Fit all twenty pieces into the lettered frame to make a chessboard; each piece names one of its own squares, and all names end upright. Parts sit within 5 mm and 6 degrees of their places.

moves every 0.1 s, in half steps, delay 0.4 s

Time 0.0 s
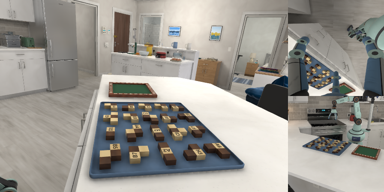C518 R397521345500600500451500587142t500418647i571541647m429541647e338442406

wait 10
B501499499
B504495497
B509491494
B513486490
B517481487
B520478484
B524474482
B527470479
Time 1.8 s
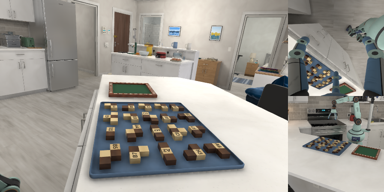C518 R398521343500600500452500588142t500418647i571541647m429541647e340442405

B529467477
B531465476
B533463474
B534462473
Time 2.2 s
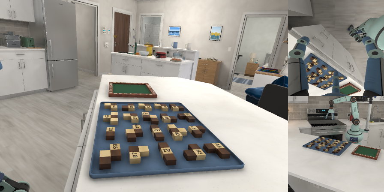C518 R407521336500600500456500590142t500418647i571541647m429541647e351442400

B535461473
B535461473
B534461473
B532463474
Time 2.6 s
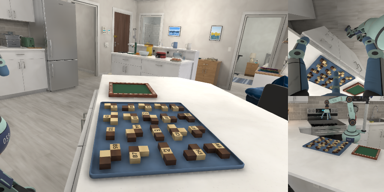C518 R421521321500600500464500593142t500418647i571541647m429541647e373442388

B531465476
B529468477
B527471479
B524473481
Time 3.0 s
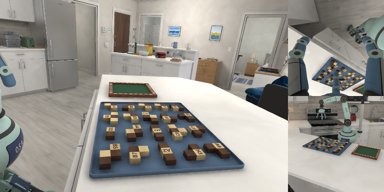C518 R433521307500600500470500596142t500418647i571541647m429541647e388442379

B521477484
B517481487
B514485490
B509490493
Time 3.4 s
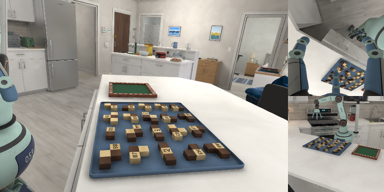C518 R443521292500600500477500597142t500418647i571541647m429541647e403442368

B505495496
hold
hold
hold
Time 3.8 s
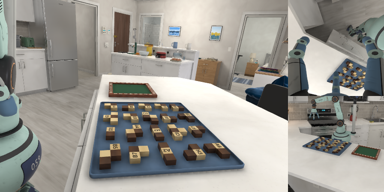C518 R449521283500600500481500598142t500418647i571541647m429541647e412442360

hold
hold
R500496500
R502482501e498480499
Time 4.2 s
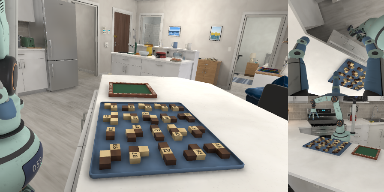C518 R449521282500600500482500598142t500418647i571541647m429541647e413442359

R502464501501500498500e499458498
R506454502e497444497
R506464502e497452495
R498478499499500502500e497468495
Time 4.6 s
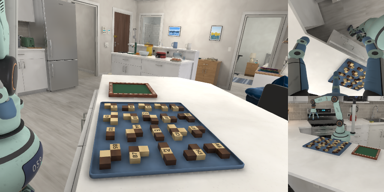C518 R449520282500600500482500598142t500418647i571541647m429541647e413441359

R492492498499500502500e499486498
hold
hold
hold
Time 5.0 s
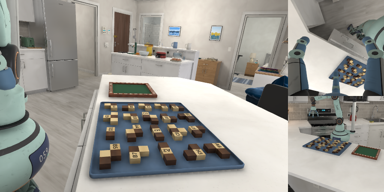C518 R451512282501600500482500598142t500418647i571541647m429541647e412433359

hold
R509502504t500507500i494497500m506497500
R515508512500502500500t500512500i490494500m510494500
R529516524500506500500t500511500i490494500m510494500
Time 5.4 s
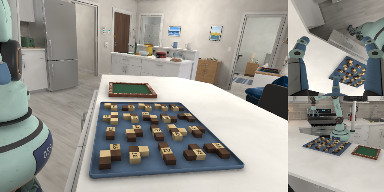C518 R449511282500600500482500598142t500418647i571541647m429541647e412431358

R542522536500510500500t500509499i491495499m509495499
R556528546500510500500t500506500i491495500m509495500
R565530552500512500500t500505500i490495500m510495500
R570532556500512500500t500505500i490494500m510494500
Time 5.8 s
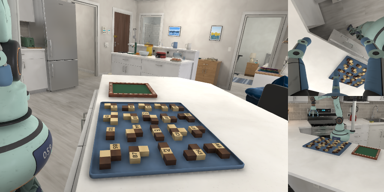C518 R452512284500600500483500599130t500427647i563536647m437536647e413431359

R570534558501512498500t500507500i490494500m510494500
R570534556501514498500t500508500i490494500m510494500
R568532555501514498500t500508500i490494499m510494499
R570534558501514498500t500508500i490494495m510494495
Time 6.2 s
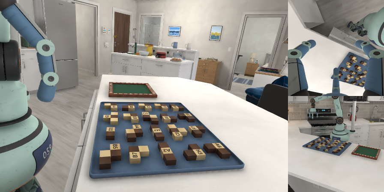C518 R462518292500600500490500600110t500435647i553531647m447531647e415431361

R572534558501512498500t500508500i490494491m510494491
R570534556501512498500t500509500i489493487m511493487
R570532556501514498500t500511496i494497493m506497493
R568532555500514500500t500512492i497498495m503498495
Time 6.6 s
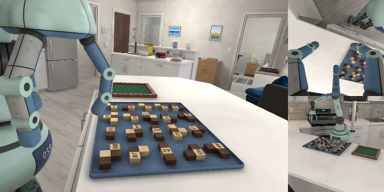C518 R479526306500600500502500600082t500445647i540523646m460523646e421432361

R570534558502512501500t500511489i498499498m502499498
R570534556502512499500t500510491i500500499m500500499
R570534556501514498500t500508498i494497496m506497496
R570534556501514498500t500497504i499500499m501500499
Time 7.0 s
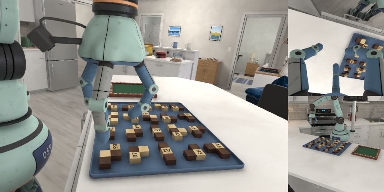C518 R493532317500600499510501599058t500455646i528516635m472516635e426434361

R570534558501512498500t500499501
R570534558501512498500t500502496i499499500m501499500
R570534556501514498500t500508494i491495496m509495496
R570534556501514498500t500502496i500500501m500500501
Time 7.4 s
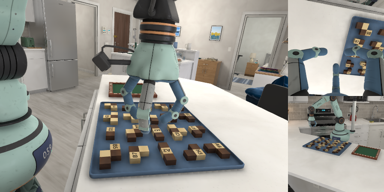C518 R510541331499600500521501598043t500469636i525514632m475514632e440440361

R570534558501512498500i503502502m497502502
R570534558501512498500
R568532555501512498500
R570534556500514500500
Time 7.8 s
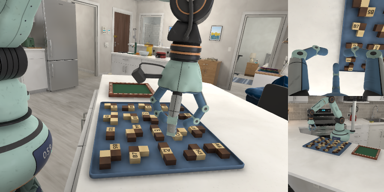C518 R523547342500600500530501596040t500470634i523513631m477513631e449444363

R570534556500514500500
R570534558501512498500
R570534556501512498500
R568534555502514499500
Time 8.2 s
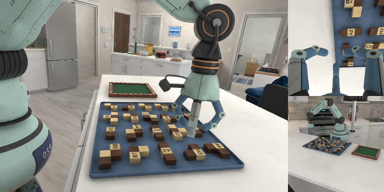C518 R540555356500600499540501592044t500470633i526515633m474515633e464456367

R566536555502512499500
R556534546501510498500
R548534537501508498500
R531528525501506498500
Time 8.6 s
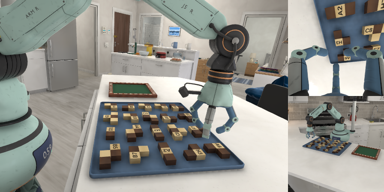C518 R553562367499600499547501588044t500470633i526515633m474515633e473467371

R517524513
R507516506
R501510502
hold
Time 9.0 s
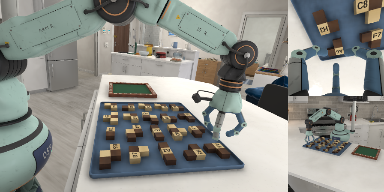C518 R566570378499600500555500584044t500470633i526515633m474515633e483485376

hold
hold
hold
hold
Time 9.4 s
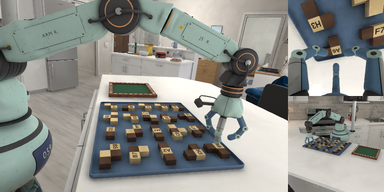C518 R568573379500600500556500583044t500470633i526515633m474515633e484487376

R501504498
R499510498
R499516498
R499518498500502500500
R499522498
R499522498
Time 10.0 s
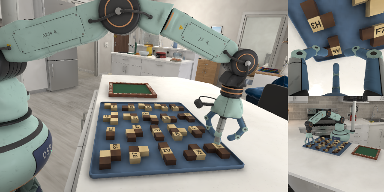C518 R568574379500600500556500583044t500470633i526515633m474515633e484487376

R499520498
R500518500t500502500i498499500m502499500
R500514500t500501500i497498498m503498498
R500510500t500502500i499499500m501499500
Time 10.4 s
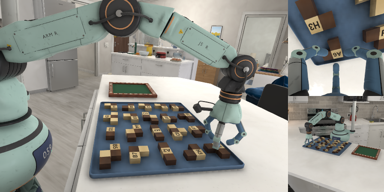C518 R567578378500600500556500583044t500470633i526515633m474515633e485488376

hold
Rt500506500i496497501m504497501
Rt500512500i490494500m510494500
Rt500511500i490494500m511494500
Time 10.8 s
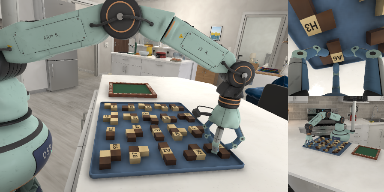C518 R567581378500600500556500583041t500471633i524514632m476514632e485490376

Rt500499499i498499498m502499498
Rt500501496i496497495m504497495
Ri495496494m505496494
Ri495497496m504497496
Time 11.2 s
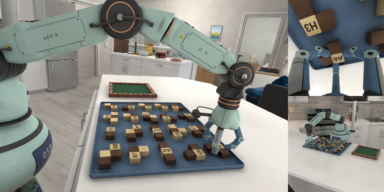C518 R567581378500600500556500583034t500476635i522513635m478513635e485490376

Ri496498498m504498498
hold
hold
R500492500
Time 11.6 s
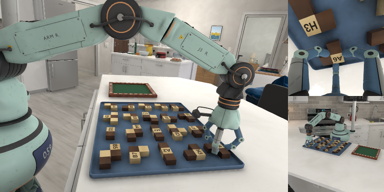C518 R567582378500600500556500583035t500474632i522512632m478512632e486490376

R500480500
R499462502
R497448505
R488444524
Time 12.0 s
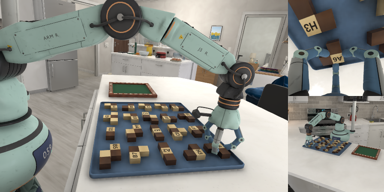C518 R567582378500600500556500583035t500474632i522512632m478512632e486490376

R478450544
R465464571
R453478593
R444490609
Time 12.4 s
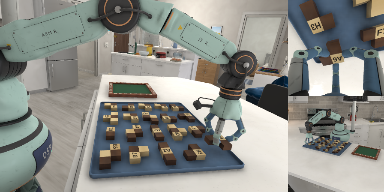C518 R567573379500600500556500583035t500474632i522512632m478512632e484486376

R441496615
R439500621
R437500622
R438500618
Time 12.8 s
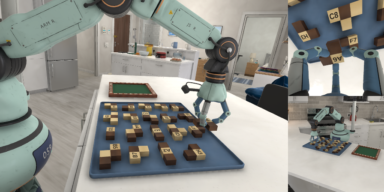C518 R558566396500600500556500583035t500474632i522512632m478512632e478475383

R440498617
R439500621
R442500619
R440500619
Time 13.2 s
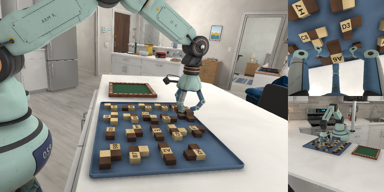C518 R545566421500600500556500583035t500474632i522512632m478512632e471467395

R438500620i497497498m503498498
R440500619
R439500621
R439500621
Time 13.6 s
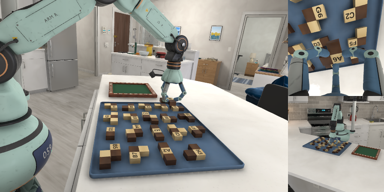C518 R530566451500600500556500583035t500474632i522512632m478512632e463465411

R440500619
R440504617
R444506611502502501500
R449510600
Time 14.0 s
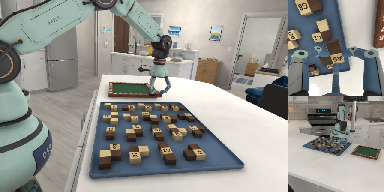C518 R518566473500600500556500583035t500474632i522512632m478512632e459467420

R457514584
R473512555
R484508531
R493502513
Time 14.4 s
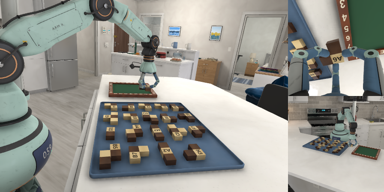C518 R505567498500600500557500582035t500474632i522512632m478512632e454475433

hold
hold
hold
B500502500
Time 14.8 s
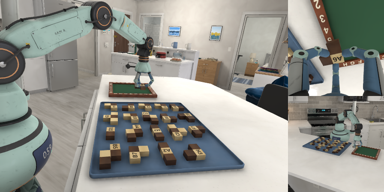C518 R500569509500600500557500582035t500474632i522512632m478512632e451483441

B500505500
B500510500
R499502502t500504498m503497499 B499516501
B499521501
B499525501
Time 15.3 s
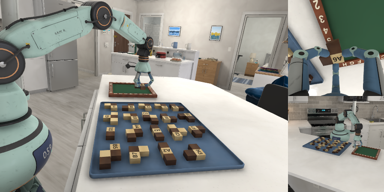C518 R500569510500600500557500582035t500474632i522512632m478512632e451483442

B500529500
B500532500
B499534501
B499536501
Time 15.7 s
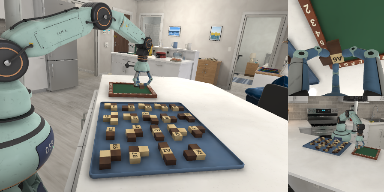C518 R498569517500600500557500582035t500474632i522512632m478512632e449483447

B499536501
B499537501
B499536501
B500534501
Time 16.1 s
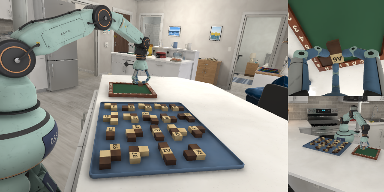C518 R494569533500600500557500582035t500474632i522512632m478512632e446483465

B500532501
B499528501
B499524501
B499521501
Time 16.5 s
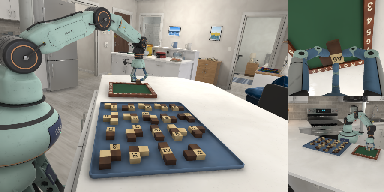C518 R491569547500600500557500582035t500474632i522512632m478512632e443483476

B500516500
B500510500
B500505500
hold
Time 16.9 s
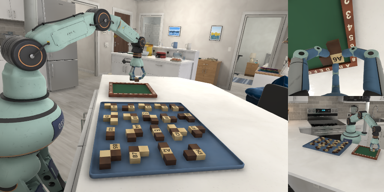C518 R488569558500600500556500583035t500474632i522512632m478512632e441483489

hold
hold
hold
R499502502t500504497i498497499m503498499
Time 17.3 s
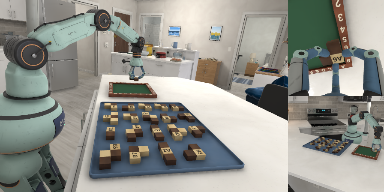C518 R488569562500600500556500583035t500474632i522512632m478512632e440483494

R499506502
R501512502
R501514504
R501512504
R499506502
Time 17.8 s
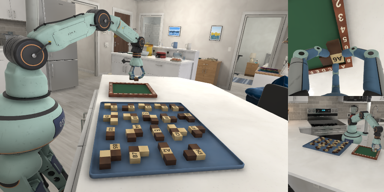C518 R488569562500600500556500583035t500474632i522512632m478512632e440483494

R500502500
hold
hold
hold
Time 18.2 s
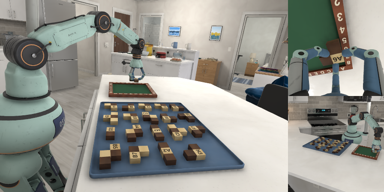C518 R488572563499600500556500583035t500474632i522512632m478512632e440485495

hold
R500502500
R502506501501500498500
R502508501501502498500
R502508501
R502508501
R502508501
R502510501500502500500
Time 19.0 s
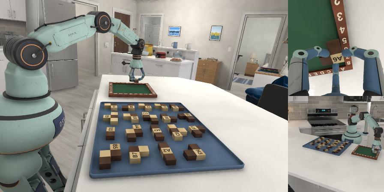C518 R488573563500600501556500583035t500474632i522512632m478512632e440485495

R501510498
R500508500
R500506500
R500506500
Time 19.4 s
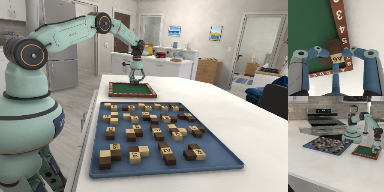C518 R489575563500600501557499582035t500474632i522512632m478512632e440486495

R500506500
R500506500
R500508500
R500510500
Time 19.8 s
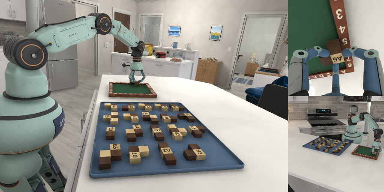C518 R489576563500600501558499582035t500474632i522512632m478512632e441487495

R500510500
R499508502
R499508502
hold
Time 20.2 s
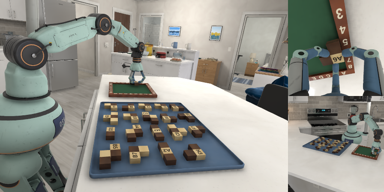C518 R489578563500600501558499582035t500474632i522512632m478512632e441488496

hold
hold
Rt500502499i498499499m501498499
Rt500500499i499500500m501500500
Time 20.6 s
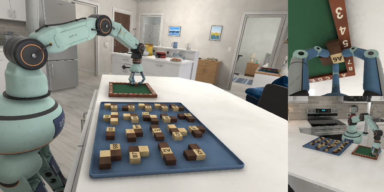C518 R489580563500600501558499582035t500474632i522512632m478512632e441489496

Rt500498500i502501500m498501500
Rt500497500i503502500m497502500
Ri503501500
Ri502501500
Ri501501500m499501500
Rt500500501
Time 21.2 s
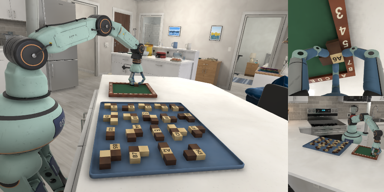C518 R489580563500600501558499582039t500472632i524513633m477513633e441489496

Ri500501500
Rm500501500
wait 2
R500494500
R501484498t500498500i502502500m498501500
R500474494
R500468485t500498500m498501500
R498474462
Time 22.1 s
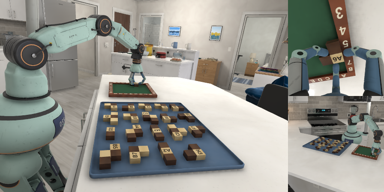C518 R489580563500600501558499582043t500471633i525514633m475515633e441489496

R496484437500502500500
R497492408500504500500
R494498387499506502500
R494500372498506501500
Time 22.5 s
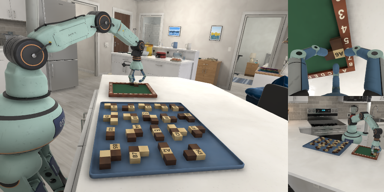C518 R488574559501600501558499582047t500468633i527516633m473516633e440482493

R493500368498506499500
R493500368
R493500370498504501500
R494500366498506501500
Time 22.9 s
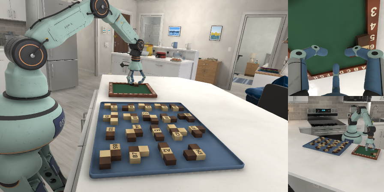C518 R488573540500600501560499580048t500468633i527516633m473516633e439469483

R495500368498506501500
R493500368498506501500
R494500366498506501500
R493500368500506500500
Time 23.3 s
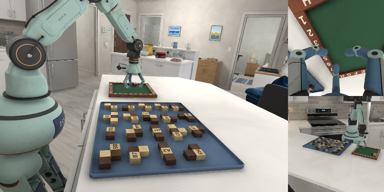C518 R486573511501600501563499578048t500468633i527516633m473516633e438455468

R493500368500506500500
R494500366498506501500
R495500368498506501500
R495500368
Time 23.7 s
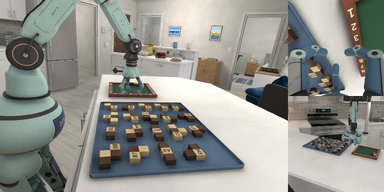C518 R485573483500600501566499575048t500468633i527516633m473516633e436447454

R495500368498504499500
R494500364498506499500
R496500367498506501500
R495500368496506501500
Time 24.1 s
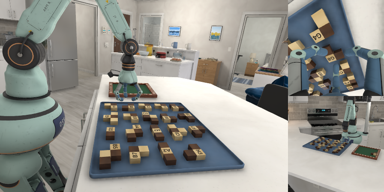C518 R484573450500600501570499572048t500468633i527516633m473516633e433441437

R496500365496506501500
R496500367498506499500
R496500367498506499500
R496500367498506501500
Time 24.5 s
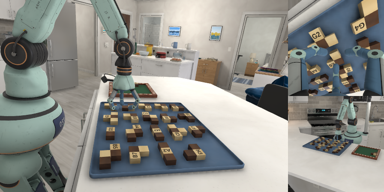C518 R482573425500600501572499569048t500468633i527516633m473516633e432440428

R496500365498506501500
R497502369
R497502371498504499500
R498504390498506499500
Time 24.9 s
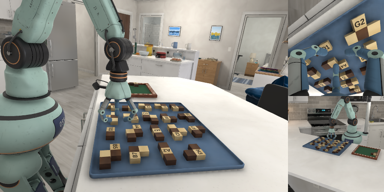C518 R481573396500600501575499566048t500468633i527516633m473516633e432441416

R498506406
R500510438498502501500
R498512467
R500512485
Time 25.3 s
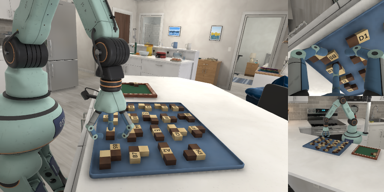C518 R480573366500600501578499562048t500468633i527516633m473516633e433445400

R501508496
hold
hold
hold
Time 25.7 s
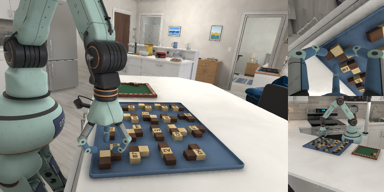C518 R479575357500600500579500562048t500468633i527516633m473516633e435448395

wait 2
R502504501
R502510501500502500500
R502514499
R502516499
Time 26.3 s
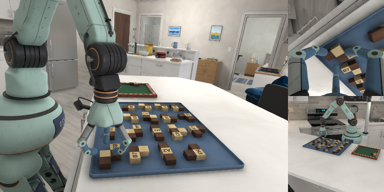C518 R480576357500600500579500562048t500468633i527516633m473516633e435449394

R502518499
R502518501i500499500m501500500
R500514500t500503499i496497498m504497498
R500508500t500502500i498499500m502499500
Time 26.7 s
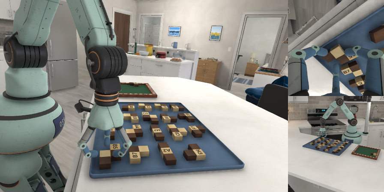C518 R480578357500600500579500561048t500468633i527516633m473516633e436450394

Rt500503499i495497498m505497498
Rt500502501i497498501m503498501
Rt500511501i490494501m510494501
Rt500512501i501501501m499501501
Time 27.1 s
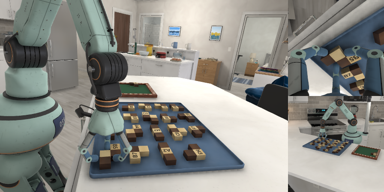C518 R480582357500600500579500561044t500470632i526515632m474515632e438452392

R500502500t500505500i499500500m501500500
Rt500501496i493496495m507496495
R500502500t500503495i486492492m514490491
Rt500505494i486492491m515490490
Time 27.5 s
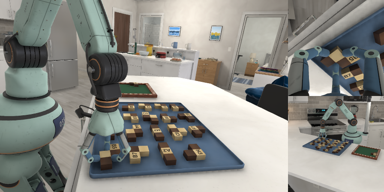C518 R480582357500600500579500561034t500475634i522512634m478512634e438452392

Ri487495493m515492491
hold
Rt500508496i486496493m516493491
hold
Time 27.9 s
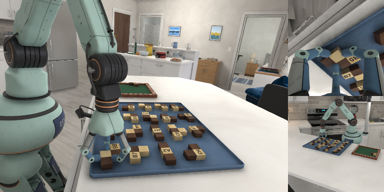C518 R480582357500600500579500561034t500475632i522511632m477512633e438452392

R500498500
R500492500i485495492m517492490
R500482500
R500466500t500509496
R499454502
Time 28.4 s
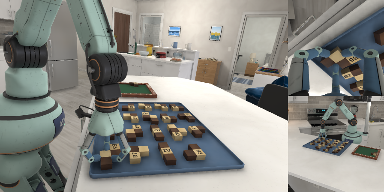C518 R480582357500600500579500561034t500475632i522511632m477512633e438452392

R501458513
R500466531
R499480560500502500500
R498492586
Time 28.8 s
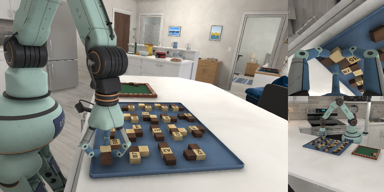C518 R480577357500600500579500561034t500476632i522511632m477512633e436450394

R500498610t500508495i484496492
R500500628502502501500
R498500634
R497500636502502501500
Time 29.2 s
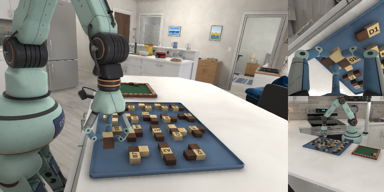C518 R480571369500600500580500560034t500476632i522511632m477512633e432444402

R499500636
R499500636502502499500
R501500639502504499500
R499500638
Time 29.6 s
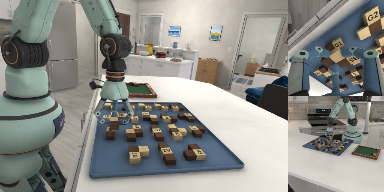C518 R480570397500600499581501559034t500476632i521512632m477512633e429439416

R499500638502502501500i484496492m518492489
R499500638502502501500
R499500638
R499500636502502501500
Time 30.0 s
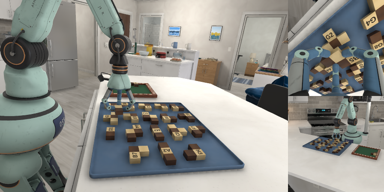C518 R479571427500600499582500558034t500476632i521512632m477512633e428438428

R498500640
R500500641502502499500
R501500637
R500500641504504501500
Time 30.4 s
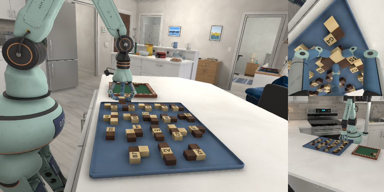C518 R479570452500600499582501557034t500476632i521512632m477512633e428438436

R498502640
R500502641502502501500
R501500639
R499500636502502501500t500507496i484497492m519493488
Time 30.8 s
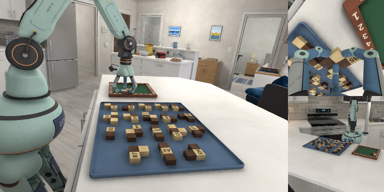C518 R478570482500600499583500556034t500476632i521512632m477512633e430442449

R499500638
R501502631502502499500
R501504616502502499500
R499506599502502501500
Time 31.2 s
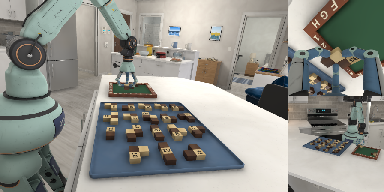C518 R478570515500600499584501554034t500476632i521512632m477512633e433451468

R499510566
R501514535
R500512515
hold
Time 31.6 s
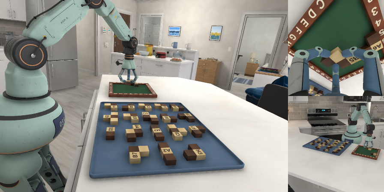C518 R477571538500600499585501553034t500476632i521512632m477512633e434459479

R500502500
hold
hold
Rt500506497m519493487
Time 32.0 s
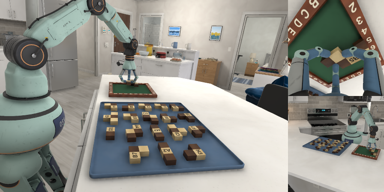C518 R477573545500600500585500552034t500476632i521512632m477512633e435466485

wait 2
R500502500501500498500
R500506500
R498506499499500496500
R498508499
R500508500499498498500
R500508500
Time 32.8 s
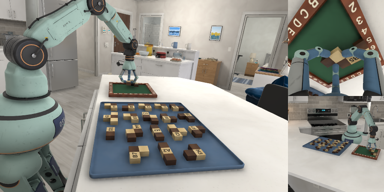C518 R477574545500600500585500552034t500476632i521512632m477512633e435465485

R500508500501500498500
R502506501
R501506502
R501506502
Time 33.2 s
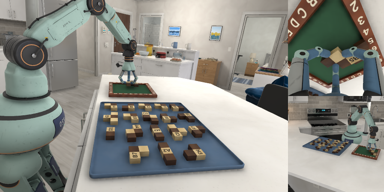C518 R477575545502600499585498553034t500476632i521512632m477512633e434466485

R501506502
R502508501
R500510500
R500510500t500505498i484498493m520493487
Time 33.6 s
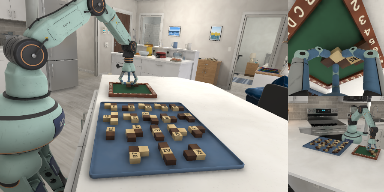C518 R477577545503600499585498553034t500476632i521512632m477512633e434467486

R500508500
R500506500
R500504500m520493486
hold
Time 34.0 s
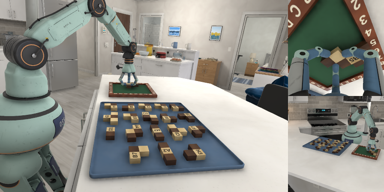C518 R478579546503600499585498553034t500476632i521512632m477512633e435468486

hold
Rt500504498i489496494m515494490
Rt500501499i495499498m506498497
Rt500499500i501501500m499500500
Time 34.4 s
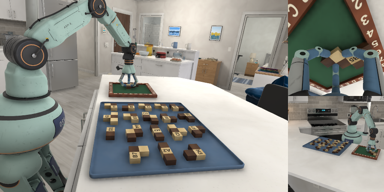C518 R478580546503600500585497553034t500476632i521512632m477512633e435468487

Rt500497500i503502500m497502500
Rt500497500
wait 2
Rt500499500m501500500
hold
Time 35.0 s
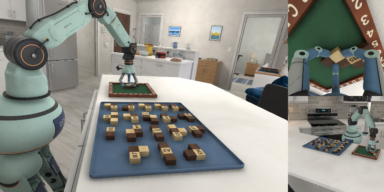C518 R478580546503600500585497553037t500475632i523513632m475513633e435468487

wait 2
R500494500
R501484498t500498500i502501500m499501499
R500474494
R502470486m499501500
R505474464
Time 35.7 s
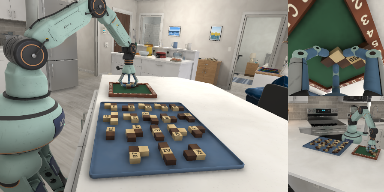C518 R478580546503600499585498553041t500472632i524514632m475514633e435468487

R508486436499502502500
R512494406
R514498384499504502500
R515500374
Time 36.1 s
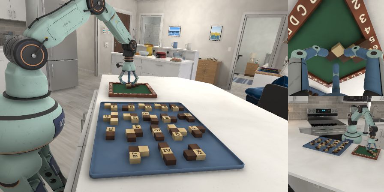C518 R478574543503600500585497553044t500470632i526515632m474515632e434465485

R515500365
R515500363498502499500
R517500366498504499500
R518500368
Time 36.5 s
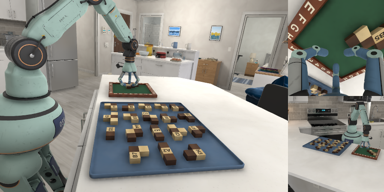C518 R481573519502600500586498551044t500470632i526515632m474515633e435454470

R518500368499502502500
R517500364499504502500
R517500366
R517500366498502499500
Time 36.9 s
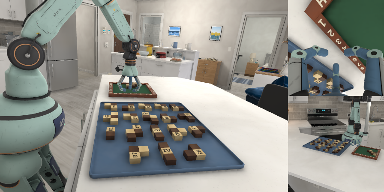C518 R484573493503600500587498550044t500470632i526515632m474515633e435448459

R517500366498504501500
R516498368
R517500364498504501500
R517500366
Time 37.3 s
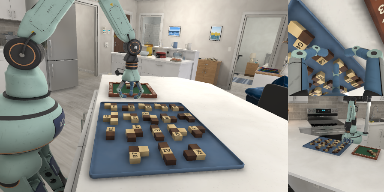C518 R488574460502600501588498548044t500470632i526515632m474515633e436443442

R517500364498502499500
R518500366498502499500
R518500368498504501500
R520500362
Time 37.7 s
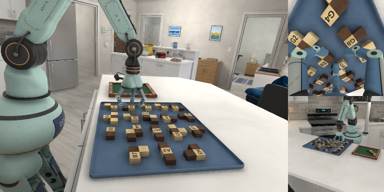C518 R492573431501600501589499546044t500470632i526515632m474515633e437443429

R519502364
R518500366498504499500
R517500370
R515504388498502501500
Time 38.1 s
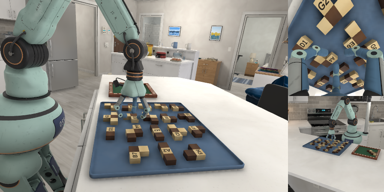C518 R495573405500600501590499544044t500470632i526515632m474515633e439444419

R513508404498502501500
R510510439
R507512467
R504510485
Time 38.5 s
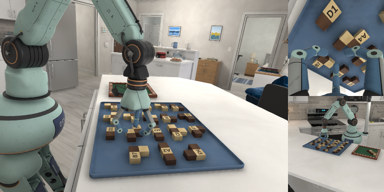C518 R498573377500600501591499542044t500470632i526515632m474515633e442449406

R501508496
hold
hold
hold
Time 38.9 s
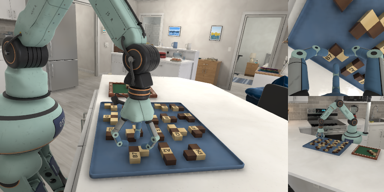C518 R500576365500600500591500542044t500470632i526515632m474515633e445455398

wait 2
R500504500
R500508500
R499514502502502501500
R499516502
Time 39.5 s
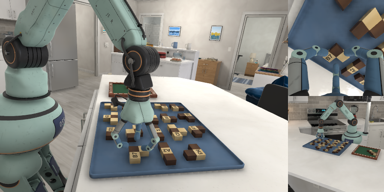C518 R500576365500600500591500541044t500470632i526515632m474515633e445455398

R500516500
R500516500t500501500m501500500
R500512500t500504499i496498498m504498498
R500508500t500501500i500501500m501500500
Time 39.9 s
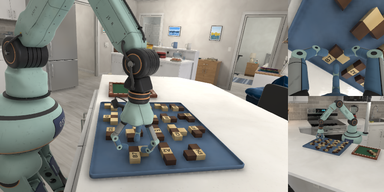C518 R500579365499600501591500541044t500470632i526515632m474515633e446456397

R500504500t500503499i496498499m504498498
Rt500504501i497499501m503498501
Rt500511501i491495501m509494501
Rt500504501i491495501m504497501
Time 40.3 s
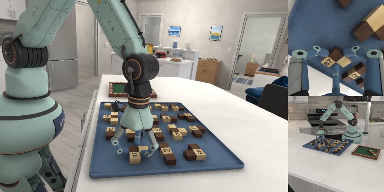C518 R500581365500600501591500541040t500472632i525514631m476514632e447457396

Rt500501498i496497498m504497497
Rt500505494i491494492m510493491
Rt500509493i488492489m515492488
Ri488493491m514492490
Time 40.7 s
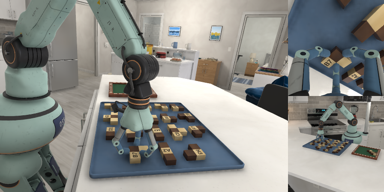C518 R500581365500600501591500541034t500476634i522513633m478514634e448457396

Ri488494492
hold
hold
R500492500
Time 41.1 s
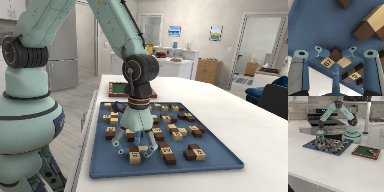C518 R500582365500600501591500541034t500475632i522512632m478513632e448458396

R500482500
R500466500
R499456502
R501456513501494498500
R501466529500486500500
R500480556500472500500
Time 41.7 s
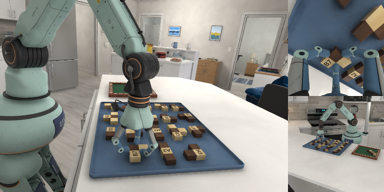C518 R500580365500600501591500541034t500475632i522512632m478513632e447457397

R501492583500458500500
R500498610500448500500
R500500626500440500500
R499500632500436500500
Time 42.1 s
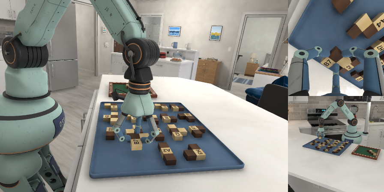C518 R500571368500600501589500545034t500475632i522512632m478513632e443452400

R500500632502434501500
R500500634502434501500
R500500634502434501500
R500500634502434501500
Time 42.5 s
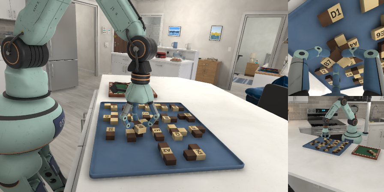C518 R500570394500600500562500579034t500475632i522512632m478513632e441446415

R500500634502434501500
R500500634502434501500
R499500636502434501500
R500500632502436501500
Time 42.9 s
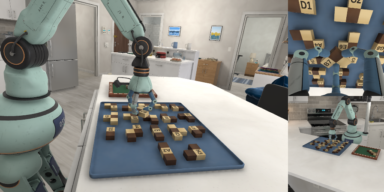C518 R500570420500600500522500597034t500475632i522512632m478513632e440445424

R502500635502434501500
R500500634502434501500
R501500637502432501500i487495492
R501502637502434501500
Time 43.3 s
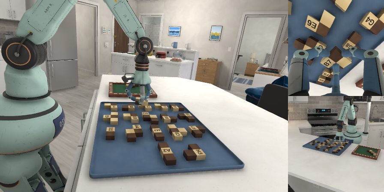C518 R499570449500600500474500596034t500475632i522512632m478513632e440446437

R501500637502434499500
R500500634502434499500
R500500634502434501500
R500500632502434501500
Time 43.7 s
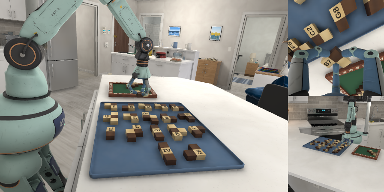C518 R499570478499600499430500572034t500475632i521512632m478513632e442450450

R502500635502434501500
R501502631502438501500
R500502628502438499500
R499504614502444499500
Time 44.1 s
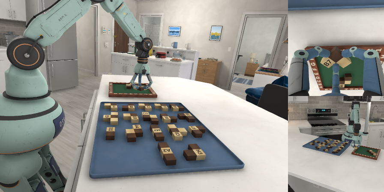C518 R499570507500600499405500530034t500475632i521512632m478513632e443457465

R500506593502454499500
R500510562502470501500
R501512535500484500500
R503510513501492498500
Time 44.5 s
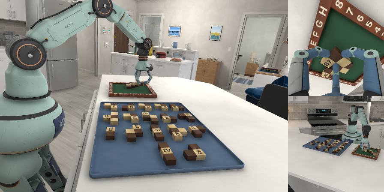C518 R499570536499600499402499482034t500475632i521512631m477513632e445470480

R501508502t500509496i488496494m514490490
R500502500502500501500
hold
hold
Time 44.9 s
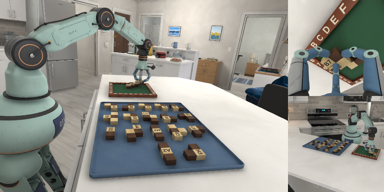C518 R499572551500600499409499458034t500475632i521512631m477513632e445482488

hold
hold
R501502498
R501504498502502501500
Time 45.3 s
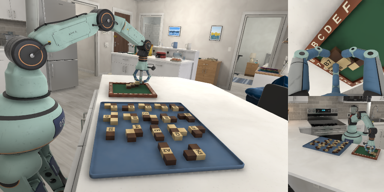C518 R499573551500600500410500457034t500475632i521512631m477513632e445483489

R501504498504502501500
R501504498
R501506498502500501500
R500508500502500501500
R500508500
R498508501t500505497i493499497m511493492
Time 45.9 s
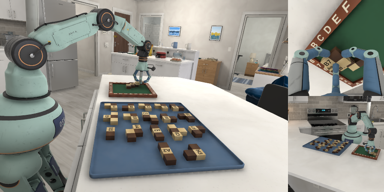C518 R499574551499600502409500458034t500475632i521512631m477513632e446482488

R496506501
R495506503
R498506501
R500508500
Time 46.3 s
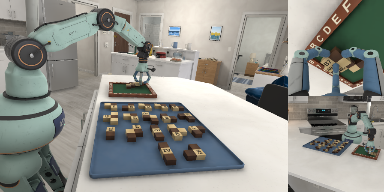C518 R499576551499600503409500458034t500475632i521512631m477513632e446482488

R502506501
hold
hold
hold
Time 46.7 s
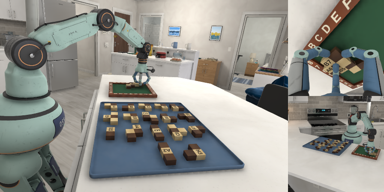C518 R498577551499600503409500458034t500475632i521512631m477513632e446483488

Rt500503499i497500499m506496497
Rt500500501i499500500m501500500
Rt500498500i502501500m498501500
Rt500497500i503502500m497502500
Ri502501500
Rt500498500i502501500m499501500
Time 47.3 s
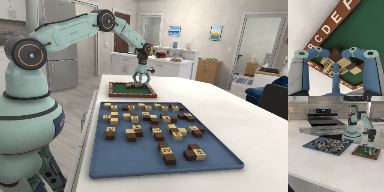C518 R498578551499600503409500458034t500475632i521512632m477513632e446483488

hold
Ri502501501
hold
hold
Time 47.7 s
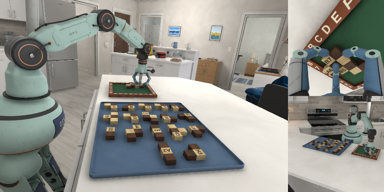C518 R498578551499600503409500458041t500472632i524513632m475514632e446483488

R500494500t500496501i503502501m497502501
R501488498500502500500
R502480486500510500500
R506478469500520500500
R515482442500536500500
R522492417500554500500
R527498396500568500500
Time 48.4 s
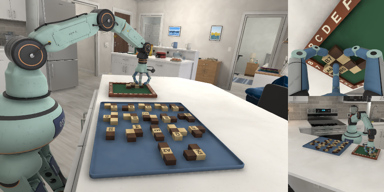C518 R498576551499600503409500459047t500468633i527515633m472516633e446481487

R531500380498576499500
R531498374498580501500
R532498370498584501500
R534500368498586501500
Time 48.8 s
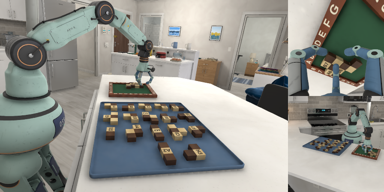C518 R501573539500600503401501484049t500468633i528516633m472516633e446474481

R534500370498586499500
R534500370498584499500
R532500370498584501500
R532500372499584502500
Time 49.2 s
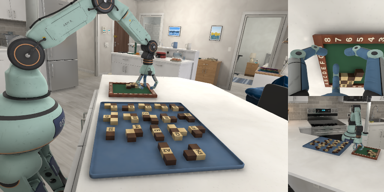C518 R508573513501600502409500542049t500468633i528516633m472516633e448464467

R533500372500584500500
R534500370498584499500
R533500372498582501500
R533500374499582502500
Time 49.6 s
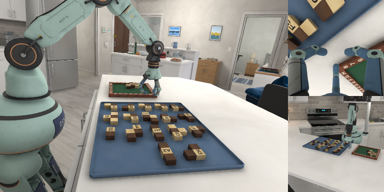C518 R516573484501600501452500588049t500468633i528516633m472516633e451459454

R533500374500582500500
R532500370498584499500
R532500370498584501500
R534500370499584502500
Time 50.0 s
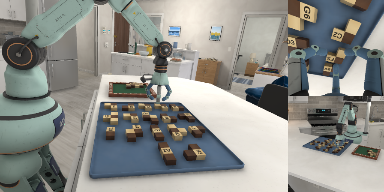C518 R523573456501600500514500599049t500468633i528516633m472516633e454459441

R531500380500578500500
R526504393498570499500
R521506410498558499500
R516510440499538498500
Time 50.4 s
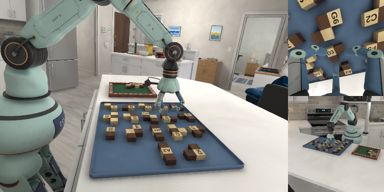C518 R530573428500600500569500572049t500467633i528516633m472516633e458462428

R509514467500522500500
R505510487500510500500
R502508499
hold
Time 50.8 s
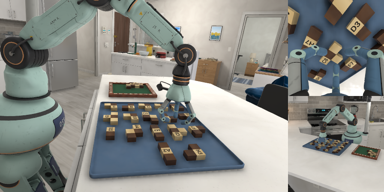C518 R536574405499600500596501528049t500467633i528516633m472516633e462467416

hold
hold
hold
hold
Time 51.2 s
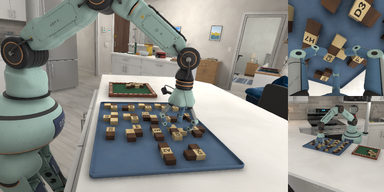C518 R538576401500600500598500517049t500467633i528516633m472516633e464470414

R498504499
R498508499
R498514499
R499516502498498499500
R499516502
R500516500
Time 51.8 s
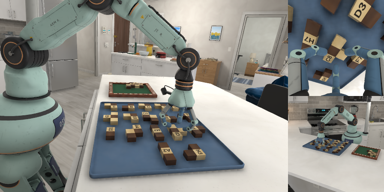C518 R537576401500600500598500518049t500467633i528516633m472516633e464470414

R500514500t500503499i497499499m503498499
R500510500i498499499m502499499
Rt500502499m503498499
Rt500502500i496497500m504498500
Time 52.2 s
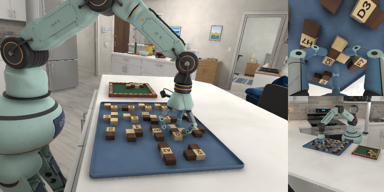C518 R537580401500600499598500519049t500467633i528516633m472516633e464471414

Rt500509500i490494500m510494500
Ri490494500m510494500
Rt500501500i500499500m505496500
Rt500503498i499498497m501498497
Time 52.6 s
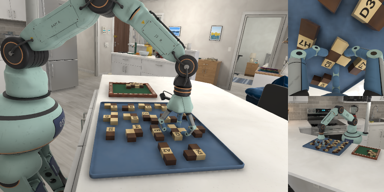C518 R537582401500600499598500519044t500470632i526515632m474515633e465472414

Rt500504496i496496495m503496495
Rt500505497m502497496
Ri497497498
hold
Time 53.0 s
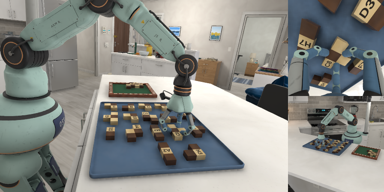C518 R537581401500600499598500519036t500472634i521513635m479513635e465472414

hold
R500492500
R500480500
R500464500
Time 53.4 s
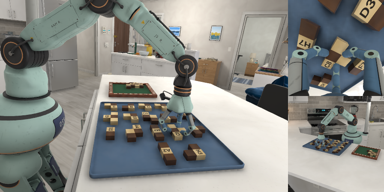C518 R537582401500600499598500519037t500472633i521513632m478514632e465472414

R499454502
R496456514500492500500
R492468531502480501500
R488482561502462501500
R483494589500446500500
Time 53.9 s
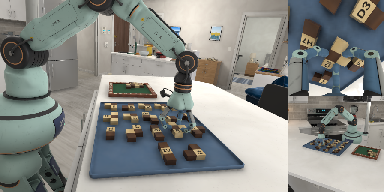C518 R537578401500600499598500519037t500472633i521513632m478514632e464470414

R477498612500430500500i498496498m502496499
R473500625500420500500
R473500634500416500500
R473500634499416502500
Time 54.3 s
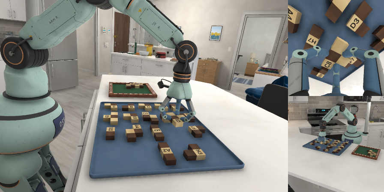C518 R536571408500600500594500533037t500472633i521513632m478514632e461465418

R471500633501416502500
R471500635502416501500
R473500634502416501500
R473500634502416501500
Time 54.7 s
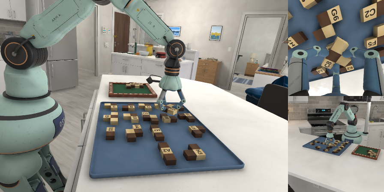C518 R530570434501600500561500579037t500472633i521513632m478513632e457460431

R473500634502416501500
R473500634500416500500
R473500634500416500500
R473500636502414501500
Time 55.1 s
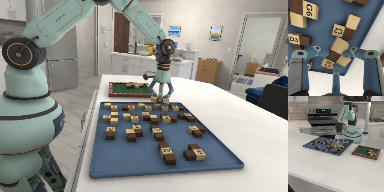C518 R524570463500600500502500600037t500472633i521513632m478513632e454459444

R471500633502416501500
R471500633502416501500
R473500634502416501500
R474500632502418501500
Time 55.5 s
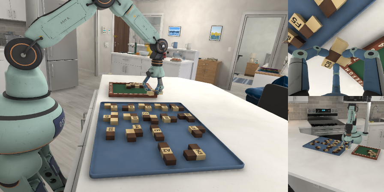C518 R518570492500600499442501581037t500472633i521513632m478513632e452463458

R479502612502428501500
R482506592500440500500i499495499m501496499
R488510563500460500500
R492514539502476499500
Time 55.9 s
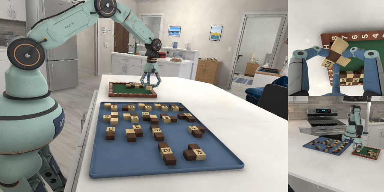C518 R511570525500600500403500524037t500472633i521513632m478513632e450473476

R496512515502490499500
R499506504
hold
hold
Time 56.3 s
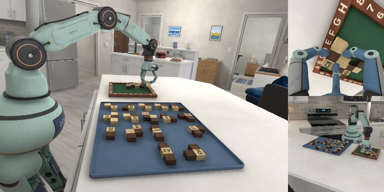C518 R507571542499600499401499486037t500472633i522513632m478513633e449482484

hold
hold
hold
R501502498
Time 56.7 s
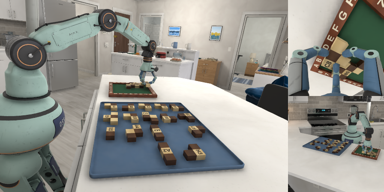C518 R507573544500600500402500482037t500472633i522513633m478513633e449483485

R501504498
R500506500
R500506500501500498500
R500506500
R501508498
R498510499
R495508503
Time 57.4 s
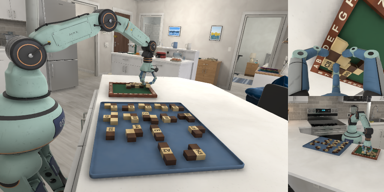C518 R507574544500600500402500482037t500472633i522513633m478513633e449483485

R495506505
R495504503
R498506501
R498506499
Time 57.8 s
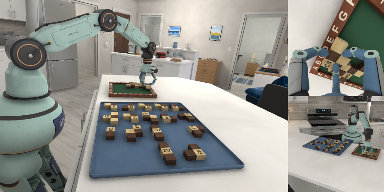C518 R507576544501600500402501482037t500472633i522513633m478513633e449483485

R500506500
hold
hold
hold
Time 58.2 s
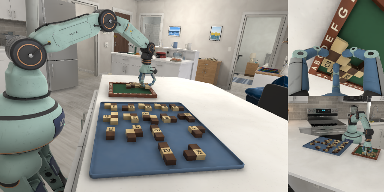C518 R506577544501600500402501482037t500472633i522513633m478513633e449484486

Rt500503499i499498499m501498499
Rt500501500i499500500m501500500
Rt500498500i502501500m498501500
Rt500496500i504502500m496502500
Ri503501500
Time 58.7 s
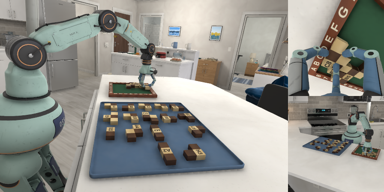C518 R506578544501600500402501482037t500472633i522513633m478513633e449484486

Rt500499500m498501500
hold
hold
R500494500t500499500i502501500m498501500
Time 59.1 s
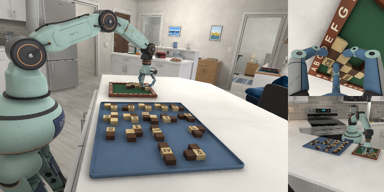C518 R506578544501600500402501482042t500469633i524514633m476515632e449484486

R501486496
R506480483500504500500i503501500m498501500
R514478462500508500500
R524484434500512500500m499500500
R534492410500518500500t500501500
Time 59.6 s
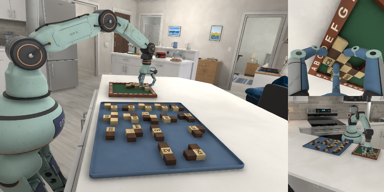C518 R506577544501600500402501482045t500468633i525515633m474516632e449484486

R542498389499522502500
R545500377499524502500
R545500375500524500500
R546500373500524500500
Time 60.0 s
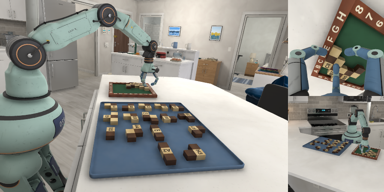C518 R510573534501600501401501489048t500467633i528516633m473516633e450478481

R547500370498524499500
R546500373498524499500
R548500372498524499500
R545500375499524502500
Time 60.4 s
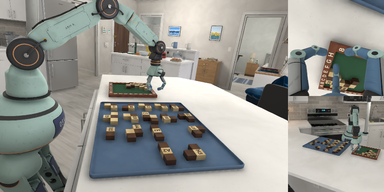C518 R520573508501600501400501507048t500468633i528516633m473516633e454471468

R546500371499524502500
R548500374498524499500
R548500374498524499500
R546500371498524499500
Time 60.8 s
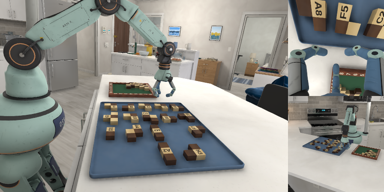C518 R530573480501600501403500525048t500468633i528516633m473516633e458468454

R546502371498524499500
R546500373500524500500
R545500377500524500500
R544500381498524499500
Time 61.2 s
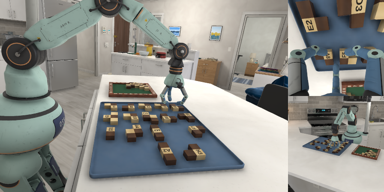C518 R541573449500600500410500544048t500468633i528516633m473516633e465471437

R538504394498520499500
R534508410498516499500
R524510440498512499500
R513512466
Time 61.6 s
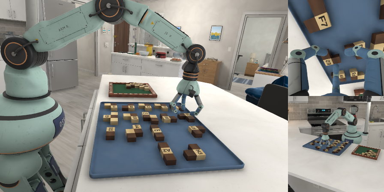C518 R551573422500600501420499560048t500468633i528516633m473516633e470479424

R504512486500502500500
R501508496
hold
hold
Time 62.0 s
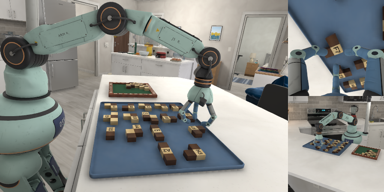C518 R556575408500600500425500567048t500468633i528516633m473516633e473487418

hold
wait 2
R499504502
R499510502
R499514502
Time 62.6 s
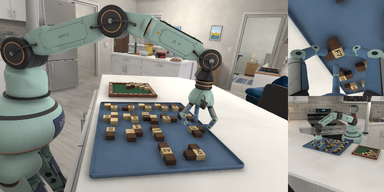C518 R557576407499600500426499567048t500468633i528516633m473516633e474489417

R502516501499502498500
R502518501
R500516500500500500500
R500512500t500502500i497498499m503498499
R500508500i498499500m502499500
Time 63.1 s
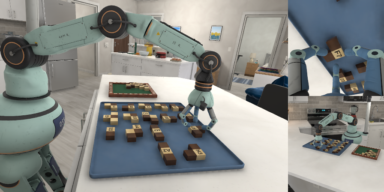C518 R557578408500600500426500567048t500468633i528516633m473516633e474490417

R500504500i497499499m503498499
Rt500503499i496498500m503498500
Rt500509499i490494500m510494500
Rt500512500i490494501
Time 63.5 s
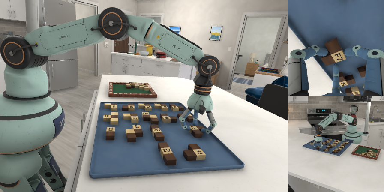C518 R557581408500600500426500567047t500469633i528516633m473516632e475491417

Rt500500501i500499500
Rt500501498i498498497m501499498
Rt500502496i495496494m503498495
Ri494497496m502499497
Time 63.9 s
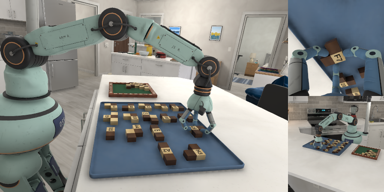C518 R557582408500600500426500567037t500473632i523513633m478513632e475492417

Ri496497497
R500500500
Rt500502499i498498499m501499499
hold
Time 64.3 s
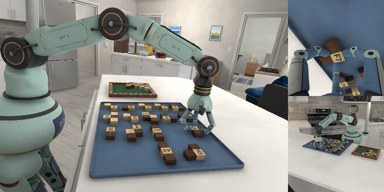C518 R557582408500600500426500567035t500473633i522513633m480512632e475491417

R500498500
R500492500i498498499
R500482500
R500468500
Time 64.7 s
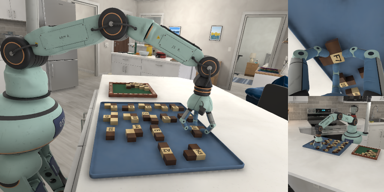C518 R557582408500600500426500567035t500473632i522513632m479512632e475492417

R499456502500502500500
R496456509500508500500
R490466522500516500500
R480480546500532500500
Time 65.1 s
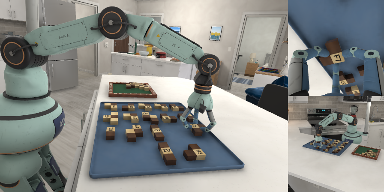C518 R557579408500600500426500567035t500473632i522513632m479512632e475491417

R469492570500550500500
R457498592499568502500
R452500605499578502500t500503499i498497499
R447498614500584500500m502499499
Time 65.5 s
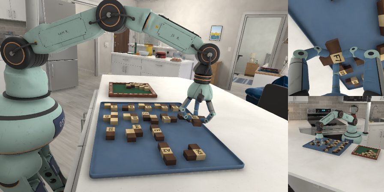C518 R555571411500600500432500574035t500473632i522513632m479512632e472485418

R447498614500586500500t500504498i497496498
R447500614502586501500
R447500616502586501500m502498499
R449500615502586501500
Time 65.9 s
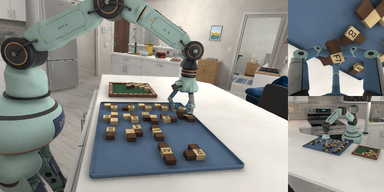C518 R544571435500600499486501599035t500473632i522513632m479512632e466471431

R449500617502588501500
R447500616500588500500
R447500616500588500500
R449498615502586501500
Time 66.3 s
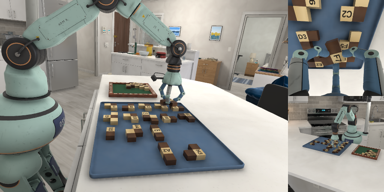C518 R533571460500600500548500588035t500473632i522512632m479512631e459465443

R449498615502586501500
R447500616502588501500
R447502614502588501500
R450500611502586501500
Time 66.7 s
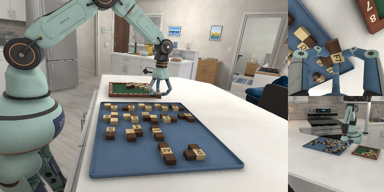C518 R523571482500600499587500549035t500473632i522512632m479512631e455463452

R451500607500582500500
R457504594500570500500
R465506580502558501500
R476508552502540501500
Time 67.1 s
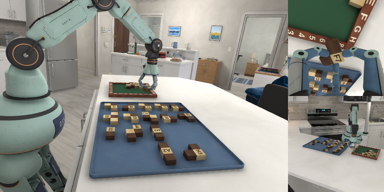C518 R511571507500600500599500485035t500473632i522512632m479512631e450463463

R487512527500524500500
R495510511
R499508504502502501500
R500504500
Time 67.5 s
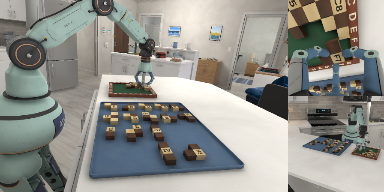C518 R503571526500600500581500441035t500473632i522512632m479512631e446467474

hold
hold
hold
hold
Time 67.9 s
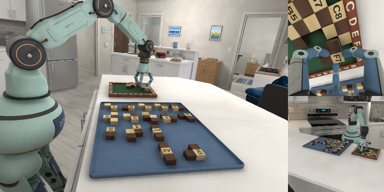C518 R501573528499600500576500435035t500473632i522512632m479512631e446469476

R500502500
R500504500502498501500
R502506499503496503500
R502506499505494503500
R502508499503496503500
R501508498
R500508500i498496499m501499500
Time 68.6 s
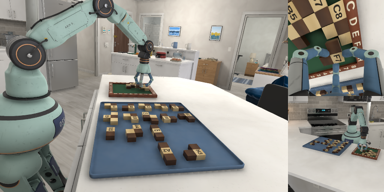C518 R501574528499600501577501436035t500473632i522512632m479512631e447469476

R501506504
R503506505
R503506503
R503506503
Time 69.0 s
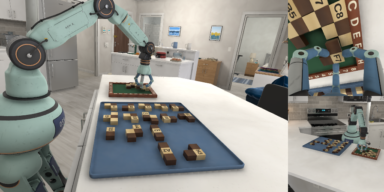C518 R502576528497600503578504438035t500473632i522512632m479512631e448470476

R501506502
R500506500
hold
hold
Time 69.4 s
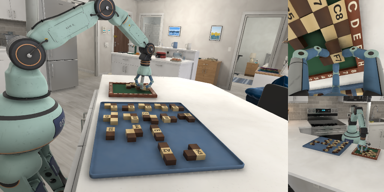C518 R502577529497600503578504438035t500473632i522512632m479512632e448471476

hold
Rt500502499i498498499m501499500
Rt500501500i499500500m501500500
Rt500498500i502501500m498501500
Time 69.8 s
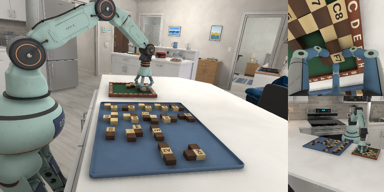C518 R502578529497600503578504438035t500473632i522512632m479512632e448472477

Rt500496500i503502500m497502500
Ri503501500
Rt500499500m497501500
Rm498501500
Ri501501500
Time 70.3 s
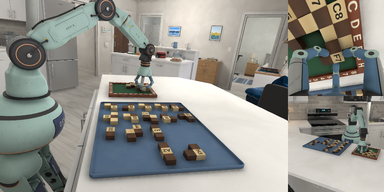C518 R502578529497600503578504438039t500471632i523513632m478513632e448472477

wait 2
R500494500t500498500i502502500m498502500
R501486498500498500500i502501500
R505478489500492500500m498501500
R511476474500484500500
R524484448500468500500
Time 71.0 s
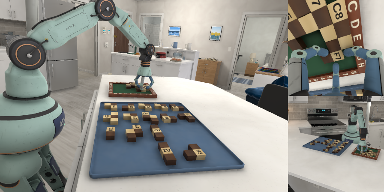C518 R502578529497600503578504438043t500470632i526515633m475514632e448472477

R533492422500450500500
R543498400498436499500
R548500387499428498500
R552502379499422498500
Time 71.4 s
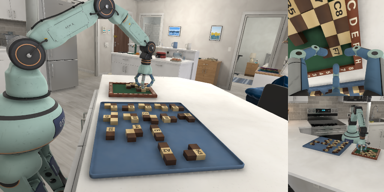C518 R504574526497600503582504443047t500468632i528516633m473516632e448469474

R550500379499420498500
R553498377499420498500
R550500381499424498500
R544504394501432498500
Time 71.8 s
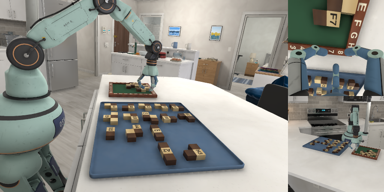C518 R514573503497600501600503491048t500468632i528516633m473516632e453465461

R538506411501442498500
R526510439499460498500
R515512465498476499500
R505512487498488499500
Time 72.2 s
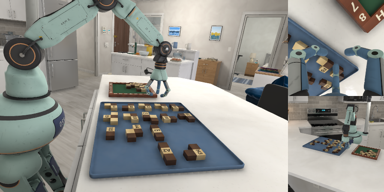C518 R524573480499600500591501541048t500468632i528516633m473516632e456464452

R501508496
R500504500
hold
hold
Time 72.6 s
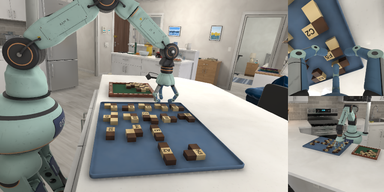C518 R530575465499600500574500568048t500468632i528516633m473516632e459466445

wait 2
R500504500
R500508500
R500514500
R498516499502500501500
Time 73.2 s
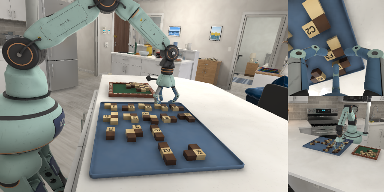C518 R530576465500600500573500569048t500468632i528516633m473516632e460466445

R498518499
R500516500t500500501i499500500
R502512501t500503499i495498498m504498498
R502508501t500502500i498499500m502499500
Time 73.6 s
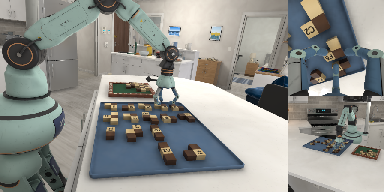C518 R530578465500600500573500569048t500468632i528516633m473516632e460467446

Rt500503499i495497498m505497498
Rt500502500i497498501m503499501
Rt500513500i490494501m509495501
Ri493496501m509495501
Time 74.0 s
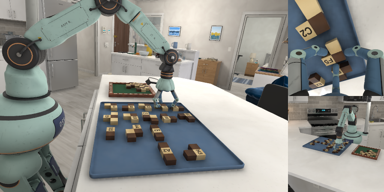C518 R530581465500600501572500569046t500469633i527515632m473515632e462469446

Rt500499500i500499500m505497501
Rt500502496i494494494m504497495
R499506502t500506493i488491490m510494491
Rt500511493i485491489m512493490
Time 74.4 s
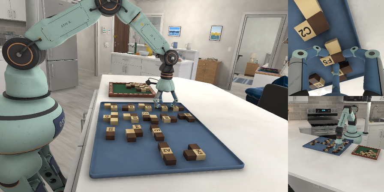C518 R530581465500600501573500569034t500475634i521514634m479513633e462469446

Ri486492491m512493492
Ri487492492
hold
hold
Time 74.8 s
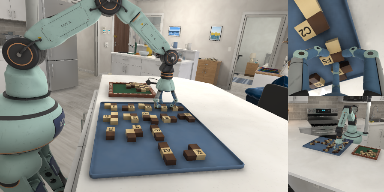C518 R530581465500600501573500569034t500473633i521512632m480512632e462469446

R500494500
R500484500
R500466500
R499454502
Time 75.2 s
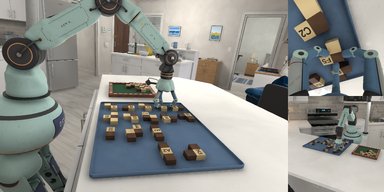C518 R530581465500600500573500569034t500473632i521512632m480512631e462469446

R494456509
R487466519
R472480542500498500500
R460492566
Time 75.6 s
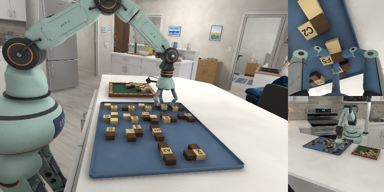C518 R530576465500600501573500569034t500473633i521512632m480512631e459466445

R444500587500496500500i487491492m511493493
R437500599500494500500
R432498608
R430500610499496502500
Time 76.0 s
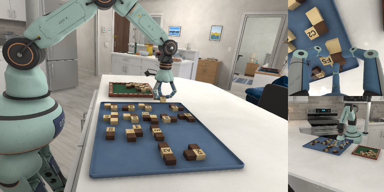C518 R527570470500600501572499569034t500473633i521512632m480512631e456462447

R430500610499494502500
R430500610500494500500
R430500610502496501500
R434500603502496501500
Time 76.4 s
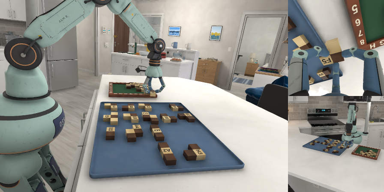C518 R512570493500600500570500571034t500473633i521512632m480512631e448459459

R441504592502496501500i488490492
R451508576499496502500
R468510550
R482512528502498501500
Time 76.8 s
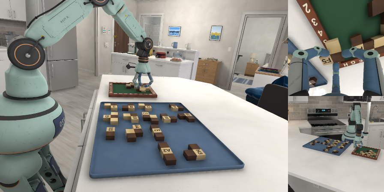C518 R497570517500600500567500574034t500473633i521512632m480512631e441459470

R493510511
R497506503
R500504500
hold
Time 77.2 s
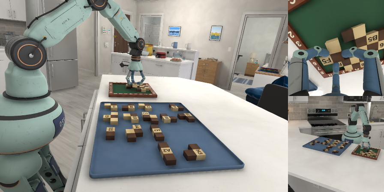C518 R488572530500600499566501576034t500473633i521512632m480512631e439462477

hold
hold
hold
R500500500500498500500
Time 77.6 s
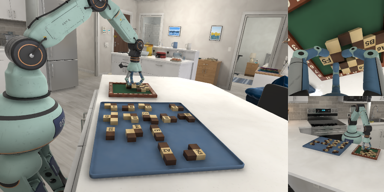C518 R487573532500600500565500576034t500473633i521512632m480512631e439463478

R500502500499496502500
R500504500498494501500
R500506500498494501500
R499506502498496501500
R499508502499498502500
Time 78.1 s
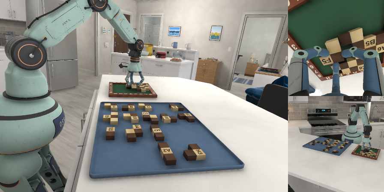C518 R487573532500600500564500577034t500473633i521512632m480512631e439463477

R502508501
R504508501t500512493i489489493m510493494
R503506503
R501506502
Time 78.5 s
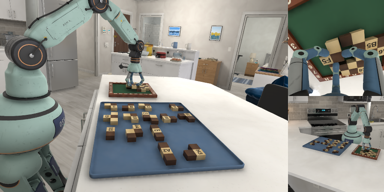C518 R487575532498600499561502579034t500473633i521512632m480512631e440464479

R499506502
R500506500
R500506500
hold
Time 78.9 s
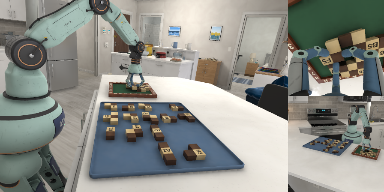C518 R487576532498600499561502579034t500473633i521512632m480512631e440466479

hold
hold
Rt500506496i494494496m505496497
Rt500501500i499500500m501500500
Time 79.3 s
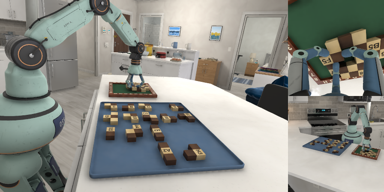C518 R487578532498600499561502579034t500473633i521512632m480512631e441466479

Rt500498500i502501500m498501500
Rt500496500i503502500m497502500
hold
Rt500499500i503502500m497502500
Rt500501500m497501501
Ri501501500m498501501
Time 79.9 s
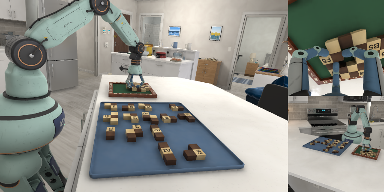C518 R487578532498600499561502579036t500472633i522512632m479512632e441466479

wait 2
R500494500t500498500i502501500m497502500
R501486498
R496480484500498500500i502501500
R490478466500496500500t500499500
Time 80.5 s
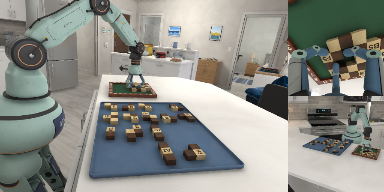C518 R487577532498600499561502579042t500470633i525514632m475514633e441466479

R485484440500494500500
R479492416500492500500
R474498396500490500500
R469498382501490498500
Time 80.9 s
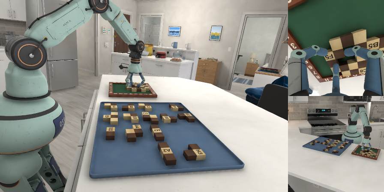C518 R487574530498600499561502579047t500469633i527516633m473516633e440464478

R465500379500490500500
R466500375500488500500
R468500376498488499500
R466498375498488499500
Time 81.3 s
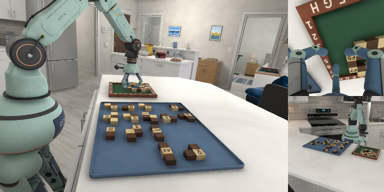C518 R481573508499600500555501584048t500468633i527516633m472516633e435451465

R466500377500488500500
R469500382500490500500
R473502398498490499500
R478506418498492501500
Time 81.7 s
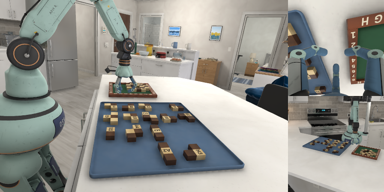C518 R475573484500600500548500588048t500468633i527516633m472516633e431444454

R486512443498494501500
R494512469
R497510487
R501506498
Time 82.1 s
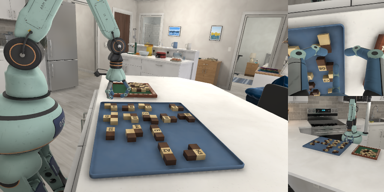C518 R467574458500600501540499591048t500468633i527516633m472516633e425437440

R502504501
hold
R500500500
hold
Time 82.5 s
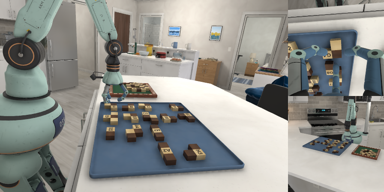C518 R467576454500600500539500592048t500468633i527516633m472516633e426438439

hold
R500504500
R500510500
R501514498
R501516498
R501518498
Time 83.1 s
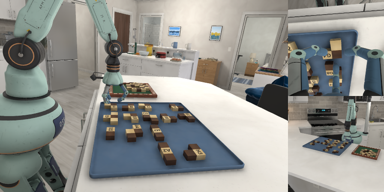C518 R467576454500600500539500592048t500468633i527516633m472516633e426438439

R500518500
R500514500t500502500i497498499m503498499
R500508500i498499500m502499500
R500504500i497499499m503498499
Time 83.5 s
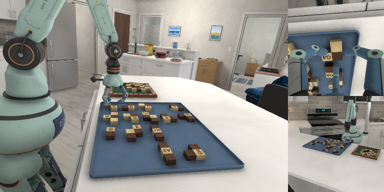C518 R467579454500600500539500592048t500468633i527516633m472516633e429439440

Rt500503500i497498501m503498501
Rt500510500i490494501m510494501
Rt500514500
Rt500503499i495497499m501500499
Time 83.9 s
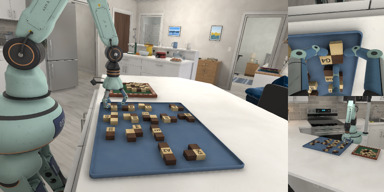C518 R467582454500600500539500592044t500470633i526515632m474515632e432441441

Rt500501497i498499496m502498496
Rt500502496i496497495m505496495
Ri497498496
Rt500503498i497498498m504497498
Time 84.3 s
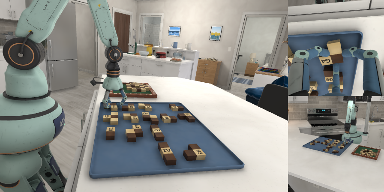C518 R467582454500600500539500592034t500475634i521512634m478513635e431441441

hold
hold
R500490500
R500480500
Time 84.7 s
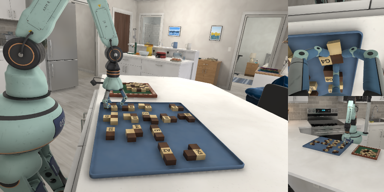C518 R467582454500600500539500592035t500474633i521512632m478513632e432441441

R500464500
R501454502
R503456513
R506468531
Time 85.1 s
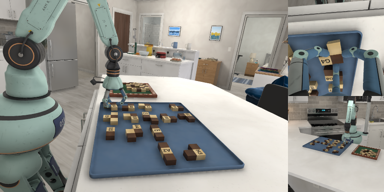C518 R467580454500600500539500592035t500474633i521512632m478513632e430440440

R511482559500502500500
R518494588502504501500
R521500611502504501500
R523502624500504500500
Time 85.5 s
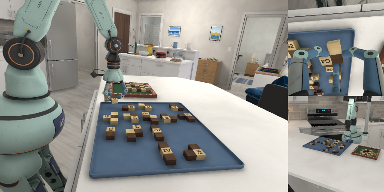C518 R467572456500600500539500592035t500474633i521512632m478513632e423437439

R523502632500506500500
R523502632502506501500
R525500635502506501500
R526500629502506499500
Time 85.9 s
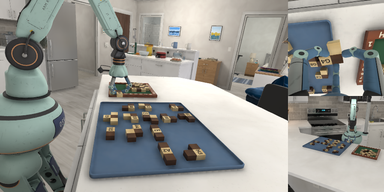C518 R471570476500600500542500591035t500474633i521512632m478513632e425438445

R522504613502504499500
R516508595502504501500
R512510565
R508512539i498499499m503496498
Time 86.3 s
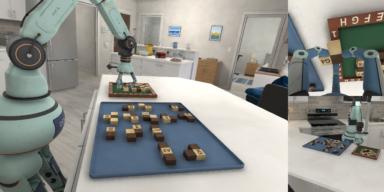C518 R476570504500600499546501589035t500474632i521512632m478513632e431446460

R504510516
R501508504
hold
hold
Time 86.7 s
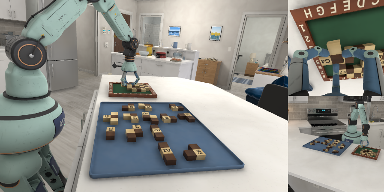C518 R479572522499600499548501588035t500474632i521512632m478513632e434454471

hold
hold
hold
R502502499500502500500
R502504499498504499500
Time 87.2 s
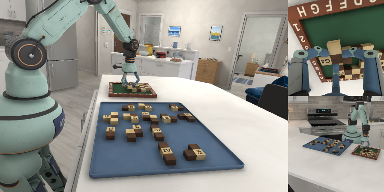C518 R479573524500600500548500588035t500474633i521512632m478512632e435456473

R502508499496504501500
R500508500496504501500
R500508500
R500508500
R502508501
R503506503
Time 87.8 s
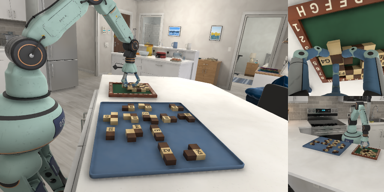C518 R480574523499600498550502587035t500474633i521512632m478512632e436457474

R503506503
R501506502
R502506501
R502506501
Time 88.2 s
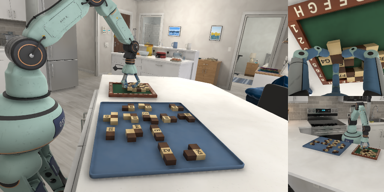C518 R480576523499600498551502586035t500474633i521512632m478512632e436458475

R500504500i499498500
hold
hold
hold
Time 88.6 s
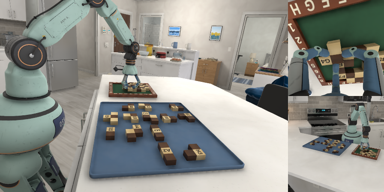C518 R480577524499600498551502586035t500474633i521512632m478512632e437459475

Rt500502499i499499500m502498499
Rt500501500i499500500m501500500
Rt500498500i502501500m498501500
Rt500497500i503502500m497501500
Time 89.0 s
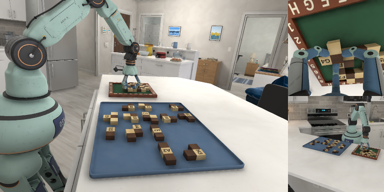C518 R480578524499600498551502586035t500474633i521512632m478512632e437459475

hold
hold
hold
hold
hold
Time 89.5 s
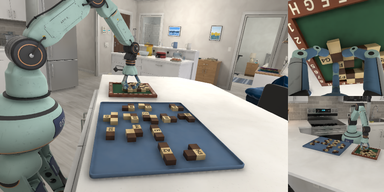C518 R480578524499600498551502586039t500471633i523513632m476513632e437459475

hold
R500494500t500497500i505503500m497502500
R501488498i506503500
R505480487500504500500t500498500i504502500
R514478471500510500500i501501500
R525484444500518500500i499500500m500501500
R533494420500526500500
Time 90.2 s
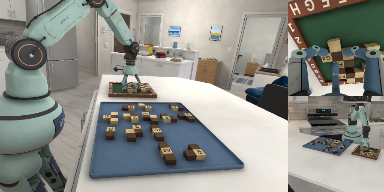C518 R480577524499600498551502586045t500469633i526515632m474514632e437459475

R543498400500534500500
R547500384500538500500
R550498379500540500500
R551500375500540500500
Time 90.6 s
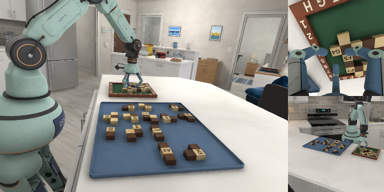C518 R484573515499600498559502581048t500468633i528516632m472516632e437456470

R551500377498540499500
R550500379498540499500
R552500379498540499500
R553500377498540499500
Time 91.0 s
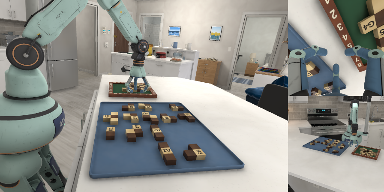C518 R495573490498600499579502561048t500468633i528516632m473516632e441452458

R553500377499540498500
R551500377499540498500
R550500379500540500500
R551500377500540500500
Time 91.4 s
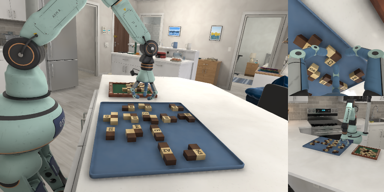C518 R507573460498600500595502531048t500468633i528516632m473516632e447452443

R553502377498540499500
R550500379499540498500
R550500379499540498500
R550500379498540499500
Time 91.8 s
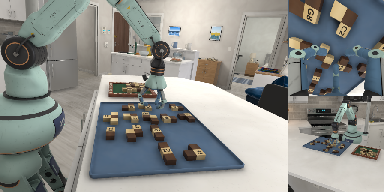C518 R517573437498600501600502504048t500468633i528516632m473516632e451454433

R552502379498540499500
R553502377499540498500
R550500379499538498500
R549500385498538499500
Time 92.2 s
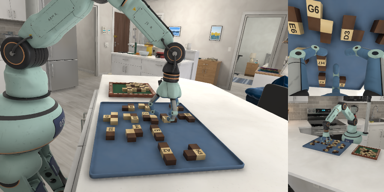C518 R530573407499600501596502471048t500468633i528516632m473516632e459463417

R543504400498534499500
R534508416498528499500
R523510444499518498500
R514514469499510498500
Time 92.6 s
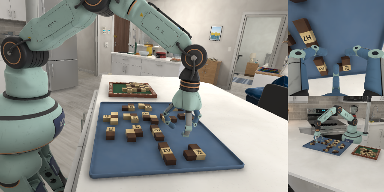C518 R541573381499600501583501444048t500468633i528516632m473516632e465476404

R507510487
R503508497
R500502500498500499500
hold
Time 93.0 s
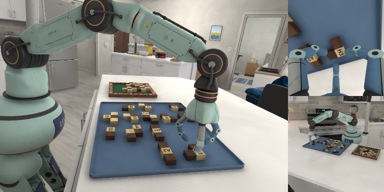C518 R546575368499600501574501433048t500468633i528516632m473516632e468486397

hold
hold
hold
R502504501
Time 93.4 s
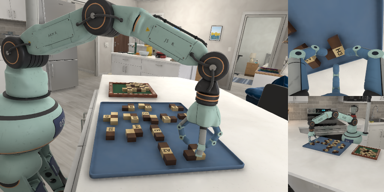C518 R547576367500600500573500432048t500468633i528516632m473516632e469489397

R503510503
R503514505
R503516505
R501518502
R502516501
R500512500t500502500i497498499m503498499
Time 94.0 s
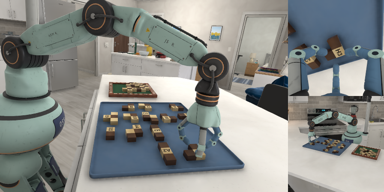C518 R547578368500600500573500432048t500468633i528516632m473516632e469489397

R500508500i498499500m502499500
Ri497499499m502498499
Rt500503500i497498501m503498501
Rt500510500i490494501m510494501
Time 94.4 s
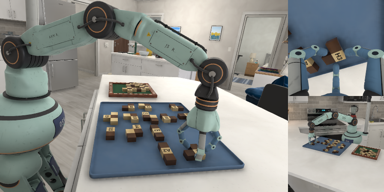C518 R548581368500600500573500432048t500468633i528516632m473516632e470491397

Rt500512500
Rt500503500i500500499m505497500
Rt500501497i498498496m501499496
R500504500t500502496i496496495m503498495
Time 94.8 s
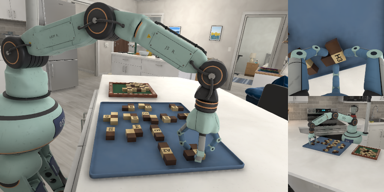C518 R547582368500600500573500432042t500470633i525515632m475514632e470492397

hold
Ri496497498m503498498
hold
hold
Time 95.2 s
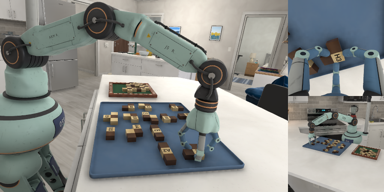C518 R547582368500600500573500432035t500474633i522513632m479512633e470492397

R500492500
R500480500
R500466500
R499454502
R495456511
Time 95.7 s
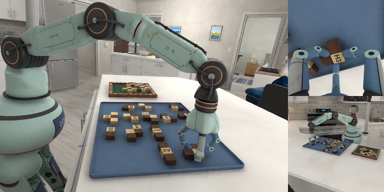C518 R547582368500600500573500432035t500474632i522513632m479512632e470491397

R487466526
R474480551
R461492577
R449498598m502499499
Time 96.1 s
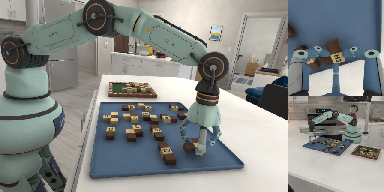C518 R547574369500600500573500432035t500474632i522513632m479512632e468486398

R441498613
R439498616502498501500
R437500622
R437500624
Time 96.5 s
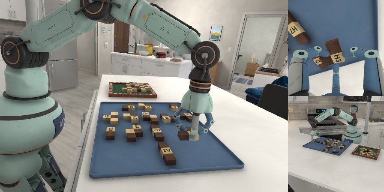C518 R542571379500600500573500432035t500474632i522513632m479512632e465476403

R439500621
R440498619
R438498620
R437500622499498502500
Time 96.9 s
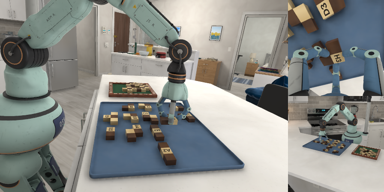C518 R527570407501600500574500433035t500474632i522513632m479512632e455458420

R439500621
R439500623502498501500
R438500618
R438498618
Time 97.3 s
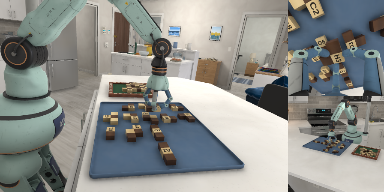C518 R516570430500600500574500433035t500474632i522513632m479512632e449452429

R439498621
R439500621
R439500623501498502500
R439500621
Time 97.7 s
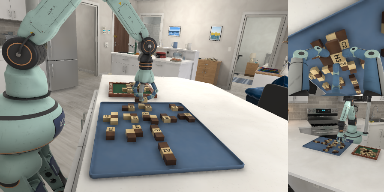C518 R502570456501600499575499434035t500474632i522513632m479512632e442447440

R443502613
R449504600
R459506584
R473508557502498501500i497496499m501498500
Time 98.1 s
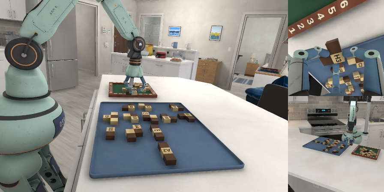C518 R487570485500600499575500434035t500474632i522513632m479512632e434446454

R485512533
R495510513
R499508504
hold
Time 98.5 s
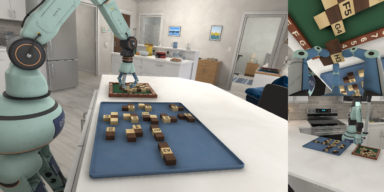C518 R477571504500600499576500434035t500474632i522513632m479512632e432447462

hold
hold
hold
hold
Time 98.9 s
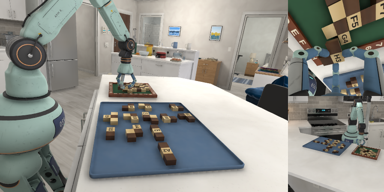C518 R475573508500600500576500435035t500473632i522512632m478512632e432449464

R501502498
R501504498502496501500
R501508498502494501500
R501508498501494502500
R500508500
R500508500
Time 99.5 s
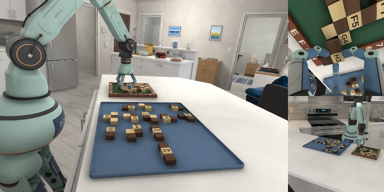C518 R475574508499600501577501436035t500473632i522512632m478512632e432449464

R501508502
R501506502
R501506504
R501506504
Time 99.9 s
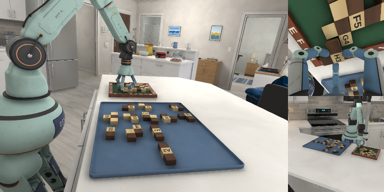C518 R475575508498600501578502438035t500473632i522512632m478512632e433450465

R501506504
R501508502
R500508500
R501504498
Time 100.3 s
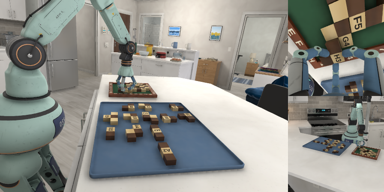C518 R475577508498600501578502438035t500473632i522512632m478512632e434451465

hold
hold
Ri497496498m502500500
hold
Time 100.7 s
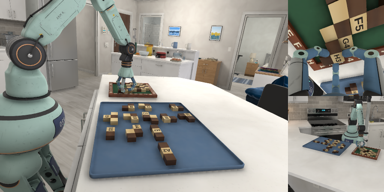C518 R476578509498600501578502438035t500473632i522512632m478512632e435452466

hold
Rt500502499i498498499m501499499
Rt500499500i499500500m500499500
Rt500498500i502501500m498501500
Rt500496500i503502500m496502500
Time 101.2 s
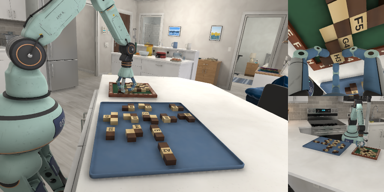C518 R476578509498600501578502438035t500473632i522512632m479512633e435452466

hold
Rt500499500i502501500m497502500
hold
Ri501501500
hold
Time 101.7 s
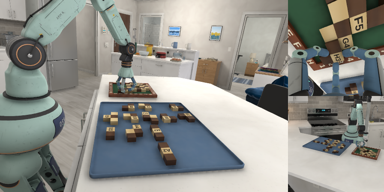C518 R476578509498600501578502438039t500471632i523513632m477513633e435452466

hold
R500494500
R501486498500498500500t500498500i502501500m498501500
R505478489500494500500
R510476476500488500500
R522482454500478500500
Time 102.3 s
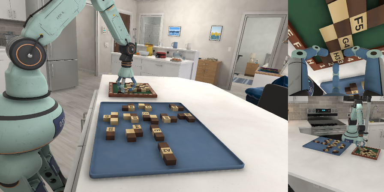C518 R476578509498600501578502438044t500470632i526515632m474515633e435452466

R534492432500466500500
R544498412500456500500
R552500396498450499500
R555500386498446499500
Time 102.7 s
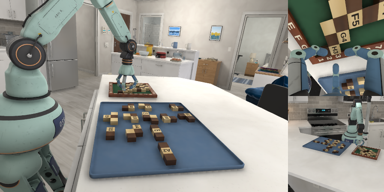C518 R477574505499600501583502444048t500468632i527516632m472515633e434449464

R555500384499442498500
R555500384501442498500
R556500382498442499500
R555500386498442499500
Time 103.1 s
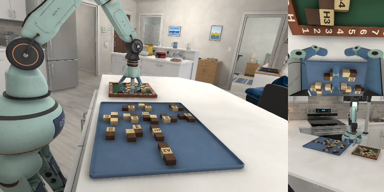C518 R487573485498600501596502474048t500468632i528516632m472516633e437448455

R557502387499442498500
R556502389499444498500
R553500392498446499500
R545504406498454499500
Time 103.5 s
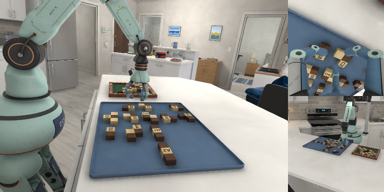C518 R499573460499600501599501516048t500468632i528516632m472516633e442448443

R537508423499462498500
R523510450499474498500
R513510473500486500500
R507510489500494500500
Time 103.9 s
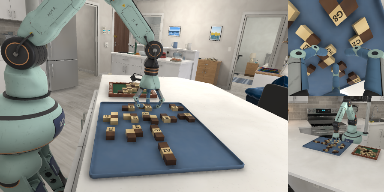C518 R512573434499600501582500557048t500468632i528516632m472516633e449452430

R502508499
hold
hold
hold
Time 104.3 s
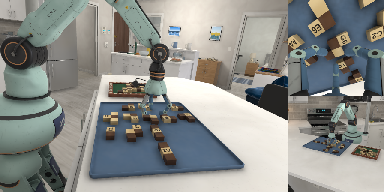C518 R516576427499600501574500567048t500468632i528516632m472516633e451454427

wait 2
R500504500
R500510500
R500514500
R502516501498498499500
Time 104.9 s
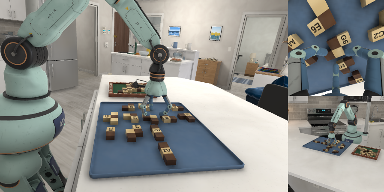C518 R516576427500600500574500567048t500468632i528516632m472516633e452455427

R502518501
R499516502t500500501
R500512500t500502500i497498499m503499499
R500508500i498499500m502499500
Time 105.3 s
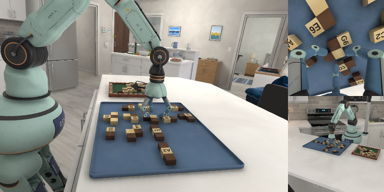C518 R516578427500600500574500567048t500468632i528516632m472516633e453455427

R500504500i497499499m503499499
Rt500502499i497498499m503498499
Ri496498498m504498498
R500502500t500505499i495497499m505497499
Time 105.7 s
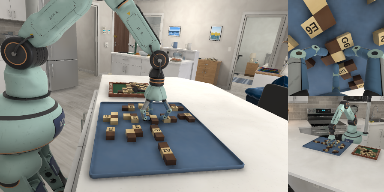C518 R516582427500600500573500568045t500470633i526515632m474515632e455457427

Rm504498499
hold
Rt500503499i497497499m503499499
hold
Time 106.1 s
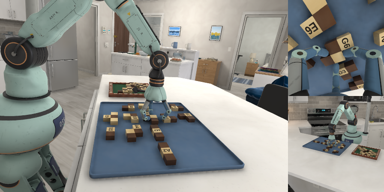C518 R516582427500600500573500568039t500471632i523514631m477513631e455457427

Ri497497499
hold
R500500500
R500494500
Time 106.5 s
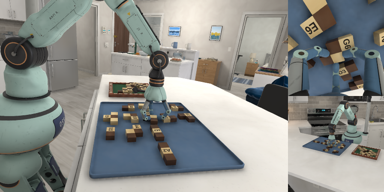C518 R516582427500600500573500568035t500474632i521513631m479512631e455457427

R500484500
R500468500
R499458502
R498458508500504500500
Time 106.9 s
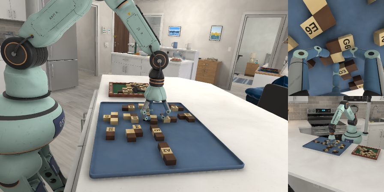C518 R516581427500600500573500568035t500474632i521513632m479512631e454457427

R495464519500510500500
R487478542500522500500
R481490565500534500500
R474498590501544502500i497496498m502499500
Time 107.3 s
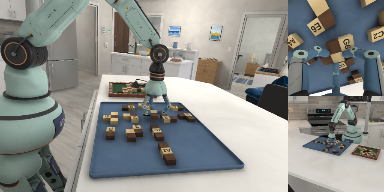C518 R516575427500600500574500568035t500474632i521513632m479512631e452454427

R469498610502552501500
R466498615500556500500
R465500619500560500500
R464502621502562501500
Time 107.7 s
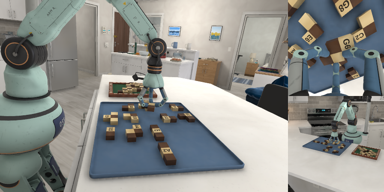C518 R513571438500600499585500552035t500473632i521513632m479512631e448451431

R464500623502562501500
R464500621502560501500
R464500623502562501500
R465500617502560501500
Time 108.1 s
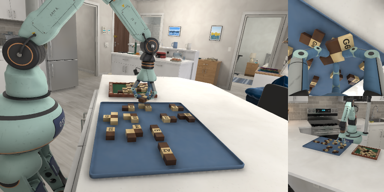C518 R505570463500600499599500512034t500473632i521513632m480512631e444449442

R466500613502558501500
R473504596502548499500
R478506577501538498500
R485510550500526500500
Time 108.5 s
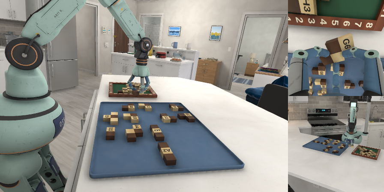C518 R496570492500600499593500462034t500473632i521513632m480512631e441451457

R493512527502516501500
R497510510
R499506502
hold
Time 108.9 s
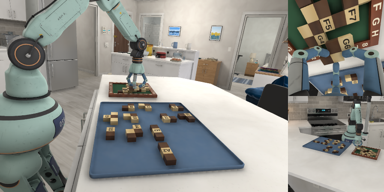C518 R491571508500600499579499438034t500473632i521513632m480512631e439454464

hold
hold
hold
hold
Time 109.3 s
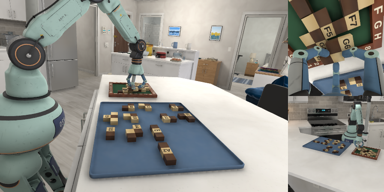C518 R491573511500600500576500435034t500473632i521513632m480512631e440456466

R500502500
R502504501498496501500
R502504501498494501500
R502504501498494501500
R500504500
R500508500
R499508502
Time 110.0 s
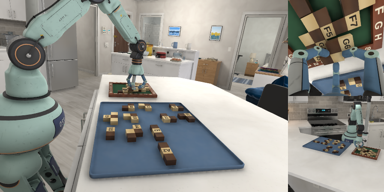C518 R491574511499600499577500437034t500473632i521513632m480512631e440456467

R497508503t500504499m500499500
R497506503
R497506503
R499506502
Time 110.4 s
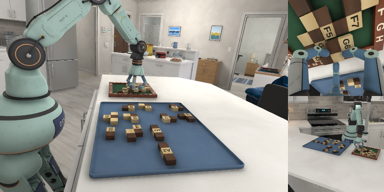C518 R491575511499600498578500438034t500473632i521513632m480512631e441457467

R499508502
R500506500
hold
hold
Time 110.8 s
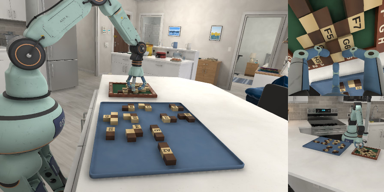C518 R491577512499600498578500438034t500474633i521513632m479512632e441458468

hold
R500500500t500502499i498498499
Rt500501500i499500500m501500500
Rt500498500i502501500m498501500
Rt500497500i503502500m497502500
Ri503501500
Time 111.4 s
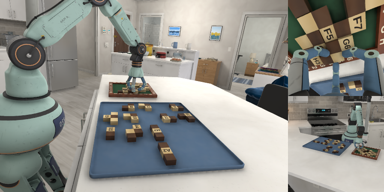C518 R491578511499600498578500438034t500474633i521513632m479512632e442458469

hold
Ri501500501m498501501
hold
hold
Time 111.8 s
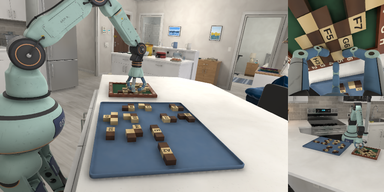C518 R491578511499600499578500438037t500472633i522514632m478513632e442458469

Ri501500500
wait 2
R500494500t500499500i501501500m499501500
R499486496500498500500
R501480482500490500500
R501480463499478502500
R503486435500462500500
R503492408500448500500
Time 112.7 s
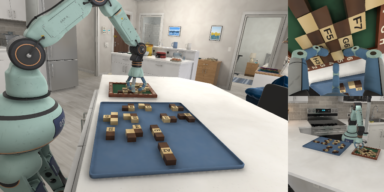C518 R491577511499600499578500438043t500470633i525514632m475514633e441458468

R505498386500438500500
R506500373500430500500
R505500371500426500500
R504500367500424500500
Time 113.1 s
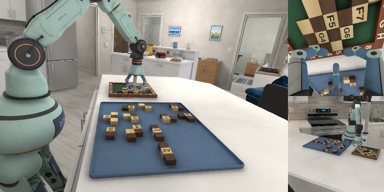C518 R491573504499600499587500451044t500470633i526515633m474515633e440454463

R503500369500424500500
R506500367500424500500
R505500369498426501500
R505500377498428501500
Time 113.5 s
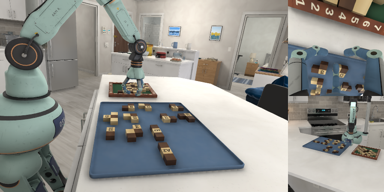C518 R492573477500600500600500499044t500470633i526515633m474515633e439447450

R504504389498436501500
R506506406498446499500
R504510439500464500500
R501512465500480500500
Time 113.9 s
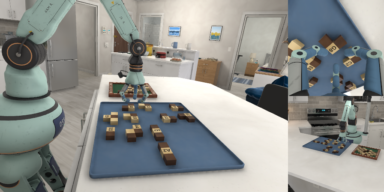C518 R493573449500600501585499552044t500470633i526515633m474515633e438444437

R502512486498492499500
R501508498
hold
R500500500
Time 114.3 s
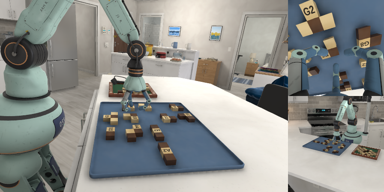C518 R494574429500600501559499581044t500470633i526515633m474515633e439444428

hold
hold
hold
R500504500499498502500
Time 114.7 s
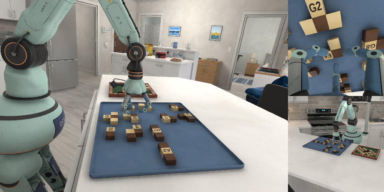C518 R494576428500600500556500583044t500470633i526515633m474515633e440445428

R500510500
R502514501
R502516501
R500518500
R500516500t500502500m501499500
R500512500t500504498i497498498m504498498
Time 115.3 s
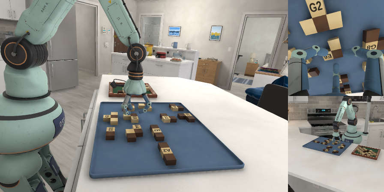C518 R494577427499600500555500583044t500470633i526515633m474515633e441446428

R500510500t500502500i500499500m500499500
Rt500503499i497498499m503498499
Rt500505501i496498501m504497501
Rt500511501i490495501m510494501
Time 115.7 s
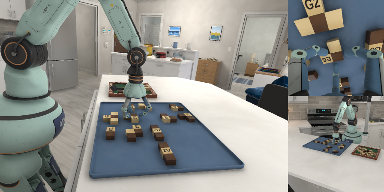C518 R494581427499600500555500583043t500471633i526515632m475515633e444448428

Rt500501501i493496501m502499501
Rt500500498i499499498m502499498
R500504500t500502496i497498495m504497495
hold
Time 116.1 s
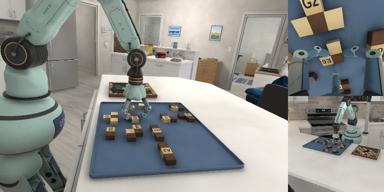C518 R494582427499600500555500583036t500475633i523513632m478513633e444448428

Rt500503498i497498498
hold
hold
R500492500
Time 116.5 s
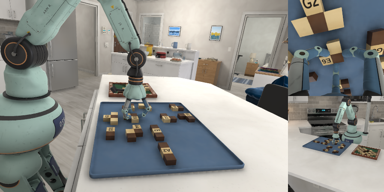C518 R494582427499600500555500583035t500474633i522513632m478513633e444448428

R500480500
R500466500
R499456502
R501458513
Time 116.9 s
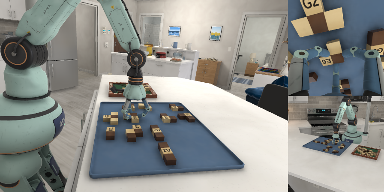C518 R494582427499600500555500583035t500474632i522512632m478513632e444448428

R501466529
R499480558
R500492587
R500500612
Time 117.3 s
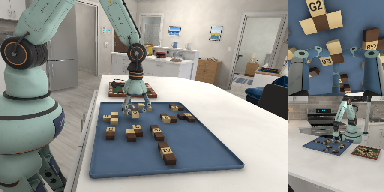C518 R494574428500600500555500583035t500474632i522512632m478513632e439444428

R500502628
R498500634i498498499m503497498
R499500636
R499500638502502499500
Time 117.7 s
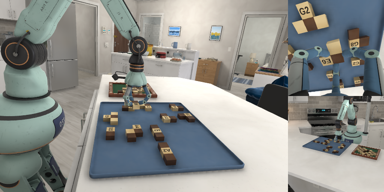C518 R494570442499600500555501583035t500474632i522512632m478513632e437443435

R499500638
R499500638
R499500636
R500500634
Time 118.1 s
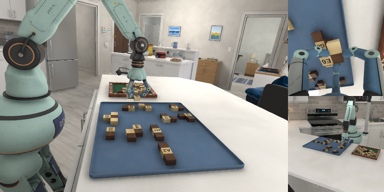C518 R494570467499600499555501583035t500474632i522512632m478512632e438446445

R500500634
R499502636502502501500
R501502631
R501504614m502497499
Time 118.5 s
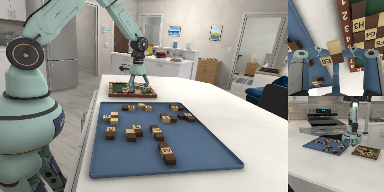C518 R493570497500600499556500583035t500474632i522512632m478512632e439451459

R500506595
R499510566
R501512537
R500510515
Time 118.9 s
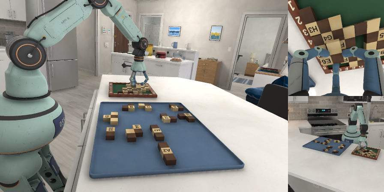C518 R493570529499600499557501582035t500474632i522512632m478512632e441465477

R499508504
hold
hold
hold
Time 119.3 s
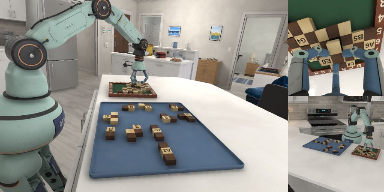C518 R493572541500600500557500582035t500474632i522512632m478512632e442471482

hold
hold
R501502498
R501504498498500501500
R501506498
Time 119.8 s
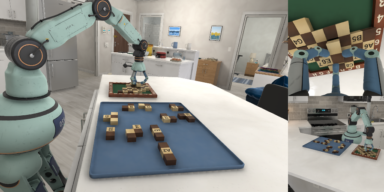C518 R493573541500600500557500582035t500474632i522512632m478512632e442471483

R500506500498500501500
R500506500498500501500
R500508500
R500508500
R500508500
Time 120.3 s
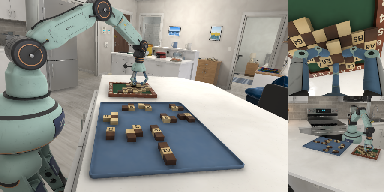C518 R493574541499600499557501582035t500474632i522512632m478512632e443472483

R498506499
R500508500
R500506500
R500506500
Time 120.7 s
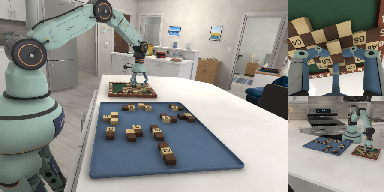C518 R493576541498600498557502582035t500474632i522512632m478512632e443473484

hold
hold
R500500500
hold
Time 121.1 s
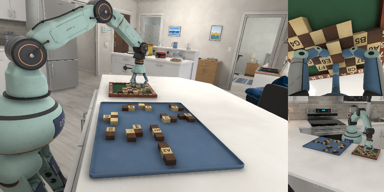C518 R493577541498600498557502582035t500474632i522512632m478512632e443474484

hold
Rt500502499i499499500m501498500
Rt500501500i499500500m501500500
Rt500498500i502501500m498501500
Rt500497500i503501500m497502500
hold
Ri501501500
hold
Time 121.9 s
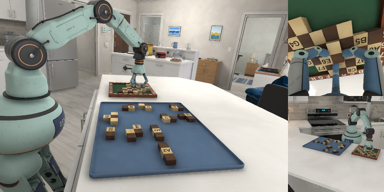C518 R493578541498600498557502582035t500474633i522512632m478512632e443474484

hold
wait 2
R500494500t500499500i501500500m499500500
R501486498500502500500
R506480491500510500500i501501500m499501500
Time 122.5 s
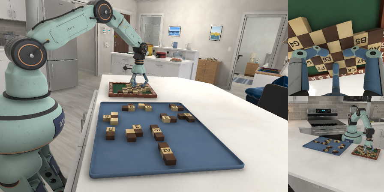C518 R493578541498600498557502582041t500471633i525514632m475514632e443474484

R513480483500520500500
R523486467500538500500
R534492451500554500500
R541498436500570500500
R546500427500580500500
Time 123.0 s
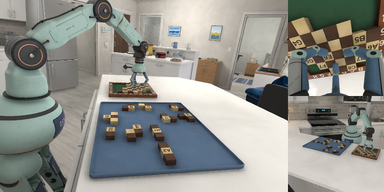C518 R494575540498600498561502579043t500470633i526514632m474514632e443472483

R548500426500584500500
R550500426501584498500
R550500426501584498500
R551500422500586500500
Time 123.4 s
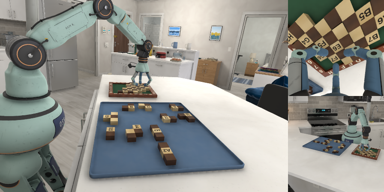C518 R501573529498600499589502546044t500470633i526515632m474515632e447469475

R551500424498584499500
R550500426498586499500
R550500426498586499500
R551500424498586499500
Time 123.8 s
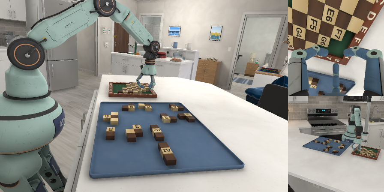C518 R511573514498600501600502492044t500470633i526515632m474515632e451468469

R549500424498584499500
R548500426499584498500
R550500426499586498500
R551500424498586499500
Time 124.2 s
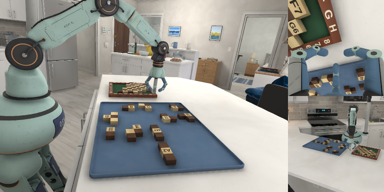C518 R523573496499600501569502428044t500470633i526515632m474515632e457469459

R550500426498584499500
R547502430498580499500
R541504438498570499500
R534506449500558500500
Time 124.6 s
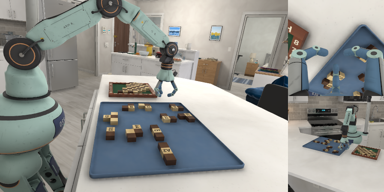C518 R534573480500600501513501401044t500470633i526515632m474515632e462472451

R523510467500538500500
R511512482498522499500
R503510495
R502506501
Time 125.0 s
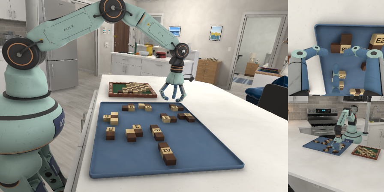C518 R543574467500600500463500407044t500470633i526515632m474515632e466476446

R500504500
hold
hold
hold
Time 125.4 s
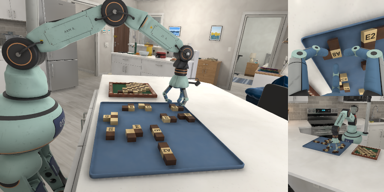C518 R546576462500600500445500416044t500470633i526515632m474515632e468479444

hold
R499504502
R497510503500502500500
R495514503
R495516503500502500500
R497518503
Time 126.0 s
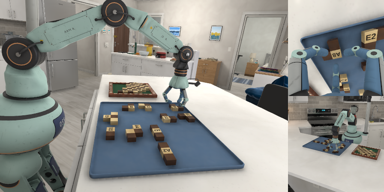C518 R546576462500600500445500416044t500470633i526515632m474515632e468479444

R499518502t500502500
R500512500t500504499i497498499m503498499
R500508500t500501500i500500501m500500501
Rt500502499i497499499m503499499
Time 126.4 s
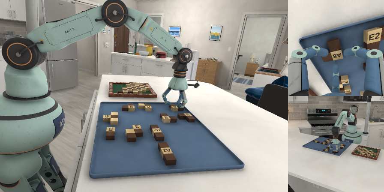C518 R545579463500600500444500417044t500470633i526515632m474515632e469480445

Rt500504501i497498501m503498501
Rt500511500i490494500m510494500
Rt500511501i490494501m510494501
Rt500499499i499499499m501499499
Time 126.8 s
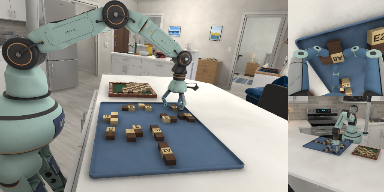C518 R545582463500600500444500417041t500472632i525514632m475514632e469481445

Rt500501496i496497495m504497495
hold
hold
Ri497498498m503498498
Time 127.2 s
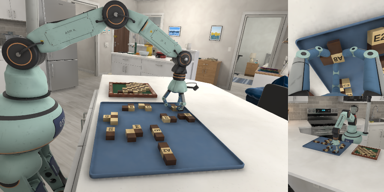C518 R545581463500600500444500417034t500476635i522513635m478513635e469481445

hold
hold
R500492500
R500482500
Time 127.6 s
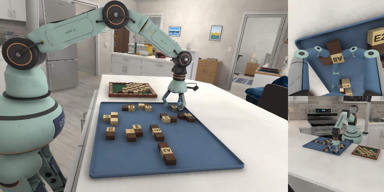C518 R545582463500600500444500417035t500474632i522512632m478512632e469481445

R500464500
R500452500
R496448507500492500500
R492454516500482500500
R485468535500464500500
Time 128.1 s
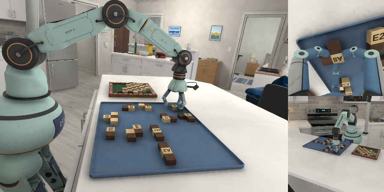C518 R545580463500600500444500417035t500474632i522512632m478512632e469480445

R478482552502448501500
R472492569499432502500
R468498576499422502500
R464500582500416500500
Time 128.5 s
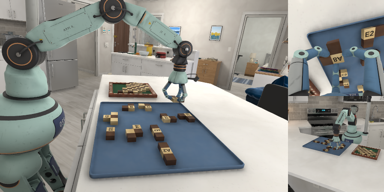C518 R544570465500600500450500414035t500474632i522512632m478512632e466475445

R463500585502412501500
R463500585502412501500
R464502584502414501500
R464500584500414500500
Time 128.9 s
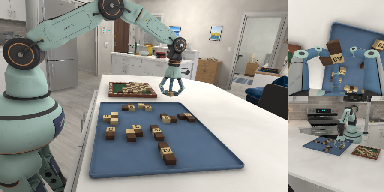C518 R538567480500600500503500400035t500474632i522512632m478512632e461472454

R463500585500414500500
R463500585502414501500
R464498584502414501500
R464498582500414500500
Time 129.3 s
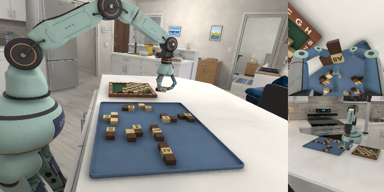C518 R530567498500600500563500422035t500474632i522512632m478512632e458472462

R464500582500414500500
R464502584499416502500
R464500584499416502500
R464504584502414501500
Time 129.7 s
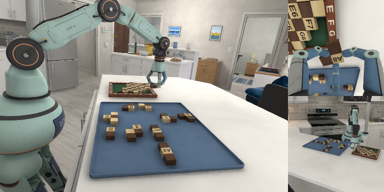C518 R522567515500600500595500469035t500474632i522512632m478512632e455474469

R467506580502416501500
R472510569502428501500
R475514556500442500500
R484510539500460500500
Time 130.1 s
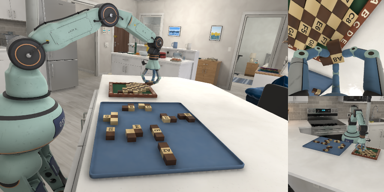C518 R515567533500600499595501531035t500474632i522512632m478512632e452479479

R490506522502476501500
R496504507t500503498i498497499
hold
hold
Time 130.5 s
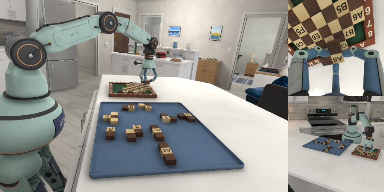C518 R507570549500600500562501578035t500474632i522512632m478512632e449488488

hold
B500505500
B500513500
B499521499
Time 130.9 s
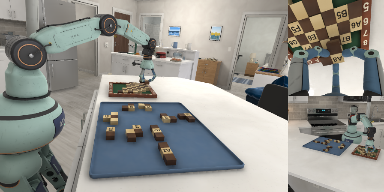C518 R507570550499600500556500583035t500474632i522512632m478512632e449488488

R498502508498500499500 B499527499
R499500504 B499528499
B500526499
B500520499
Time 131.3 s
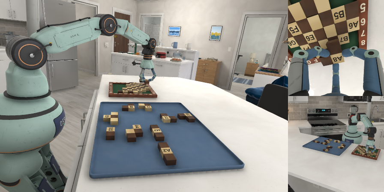C518 R506570555499600501557500582035t500474632i523512632m478512632e448488493

B500513500
hold
hold
Ri497498498m502498499
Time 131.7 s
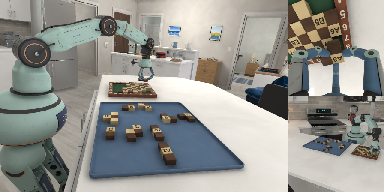C518 R504570565500600500557500582035t500474632i523512632m478512632e446489502

hold
hold
hold
R500500500
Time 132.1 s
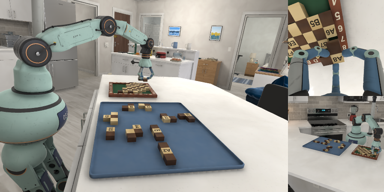C518 R504570566500600500557500582035t500474632i523512632m478512632e446489505

hold
hold
R500502500
R500506500
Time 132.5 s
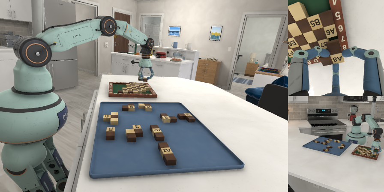C518 R504570567500600500557500582035t500474632i522512632m478512632e446489505

R501512498
R501514498
R500512500
R500508500
R500504500
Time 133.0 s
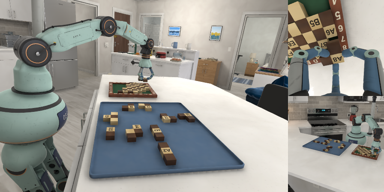C518 R504572567499600500557500582035t500474632i522512632m478512632e446489505

hold
hold
hold
hold
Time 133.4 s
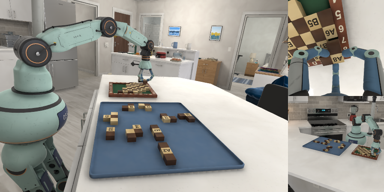C518 R504573567499600500557500582035t500474632i522512632m478512632e446490505

R500502500
R500504500498500499500
R500506500498500501500
R500506500
R500506500498502501500
R500508500
R500510500500500500500
R499508498
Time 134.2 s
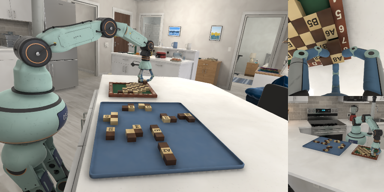C518 R504574567499600499557501582035t500474632i522512632m478512632e447491506

R497504495
R497504495
R497506497
R500506500
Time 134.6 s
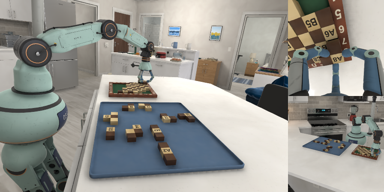C518 R504576566499600498557502582035t500474632i522512632m478512632e447492506

R500504500
R500502500
hold
hold
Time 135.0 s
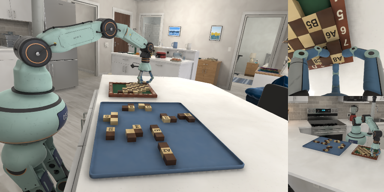C518 R503577566499600498557502582035t500474632i522512632m478512632e447492506

Rt500502499i499499500m501499500
Rt500501500i499500500m501500500
Rt500498500i502501500m498501500
Rt500497500i503501500m497501500
hold
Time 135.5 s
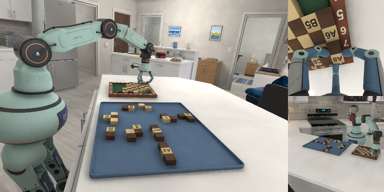C518 R503578566499600498557502582035t500474632i522512632m478512632e447492506

Ri501501500m499501500
Rm499501500
Ri500501500
Rm499501500
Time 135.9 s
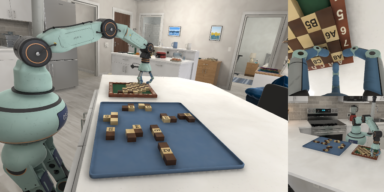C518 R503578566499600498557502582040t500472632i524513632m476513632e447492506

hold
Rm500501500
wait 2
R500494500t500499500i501501500m499500500
R501486498500502500500
R504480486500510500500
R507478467500520500500
R512484439500538500500
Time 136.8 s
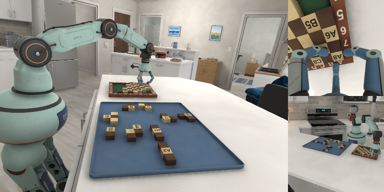C518 R503578566499600498557502582042t500471632i525514632m475515632e447492506

R517492413500556500500
R522496392500570500500
R524498376500580500500
R524500370500584500500
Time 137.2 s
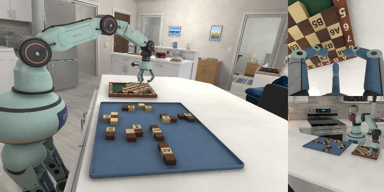C518 R504574561499600499566502575044t500470632i526515632m474515632e447487503

R524500368500584500500
R524498368498584499500
R526498368498584499500
R526500370498584499500
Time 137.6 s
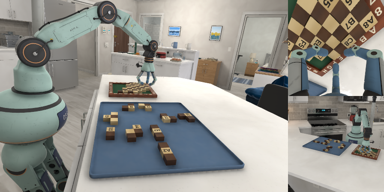C518 R510573534498600500597502523044t500470632i526515632m474515632e449471487

R526500368498584499500
R524500368498584499500
R524500368498586499500
R525500372498584499500
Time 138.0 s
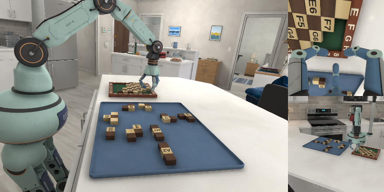C518 R515573509499600501595501469044t500470632i526515632m474515632e450465476

R526500370498584499500
R524500370498584499500
R524500370498584499500
R525500372498582499500
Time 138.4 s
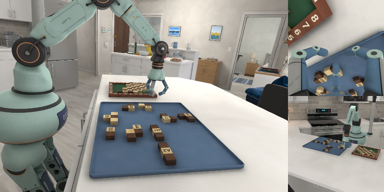C518 R521573477500600501551501414044t500470632i526515632m474515632e452460459

R524500376498580499500
R521502396498568499500
R517506411498558499500
R511512441498538499500
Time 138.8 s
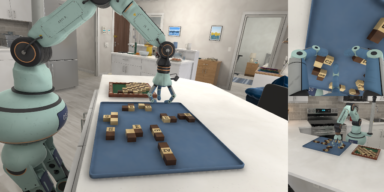C518 R525573452500600501498501400044t500470632i526515632m474515632e454461449

R507512467498522499500
R503512488
R502506499
hold
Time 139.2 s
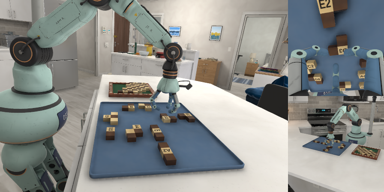C518 R530574431500600501452500412044t500470632i526515632m474515632e457464438

R500502500500500500500
hold
R500500500
hold
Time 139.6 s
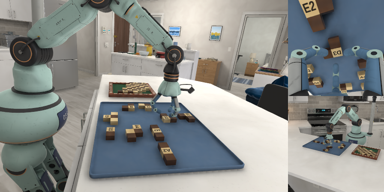C518 R530576428500600500447500415044t500470632i526515632m474515632e458466436

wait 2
R500504500
R502508501
R502514501500502500500
R501516502500504500500
R501518502
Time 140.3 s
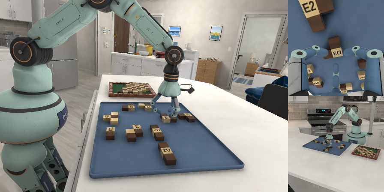C518 R530576428500600500447500415044t500470632i526515632m474515632e458466436

R502518501t500501500
R500512500t500503499i497499499m503499499
R500508500t500502500i498499500m502499500
Rt500502499i498499499m503499499
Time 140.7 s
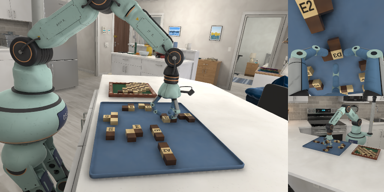C518 R531579429500600500446500416044t500470632i526515632m474515632e459468436

Rt500504501i497498501m503498501
Rt500511501i491494501m510495501
Rt500511501i491494501m510495501
Rt500499499i500500499m501499499
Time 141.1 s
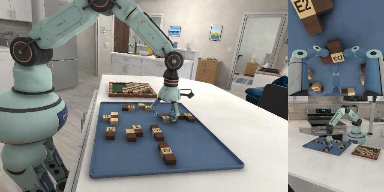C518 R531582429500600500445500416040t500472632i524514632m475514632e460469436

Rt500500496i497498496m503497495
Rt500501496i496497495m504496495
R500502500m504497497
Rm504498498
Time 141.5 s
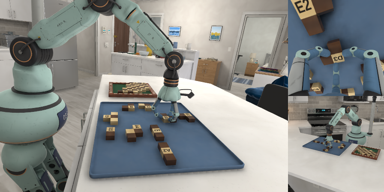C518 R531581429500600500445500416034t500476635i522513635m478513635e460469436

hold
hold
R500492500
R500482500
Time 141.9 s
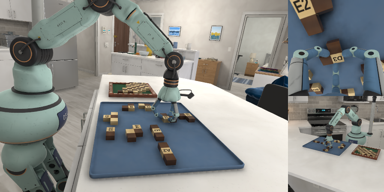C518 R531582429500600500445500416035t500474632i522512632m478512632e460469436

R500468500
R499456502
R496458509500492500500
R489466520500482500500
R477480541499466502500
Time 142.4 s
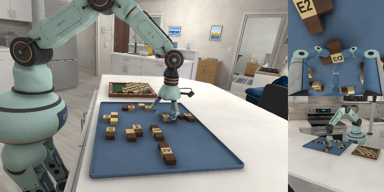C518 R531579429500600500445500416035t500474632i522512632m478512632e460468436

R465492563499450502500
R455500583500434500500
R447500598500420500500
R443500601500416500500
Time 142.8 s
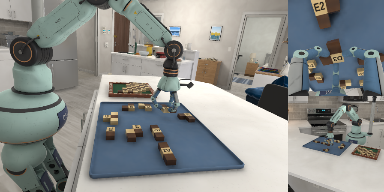C518 R529571432500600500454500411035t500474632i522512632m478512632e456463438

R442500605502414501500
R441500607501414502500i497498499m503497498
R441500607501414502500
R444498605502414501500
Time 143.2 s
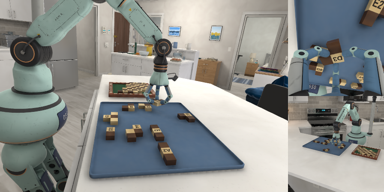C518 R519571450500600499504499400035t500474632i522512632m478512632e450456446

R442500603502414501500
R442500605501414502500
R442500605499414502500
R444500605500416500500
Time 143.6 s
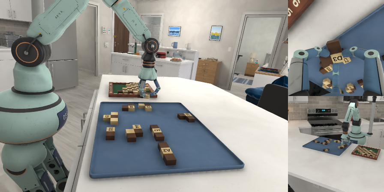C518 R506571473500600500564499423035t500474632i522512632m478512632e443451456

R441500607502414501500
R442500605501414502500
R444500603501416502500
R444500603501416502500
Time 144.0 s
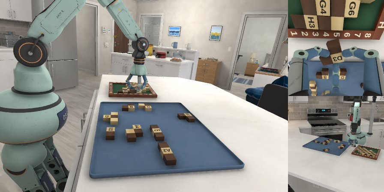C518 R493571496500600499597499477035t500474632i522512632m478512632e437449466

R445500599502420501500
R452502587502428501500
R461506570502442501500
R475510547502462501500
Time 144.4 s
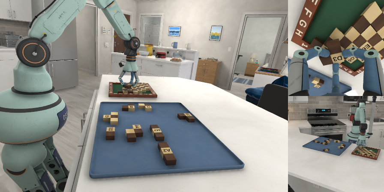C518 R481571518500600499592500540035t500474632i522512632m478512632e432449476

R487514526500478500500
R495510511
R499506502
hold
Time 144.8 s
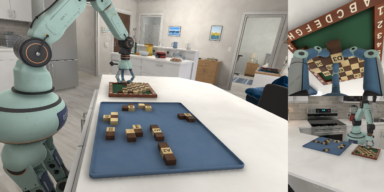C518 R470572537500600500560500580035t500474632i522512632m478512632e428452487

R501502498
hold
R500500500
hold
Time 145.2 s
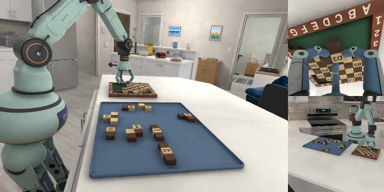C518 R470573538500600500557500582035t500474632i522512632m478512632e428453488

hold
R500502500499500502500
R502506499501500504500
R502508499501500504500
R501508498
R501508498t500504498i498497499
R502508499
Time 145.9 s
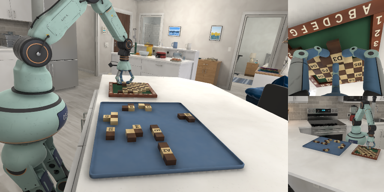C518 R470574538499600500557501582035t500474632i522512632m478512632e429453488

R502506499
R503506497
R503506497
R501506498
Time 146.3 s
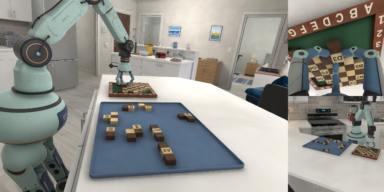C518 R470576537498600500557501582035t500474632i522512632m478512632e430454489

R500506500
hold
hold
hold
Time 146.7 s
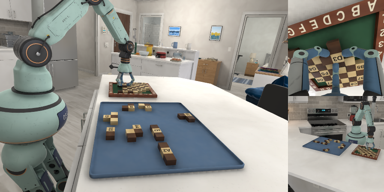C518 R471577537498600500557501582035t500474632i522512632m478512632e431455489

Rt500502499i498499499m501499499
Rt500501500i499500500m501500500
Rt500498500i502501500m498501500
Rt500496500i503501500m497502500
Ri503501500
Rt500498500i502501500
Ri501501500
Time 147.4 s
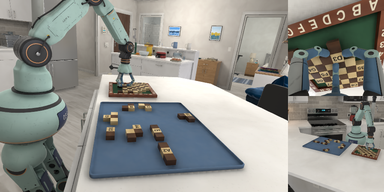C518 R471578537498600500557501582036t500473633i523512633m478512632e431455489

Ri500501500
Rt500501500i500501500m500501500
hold
hold
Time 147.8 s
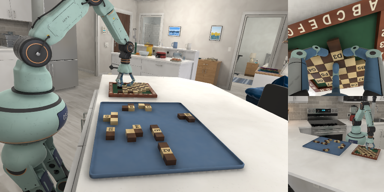C518 R471578537498600500557501582043t500470633i525514633m475514632e431455489

R500494500t500497500i502502500m497502500
R501486498t500497500
R502480484500504500500m498501500
R508478463500510500500
R515484434500518500500
R520492408500526500500
R523498388500530500500
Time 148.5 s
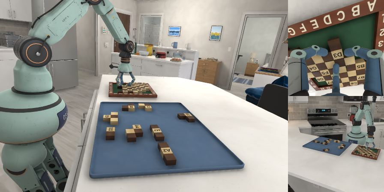C518 R471575536498600500558501582047t500468633i527516633m473516632e430454487

R524500376500534500500
R526500370498536499500
R526500368498536499500
R526500368498536499500
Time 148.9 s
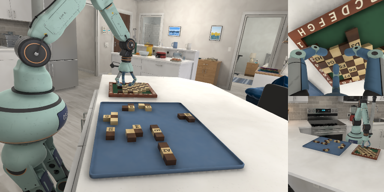C518 R474573521498600501569501572048t500468633i527516633m473516632e430449480

R528498371498536499500
R529500367498538499500
R526500368496536499500
R527500366496536499500
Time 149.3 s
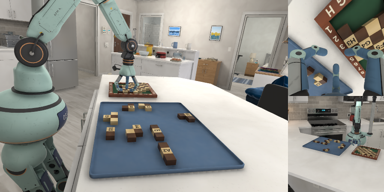C518 R480573493498600502586500552048t500468633i527516633m473516632e431445467

R529500367498538499500
R529500367498538499500
R528500369498536499500
R528500369496536499500
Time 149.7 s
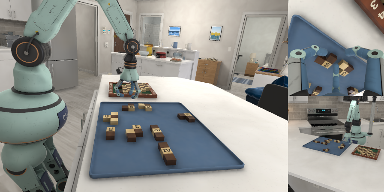C518 R486573464499600501596500527048t500468633i527516633m473516632e432443454

R529500365496536499500
R529500367498536499500
R527502375498534499500
R525504391498530501500
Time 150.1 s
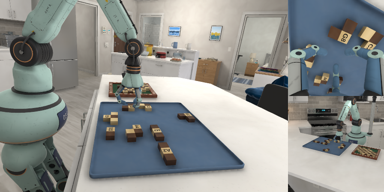C518 R492573436500600502600500499048t500468633i527516633m473516632e435444442

R520506408498526501500
R514510440498518499500
R507512467498510499500
R504510486
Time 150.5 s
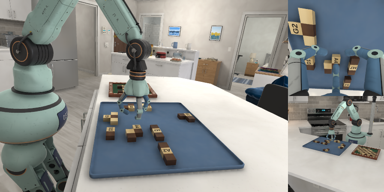C518 R497573408500600501596501473048t500468633i527516633m473516632e439448429

R501508496498500499500
hold
hold
hold
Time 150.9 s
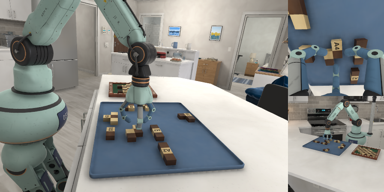C518 R500575396499600501593501462048t500468633i527516633m473516632e443453421

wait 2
R502504501
R502510501
R502514499501500498500
R502516499
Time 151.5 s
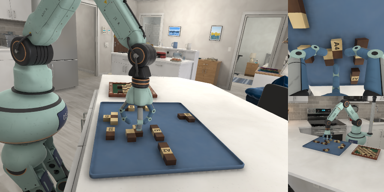C518 R500576396500600500593500462048t500468633i527516633m473516632e443453421

R501518498
R501518498
R500514500t500502500i497498499m503498499
R500508500i498499500m502499500
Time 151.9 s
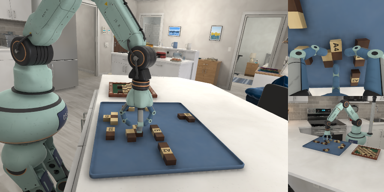C518 R500578396500600500593500462048t500468633i527516633m473516632e444454421

R500504500i497498499m502498499
Rt500503500i497498501m503498501
Rt500510500i490494501m510494501
Rt500512500i490494501
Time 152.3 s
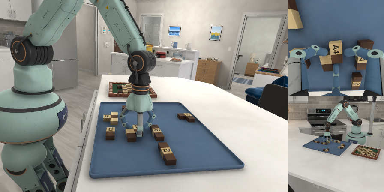C518 R501582396500600500593500462044t500469633i526515632m474515632e446456420

Rt500500499i497498499m501500499
Rt500501497i499499496m502498496
Rt500502496i497498495m504496495
Rm504497497
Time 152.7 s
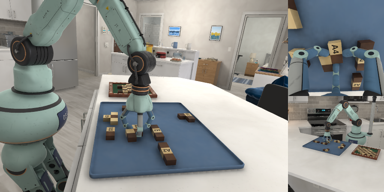C518 R501582396500600500593500462035t500474633i521512634m478513634e446456420

R500500500t500505499i496498499m505496498
hold
hold
R500492500
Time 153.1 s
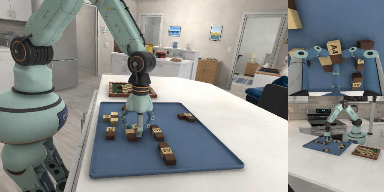C518 R501582396500600500593500462035t500473632i521512632m478513632e446456420

R500482500
R500468500
R499458502
R499458510
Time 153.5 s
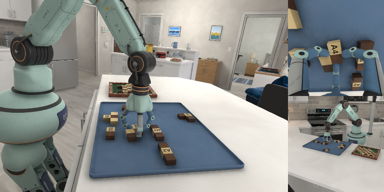C518 R501582396500600500593500462034t500474633i520512633m478513632e446456420

R496464524
R492480547
R489492574
R484498599500502500500
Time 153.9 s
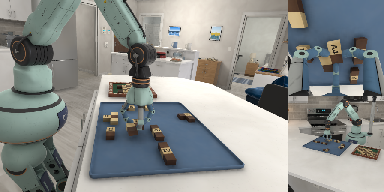C518 R501573397501600500593500462034t500474633i520512633m478513632e442452422

R482500617500504500500
R480500625
R481498629500502500500
R481498627
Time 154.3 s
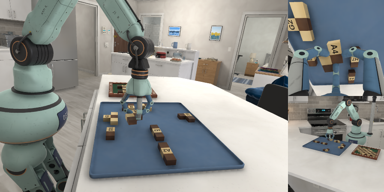C518 R499571408501600500592500462034t500474633i520512633m478513632e439448427

R481500629502502501500
R479500629502504501500
R479500627
R481500627502502501500
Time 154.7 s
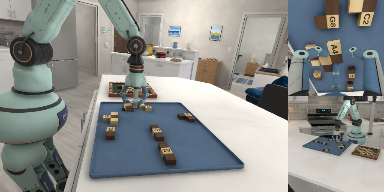C518 R494570435501600499592499460034t500474633i520512633m478513632e435444439

R481500629
R480500631502502501500
R481500629502504501500
R481500627
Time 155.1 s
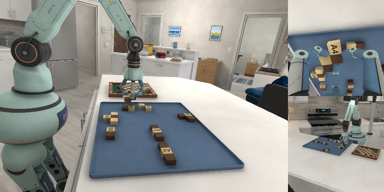C518 R490570463501600499591499458034t500474633i520512633m478513632e433443451

R480500631504502501500
R481502629503504503500
R481500629t500505497i497498499m504495498
R481500629502502501500
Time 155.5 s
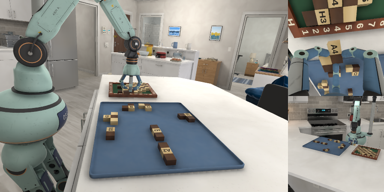C518 R485570494501600499590499456034t500474633i520512633m478513632e432445466

R481500627
R482502625502502501500
R483502620502504501500
R485504604
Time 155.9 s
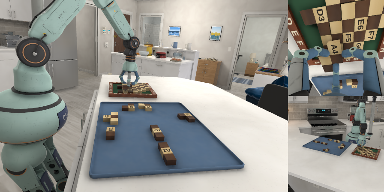C518 R480570522500600500589500454034t500474633i520512633m478513633e431450479

R486506583
R492510556
R497512528
R499510512
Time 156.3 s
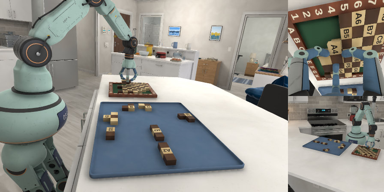C518 R476571548500600500588500453034t500474633i520512633m478513633e431458493

R501506504
R500504500
hold
hold
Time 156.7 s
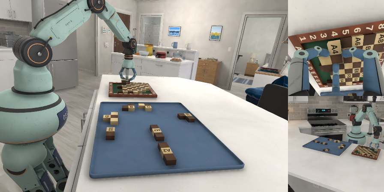C518 R475573556499600500588500453034t500474633i520512633m478513633e431462497

hold
hold
R501500498500502500500
R501502498
R499504498500502500500
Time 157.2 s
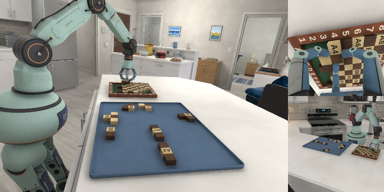C518 R475574556500600500588501453034t500474633i520512633m478513633e432463498

R499506498499502502500
R501506498
R500508500i498498499m505495497
R501508498
R503508497
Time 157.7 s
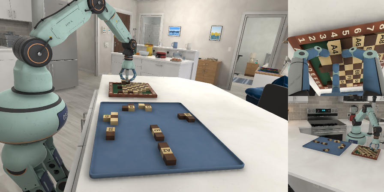C518 R475574556500600500587501452034t500474633i520512633m478513633e432463498

R505506497
R504506499
R502506499
R501504498
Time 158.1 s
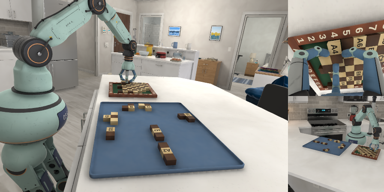C518 R475576555499600500587501451034t500474633i520512633m478513633e432464498

R500504500
hold
hold
hold
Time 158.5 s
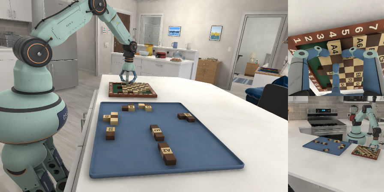C518 R475577555499600500587501451034t500474633i521512633m478512633e433464498

Rt500503499i499499500m502498499
Rt500499500i499500500m501500500
Rt500498500i502501500m498501500
Rt500496500i503502500m497502500
Ri503502500
Rt500499500
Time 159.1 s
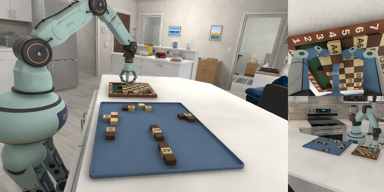C518 R475578555499600500587501451035t500474633i521512633m478513633e433465498

hold
hold
hold
hold
R500494500t500498500i502501500m499500500
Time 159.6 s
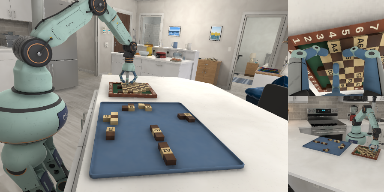C518 R475578555499600500587501451042t500470633i523514633m475515633e433465498

R501486496
R506480483500494500500t500499500i503501500
R514478464500484500500i502501500
R523484438500472500500
R531494413500462500500
R539500390500452500500
R544500381500448500500
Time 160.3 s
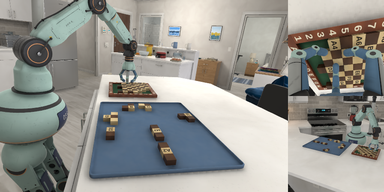C518 R476574552499600500589501454045t500469633i526515633m474515633e433461495

R545500375500444500500
R546500373498444499500
R545500375498444499500
R545500377498444499500
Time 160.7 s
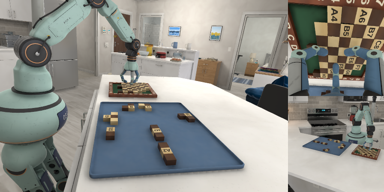C518 R482573536499600501598501478045t500469633i527515633m474515633e435457487

R545500377498444499500
R545500375498444499500
R545500377500444500500
R543500383500446500500
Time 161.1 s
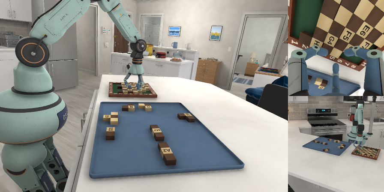C518 R493573505499600500597501525045t500469633i527515633m474515633e439452471

R540504395499452498500
R533506414499462498500
R522510442498472499500
R511512466498484499500
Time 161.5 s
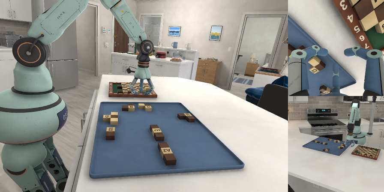C518 R503573479499600501579500561045t500469633i527515633m474515633e443451458

R505512487498494499500
hold
R500504500
R499502502500500500500
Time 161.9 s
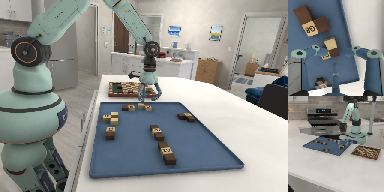C518 R509574463500600501562500579045t500469633i527515633m474515633e446453453

hold
hold
hold
R500504500
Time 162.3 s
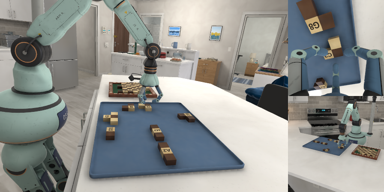C518 R510576461500600500560500580045t500469633i527515633m474515633e447454452

R500508500
R499512502
R499516502
R498518501
R498516499t500503500i498499500m502499500
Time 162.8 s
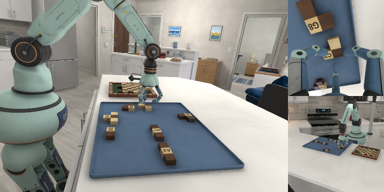C518 R510576462500600500560500580045t500469633i527515633m474515633e447454452

R500514500t500501499i497498498m504498498
R500510500t500502500i498499500m502499500
Rt500501500
Rt500507500i496497501m505498501
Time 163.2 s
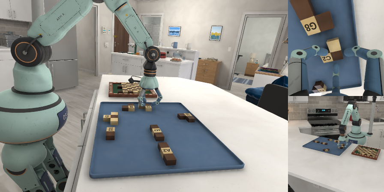C518 R509580462500600500560500580045t500469633i527515633m474515633e449456453

R500500500t500513500i490494500m510494500
Ri489494500m510494500
Rt500500498i498499498m502498498
Rt500501495i496497494m504496494
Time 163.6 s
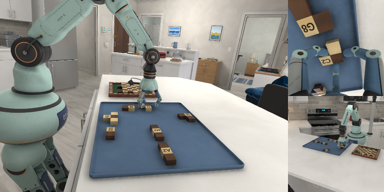C518 R509582462500600500560500580040t500472633i524514633m476513633e450457453

Ri496497494
Ri496498497m504497496
Ri497499499m504498498
hold
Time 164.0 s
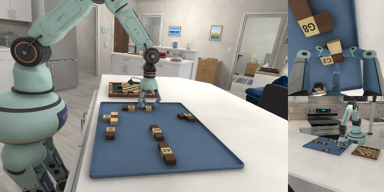C518 R509581462500600500560500580034t500476635i522513635m479513635e450456453

hold
R500492500
R500482500
R500468500
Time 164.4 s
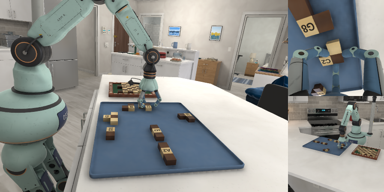C518 R509582462500600500560500580035t500474632i522512632m478512632e450457453

R500460500
R496458507
R491464518
R480476538500498500500
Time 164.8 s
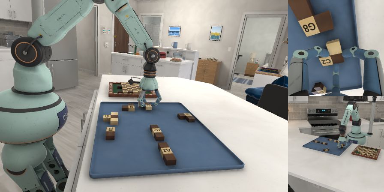C518 R509580462500600500560500580035t500474632i522512632m478512632e449456453

R468490560
R453498583
R445500599
R441500607
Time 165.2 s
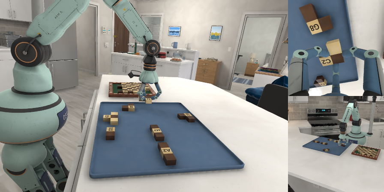C518 R508572464500600500560500580035t500474632i522512632m478512632e444451453

R438500610500498500500
R438500610
R438500612502498501500
R440500610t500503499i497498499m503497499
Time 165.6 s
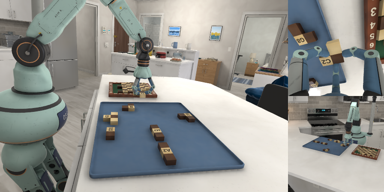C518 R499570480500600500559500581035t500474632i522512632m478512632e439448460

R440500610
R440500610
R441500608501498502500
R441500608
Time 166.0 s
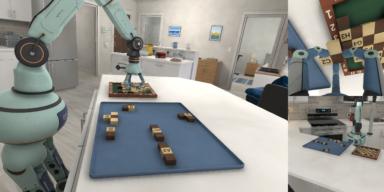C518 R486570504501600499558500581035t500474632i522512632m478512632e433447471

R445500601
R452502589
R458508572502498501500
R473512547
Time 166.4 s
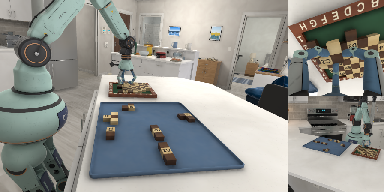C518 R473570528500600499557500582035t500474632i522512632m478512632e428449482

R488512524
R496508509
R499506504
R500504500
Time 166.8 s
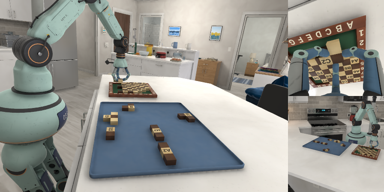C518 R461571548500600500557500582035t500474632i522512632m478512632e424454493

hold
hold
hold
hold
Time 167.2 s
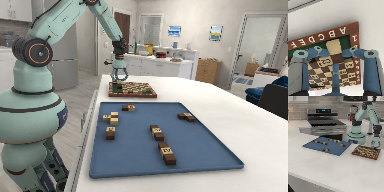C518 R460573550500600500557500582035t500474632i522512632m478512632e424455494

R500502500
R502504501
R502506501498500501500
R502506501
R500508500
R500510500500498500500
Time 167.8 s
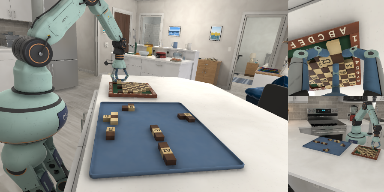C518 R460573550500600500556500583035t500474632i522512632m478512632e424455494

R500508500
R502506501
R504506499
R504506499
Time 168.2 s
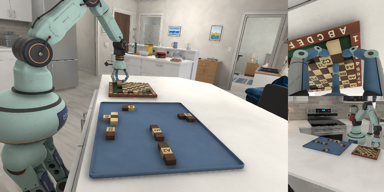C518 R460575550499600499556501583035t500474632i522512632m478512632e425456495

R502506499
R500506500
hold
hold
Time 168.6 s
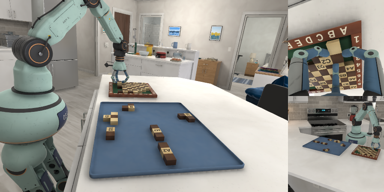C518 R461577550499600499556501583035t500474632i522512632m478512632e426457496

hold
hold
Rt500502499i499499499m502498499
Rt500501500i499500500m501500500
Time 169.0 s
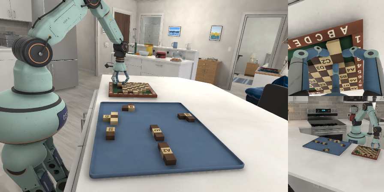C518 R461578550499600499556501583035t500474632i522512632m478512632e426457496

Rt500498500i502501500m498501500
Rt500496500i503502500m497502500
hold
Rt500498500m498501500
Ri501501500m499501500
R500502500t500501500
Rt500501500
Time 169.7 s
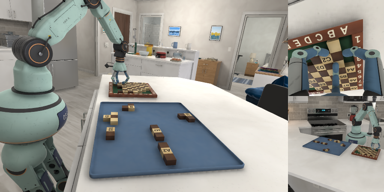C518 R461578550499600499556501583041t500470633i524514632m476513632e426457496

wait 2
R500494500t500497501i503502501m496503501
R501486496
R505480481500502500500m497502501
R513478460500506500500t500499500
R524484432500510500500
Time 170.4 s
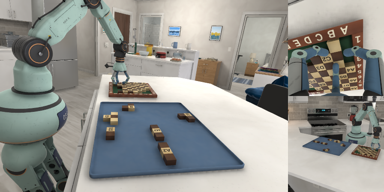C518 R461578550499600499556501583042t500471633i525514632m475514632e426457496

R535494406500512500500
R542498387500512500500
R544498373500514500500
R544500371498516499500
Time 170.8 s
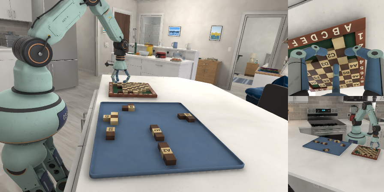C518 R462574546499600499557501582049t500468633i528516633m472516633e425454493

R547500370498516499500
R546500371498514499500
R547500370498516499500
R545500367498516499500
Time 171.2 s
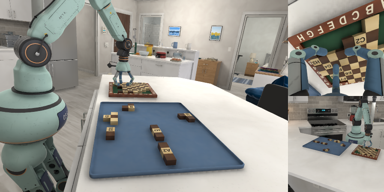C518 R470573523499600500565500576049t500468633i528516633m471517633e428448480

R546500371498516499500
R547500370498516499500
R547502370498516499500
R547500368498516499500
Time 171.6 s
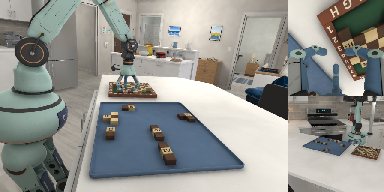C518 R481573495499600500574501568049t500468633i528516633m471517633e432445466

R548500366498516499500
R547500370498514499500
R548502372498514499500
R548500372498516499500
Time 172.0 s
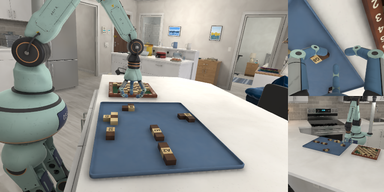C518 R490573467499600501581500559049t500468633i528516633m471517633e435445454

R549500368498516499500
R547500368498516499500
R547502368499516498500
R547502368499516498500
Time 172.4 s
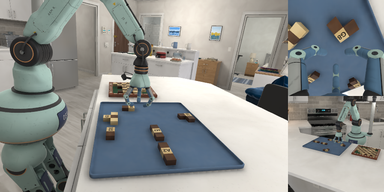C518 R502573435499600501588501548049t500468633i528516633m471517633e442449438

R547500370498516499500
R546500371498516499500
R546502373498514499500
R540504388498512499500
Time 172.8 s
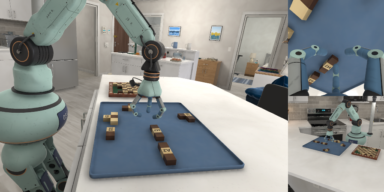C518 R510573410499600501592500538049t500468633i528516633m471517633e447455428

R532506409498510499500
R522510440499508498500
R514514464
R506512485498502499500
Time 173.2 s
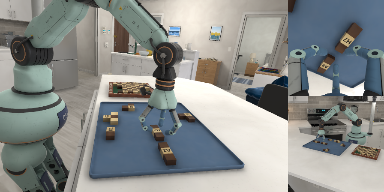C518 R521573379499600501596501527049t500468633i528516633m471517633e454470410

R503506497
hold
hold
R500502500
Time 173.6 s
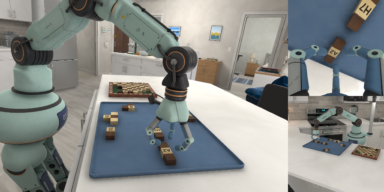C518 R525575368500600501598500522049t500468633i528516633m471517633e456477406

hold
hold
hold
R500504500
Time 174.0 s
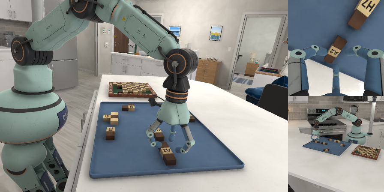C518 R526576367500600500598500522049t500468633i528516633m471517633e457478405

R502508501
R502514501501502498500
R502516501
R502518501
R502516501m501500500
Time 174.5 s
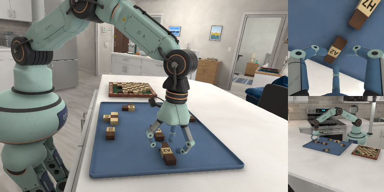C518 R526577367500600500598500522049t500468633i528516633m471517633e457478405

R502512501t500502500i497498499m504498499
R500508500t500502499i498499499m503498499
Ri497499499
R500502500t500503500i496498500m504497500
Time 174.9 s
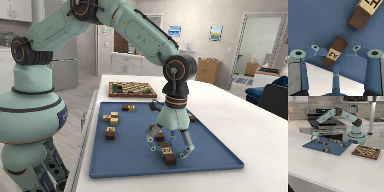C518 R526581367500600500598500521049t500468633i528516633m471517633e458480405

Rt500510500i490494500m510494500
Ri490494500m510494500
Rt500502499i495496499m500499499
Rt500503497i500497497m500497497
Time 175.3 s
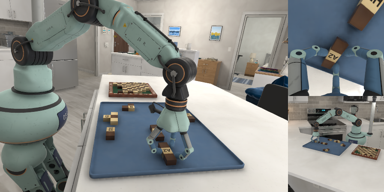C518 R526582367500600500598500521044t500470632i526515632m474515633e458480405

Rt500505496i499496496m502496496
Ri500496497
Rt500505498m502496498
hold
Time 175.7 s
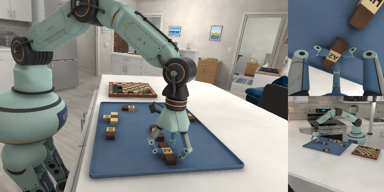C518 R526582367500600500598500521035t500472634i519513634m479513634e458480405

hold
R500492500
R498480499
R498464499
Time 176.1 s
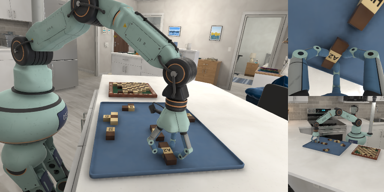C518 R526582367500600500598500521035t500472633i520514632m480513632e458481405

R499454502
R497456512498498499500i500496499m500496499
R490466529500494500500i498497499m502497499
R481480555500488500500
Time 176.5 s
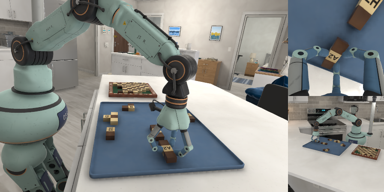C518 R526579367500600500598500521035t500472633i520513632m480513632e458480405

R472492582499482502500
R466498607499474502500
R460500622500472500500
R455500631502470501500
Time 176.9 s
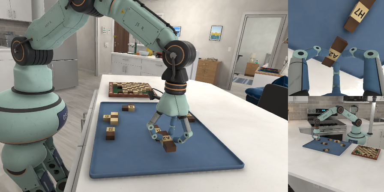C518 R524571373501600500597499525034t500472633i520513631m481513632e454470410

R453498630502470501500
R454498629501470502500
R455500631501470502500
R458500630502470501500
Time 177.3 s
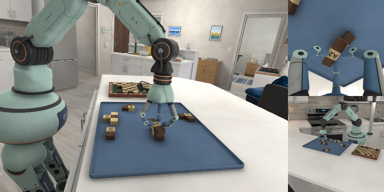C518 R517571395501600499591499541034t500472633i520513631m481513632e450461419

R455500631502470501500
R456500629502470501500
R456500629501470502500
R458500630501470502500
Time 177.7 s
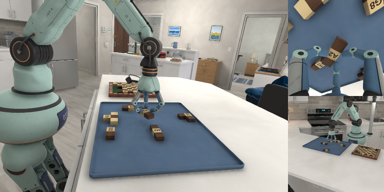C518 R506571427501600500578500563034t500472633i520513631m481513632e442449437

R455500631502470501500
R456498629502472501500
R455498631502470501500
R457500631502470501500
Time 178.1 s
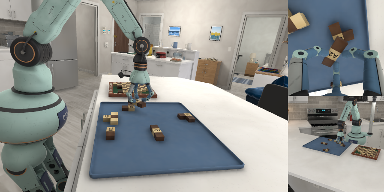C518 R497571451500600500563500577034t500472633i520513631m481513632e437446446

R457500633502470501500
R457500631502470501500
R457500631502470501500
R457500631501470502500
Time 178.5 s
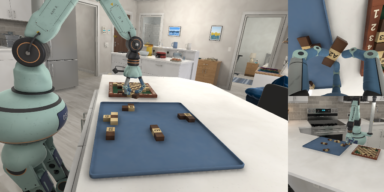C518 R486570483500600500542500591034t500472633i520513631m481513632e432443461

R460500630501470502500
R460500630502472501500
R458500630502472501500
R458500630502470501500
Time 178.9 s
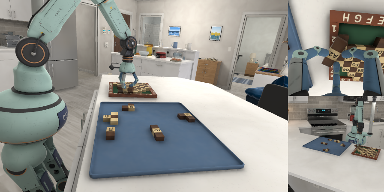C518 R476570511500600499521500598034t500472633i520513631m481513632e428446474

R458500628502472501500
R463504610502476501500
R470506591502478501500
R479510563502484501500
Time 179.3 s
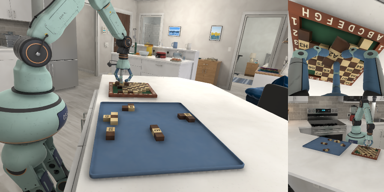C518 R466570539500600499499501600034t500472633i520513631m481513632e426451488

R488512536502492501500
R496510514
R499508504
hold
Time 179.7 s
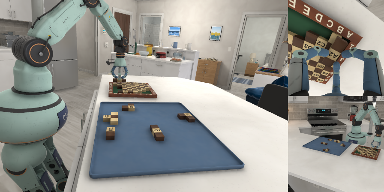C518 R460571558500600500484500599034t500472633i520513631m481513632e424456497

hold
hold
hold
hold
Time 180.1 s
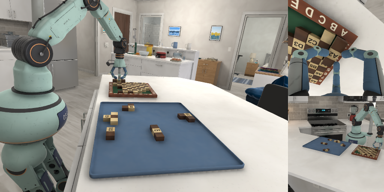C518 R459573561500600500482500598034t500472633i520513631m481513632e424459500

R500496500
R502490499
R506484493
R510482486498500499500
R517490475496500499500
R525502469
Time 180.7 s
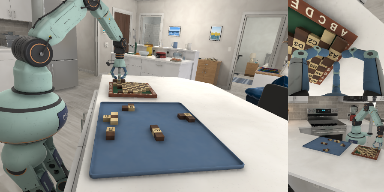C518 R459573561500600500482500598034t500472633i520513631m481513632e424459500

R528510466496500499500
R525512467
R519510474
R510506484498500499500
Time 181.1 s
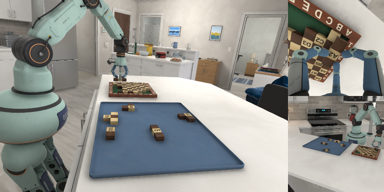C518 R463570556500600499482501598034t500472633i520513631m481513632e425457497

R506502493
hold
hold
hold
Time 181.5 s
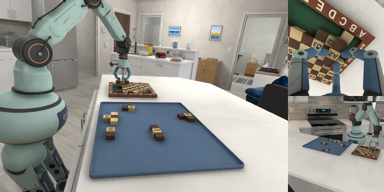C518 R467572551500600497482503598034t500472633i520513631m481513632e427457496

hold
R500502500
R498504499
R498506499
R499506502
R500508500
R500500500
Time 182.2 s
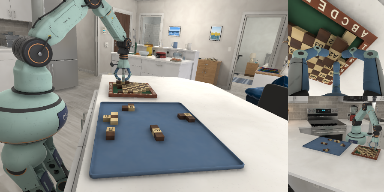C518 R467573550501600497482503598034t500472633i520513631m481513632e427458495

hold
hold
hold
hold
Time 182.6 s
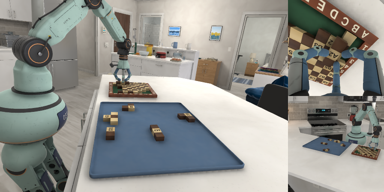C518 R467574550501600497482503598033t500472633i519513631m481513632e427458496

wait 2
Rt500503498i500498499m500498499
Rt500500499i504500500m496500500
Rt500496500i508502501m492502501
Rt500495501i508503502m491503502
Rt500496501i506503502
Ri503502501
hold
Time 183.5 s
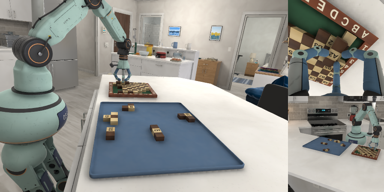C518 R467574550501600497482503598035t500472632i521513631m480513631e427458496

hold
hold
R500494500
R500486500
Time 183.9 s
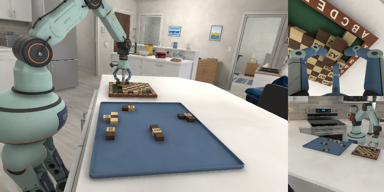C518 R467574550501600497482503598049t500467633i528516633m472516633e427458496

R500482500
R500482500
R500488500
hold
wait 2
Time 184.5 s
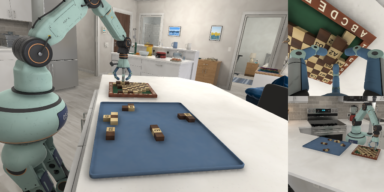C518 R467571550501600497482503598049t500467633i528516633m472516633e427456495

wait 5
R500504500
R500508500502500501500
R501514498504500501500
R501516498506500502500
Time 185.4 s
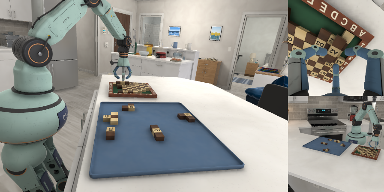C518 R467570550501600497482503598049t500467633i528516633m472516633e426456495

R500516500
R500516500t500501500i499500500
R500514500t500503499i496498499m503498499
R500510500t500501500i500499500m500501500
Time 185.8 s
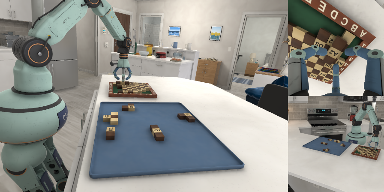C518 R467572550500600499482501598049t500467633i528516633m472516633e427457495

Rt500502499i497498499m503498499
Rt500503500i496497500m504498500
Rt500510500i489494500m510494500
Rt500503500i490494500m510494500
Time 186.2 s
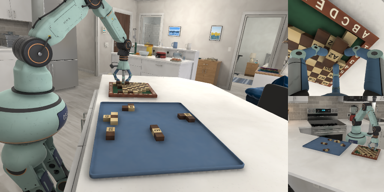C518 R467575550500600500482500598045t500469633i526515633m473515633e428458495

Ri499499499m505496499
Rt500503497i500497497m500497497
Rt500507496i499497496m500498496
Rm499497498
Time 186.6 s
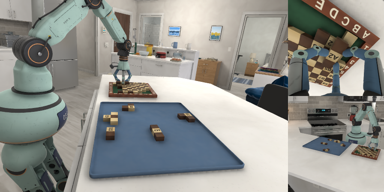C518 R467575550500600500482500598037t500472634i521513634m478514634e428458495

Rt500505498i499496498
hold
hold
R500496500
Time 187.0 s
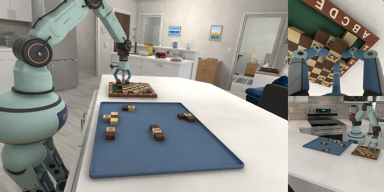C518 R467575550500600500482500598035t500472632i520514632m480513632e428458495

R499490502
R497482505i500495499
R491480512
R482488522
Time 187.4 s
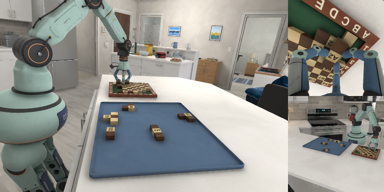C518 R467575550500600500482500598035t500472633i519514632m480513632e428458495

R475500531
R474506537
R474508537500498500500
R481508526
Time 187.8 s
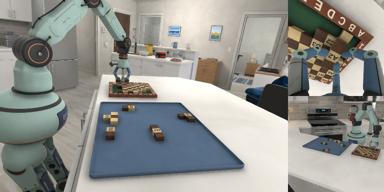C518 R466572552500600500482500598035t500472633i520513632m480513632e427457495

R488506515t500505498i501495499m499496499
hold
Ri498497498m502497498
hold
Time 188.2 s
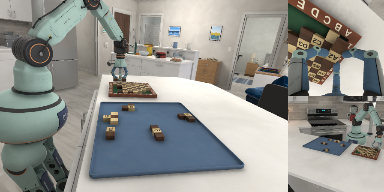C518 R460573560500600500481500598035t500472633i520513632m480513632e425459499

hold
hold
hold
R500504500499502502500
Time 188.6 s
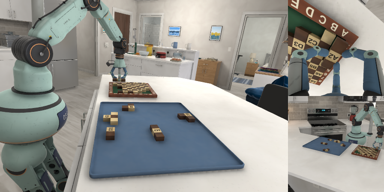C518 R459574561500600500481500598035t500472633i520513632m480513631e424459500

R499506502
R499506502
R500506500
R500508500
R501508498
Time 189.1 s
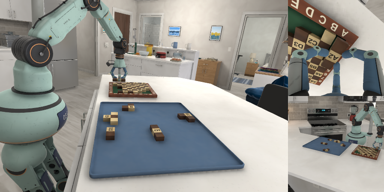C518 R459574561499600500482500598034t500472633i519513631m481514631e424460500

R502508499
R503506497
R503506497
R502506499
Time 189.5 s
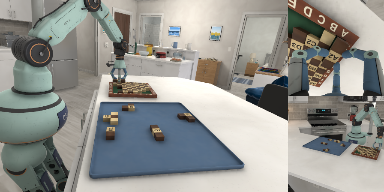C518 R459576561499600500482500598034t500472633i519513631m481514631e425461501

R502506501
R500504500
hold
hold
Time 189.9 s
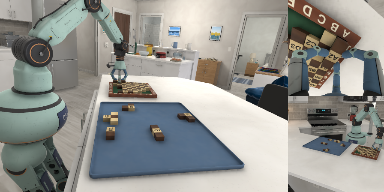C518 R460577560499600500482500598034t500472633i519513631m481514631e425461501

hold
Rt500502499i499498499m501498499
Rt500501500i499500500m501500500
Rt500498500i502501500m498501500
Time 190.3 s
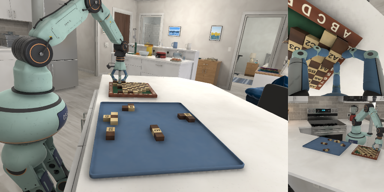C518 R460578560499600500482500598034t500472633i519513631m481514631e426462502

Rt500497500i503501500m497501500
Ri503501500m497501500
hold
Rt500501500i503501501m498500501
Ri503500501m497500501
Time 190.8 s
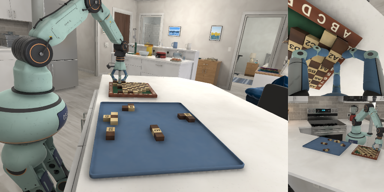C518 R460578560499600500482500598037t500470633i520514632m480514631e426462502

Rt500502500
hold
hold
R500494500t500499500i502500500m498500500
R501486498500502500500t500499500
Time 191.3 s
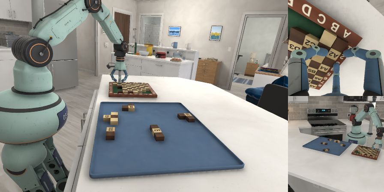C518 R460578560499600500482500598042t500470633i524515632m476515632e426462502

R504480486500510500500
R508480469498520499500
R518486441500536500500
R524494415500554500500
R530498394500568500500
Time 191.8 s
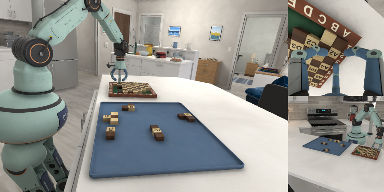C518 R460576560499600500484500599044t500470633i526515632m474515632e425461501

R533498381500576500500
R536500371498580499500
R536500371498580499500
R536500371498580499500
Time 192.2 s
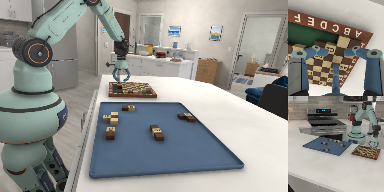C518 R464573546499600500515500599045t500470633i526515632m474515632e426455494

R535498373498580499500
R535500375498580499500
R536500371498582499500
R538500371498582499500
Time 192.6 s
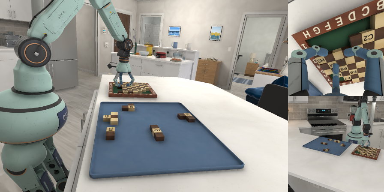C518 R473573514499600501574500567045t500470633i526515632m474515632e429447476

R535500373498580499500
R535500375498578499500
R536500379498576499500
R532502395498566499500
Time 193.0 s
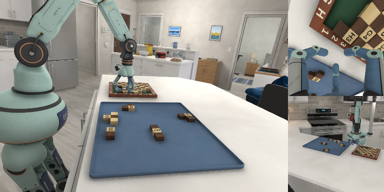C518 R481573487499600501599501513045t500470633i526515632m474515632e431444463

R527506414496554499500
R518510441496538499500
R511512466498522499500
R504512485
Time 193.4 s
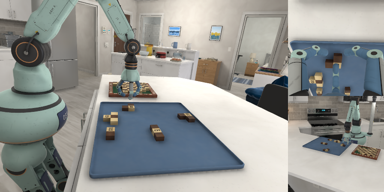C518 R487573464499600501593501463045t500470633i526515632m474515632e433443454

R501508496498502499500
hold
R499500502500500500500
hold
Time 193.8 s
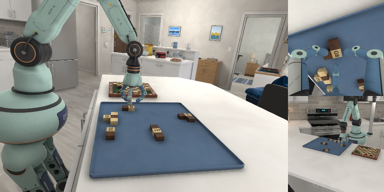C518 R490575452500600500581500441045t500470633i526515632m474515632e436445448

hold
hold
R500504500
R498508499
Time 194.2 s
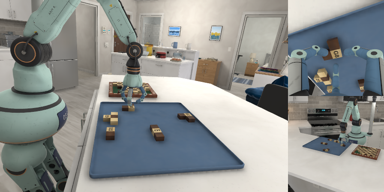C518 R490576452500600500581500441045t500470633i526515632m474515632e437445448

R497514497
R497516497
R498518499
R498518499t500502500
R500514500t500504499i497498499m503499499
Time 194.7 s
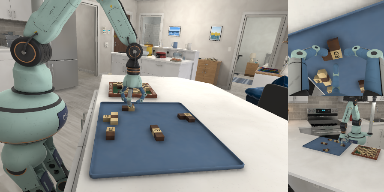C518 R490577452500600500581500441045t500470633i526515632m474515632e437446448

R500508500t500502500i498499500m502499500
Rt500502499i497499499m503499499
Rt500504501i497498501m503498501
Rt500511501i490495501m510495501
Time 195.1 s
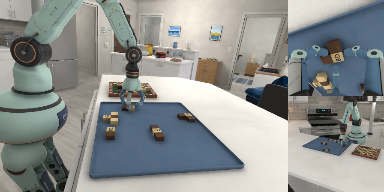C518 R490581452500600500581500441044t500471633i526515632m474515632e440447448

Rt500511501i490494501m509494501
Rt500499498i499499498m501499498
Rt500501496i496497495m503497495
Rt500501495m504497495
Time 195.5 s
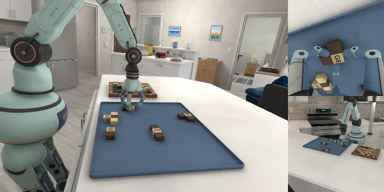C518 R490582452500600500581500441037t500475633i523513632m477513632e440448448

Ri496498497m504498497
R500500500t500503498i497498498
Rm503499499
hold
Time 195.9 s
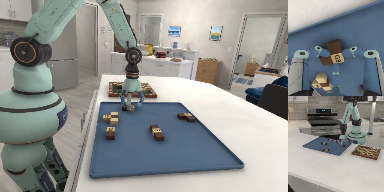C518 R490582452500600500581500441035t500474633i522512633m478512632e440448448

hold
R500492500
R500482500
R500468500
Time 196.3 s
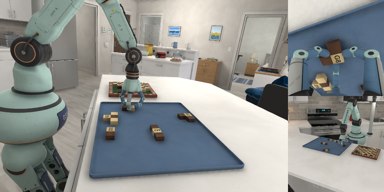C518 R490582452500600500581500441035t500474632i522512632m478513632e440448448

R500458500
R502458507
R507464520
R514480543
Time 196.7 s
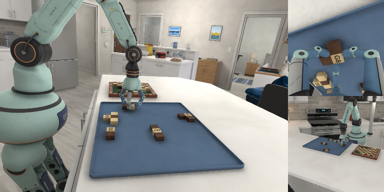C518 R490579452500600500581500441035t500474632i522512632m478513632e439447448

R522492568
R528498590500498500500
R534500606m503497499
R536502615
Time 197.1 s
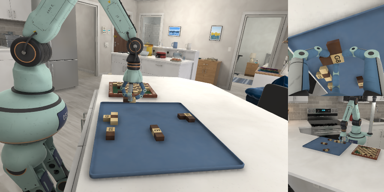C518 R491571457500600500581500441035t500474632i522512632m478513632e434443450

R537502617502498501500
R539500620
R539500620
R537500617501498498500
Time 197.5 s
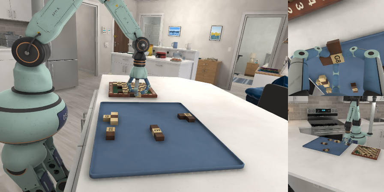C518 R497571475500600499581500442035t500474632i522512632m478512632e437446457

R537502613
R530504597
R523508576
R516510550502498501500
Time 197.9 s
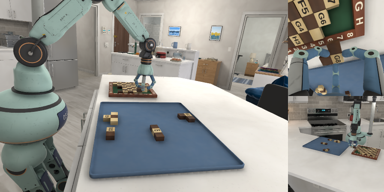C518 R505571501499600499582500443035t500474632i522512632m478512632e443454469

R509512529
R505510512
R501508502
hold
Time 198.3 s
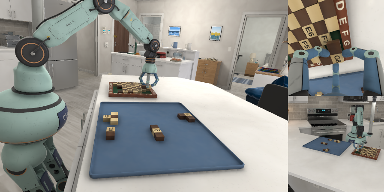C518 R511572521500600499582500443035t500474632i522512632m478512632e448464480

hold
Ri498497499m503498498
hold
hold
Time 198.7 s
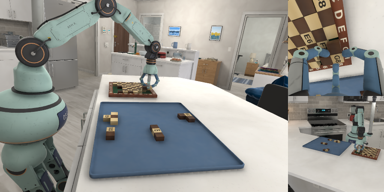C518 R512574523499600500583500444035t500474632i522512632m478512632e449468482

R500502500
R502506501
R502508501498500501500
R502510499
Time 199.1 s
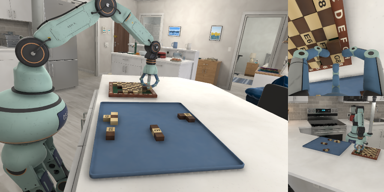C518 R512574523499600500583500444035t500474632i522512632m478512632e449468482

R500510500
R498508501
R495506503
R495504503
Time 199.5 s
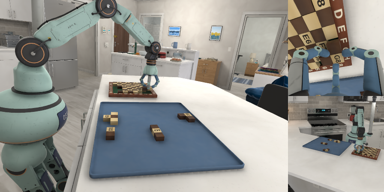C518 R512575523499600499583500444035t500474632i522512632m478512632e450469483

R496504501
R498506499
hold
R500502500
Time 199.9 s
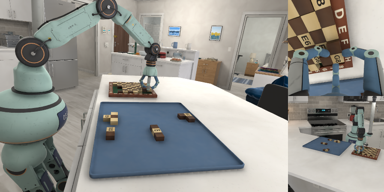C518 R511577523499600499583500444035t500474632i522512632m478512632e450469483

hold
hold
Rt500501499i499499499m501499499
Rt500499500i499500500m501500500
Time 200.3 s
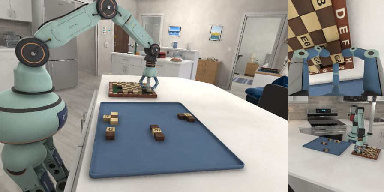C518 R511578523499600499583500444036t500474632i523512632m478512632e450470483

Rt500498500i502501500m498501500
Rt500497500i503502500m497502500
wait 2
Ri501501500
Rm500501500
Rm500501501
hold
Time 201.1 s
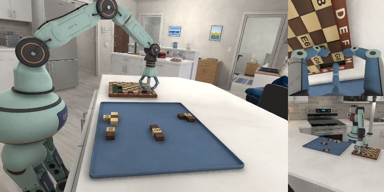C518 R511578523499600499583500444041t500471632i525513632m475514632e450470483

Ri500501500
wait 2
R500494500t500497501i502502501m497501501
R501488498
R500480484500508500500
R501478465500518500500
R502484436500534500500i501500500
R505494410500546500500
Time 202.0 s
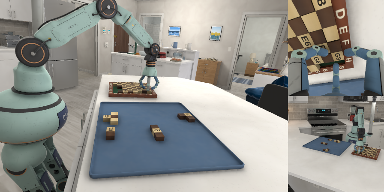C518 R511576523499600499583500444047t500468633i527516633m473516633e450469483

R507498388500558500500
R504498375500566500500
R503498369500568500500
R505500371498568499500
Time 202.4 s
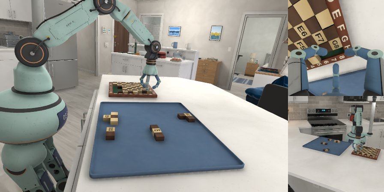C518 R512573513499600499571500430049t500468633i528516633m472516633e449465479

R505500369498570499500
R505500369498568499500
R505498369498568499500
R503500369498568499500
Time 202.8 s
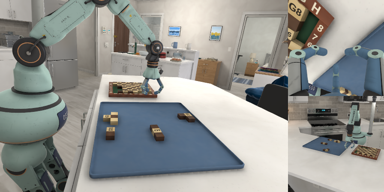C518 R513573486499600500530501404049t500468633i528516633m472516633e448458465

R503500369498568499500
R505500369498568499500
R506500367498570499500
R505500369498568499500
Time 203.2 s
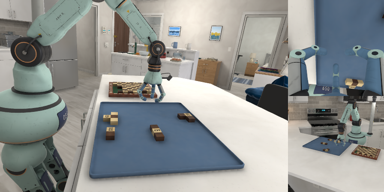C518 R514573457499600501477500403049t500468633i528516633m472516633e448455452

R505500371498568499500
R506500375498566499500
R504502389498558499500
R502506412498546501500
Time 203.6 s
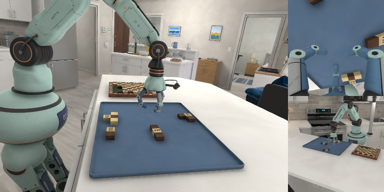C518 R515573425500600501427500431049t500468633i528516633m472516633e449455435

R503510441498532501500
R502512468498516499500
R500510485498508499500
R499508496
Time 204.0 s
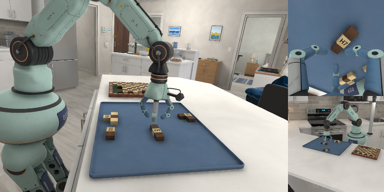C518 R516573403500600501406500465049t500468633i528516633m472516633e450458426

hold
hold
hold
hold
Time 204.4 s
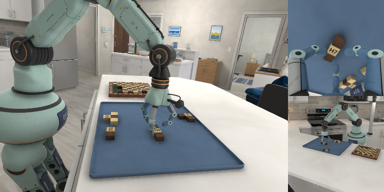C518 R516575397499600500403499477049t500468633i528516633m472516633e451461421

hold
R502504501
R501506502
R499510502
R500512500
R500514500501498498500
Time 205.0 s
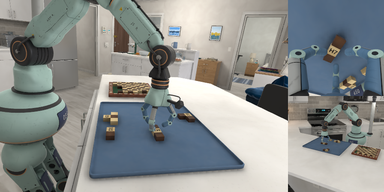C518 R517576397499600500403499477049t500468633i528516633m472516633e451462421

R500516500
R500514500
R500512500t500501500
R500510500t500502500i497498499m503498499
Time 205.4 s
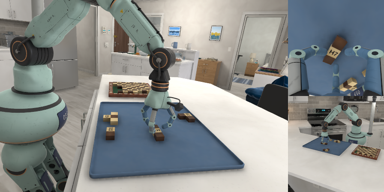C518 R517579397500600500403500476049t500468633i528516633m472516633e452463421

R500508500t500502499i498499499m502499499
Ri497498499m502499499
Rt500503500i496498500m504498500
Rt500510500i490494500m511494500
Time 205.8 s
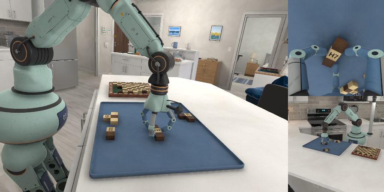C518 R517581397500600500403500476049t500468633i528516633m472516633e453464421

Ri490494500
Rt500502499i500500499m505496499
Rt500503497i500498497m500497497
Rt500505496i498497496m502497495
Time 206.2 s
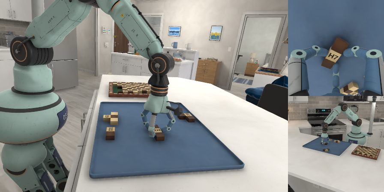C518 R517582397500600500403500476041t500471633i524514632m475514633e453464420

Rt500505497m501497497
Ri498497499
hold
hold
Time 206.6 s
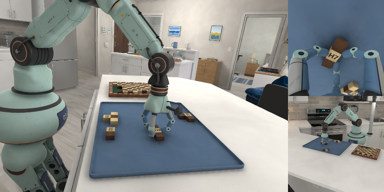C518 R517582397500600500403500476035t500472633i521514632m480513633e453464421

R500492500
R500480500
R500464500
R499454502
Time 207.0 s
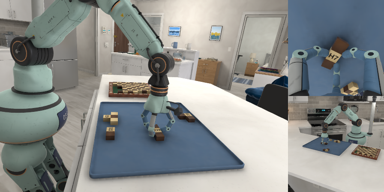C518 R517582397500600500403500476035t500472633i520514632m481514632e453464420

R498456514500496500500
R496466530500490500500
R495482559500478500500
R494494587499466502500
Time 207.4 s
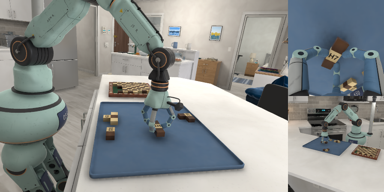C518 R517576397501600500403500476035t500472633i520514632m481514632e452462421

R491500611499458502500
R491500628502452501500
R490500634502450501500
R489500636502448501500
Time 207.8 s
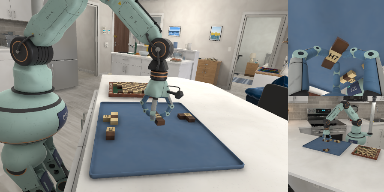C518 R515570409500600500408500461035t500472633i520514632m481514632e448456428

R487500635502448501500
R490500634502448501500
R491500636502448501500
R489500636502448501500
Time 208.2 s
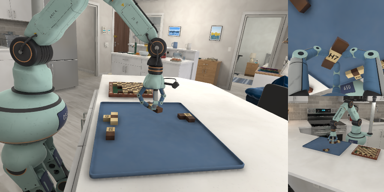C518 R514570434500600500425500434035t500472633i520514632m481514632e447453438

R489500636500448500500
R489500636500450500500
R490502634502450501500
R491502630502450501500
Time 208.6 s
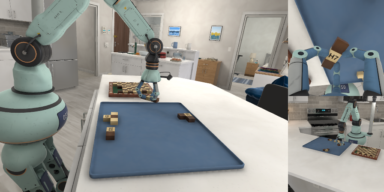C518 R511571463500600500456500410035t500472633i520514632m481514632e445452451

R491502613502456501500
R492506595502464501500
R495510565502476501500
R498514539502486501500
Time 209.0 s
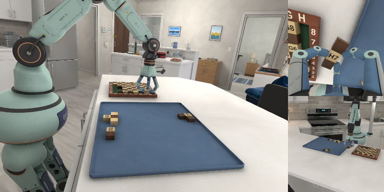C518 R509571492500600499493499400035t500472633i520514632m481514632e445455465

R500510516502494501500
R499508504
hold
hold
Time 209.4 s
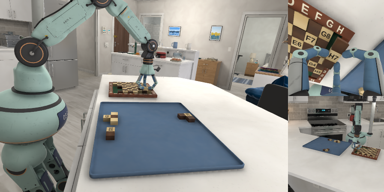C518 R507573511500600499518499402035t500472633i520514632m481514632e446460476

hold
hold
Rt500505498m500497500
hold
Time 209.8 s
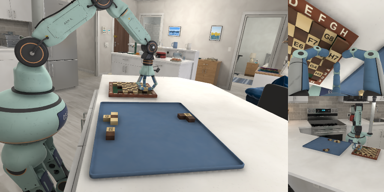C518 R507574512499600500518500402035t500472633i520514632m481514632e446460476

hold
R502500501501500498500
R502504499
R501504498503498497500
R502506499
R502506499503500497500
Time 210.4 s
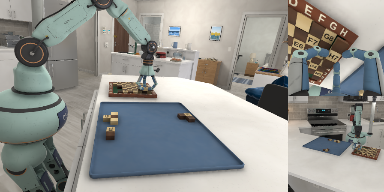C518 R507574511499600500518500402035t500472633i520514632m480514632e446460476

R500510500
R499508502
R497506503
R495504505
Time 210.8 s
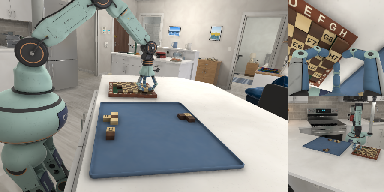C518 R507575511502600502519501402035t500472633i520514632m480514632e446460475

R494506507
R497506505
R499506502
hold
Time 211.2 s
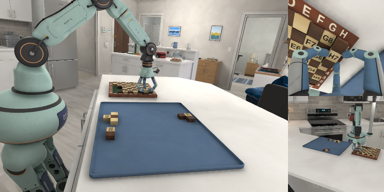C518 R507576512502600502519502402035t500472633i520514632m480514632e446460476

hold
R502500499
hold
R500500500
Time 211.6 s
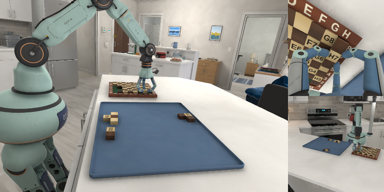C518 R506578512502600502519502402035t500473633i520514632m480514632e446461476

hold
hold
Rm502497499
Rt500504498i499497499m501498499
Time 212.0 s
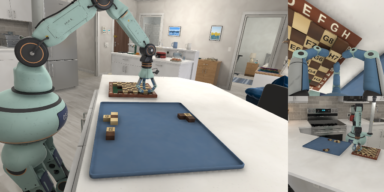C518 R507578512502600502519502402035t500473633i520514632m480514632e447461476

R499500502t500501500i500499500m500499500
Rt500499500i501501500m499501500
Rt500497500i503502500m497501500
Rm497501500
hold
Rt500500499m498501500
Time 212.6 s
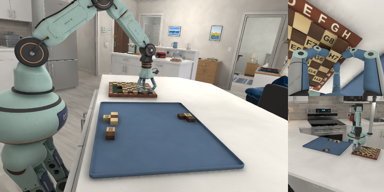C518 R506578513502600502519502402036t500472633i520514632m480514632e446461476

Rt500501500i502499500m498500500
Ri502499501m498499500
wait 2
R500494500t500497501i504501501m496501501
R501486498
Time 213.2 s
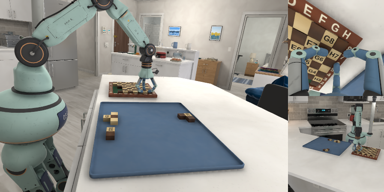C518 R506578513502600502519502402042t500470632i524516632m476516633e446461477

R498480485500504500500i503501500m497501500
R492478467500512500500t500499500m499501500
R485484440499522502500
R479492416499532502500
R472498393500540500500
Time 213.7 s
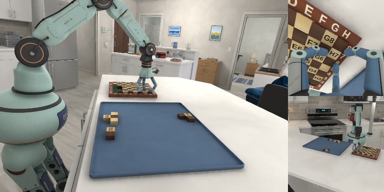C518 R507576513502600502519502402047t500468633i527516633m473515633e446460476

R468500378498546499500
R466500371498548501500
R466500369498550501500
R466500369499550502500
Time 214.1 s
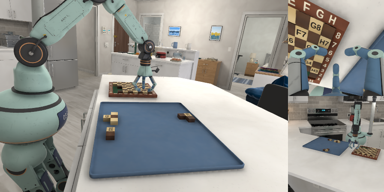C518 R504573501502600502503502400049t500468633i528516633m472516633e443454470

R468500370499548502500
R467500372498548501500
R466498369498550501500
R466498369498550501500
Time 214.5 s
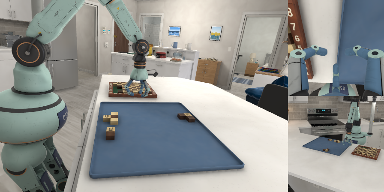C518 R496573470502600501464502407049t500468633i528516633m472516633e437446454

R469500372499548502500
R470500370499548502500
R469500368498548501500
R467500372498548501500
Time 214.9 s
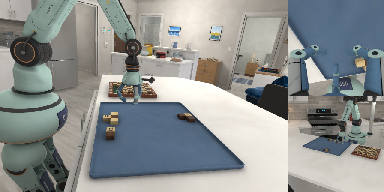C518 R489573445502600500436502423049t500468633i528516633m472516633e433443445

R468500378498546501500
R473502392499540502500
R478506410499532502500
R488510437498522501500
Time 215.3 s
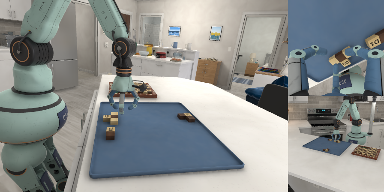C518 R483573417501600500413501451049t500468633i528516633m472516633e431442433

R493512465498514501500
R498512485
R501508496
hold
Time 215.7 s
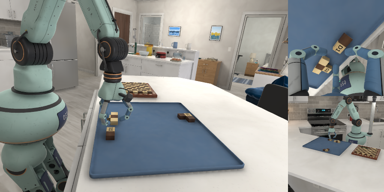C518 R476574392500600501402500481049t500468633i528516633m472516633e430444421

hold
hold
hold
hold
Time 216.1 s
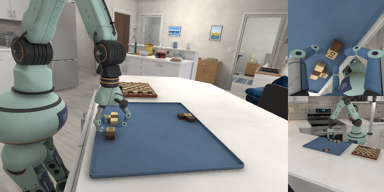C518 R476576389500600500401500485049t500468633i528516633m472516633e431445419

R498504499
R498508499
R498510499
R498512501
R498514501
R500516500
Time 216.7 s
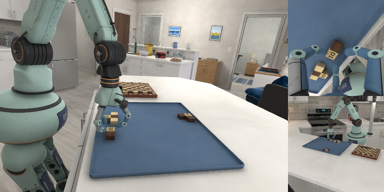C518 R476576389500600500401500485049t500468633i528516633m472516633e431445419

R500516500
R500514500
R500510500t500503499i496498499m503498499
R500506500i498499499m502499499
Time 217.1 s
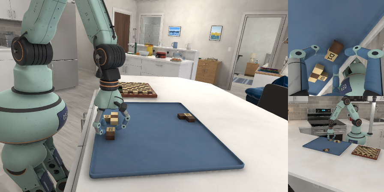C518 R475579389500600500401500485049t500468633i528516633m472516633e433447418

Rt500502500i497498499m502499499
Rt500502500i496498500m504498500
Rt500509500i490494500m510494500
Ri490494501
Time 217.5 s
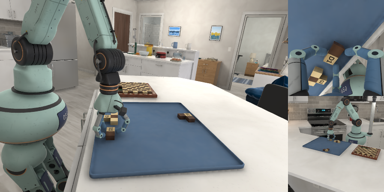C518 R475582389500600500401500485048t500468633i528516633m473516633e434448417

Rt500500499i500499500
Rt500503497i500498497m500498497
Rt500505497i499496496m501496496
Rt500506497m499497497
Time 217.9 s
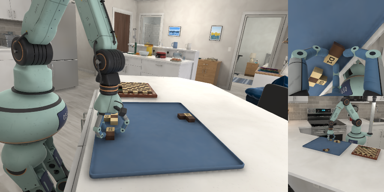C518 R475582389500600500401500485039t500472633i523514633m477514633e434448417

Rt500505498
hold
hold
R500492500
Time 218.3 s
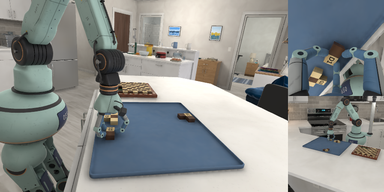C518 R475582389500600500401500485035t500472633i520513632m480513632e434448417

R500482500
R500468500
R500458500
R498456508500494500500
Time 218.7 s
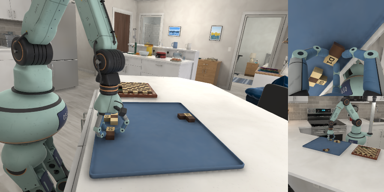C518 R475582389500600500401500485035t500472633i520513632m480513631e434448417

R496466522500486500500i500496499m500496500
R495480550500470500500
R492492577500454500500
R488498600500440500500
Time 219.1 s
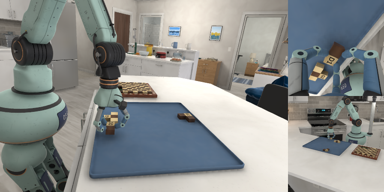C518 R475575389500600500401500485035t500472633i520513632m480513631e430444419

R486500616502430501500
R490500626502422501500
R495500629501418502500
R503500629501420502500
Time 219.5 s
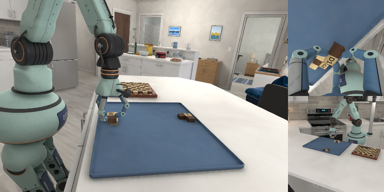C518 R474570400500600499407500464035t500472633i520513632m480513632e426440426

R508500634502420501500
R503502637502420501500
R493502637504420501500
R481500636504420501500
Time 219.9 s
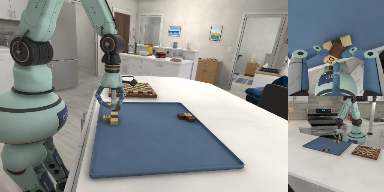C518 R472570429499600499447499415035t500472633i520513632m480513632e422437440

R470500637504418501500
R464500631502420501500
R461502626502420501500
R469502626504420501500
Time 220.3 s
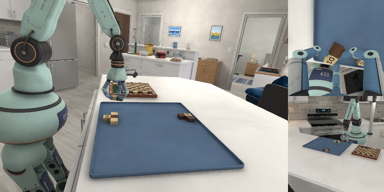C518 R472571455500600499496499400035t500472633i520513632m480513632e422437449

R481500629503420503500
R486500631501422502500
R485502635502420501500
R484502630504420501500
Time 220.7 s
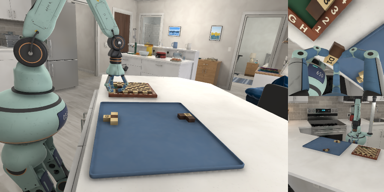C518 R463571486500600498560499420035t500472633i520513632m480513632e420438463

R485502626503422503500
R489504613502432501500
R491508589502446501500
R493510560502464501500
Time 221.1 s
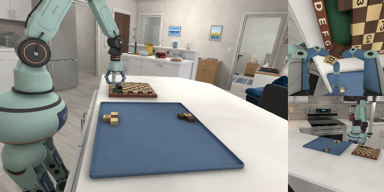C518 R460571510500600499592499460035t500472633i520513632m480513632e421441472

R498512532502480501500
R500510515
R499508504
R500504500
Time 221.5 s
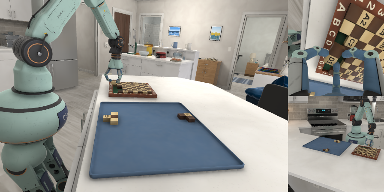C518 R457571534500600499600500510035t500472633i520513632m480513632e421447485

hold
hold
hold
hold
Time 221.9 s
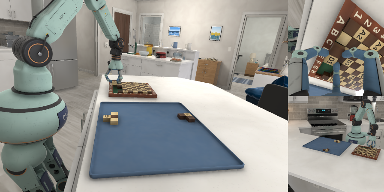C518 R456574539500600500598500519035t500472633i520513632m480513632e422449488

R501500498
R503502497
R503504497499500502500
R503506497
R502506499
R502508501
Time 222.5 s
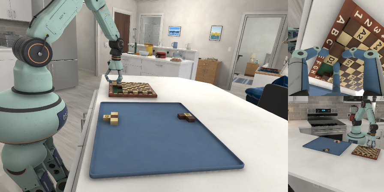C518 R457574538500600500598500518035t500472633i520513632m480513632e422449488

R502508501
R503508503
R503506505
R503506505
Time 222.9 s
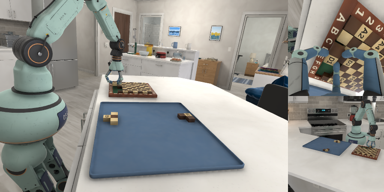C518 R457575538499600500598501518035t500472633i520513632m480513632e423450488

R501506502
R501506502
R500504500
hold
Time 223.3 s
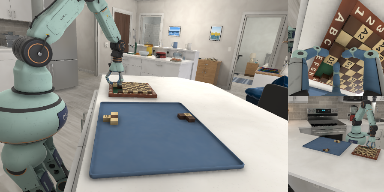C518 R458577539499600499598501518035t500472633i520513632m480513632e424451490

hold
hold
Rt500503499i500498500m500498500
Rt500501500i499500500m501500500
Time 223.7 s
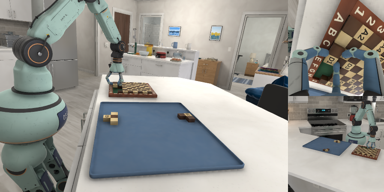C518 R458578539499600500598501518035t500472633i520513632m480513632e425452490

Rt500498500i502501500m498501500
Rt500497500i503501500m497501500
Ri503501500m497501500
hold
Rt500501500i502501500m497501500
Ri502500500m498500500
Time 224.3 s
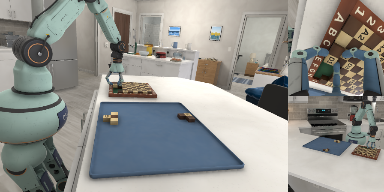C518 R458578539499600500598501518037t500470633i520514632m479514632e425452490

Rm498500500
Ri502500500
Rt500501499
R500496500t500500499m499500500
R500490500
R506484493502498501500
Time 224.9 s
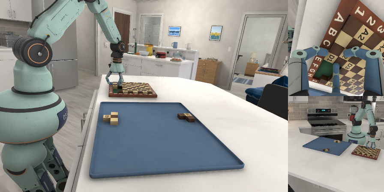C518 R458578539499600500598501518043t500470633i525515632m475515633e425452490

R517478482502496501500
R536482464500492500500
R556490444498488499500
R573496428500484500500
R582498416500480500500
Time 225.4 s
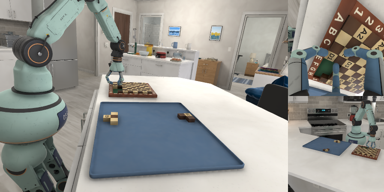C518 R458576538499600500598501519044t500470632i526515632m474515633e424451489

R588500407498478499500
R591502406498478499500
R595502405500478500500
R593500406501478498500
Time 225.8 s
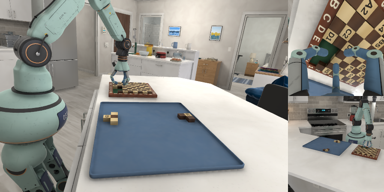C518 R472573525499600501596501529044t500470632i526515632m474515633e430449480

R593500405499478498500
R595500405499478498500
R595500405498478499500
R593500405498478499500
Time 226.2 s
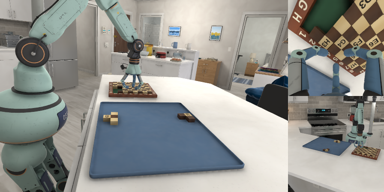C518 R489573507498600500590501543044t500470632i526515632m474515633e437451473

R593500406499478498500
R593500406499478498500
R595500407501478498500
R593502406501478498500
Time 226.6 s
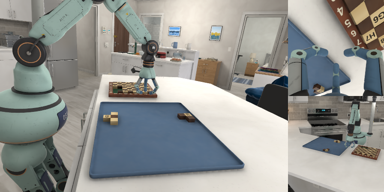C518 R512573484498600500581501559044t500470632i526515632m474515633e449458462

R590502408499478498500
R590500408498478499500
R581502418498480499500
R573506428499484498500
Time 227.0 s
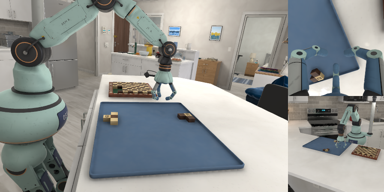C518 R530573467499600500572501570044t500470632i526515632m474515633e457465454

R555510448501488498500
R533512469501492498500
R516512486
R506508493
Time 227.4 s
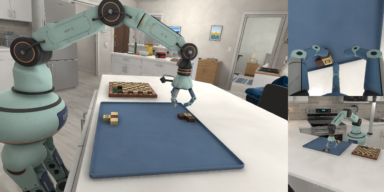C518 R551573445499600500558501581044t500470632i526515632m474515633e470486443

hold
hold
R501500502
hold
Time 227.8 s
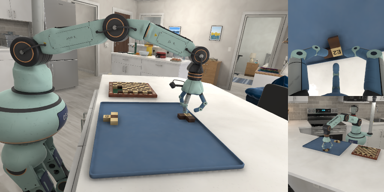C518 R557575439499600500554500584044t500470632i526515632m474515633e473493441

hold
hold
R498504499
R498510499
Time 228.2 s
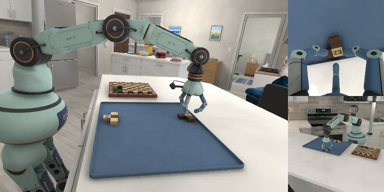C518 R557576439500600500554500584044t500470632i526515632m474515633e473494441

R496514501
R495518503
R498516501
R500518500t500501500m501500500
R500514500t500504499i497498499m504498498
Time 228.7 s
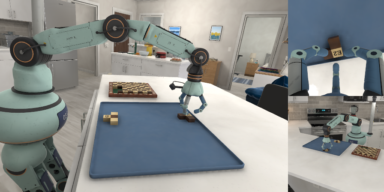C518 R557577439500600500554500584044t500470632i526515632m474515633e473494441

R500508500t500501500i500500501m501500500
R498504499t500503500i497498499m503498499
Rt500504501i497498501m503498501
R500500500t500511501i490494501m510494501
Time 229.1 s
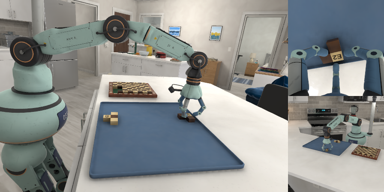C518 R556581439500600500554500584044t500470632i526515632m474515633e473495441

Rt500505501i490494501m507496501
Rt500500498i499499498m501499498
Rt500502496i496497495m504497495
Ri497498495
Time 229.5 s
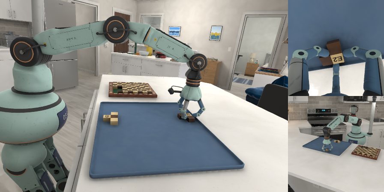C518 R556582439500600500554500584037t500474632i523514632m477513632e473495441

hold
Rm503498498
hold
hold
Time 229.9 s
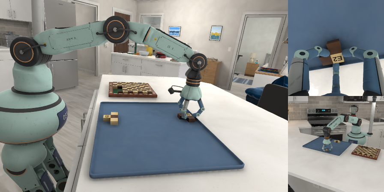C518 R556582439500600500554500584035t500474633i522512633m479513632e473495441

R500492500
R500480500
R500464500
R498456501
R492458508
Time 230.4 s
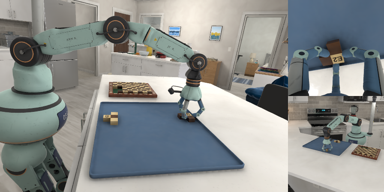C518 R556582439500600500554500584035t500474632i522512632m478513632e473495441

R480466520
R459478539
R439492558
R422498577
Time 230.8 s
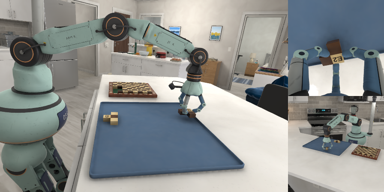C518 R556574440500600500554500584035t500474632i522512632m478513632e471490441

R409500586
R404498591
R403498593
R403500593
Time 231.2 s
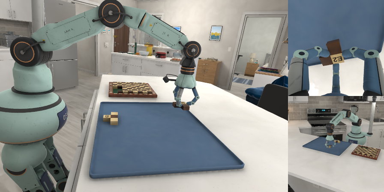C518 R548571447500600500554500584035t500474632i522512632m478513632e466478445

R401500592501502502500
R401500594
R404500591
R403500593
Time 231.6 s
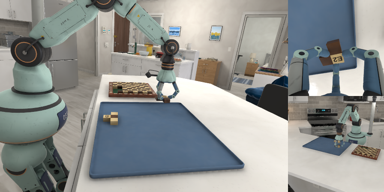C518 R528570467500600500554500584035t500474632i522512632m478513632e455462455

R401500594
R403500593499502502500
R406500591
R406500591
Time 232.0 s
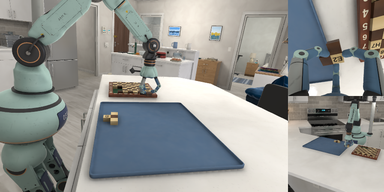C518 R506570487500600500555500583035t500474632i522512632m478513632e443453463

R409500588502500501500i497498499m503497498
R417502580
R433506565
R455510546
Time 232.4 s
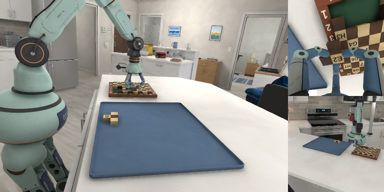C518 R485571507500600499556501583035t500474632i522512632m478513632e433448472

R474512526
R489510510
R498508501
hold
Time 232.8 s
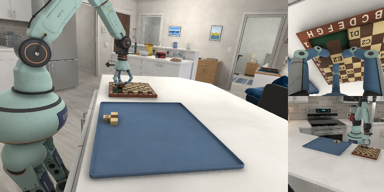C518 R466571525500600499556500583035t500474632i522512632m478512632e425447481

hold
hold
hold
hold
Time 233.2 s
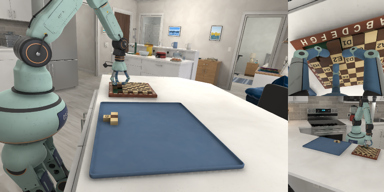C518 R464573527500600500556500583035t500474632i522512632m478512632e425447482

R500502500
R502504501499500502500
R504506501497500503500
R503508503
R501508502499500502500
R500508500
R502508501
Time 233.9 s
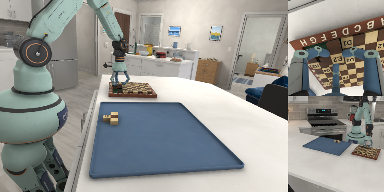C518 R464574527499600500556501583035t500474632i522512632m478512632e425448482

R503508503
R503506505
R503506505
R501506502
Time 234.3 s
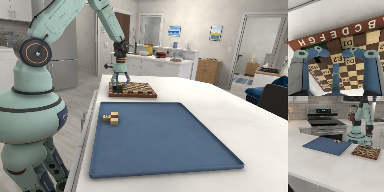C518 R464576527498600499556503583035t500474632i522512632m478512632e427449484

R501506502
hold
R500502500
R498500499
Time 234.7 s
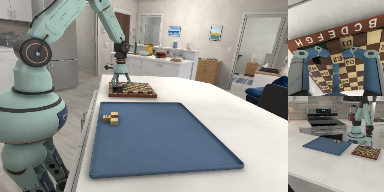C518 R465577528498600499556503583035t500474632i522512632m478512632e428451485

hold
Ri498497499m503497499
hold
hold
Rt500502499i499499499m501499499
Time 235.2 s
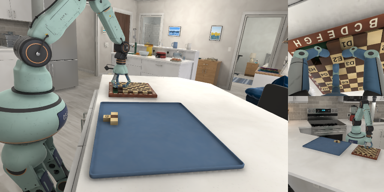C518 R465578528498600499556502583035t500474632i522512632m478512632e428451485

Rt500501500i499500500m500500499
Rt500498500i502501500m498501500
Rt500496500i503502500m497502500
hold
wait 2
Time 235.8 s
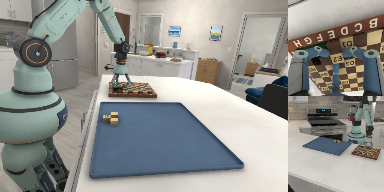C518 R465578528498600499556502583035t500474633i522512632m478512632e428451485

hold
hold
hold
R500494500t500498501i503502501m497502502
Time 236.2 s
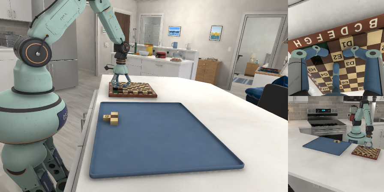C518 R465578528498600499556502583042t500470633i525514632m475514632e428451485

R501486498500502500500
R501480490500512500500m497502501
R502478478500524500500t500499500
R504484460500542500500
R505494443498560499500
R504498429498574499500
R506500421500584500500
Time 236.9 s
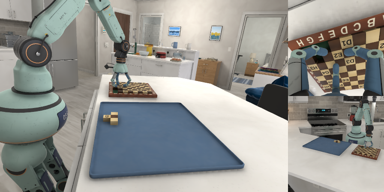C518 R465575527498600499559502581047t500468633i527515633m473516633e427449483

R505500417501588498500
R506500415498590499500
R506498415498590499500
R507500419498588499500
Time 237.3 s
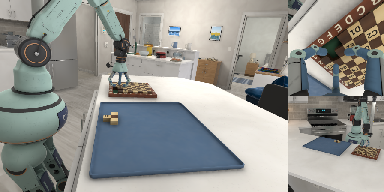C518 R466573514497600500590503543049t500468633i528516633m472516633e426444474

R505500417498588499500
R505500417498586499500
R505498417498588499500
R507500417498590499500
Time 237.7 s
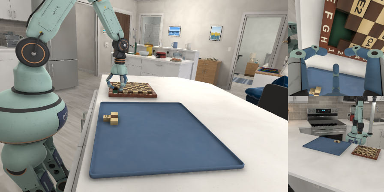C518 R467573498498600501599502486049t500468633i528516633m472516633e425441467

R511500420496588499500
R513500419496588499500
R515500419498588499500
R515500417498588499500
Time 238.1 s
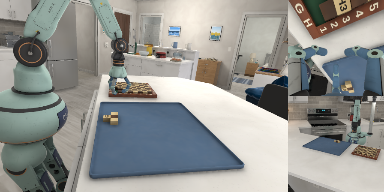C518 R469573478499600502562502422049t500468633i528516633m472516633e424439457

R514500417498586499500
R508500415498590499500
R503500416498590501500
R500498415498588501500
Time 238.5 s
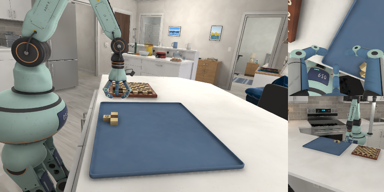C518 R472573460500600501501501400049t500468633i528516633m472516633e425438450

R497500417498588499500
R494500420498584499500
R496502429498576501500
R501506442498562501500
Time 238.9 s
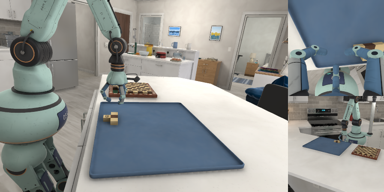C518 R473573444500600501446501416049t500468633i528516633m472516633e425438444

R503510464498540501500
R503512480498522499500
R501512490498510499500
R501508498
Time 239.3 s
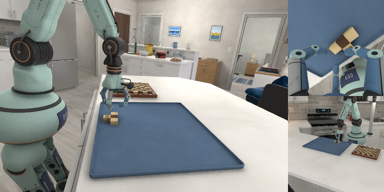C518 R472573427500600501407500464049t500468633i528516633m472516633e425438437

hold
hold
hold
hold
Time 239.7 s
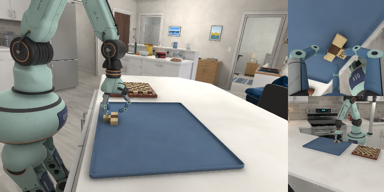C518 R473576421500600500401500485049t500468633i528516633m472516633e428440434

hold
R499504498
R499508498
R501510498
R501512498500502500500
R501514496
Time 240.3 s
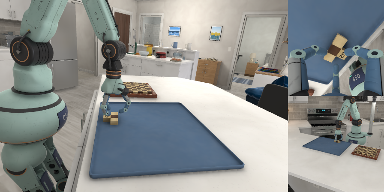C518 R473576421500600500401500484049t500468633i528516633m472516633e428440434

R499516498
R500514500
R500512500
R500510500t500503499i497499499m504498499
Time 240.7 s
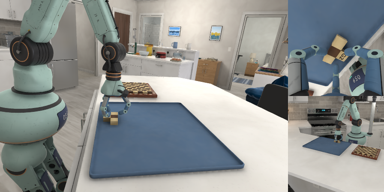C518 R473578420500600500401499485049t500468633i528516633m472516633e430442433

R500508500i498499499m502499499
Rt500502499i497499499m503498499
Rt500502500i496498500m504498500
Rt500509500i490494500m510494500
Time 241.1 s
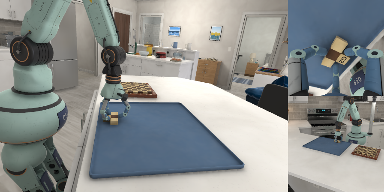C518 R473581420500600500401499485049t500468633i528516633m472516633e432443433

Rt500506500m510494500
Rt500501500i498498500m500499500
Rt500503497i499498497m501498497
Rt500505497i497497496m503497496
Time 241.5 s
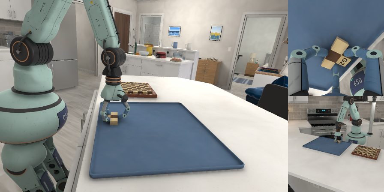C518 R473582420500600500401499485041t500471633i524514632m476514632e433443433

hold
hold
R500492500
R500480500
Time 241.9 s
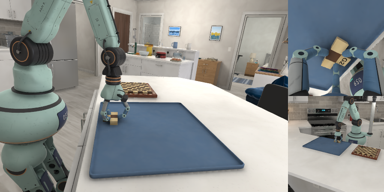C518 R473582420500600500401499485037t500472633i521513633m478513633e433443433

R500464500
R499454502500498500500
R498454508500492500500
R497460520502482501500
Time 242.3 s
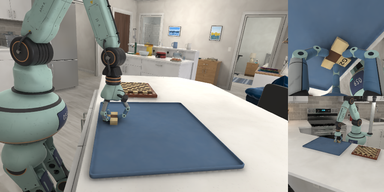C518 R473581420500600500401499485037t500472633i521514632m478513632e433443433

R496474538502462501500
R496488555504444501500i498496498m502496498
R500496570503430503500
R505500582503420503500
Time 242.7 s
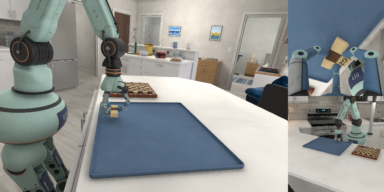C518 R473573421500600500401500483037t500472633i521514632m478513632e425439435

R506502588503414503500
R503500590503412503500
R497500590503414503500
R492500593503414505500
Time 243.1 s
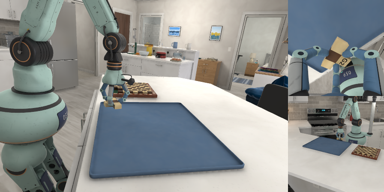C518 R472569434498600501419499441037t500472633i521513632m478513632e422437441

R486502593503414505500
R483502589503414505500
R477500587503412505500
R475500587501412504500
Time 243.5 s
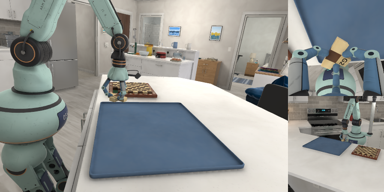C518 R472569451496600500464499407037t500472633i521513632m478513632e423437447

R477500587499412504500
R483500587499414504500
R489500590499414504500
R489500588499414504500
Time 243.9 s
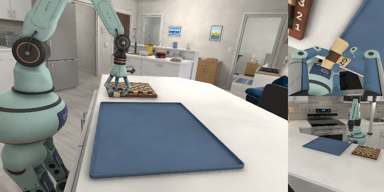C518 R469569471493600497528499404037t500472633i521513632m478513632e423438455

R489500588497414503500
R490502584498418501500
R491504574499430502500
R492506562499440502500
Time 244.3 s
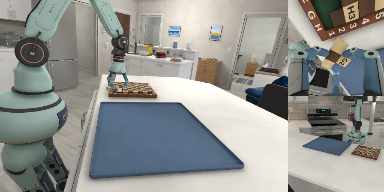C518 R465569489494599491581499441037t500472633i521513632m478513632e423440465

R494510538500460500500
R496512522500478500500
R499510510500490500500
R501508502i499495499m501496499
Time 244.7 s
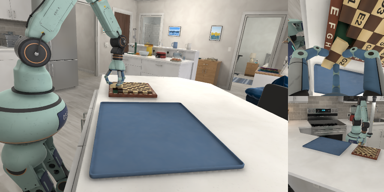C518 R462570507499599486600500498037t500472633i521513632m478513632e422443475

hold
hold
hold
hold
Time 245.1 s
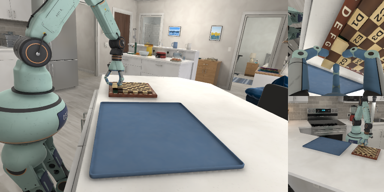C518 R462572513502599486598501519037t500472633i521513632m478513632e423445479

hold
R500502500502502501500
R502506501504504501500
R504508499
R502510499
R499508502
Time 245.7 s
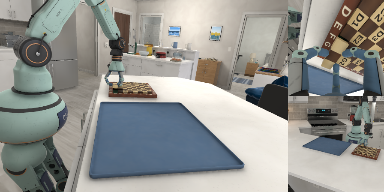C518 R462572513502599486598500519037t500472633i522513632m478513632e423445479

R497504505
R497500505
R497500503
R499502502504500501500
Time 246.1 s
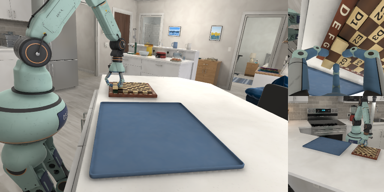C518 R462574513502599488598501517037t500472633i522513632m478513632e424445479

R500506500512500503500
R501508496517500505500
R499508496520500503500
R503508497514500502500
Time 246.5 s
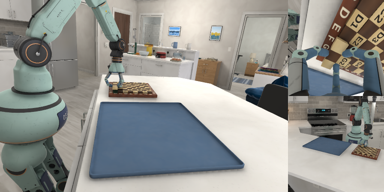C518 R462575514502599488598501517037t500472633i522513632m478513632e424446480

R507506498
R506506500
R504506501
hold
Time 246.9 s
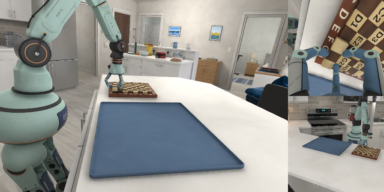C518 R462576514499600500598501517037t500472633i522513632m478513632e425445476

R500502500
hold
hold
hold
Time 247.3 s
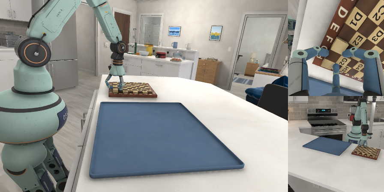C518 R463578514499600501598501517037t500472633i522513632m478513632e426445477

Rt500503498i499498499m501498499
Rt500499500i499500500m501500500
Rt500498500i502501500m498501500
Rt500496500i504502500m496502500
hold
Rt500499500i502501500
hold
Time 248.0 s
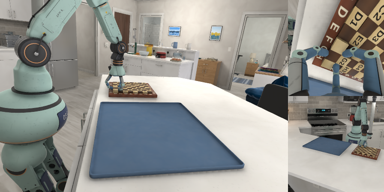C518 R463578514499600501598501517038t500470633i522514633m478513632e426445477

hold
hold
hold
hold
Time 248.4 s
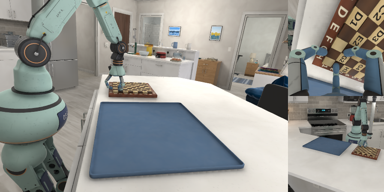C518 R463578514499600501598501517045t500468633i525515633m475515632e426445477

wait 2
R501492498
R501480498t500497502i507504506m494504506
R498462499t500492510i516509514m484509514
R498448499t500481513i516509512m484509512
R497440497i514507508m486507508
R493440494t500490504
R491438494t500496501i504502501
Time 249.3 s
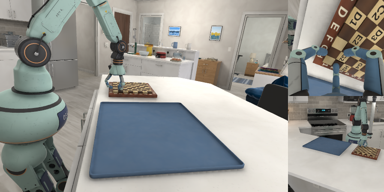C518 R463576513499600501598501517047t500467633i526516634m473516634e425444476

R490438491498500499500t500499500m499501500
R488438491t500499500
R488442491
R490446491
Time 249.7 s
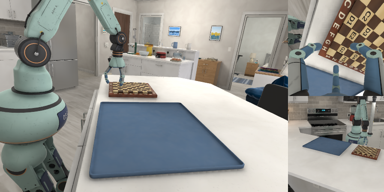C518 R462564513499600501598501517086t500450647i544525647m456525647e418439470

R492450492498500499500
R495468495
R499484498
R500494500
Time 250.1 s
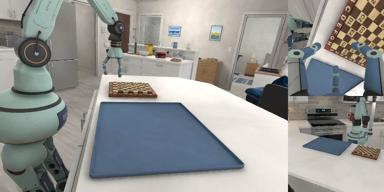C518 R459550511500600501598500518089t500448647i545526647m455526647e410434463

hold
hold
hold
hold
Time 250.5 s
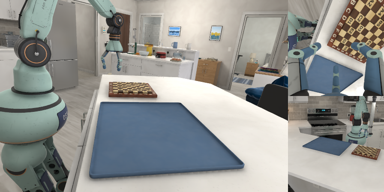C518 R458543510500600500598500518089t500448647i545526647m455526647e406432459

hold
hold
hold
hold
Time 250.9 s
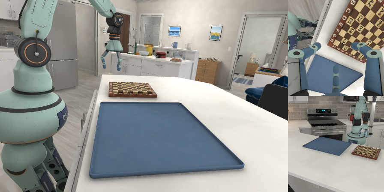C518 R458542510500600500598500518089t500448647i545526647m455526647e406432459

hold
hold
hold
hold
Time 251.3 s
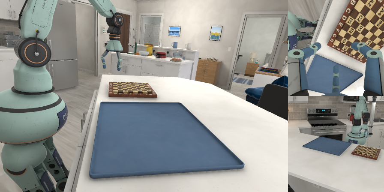C518 R458543510500600500598500518089t500448647i545526647m455526647e406432459

done
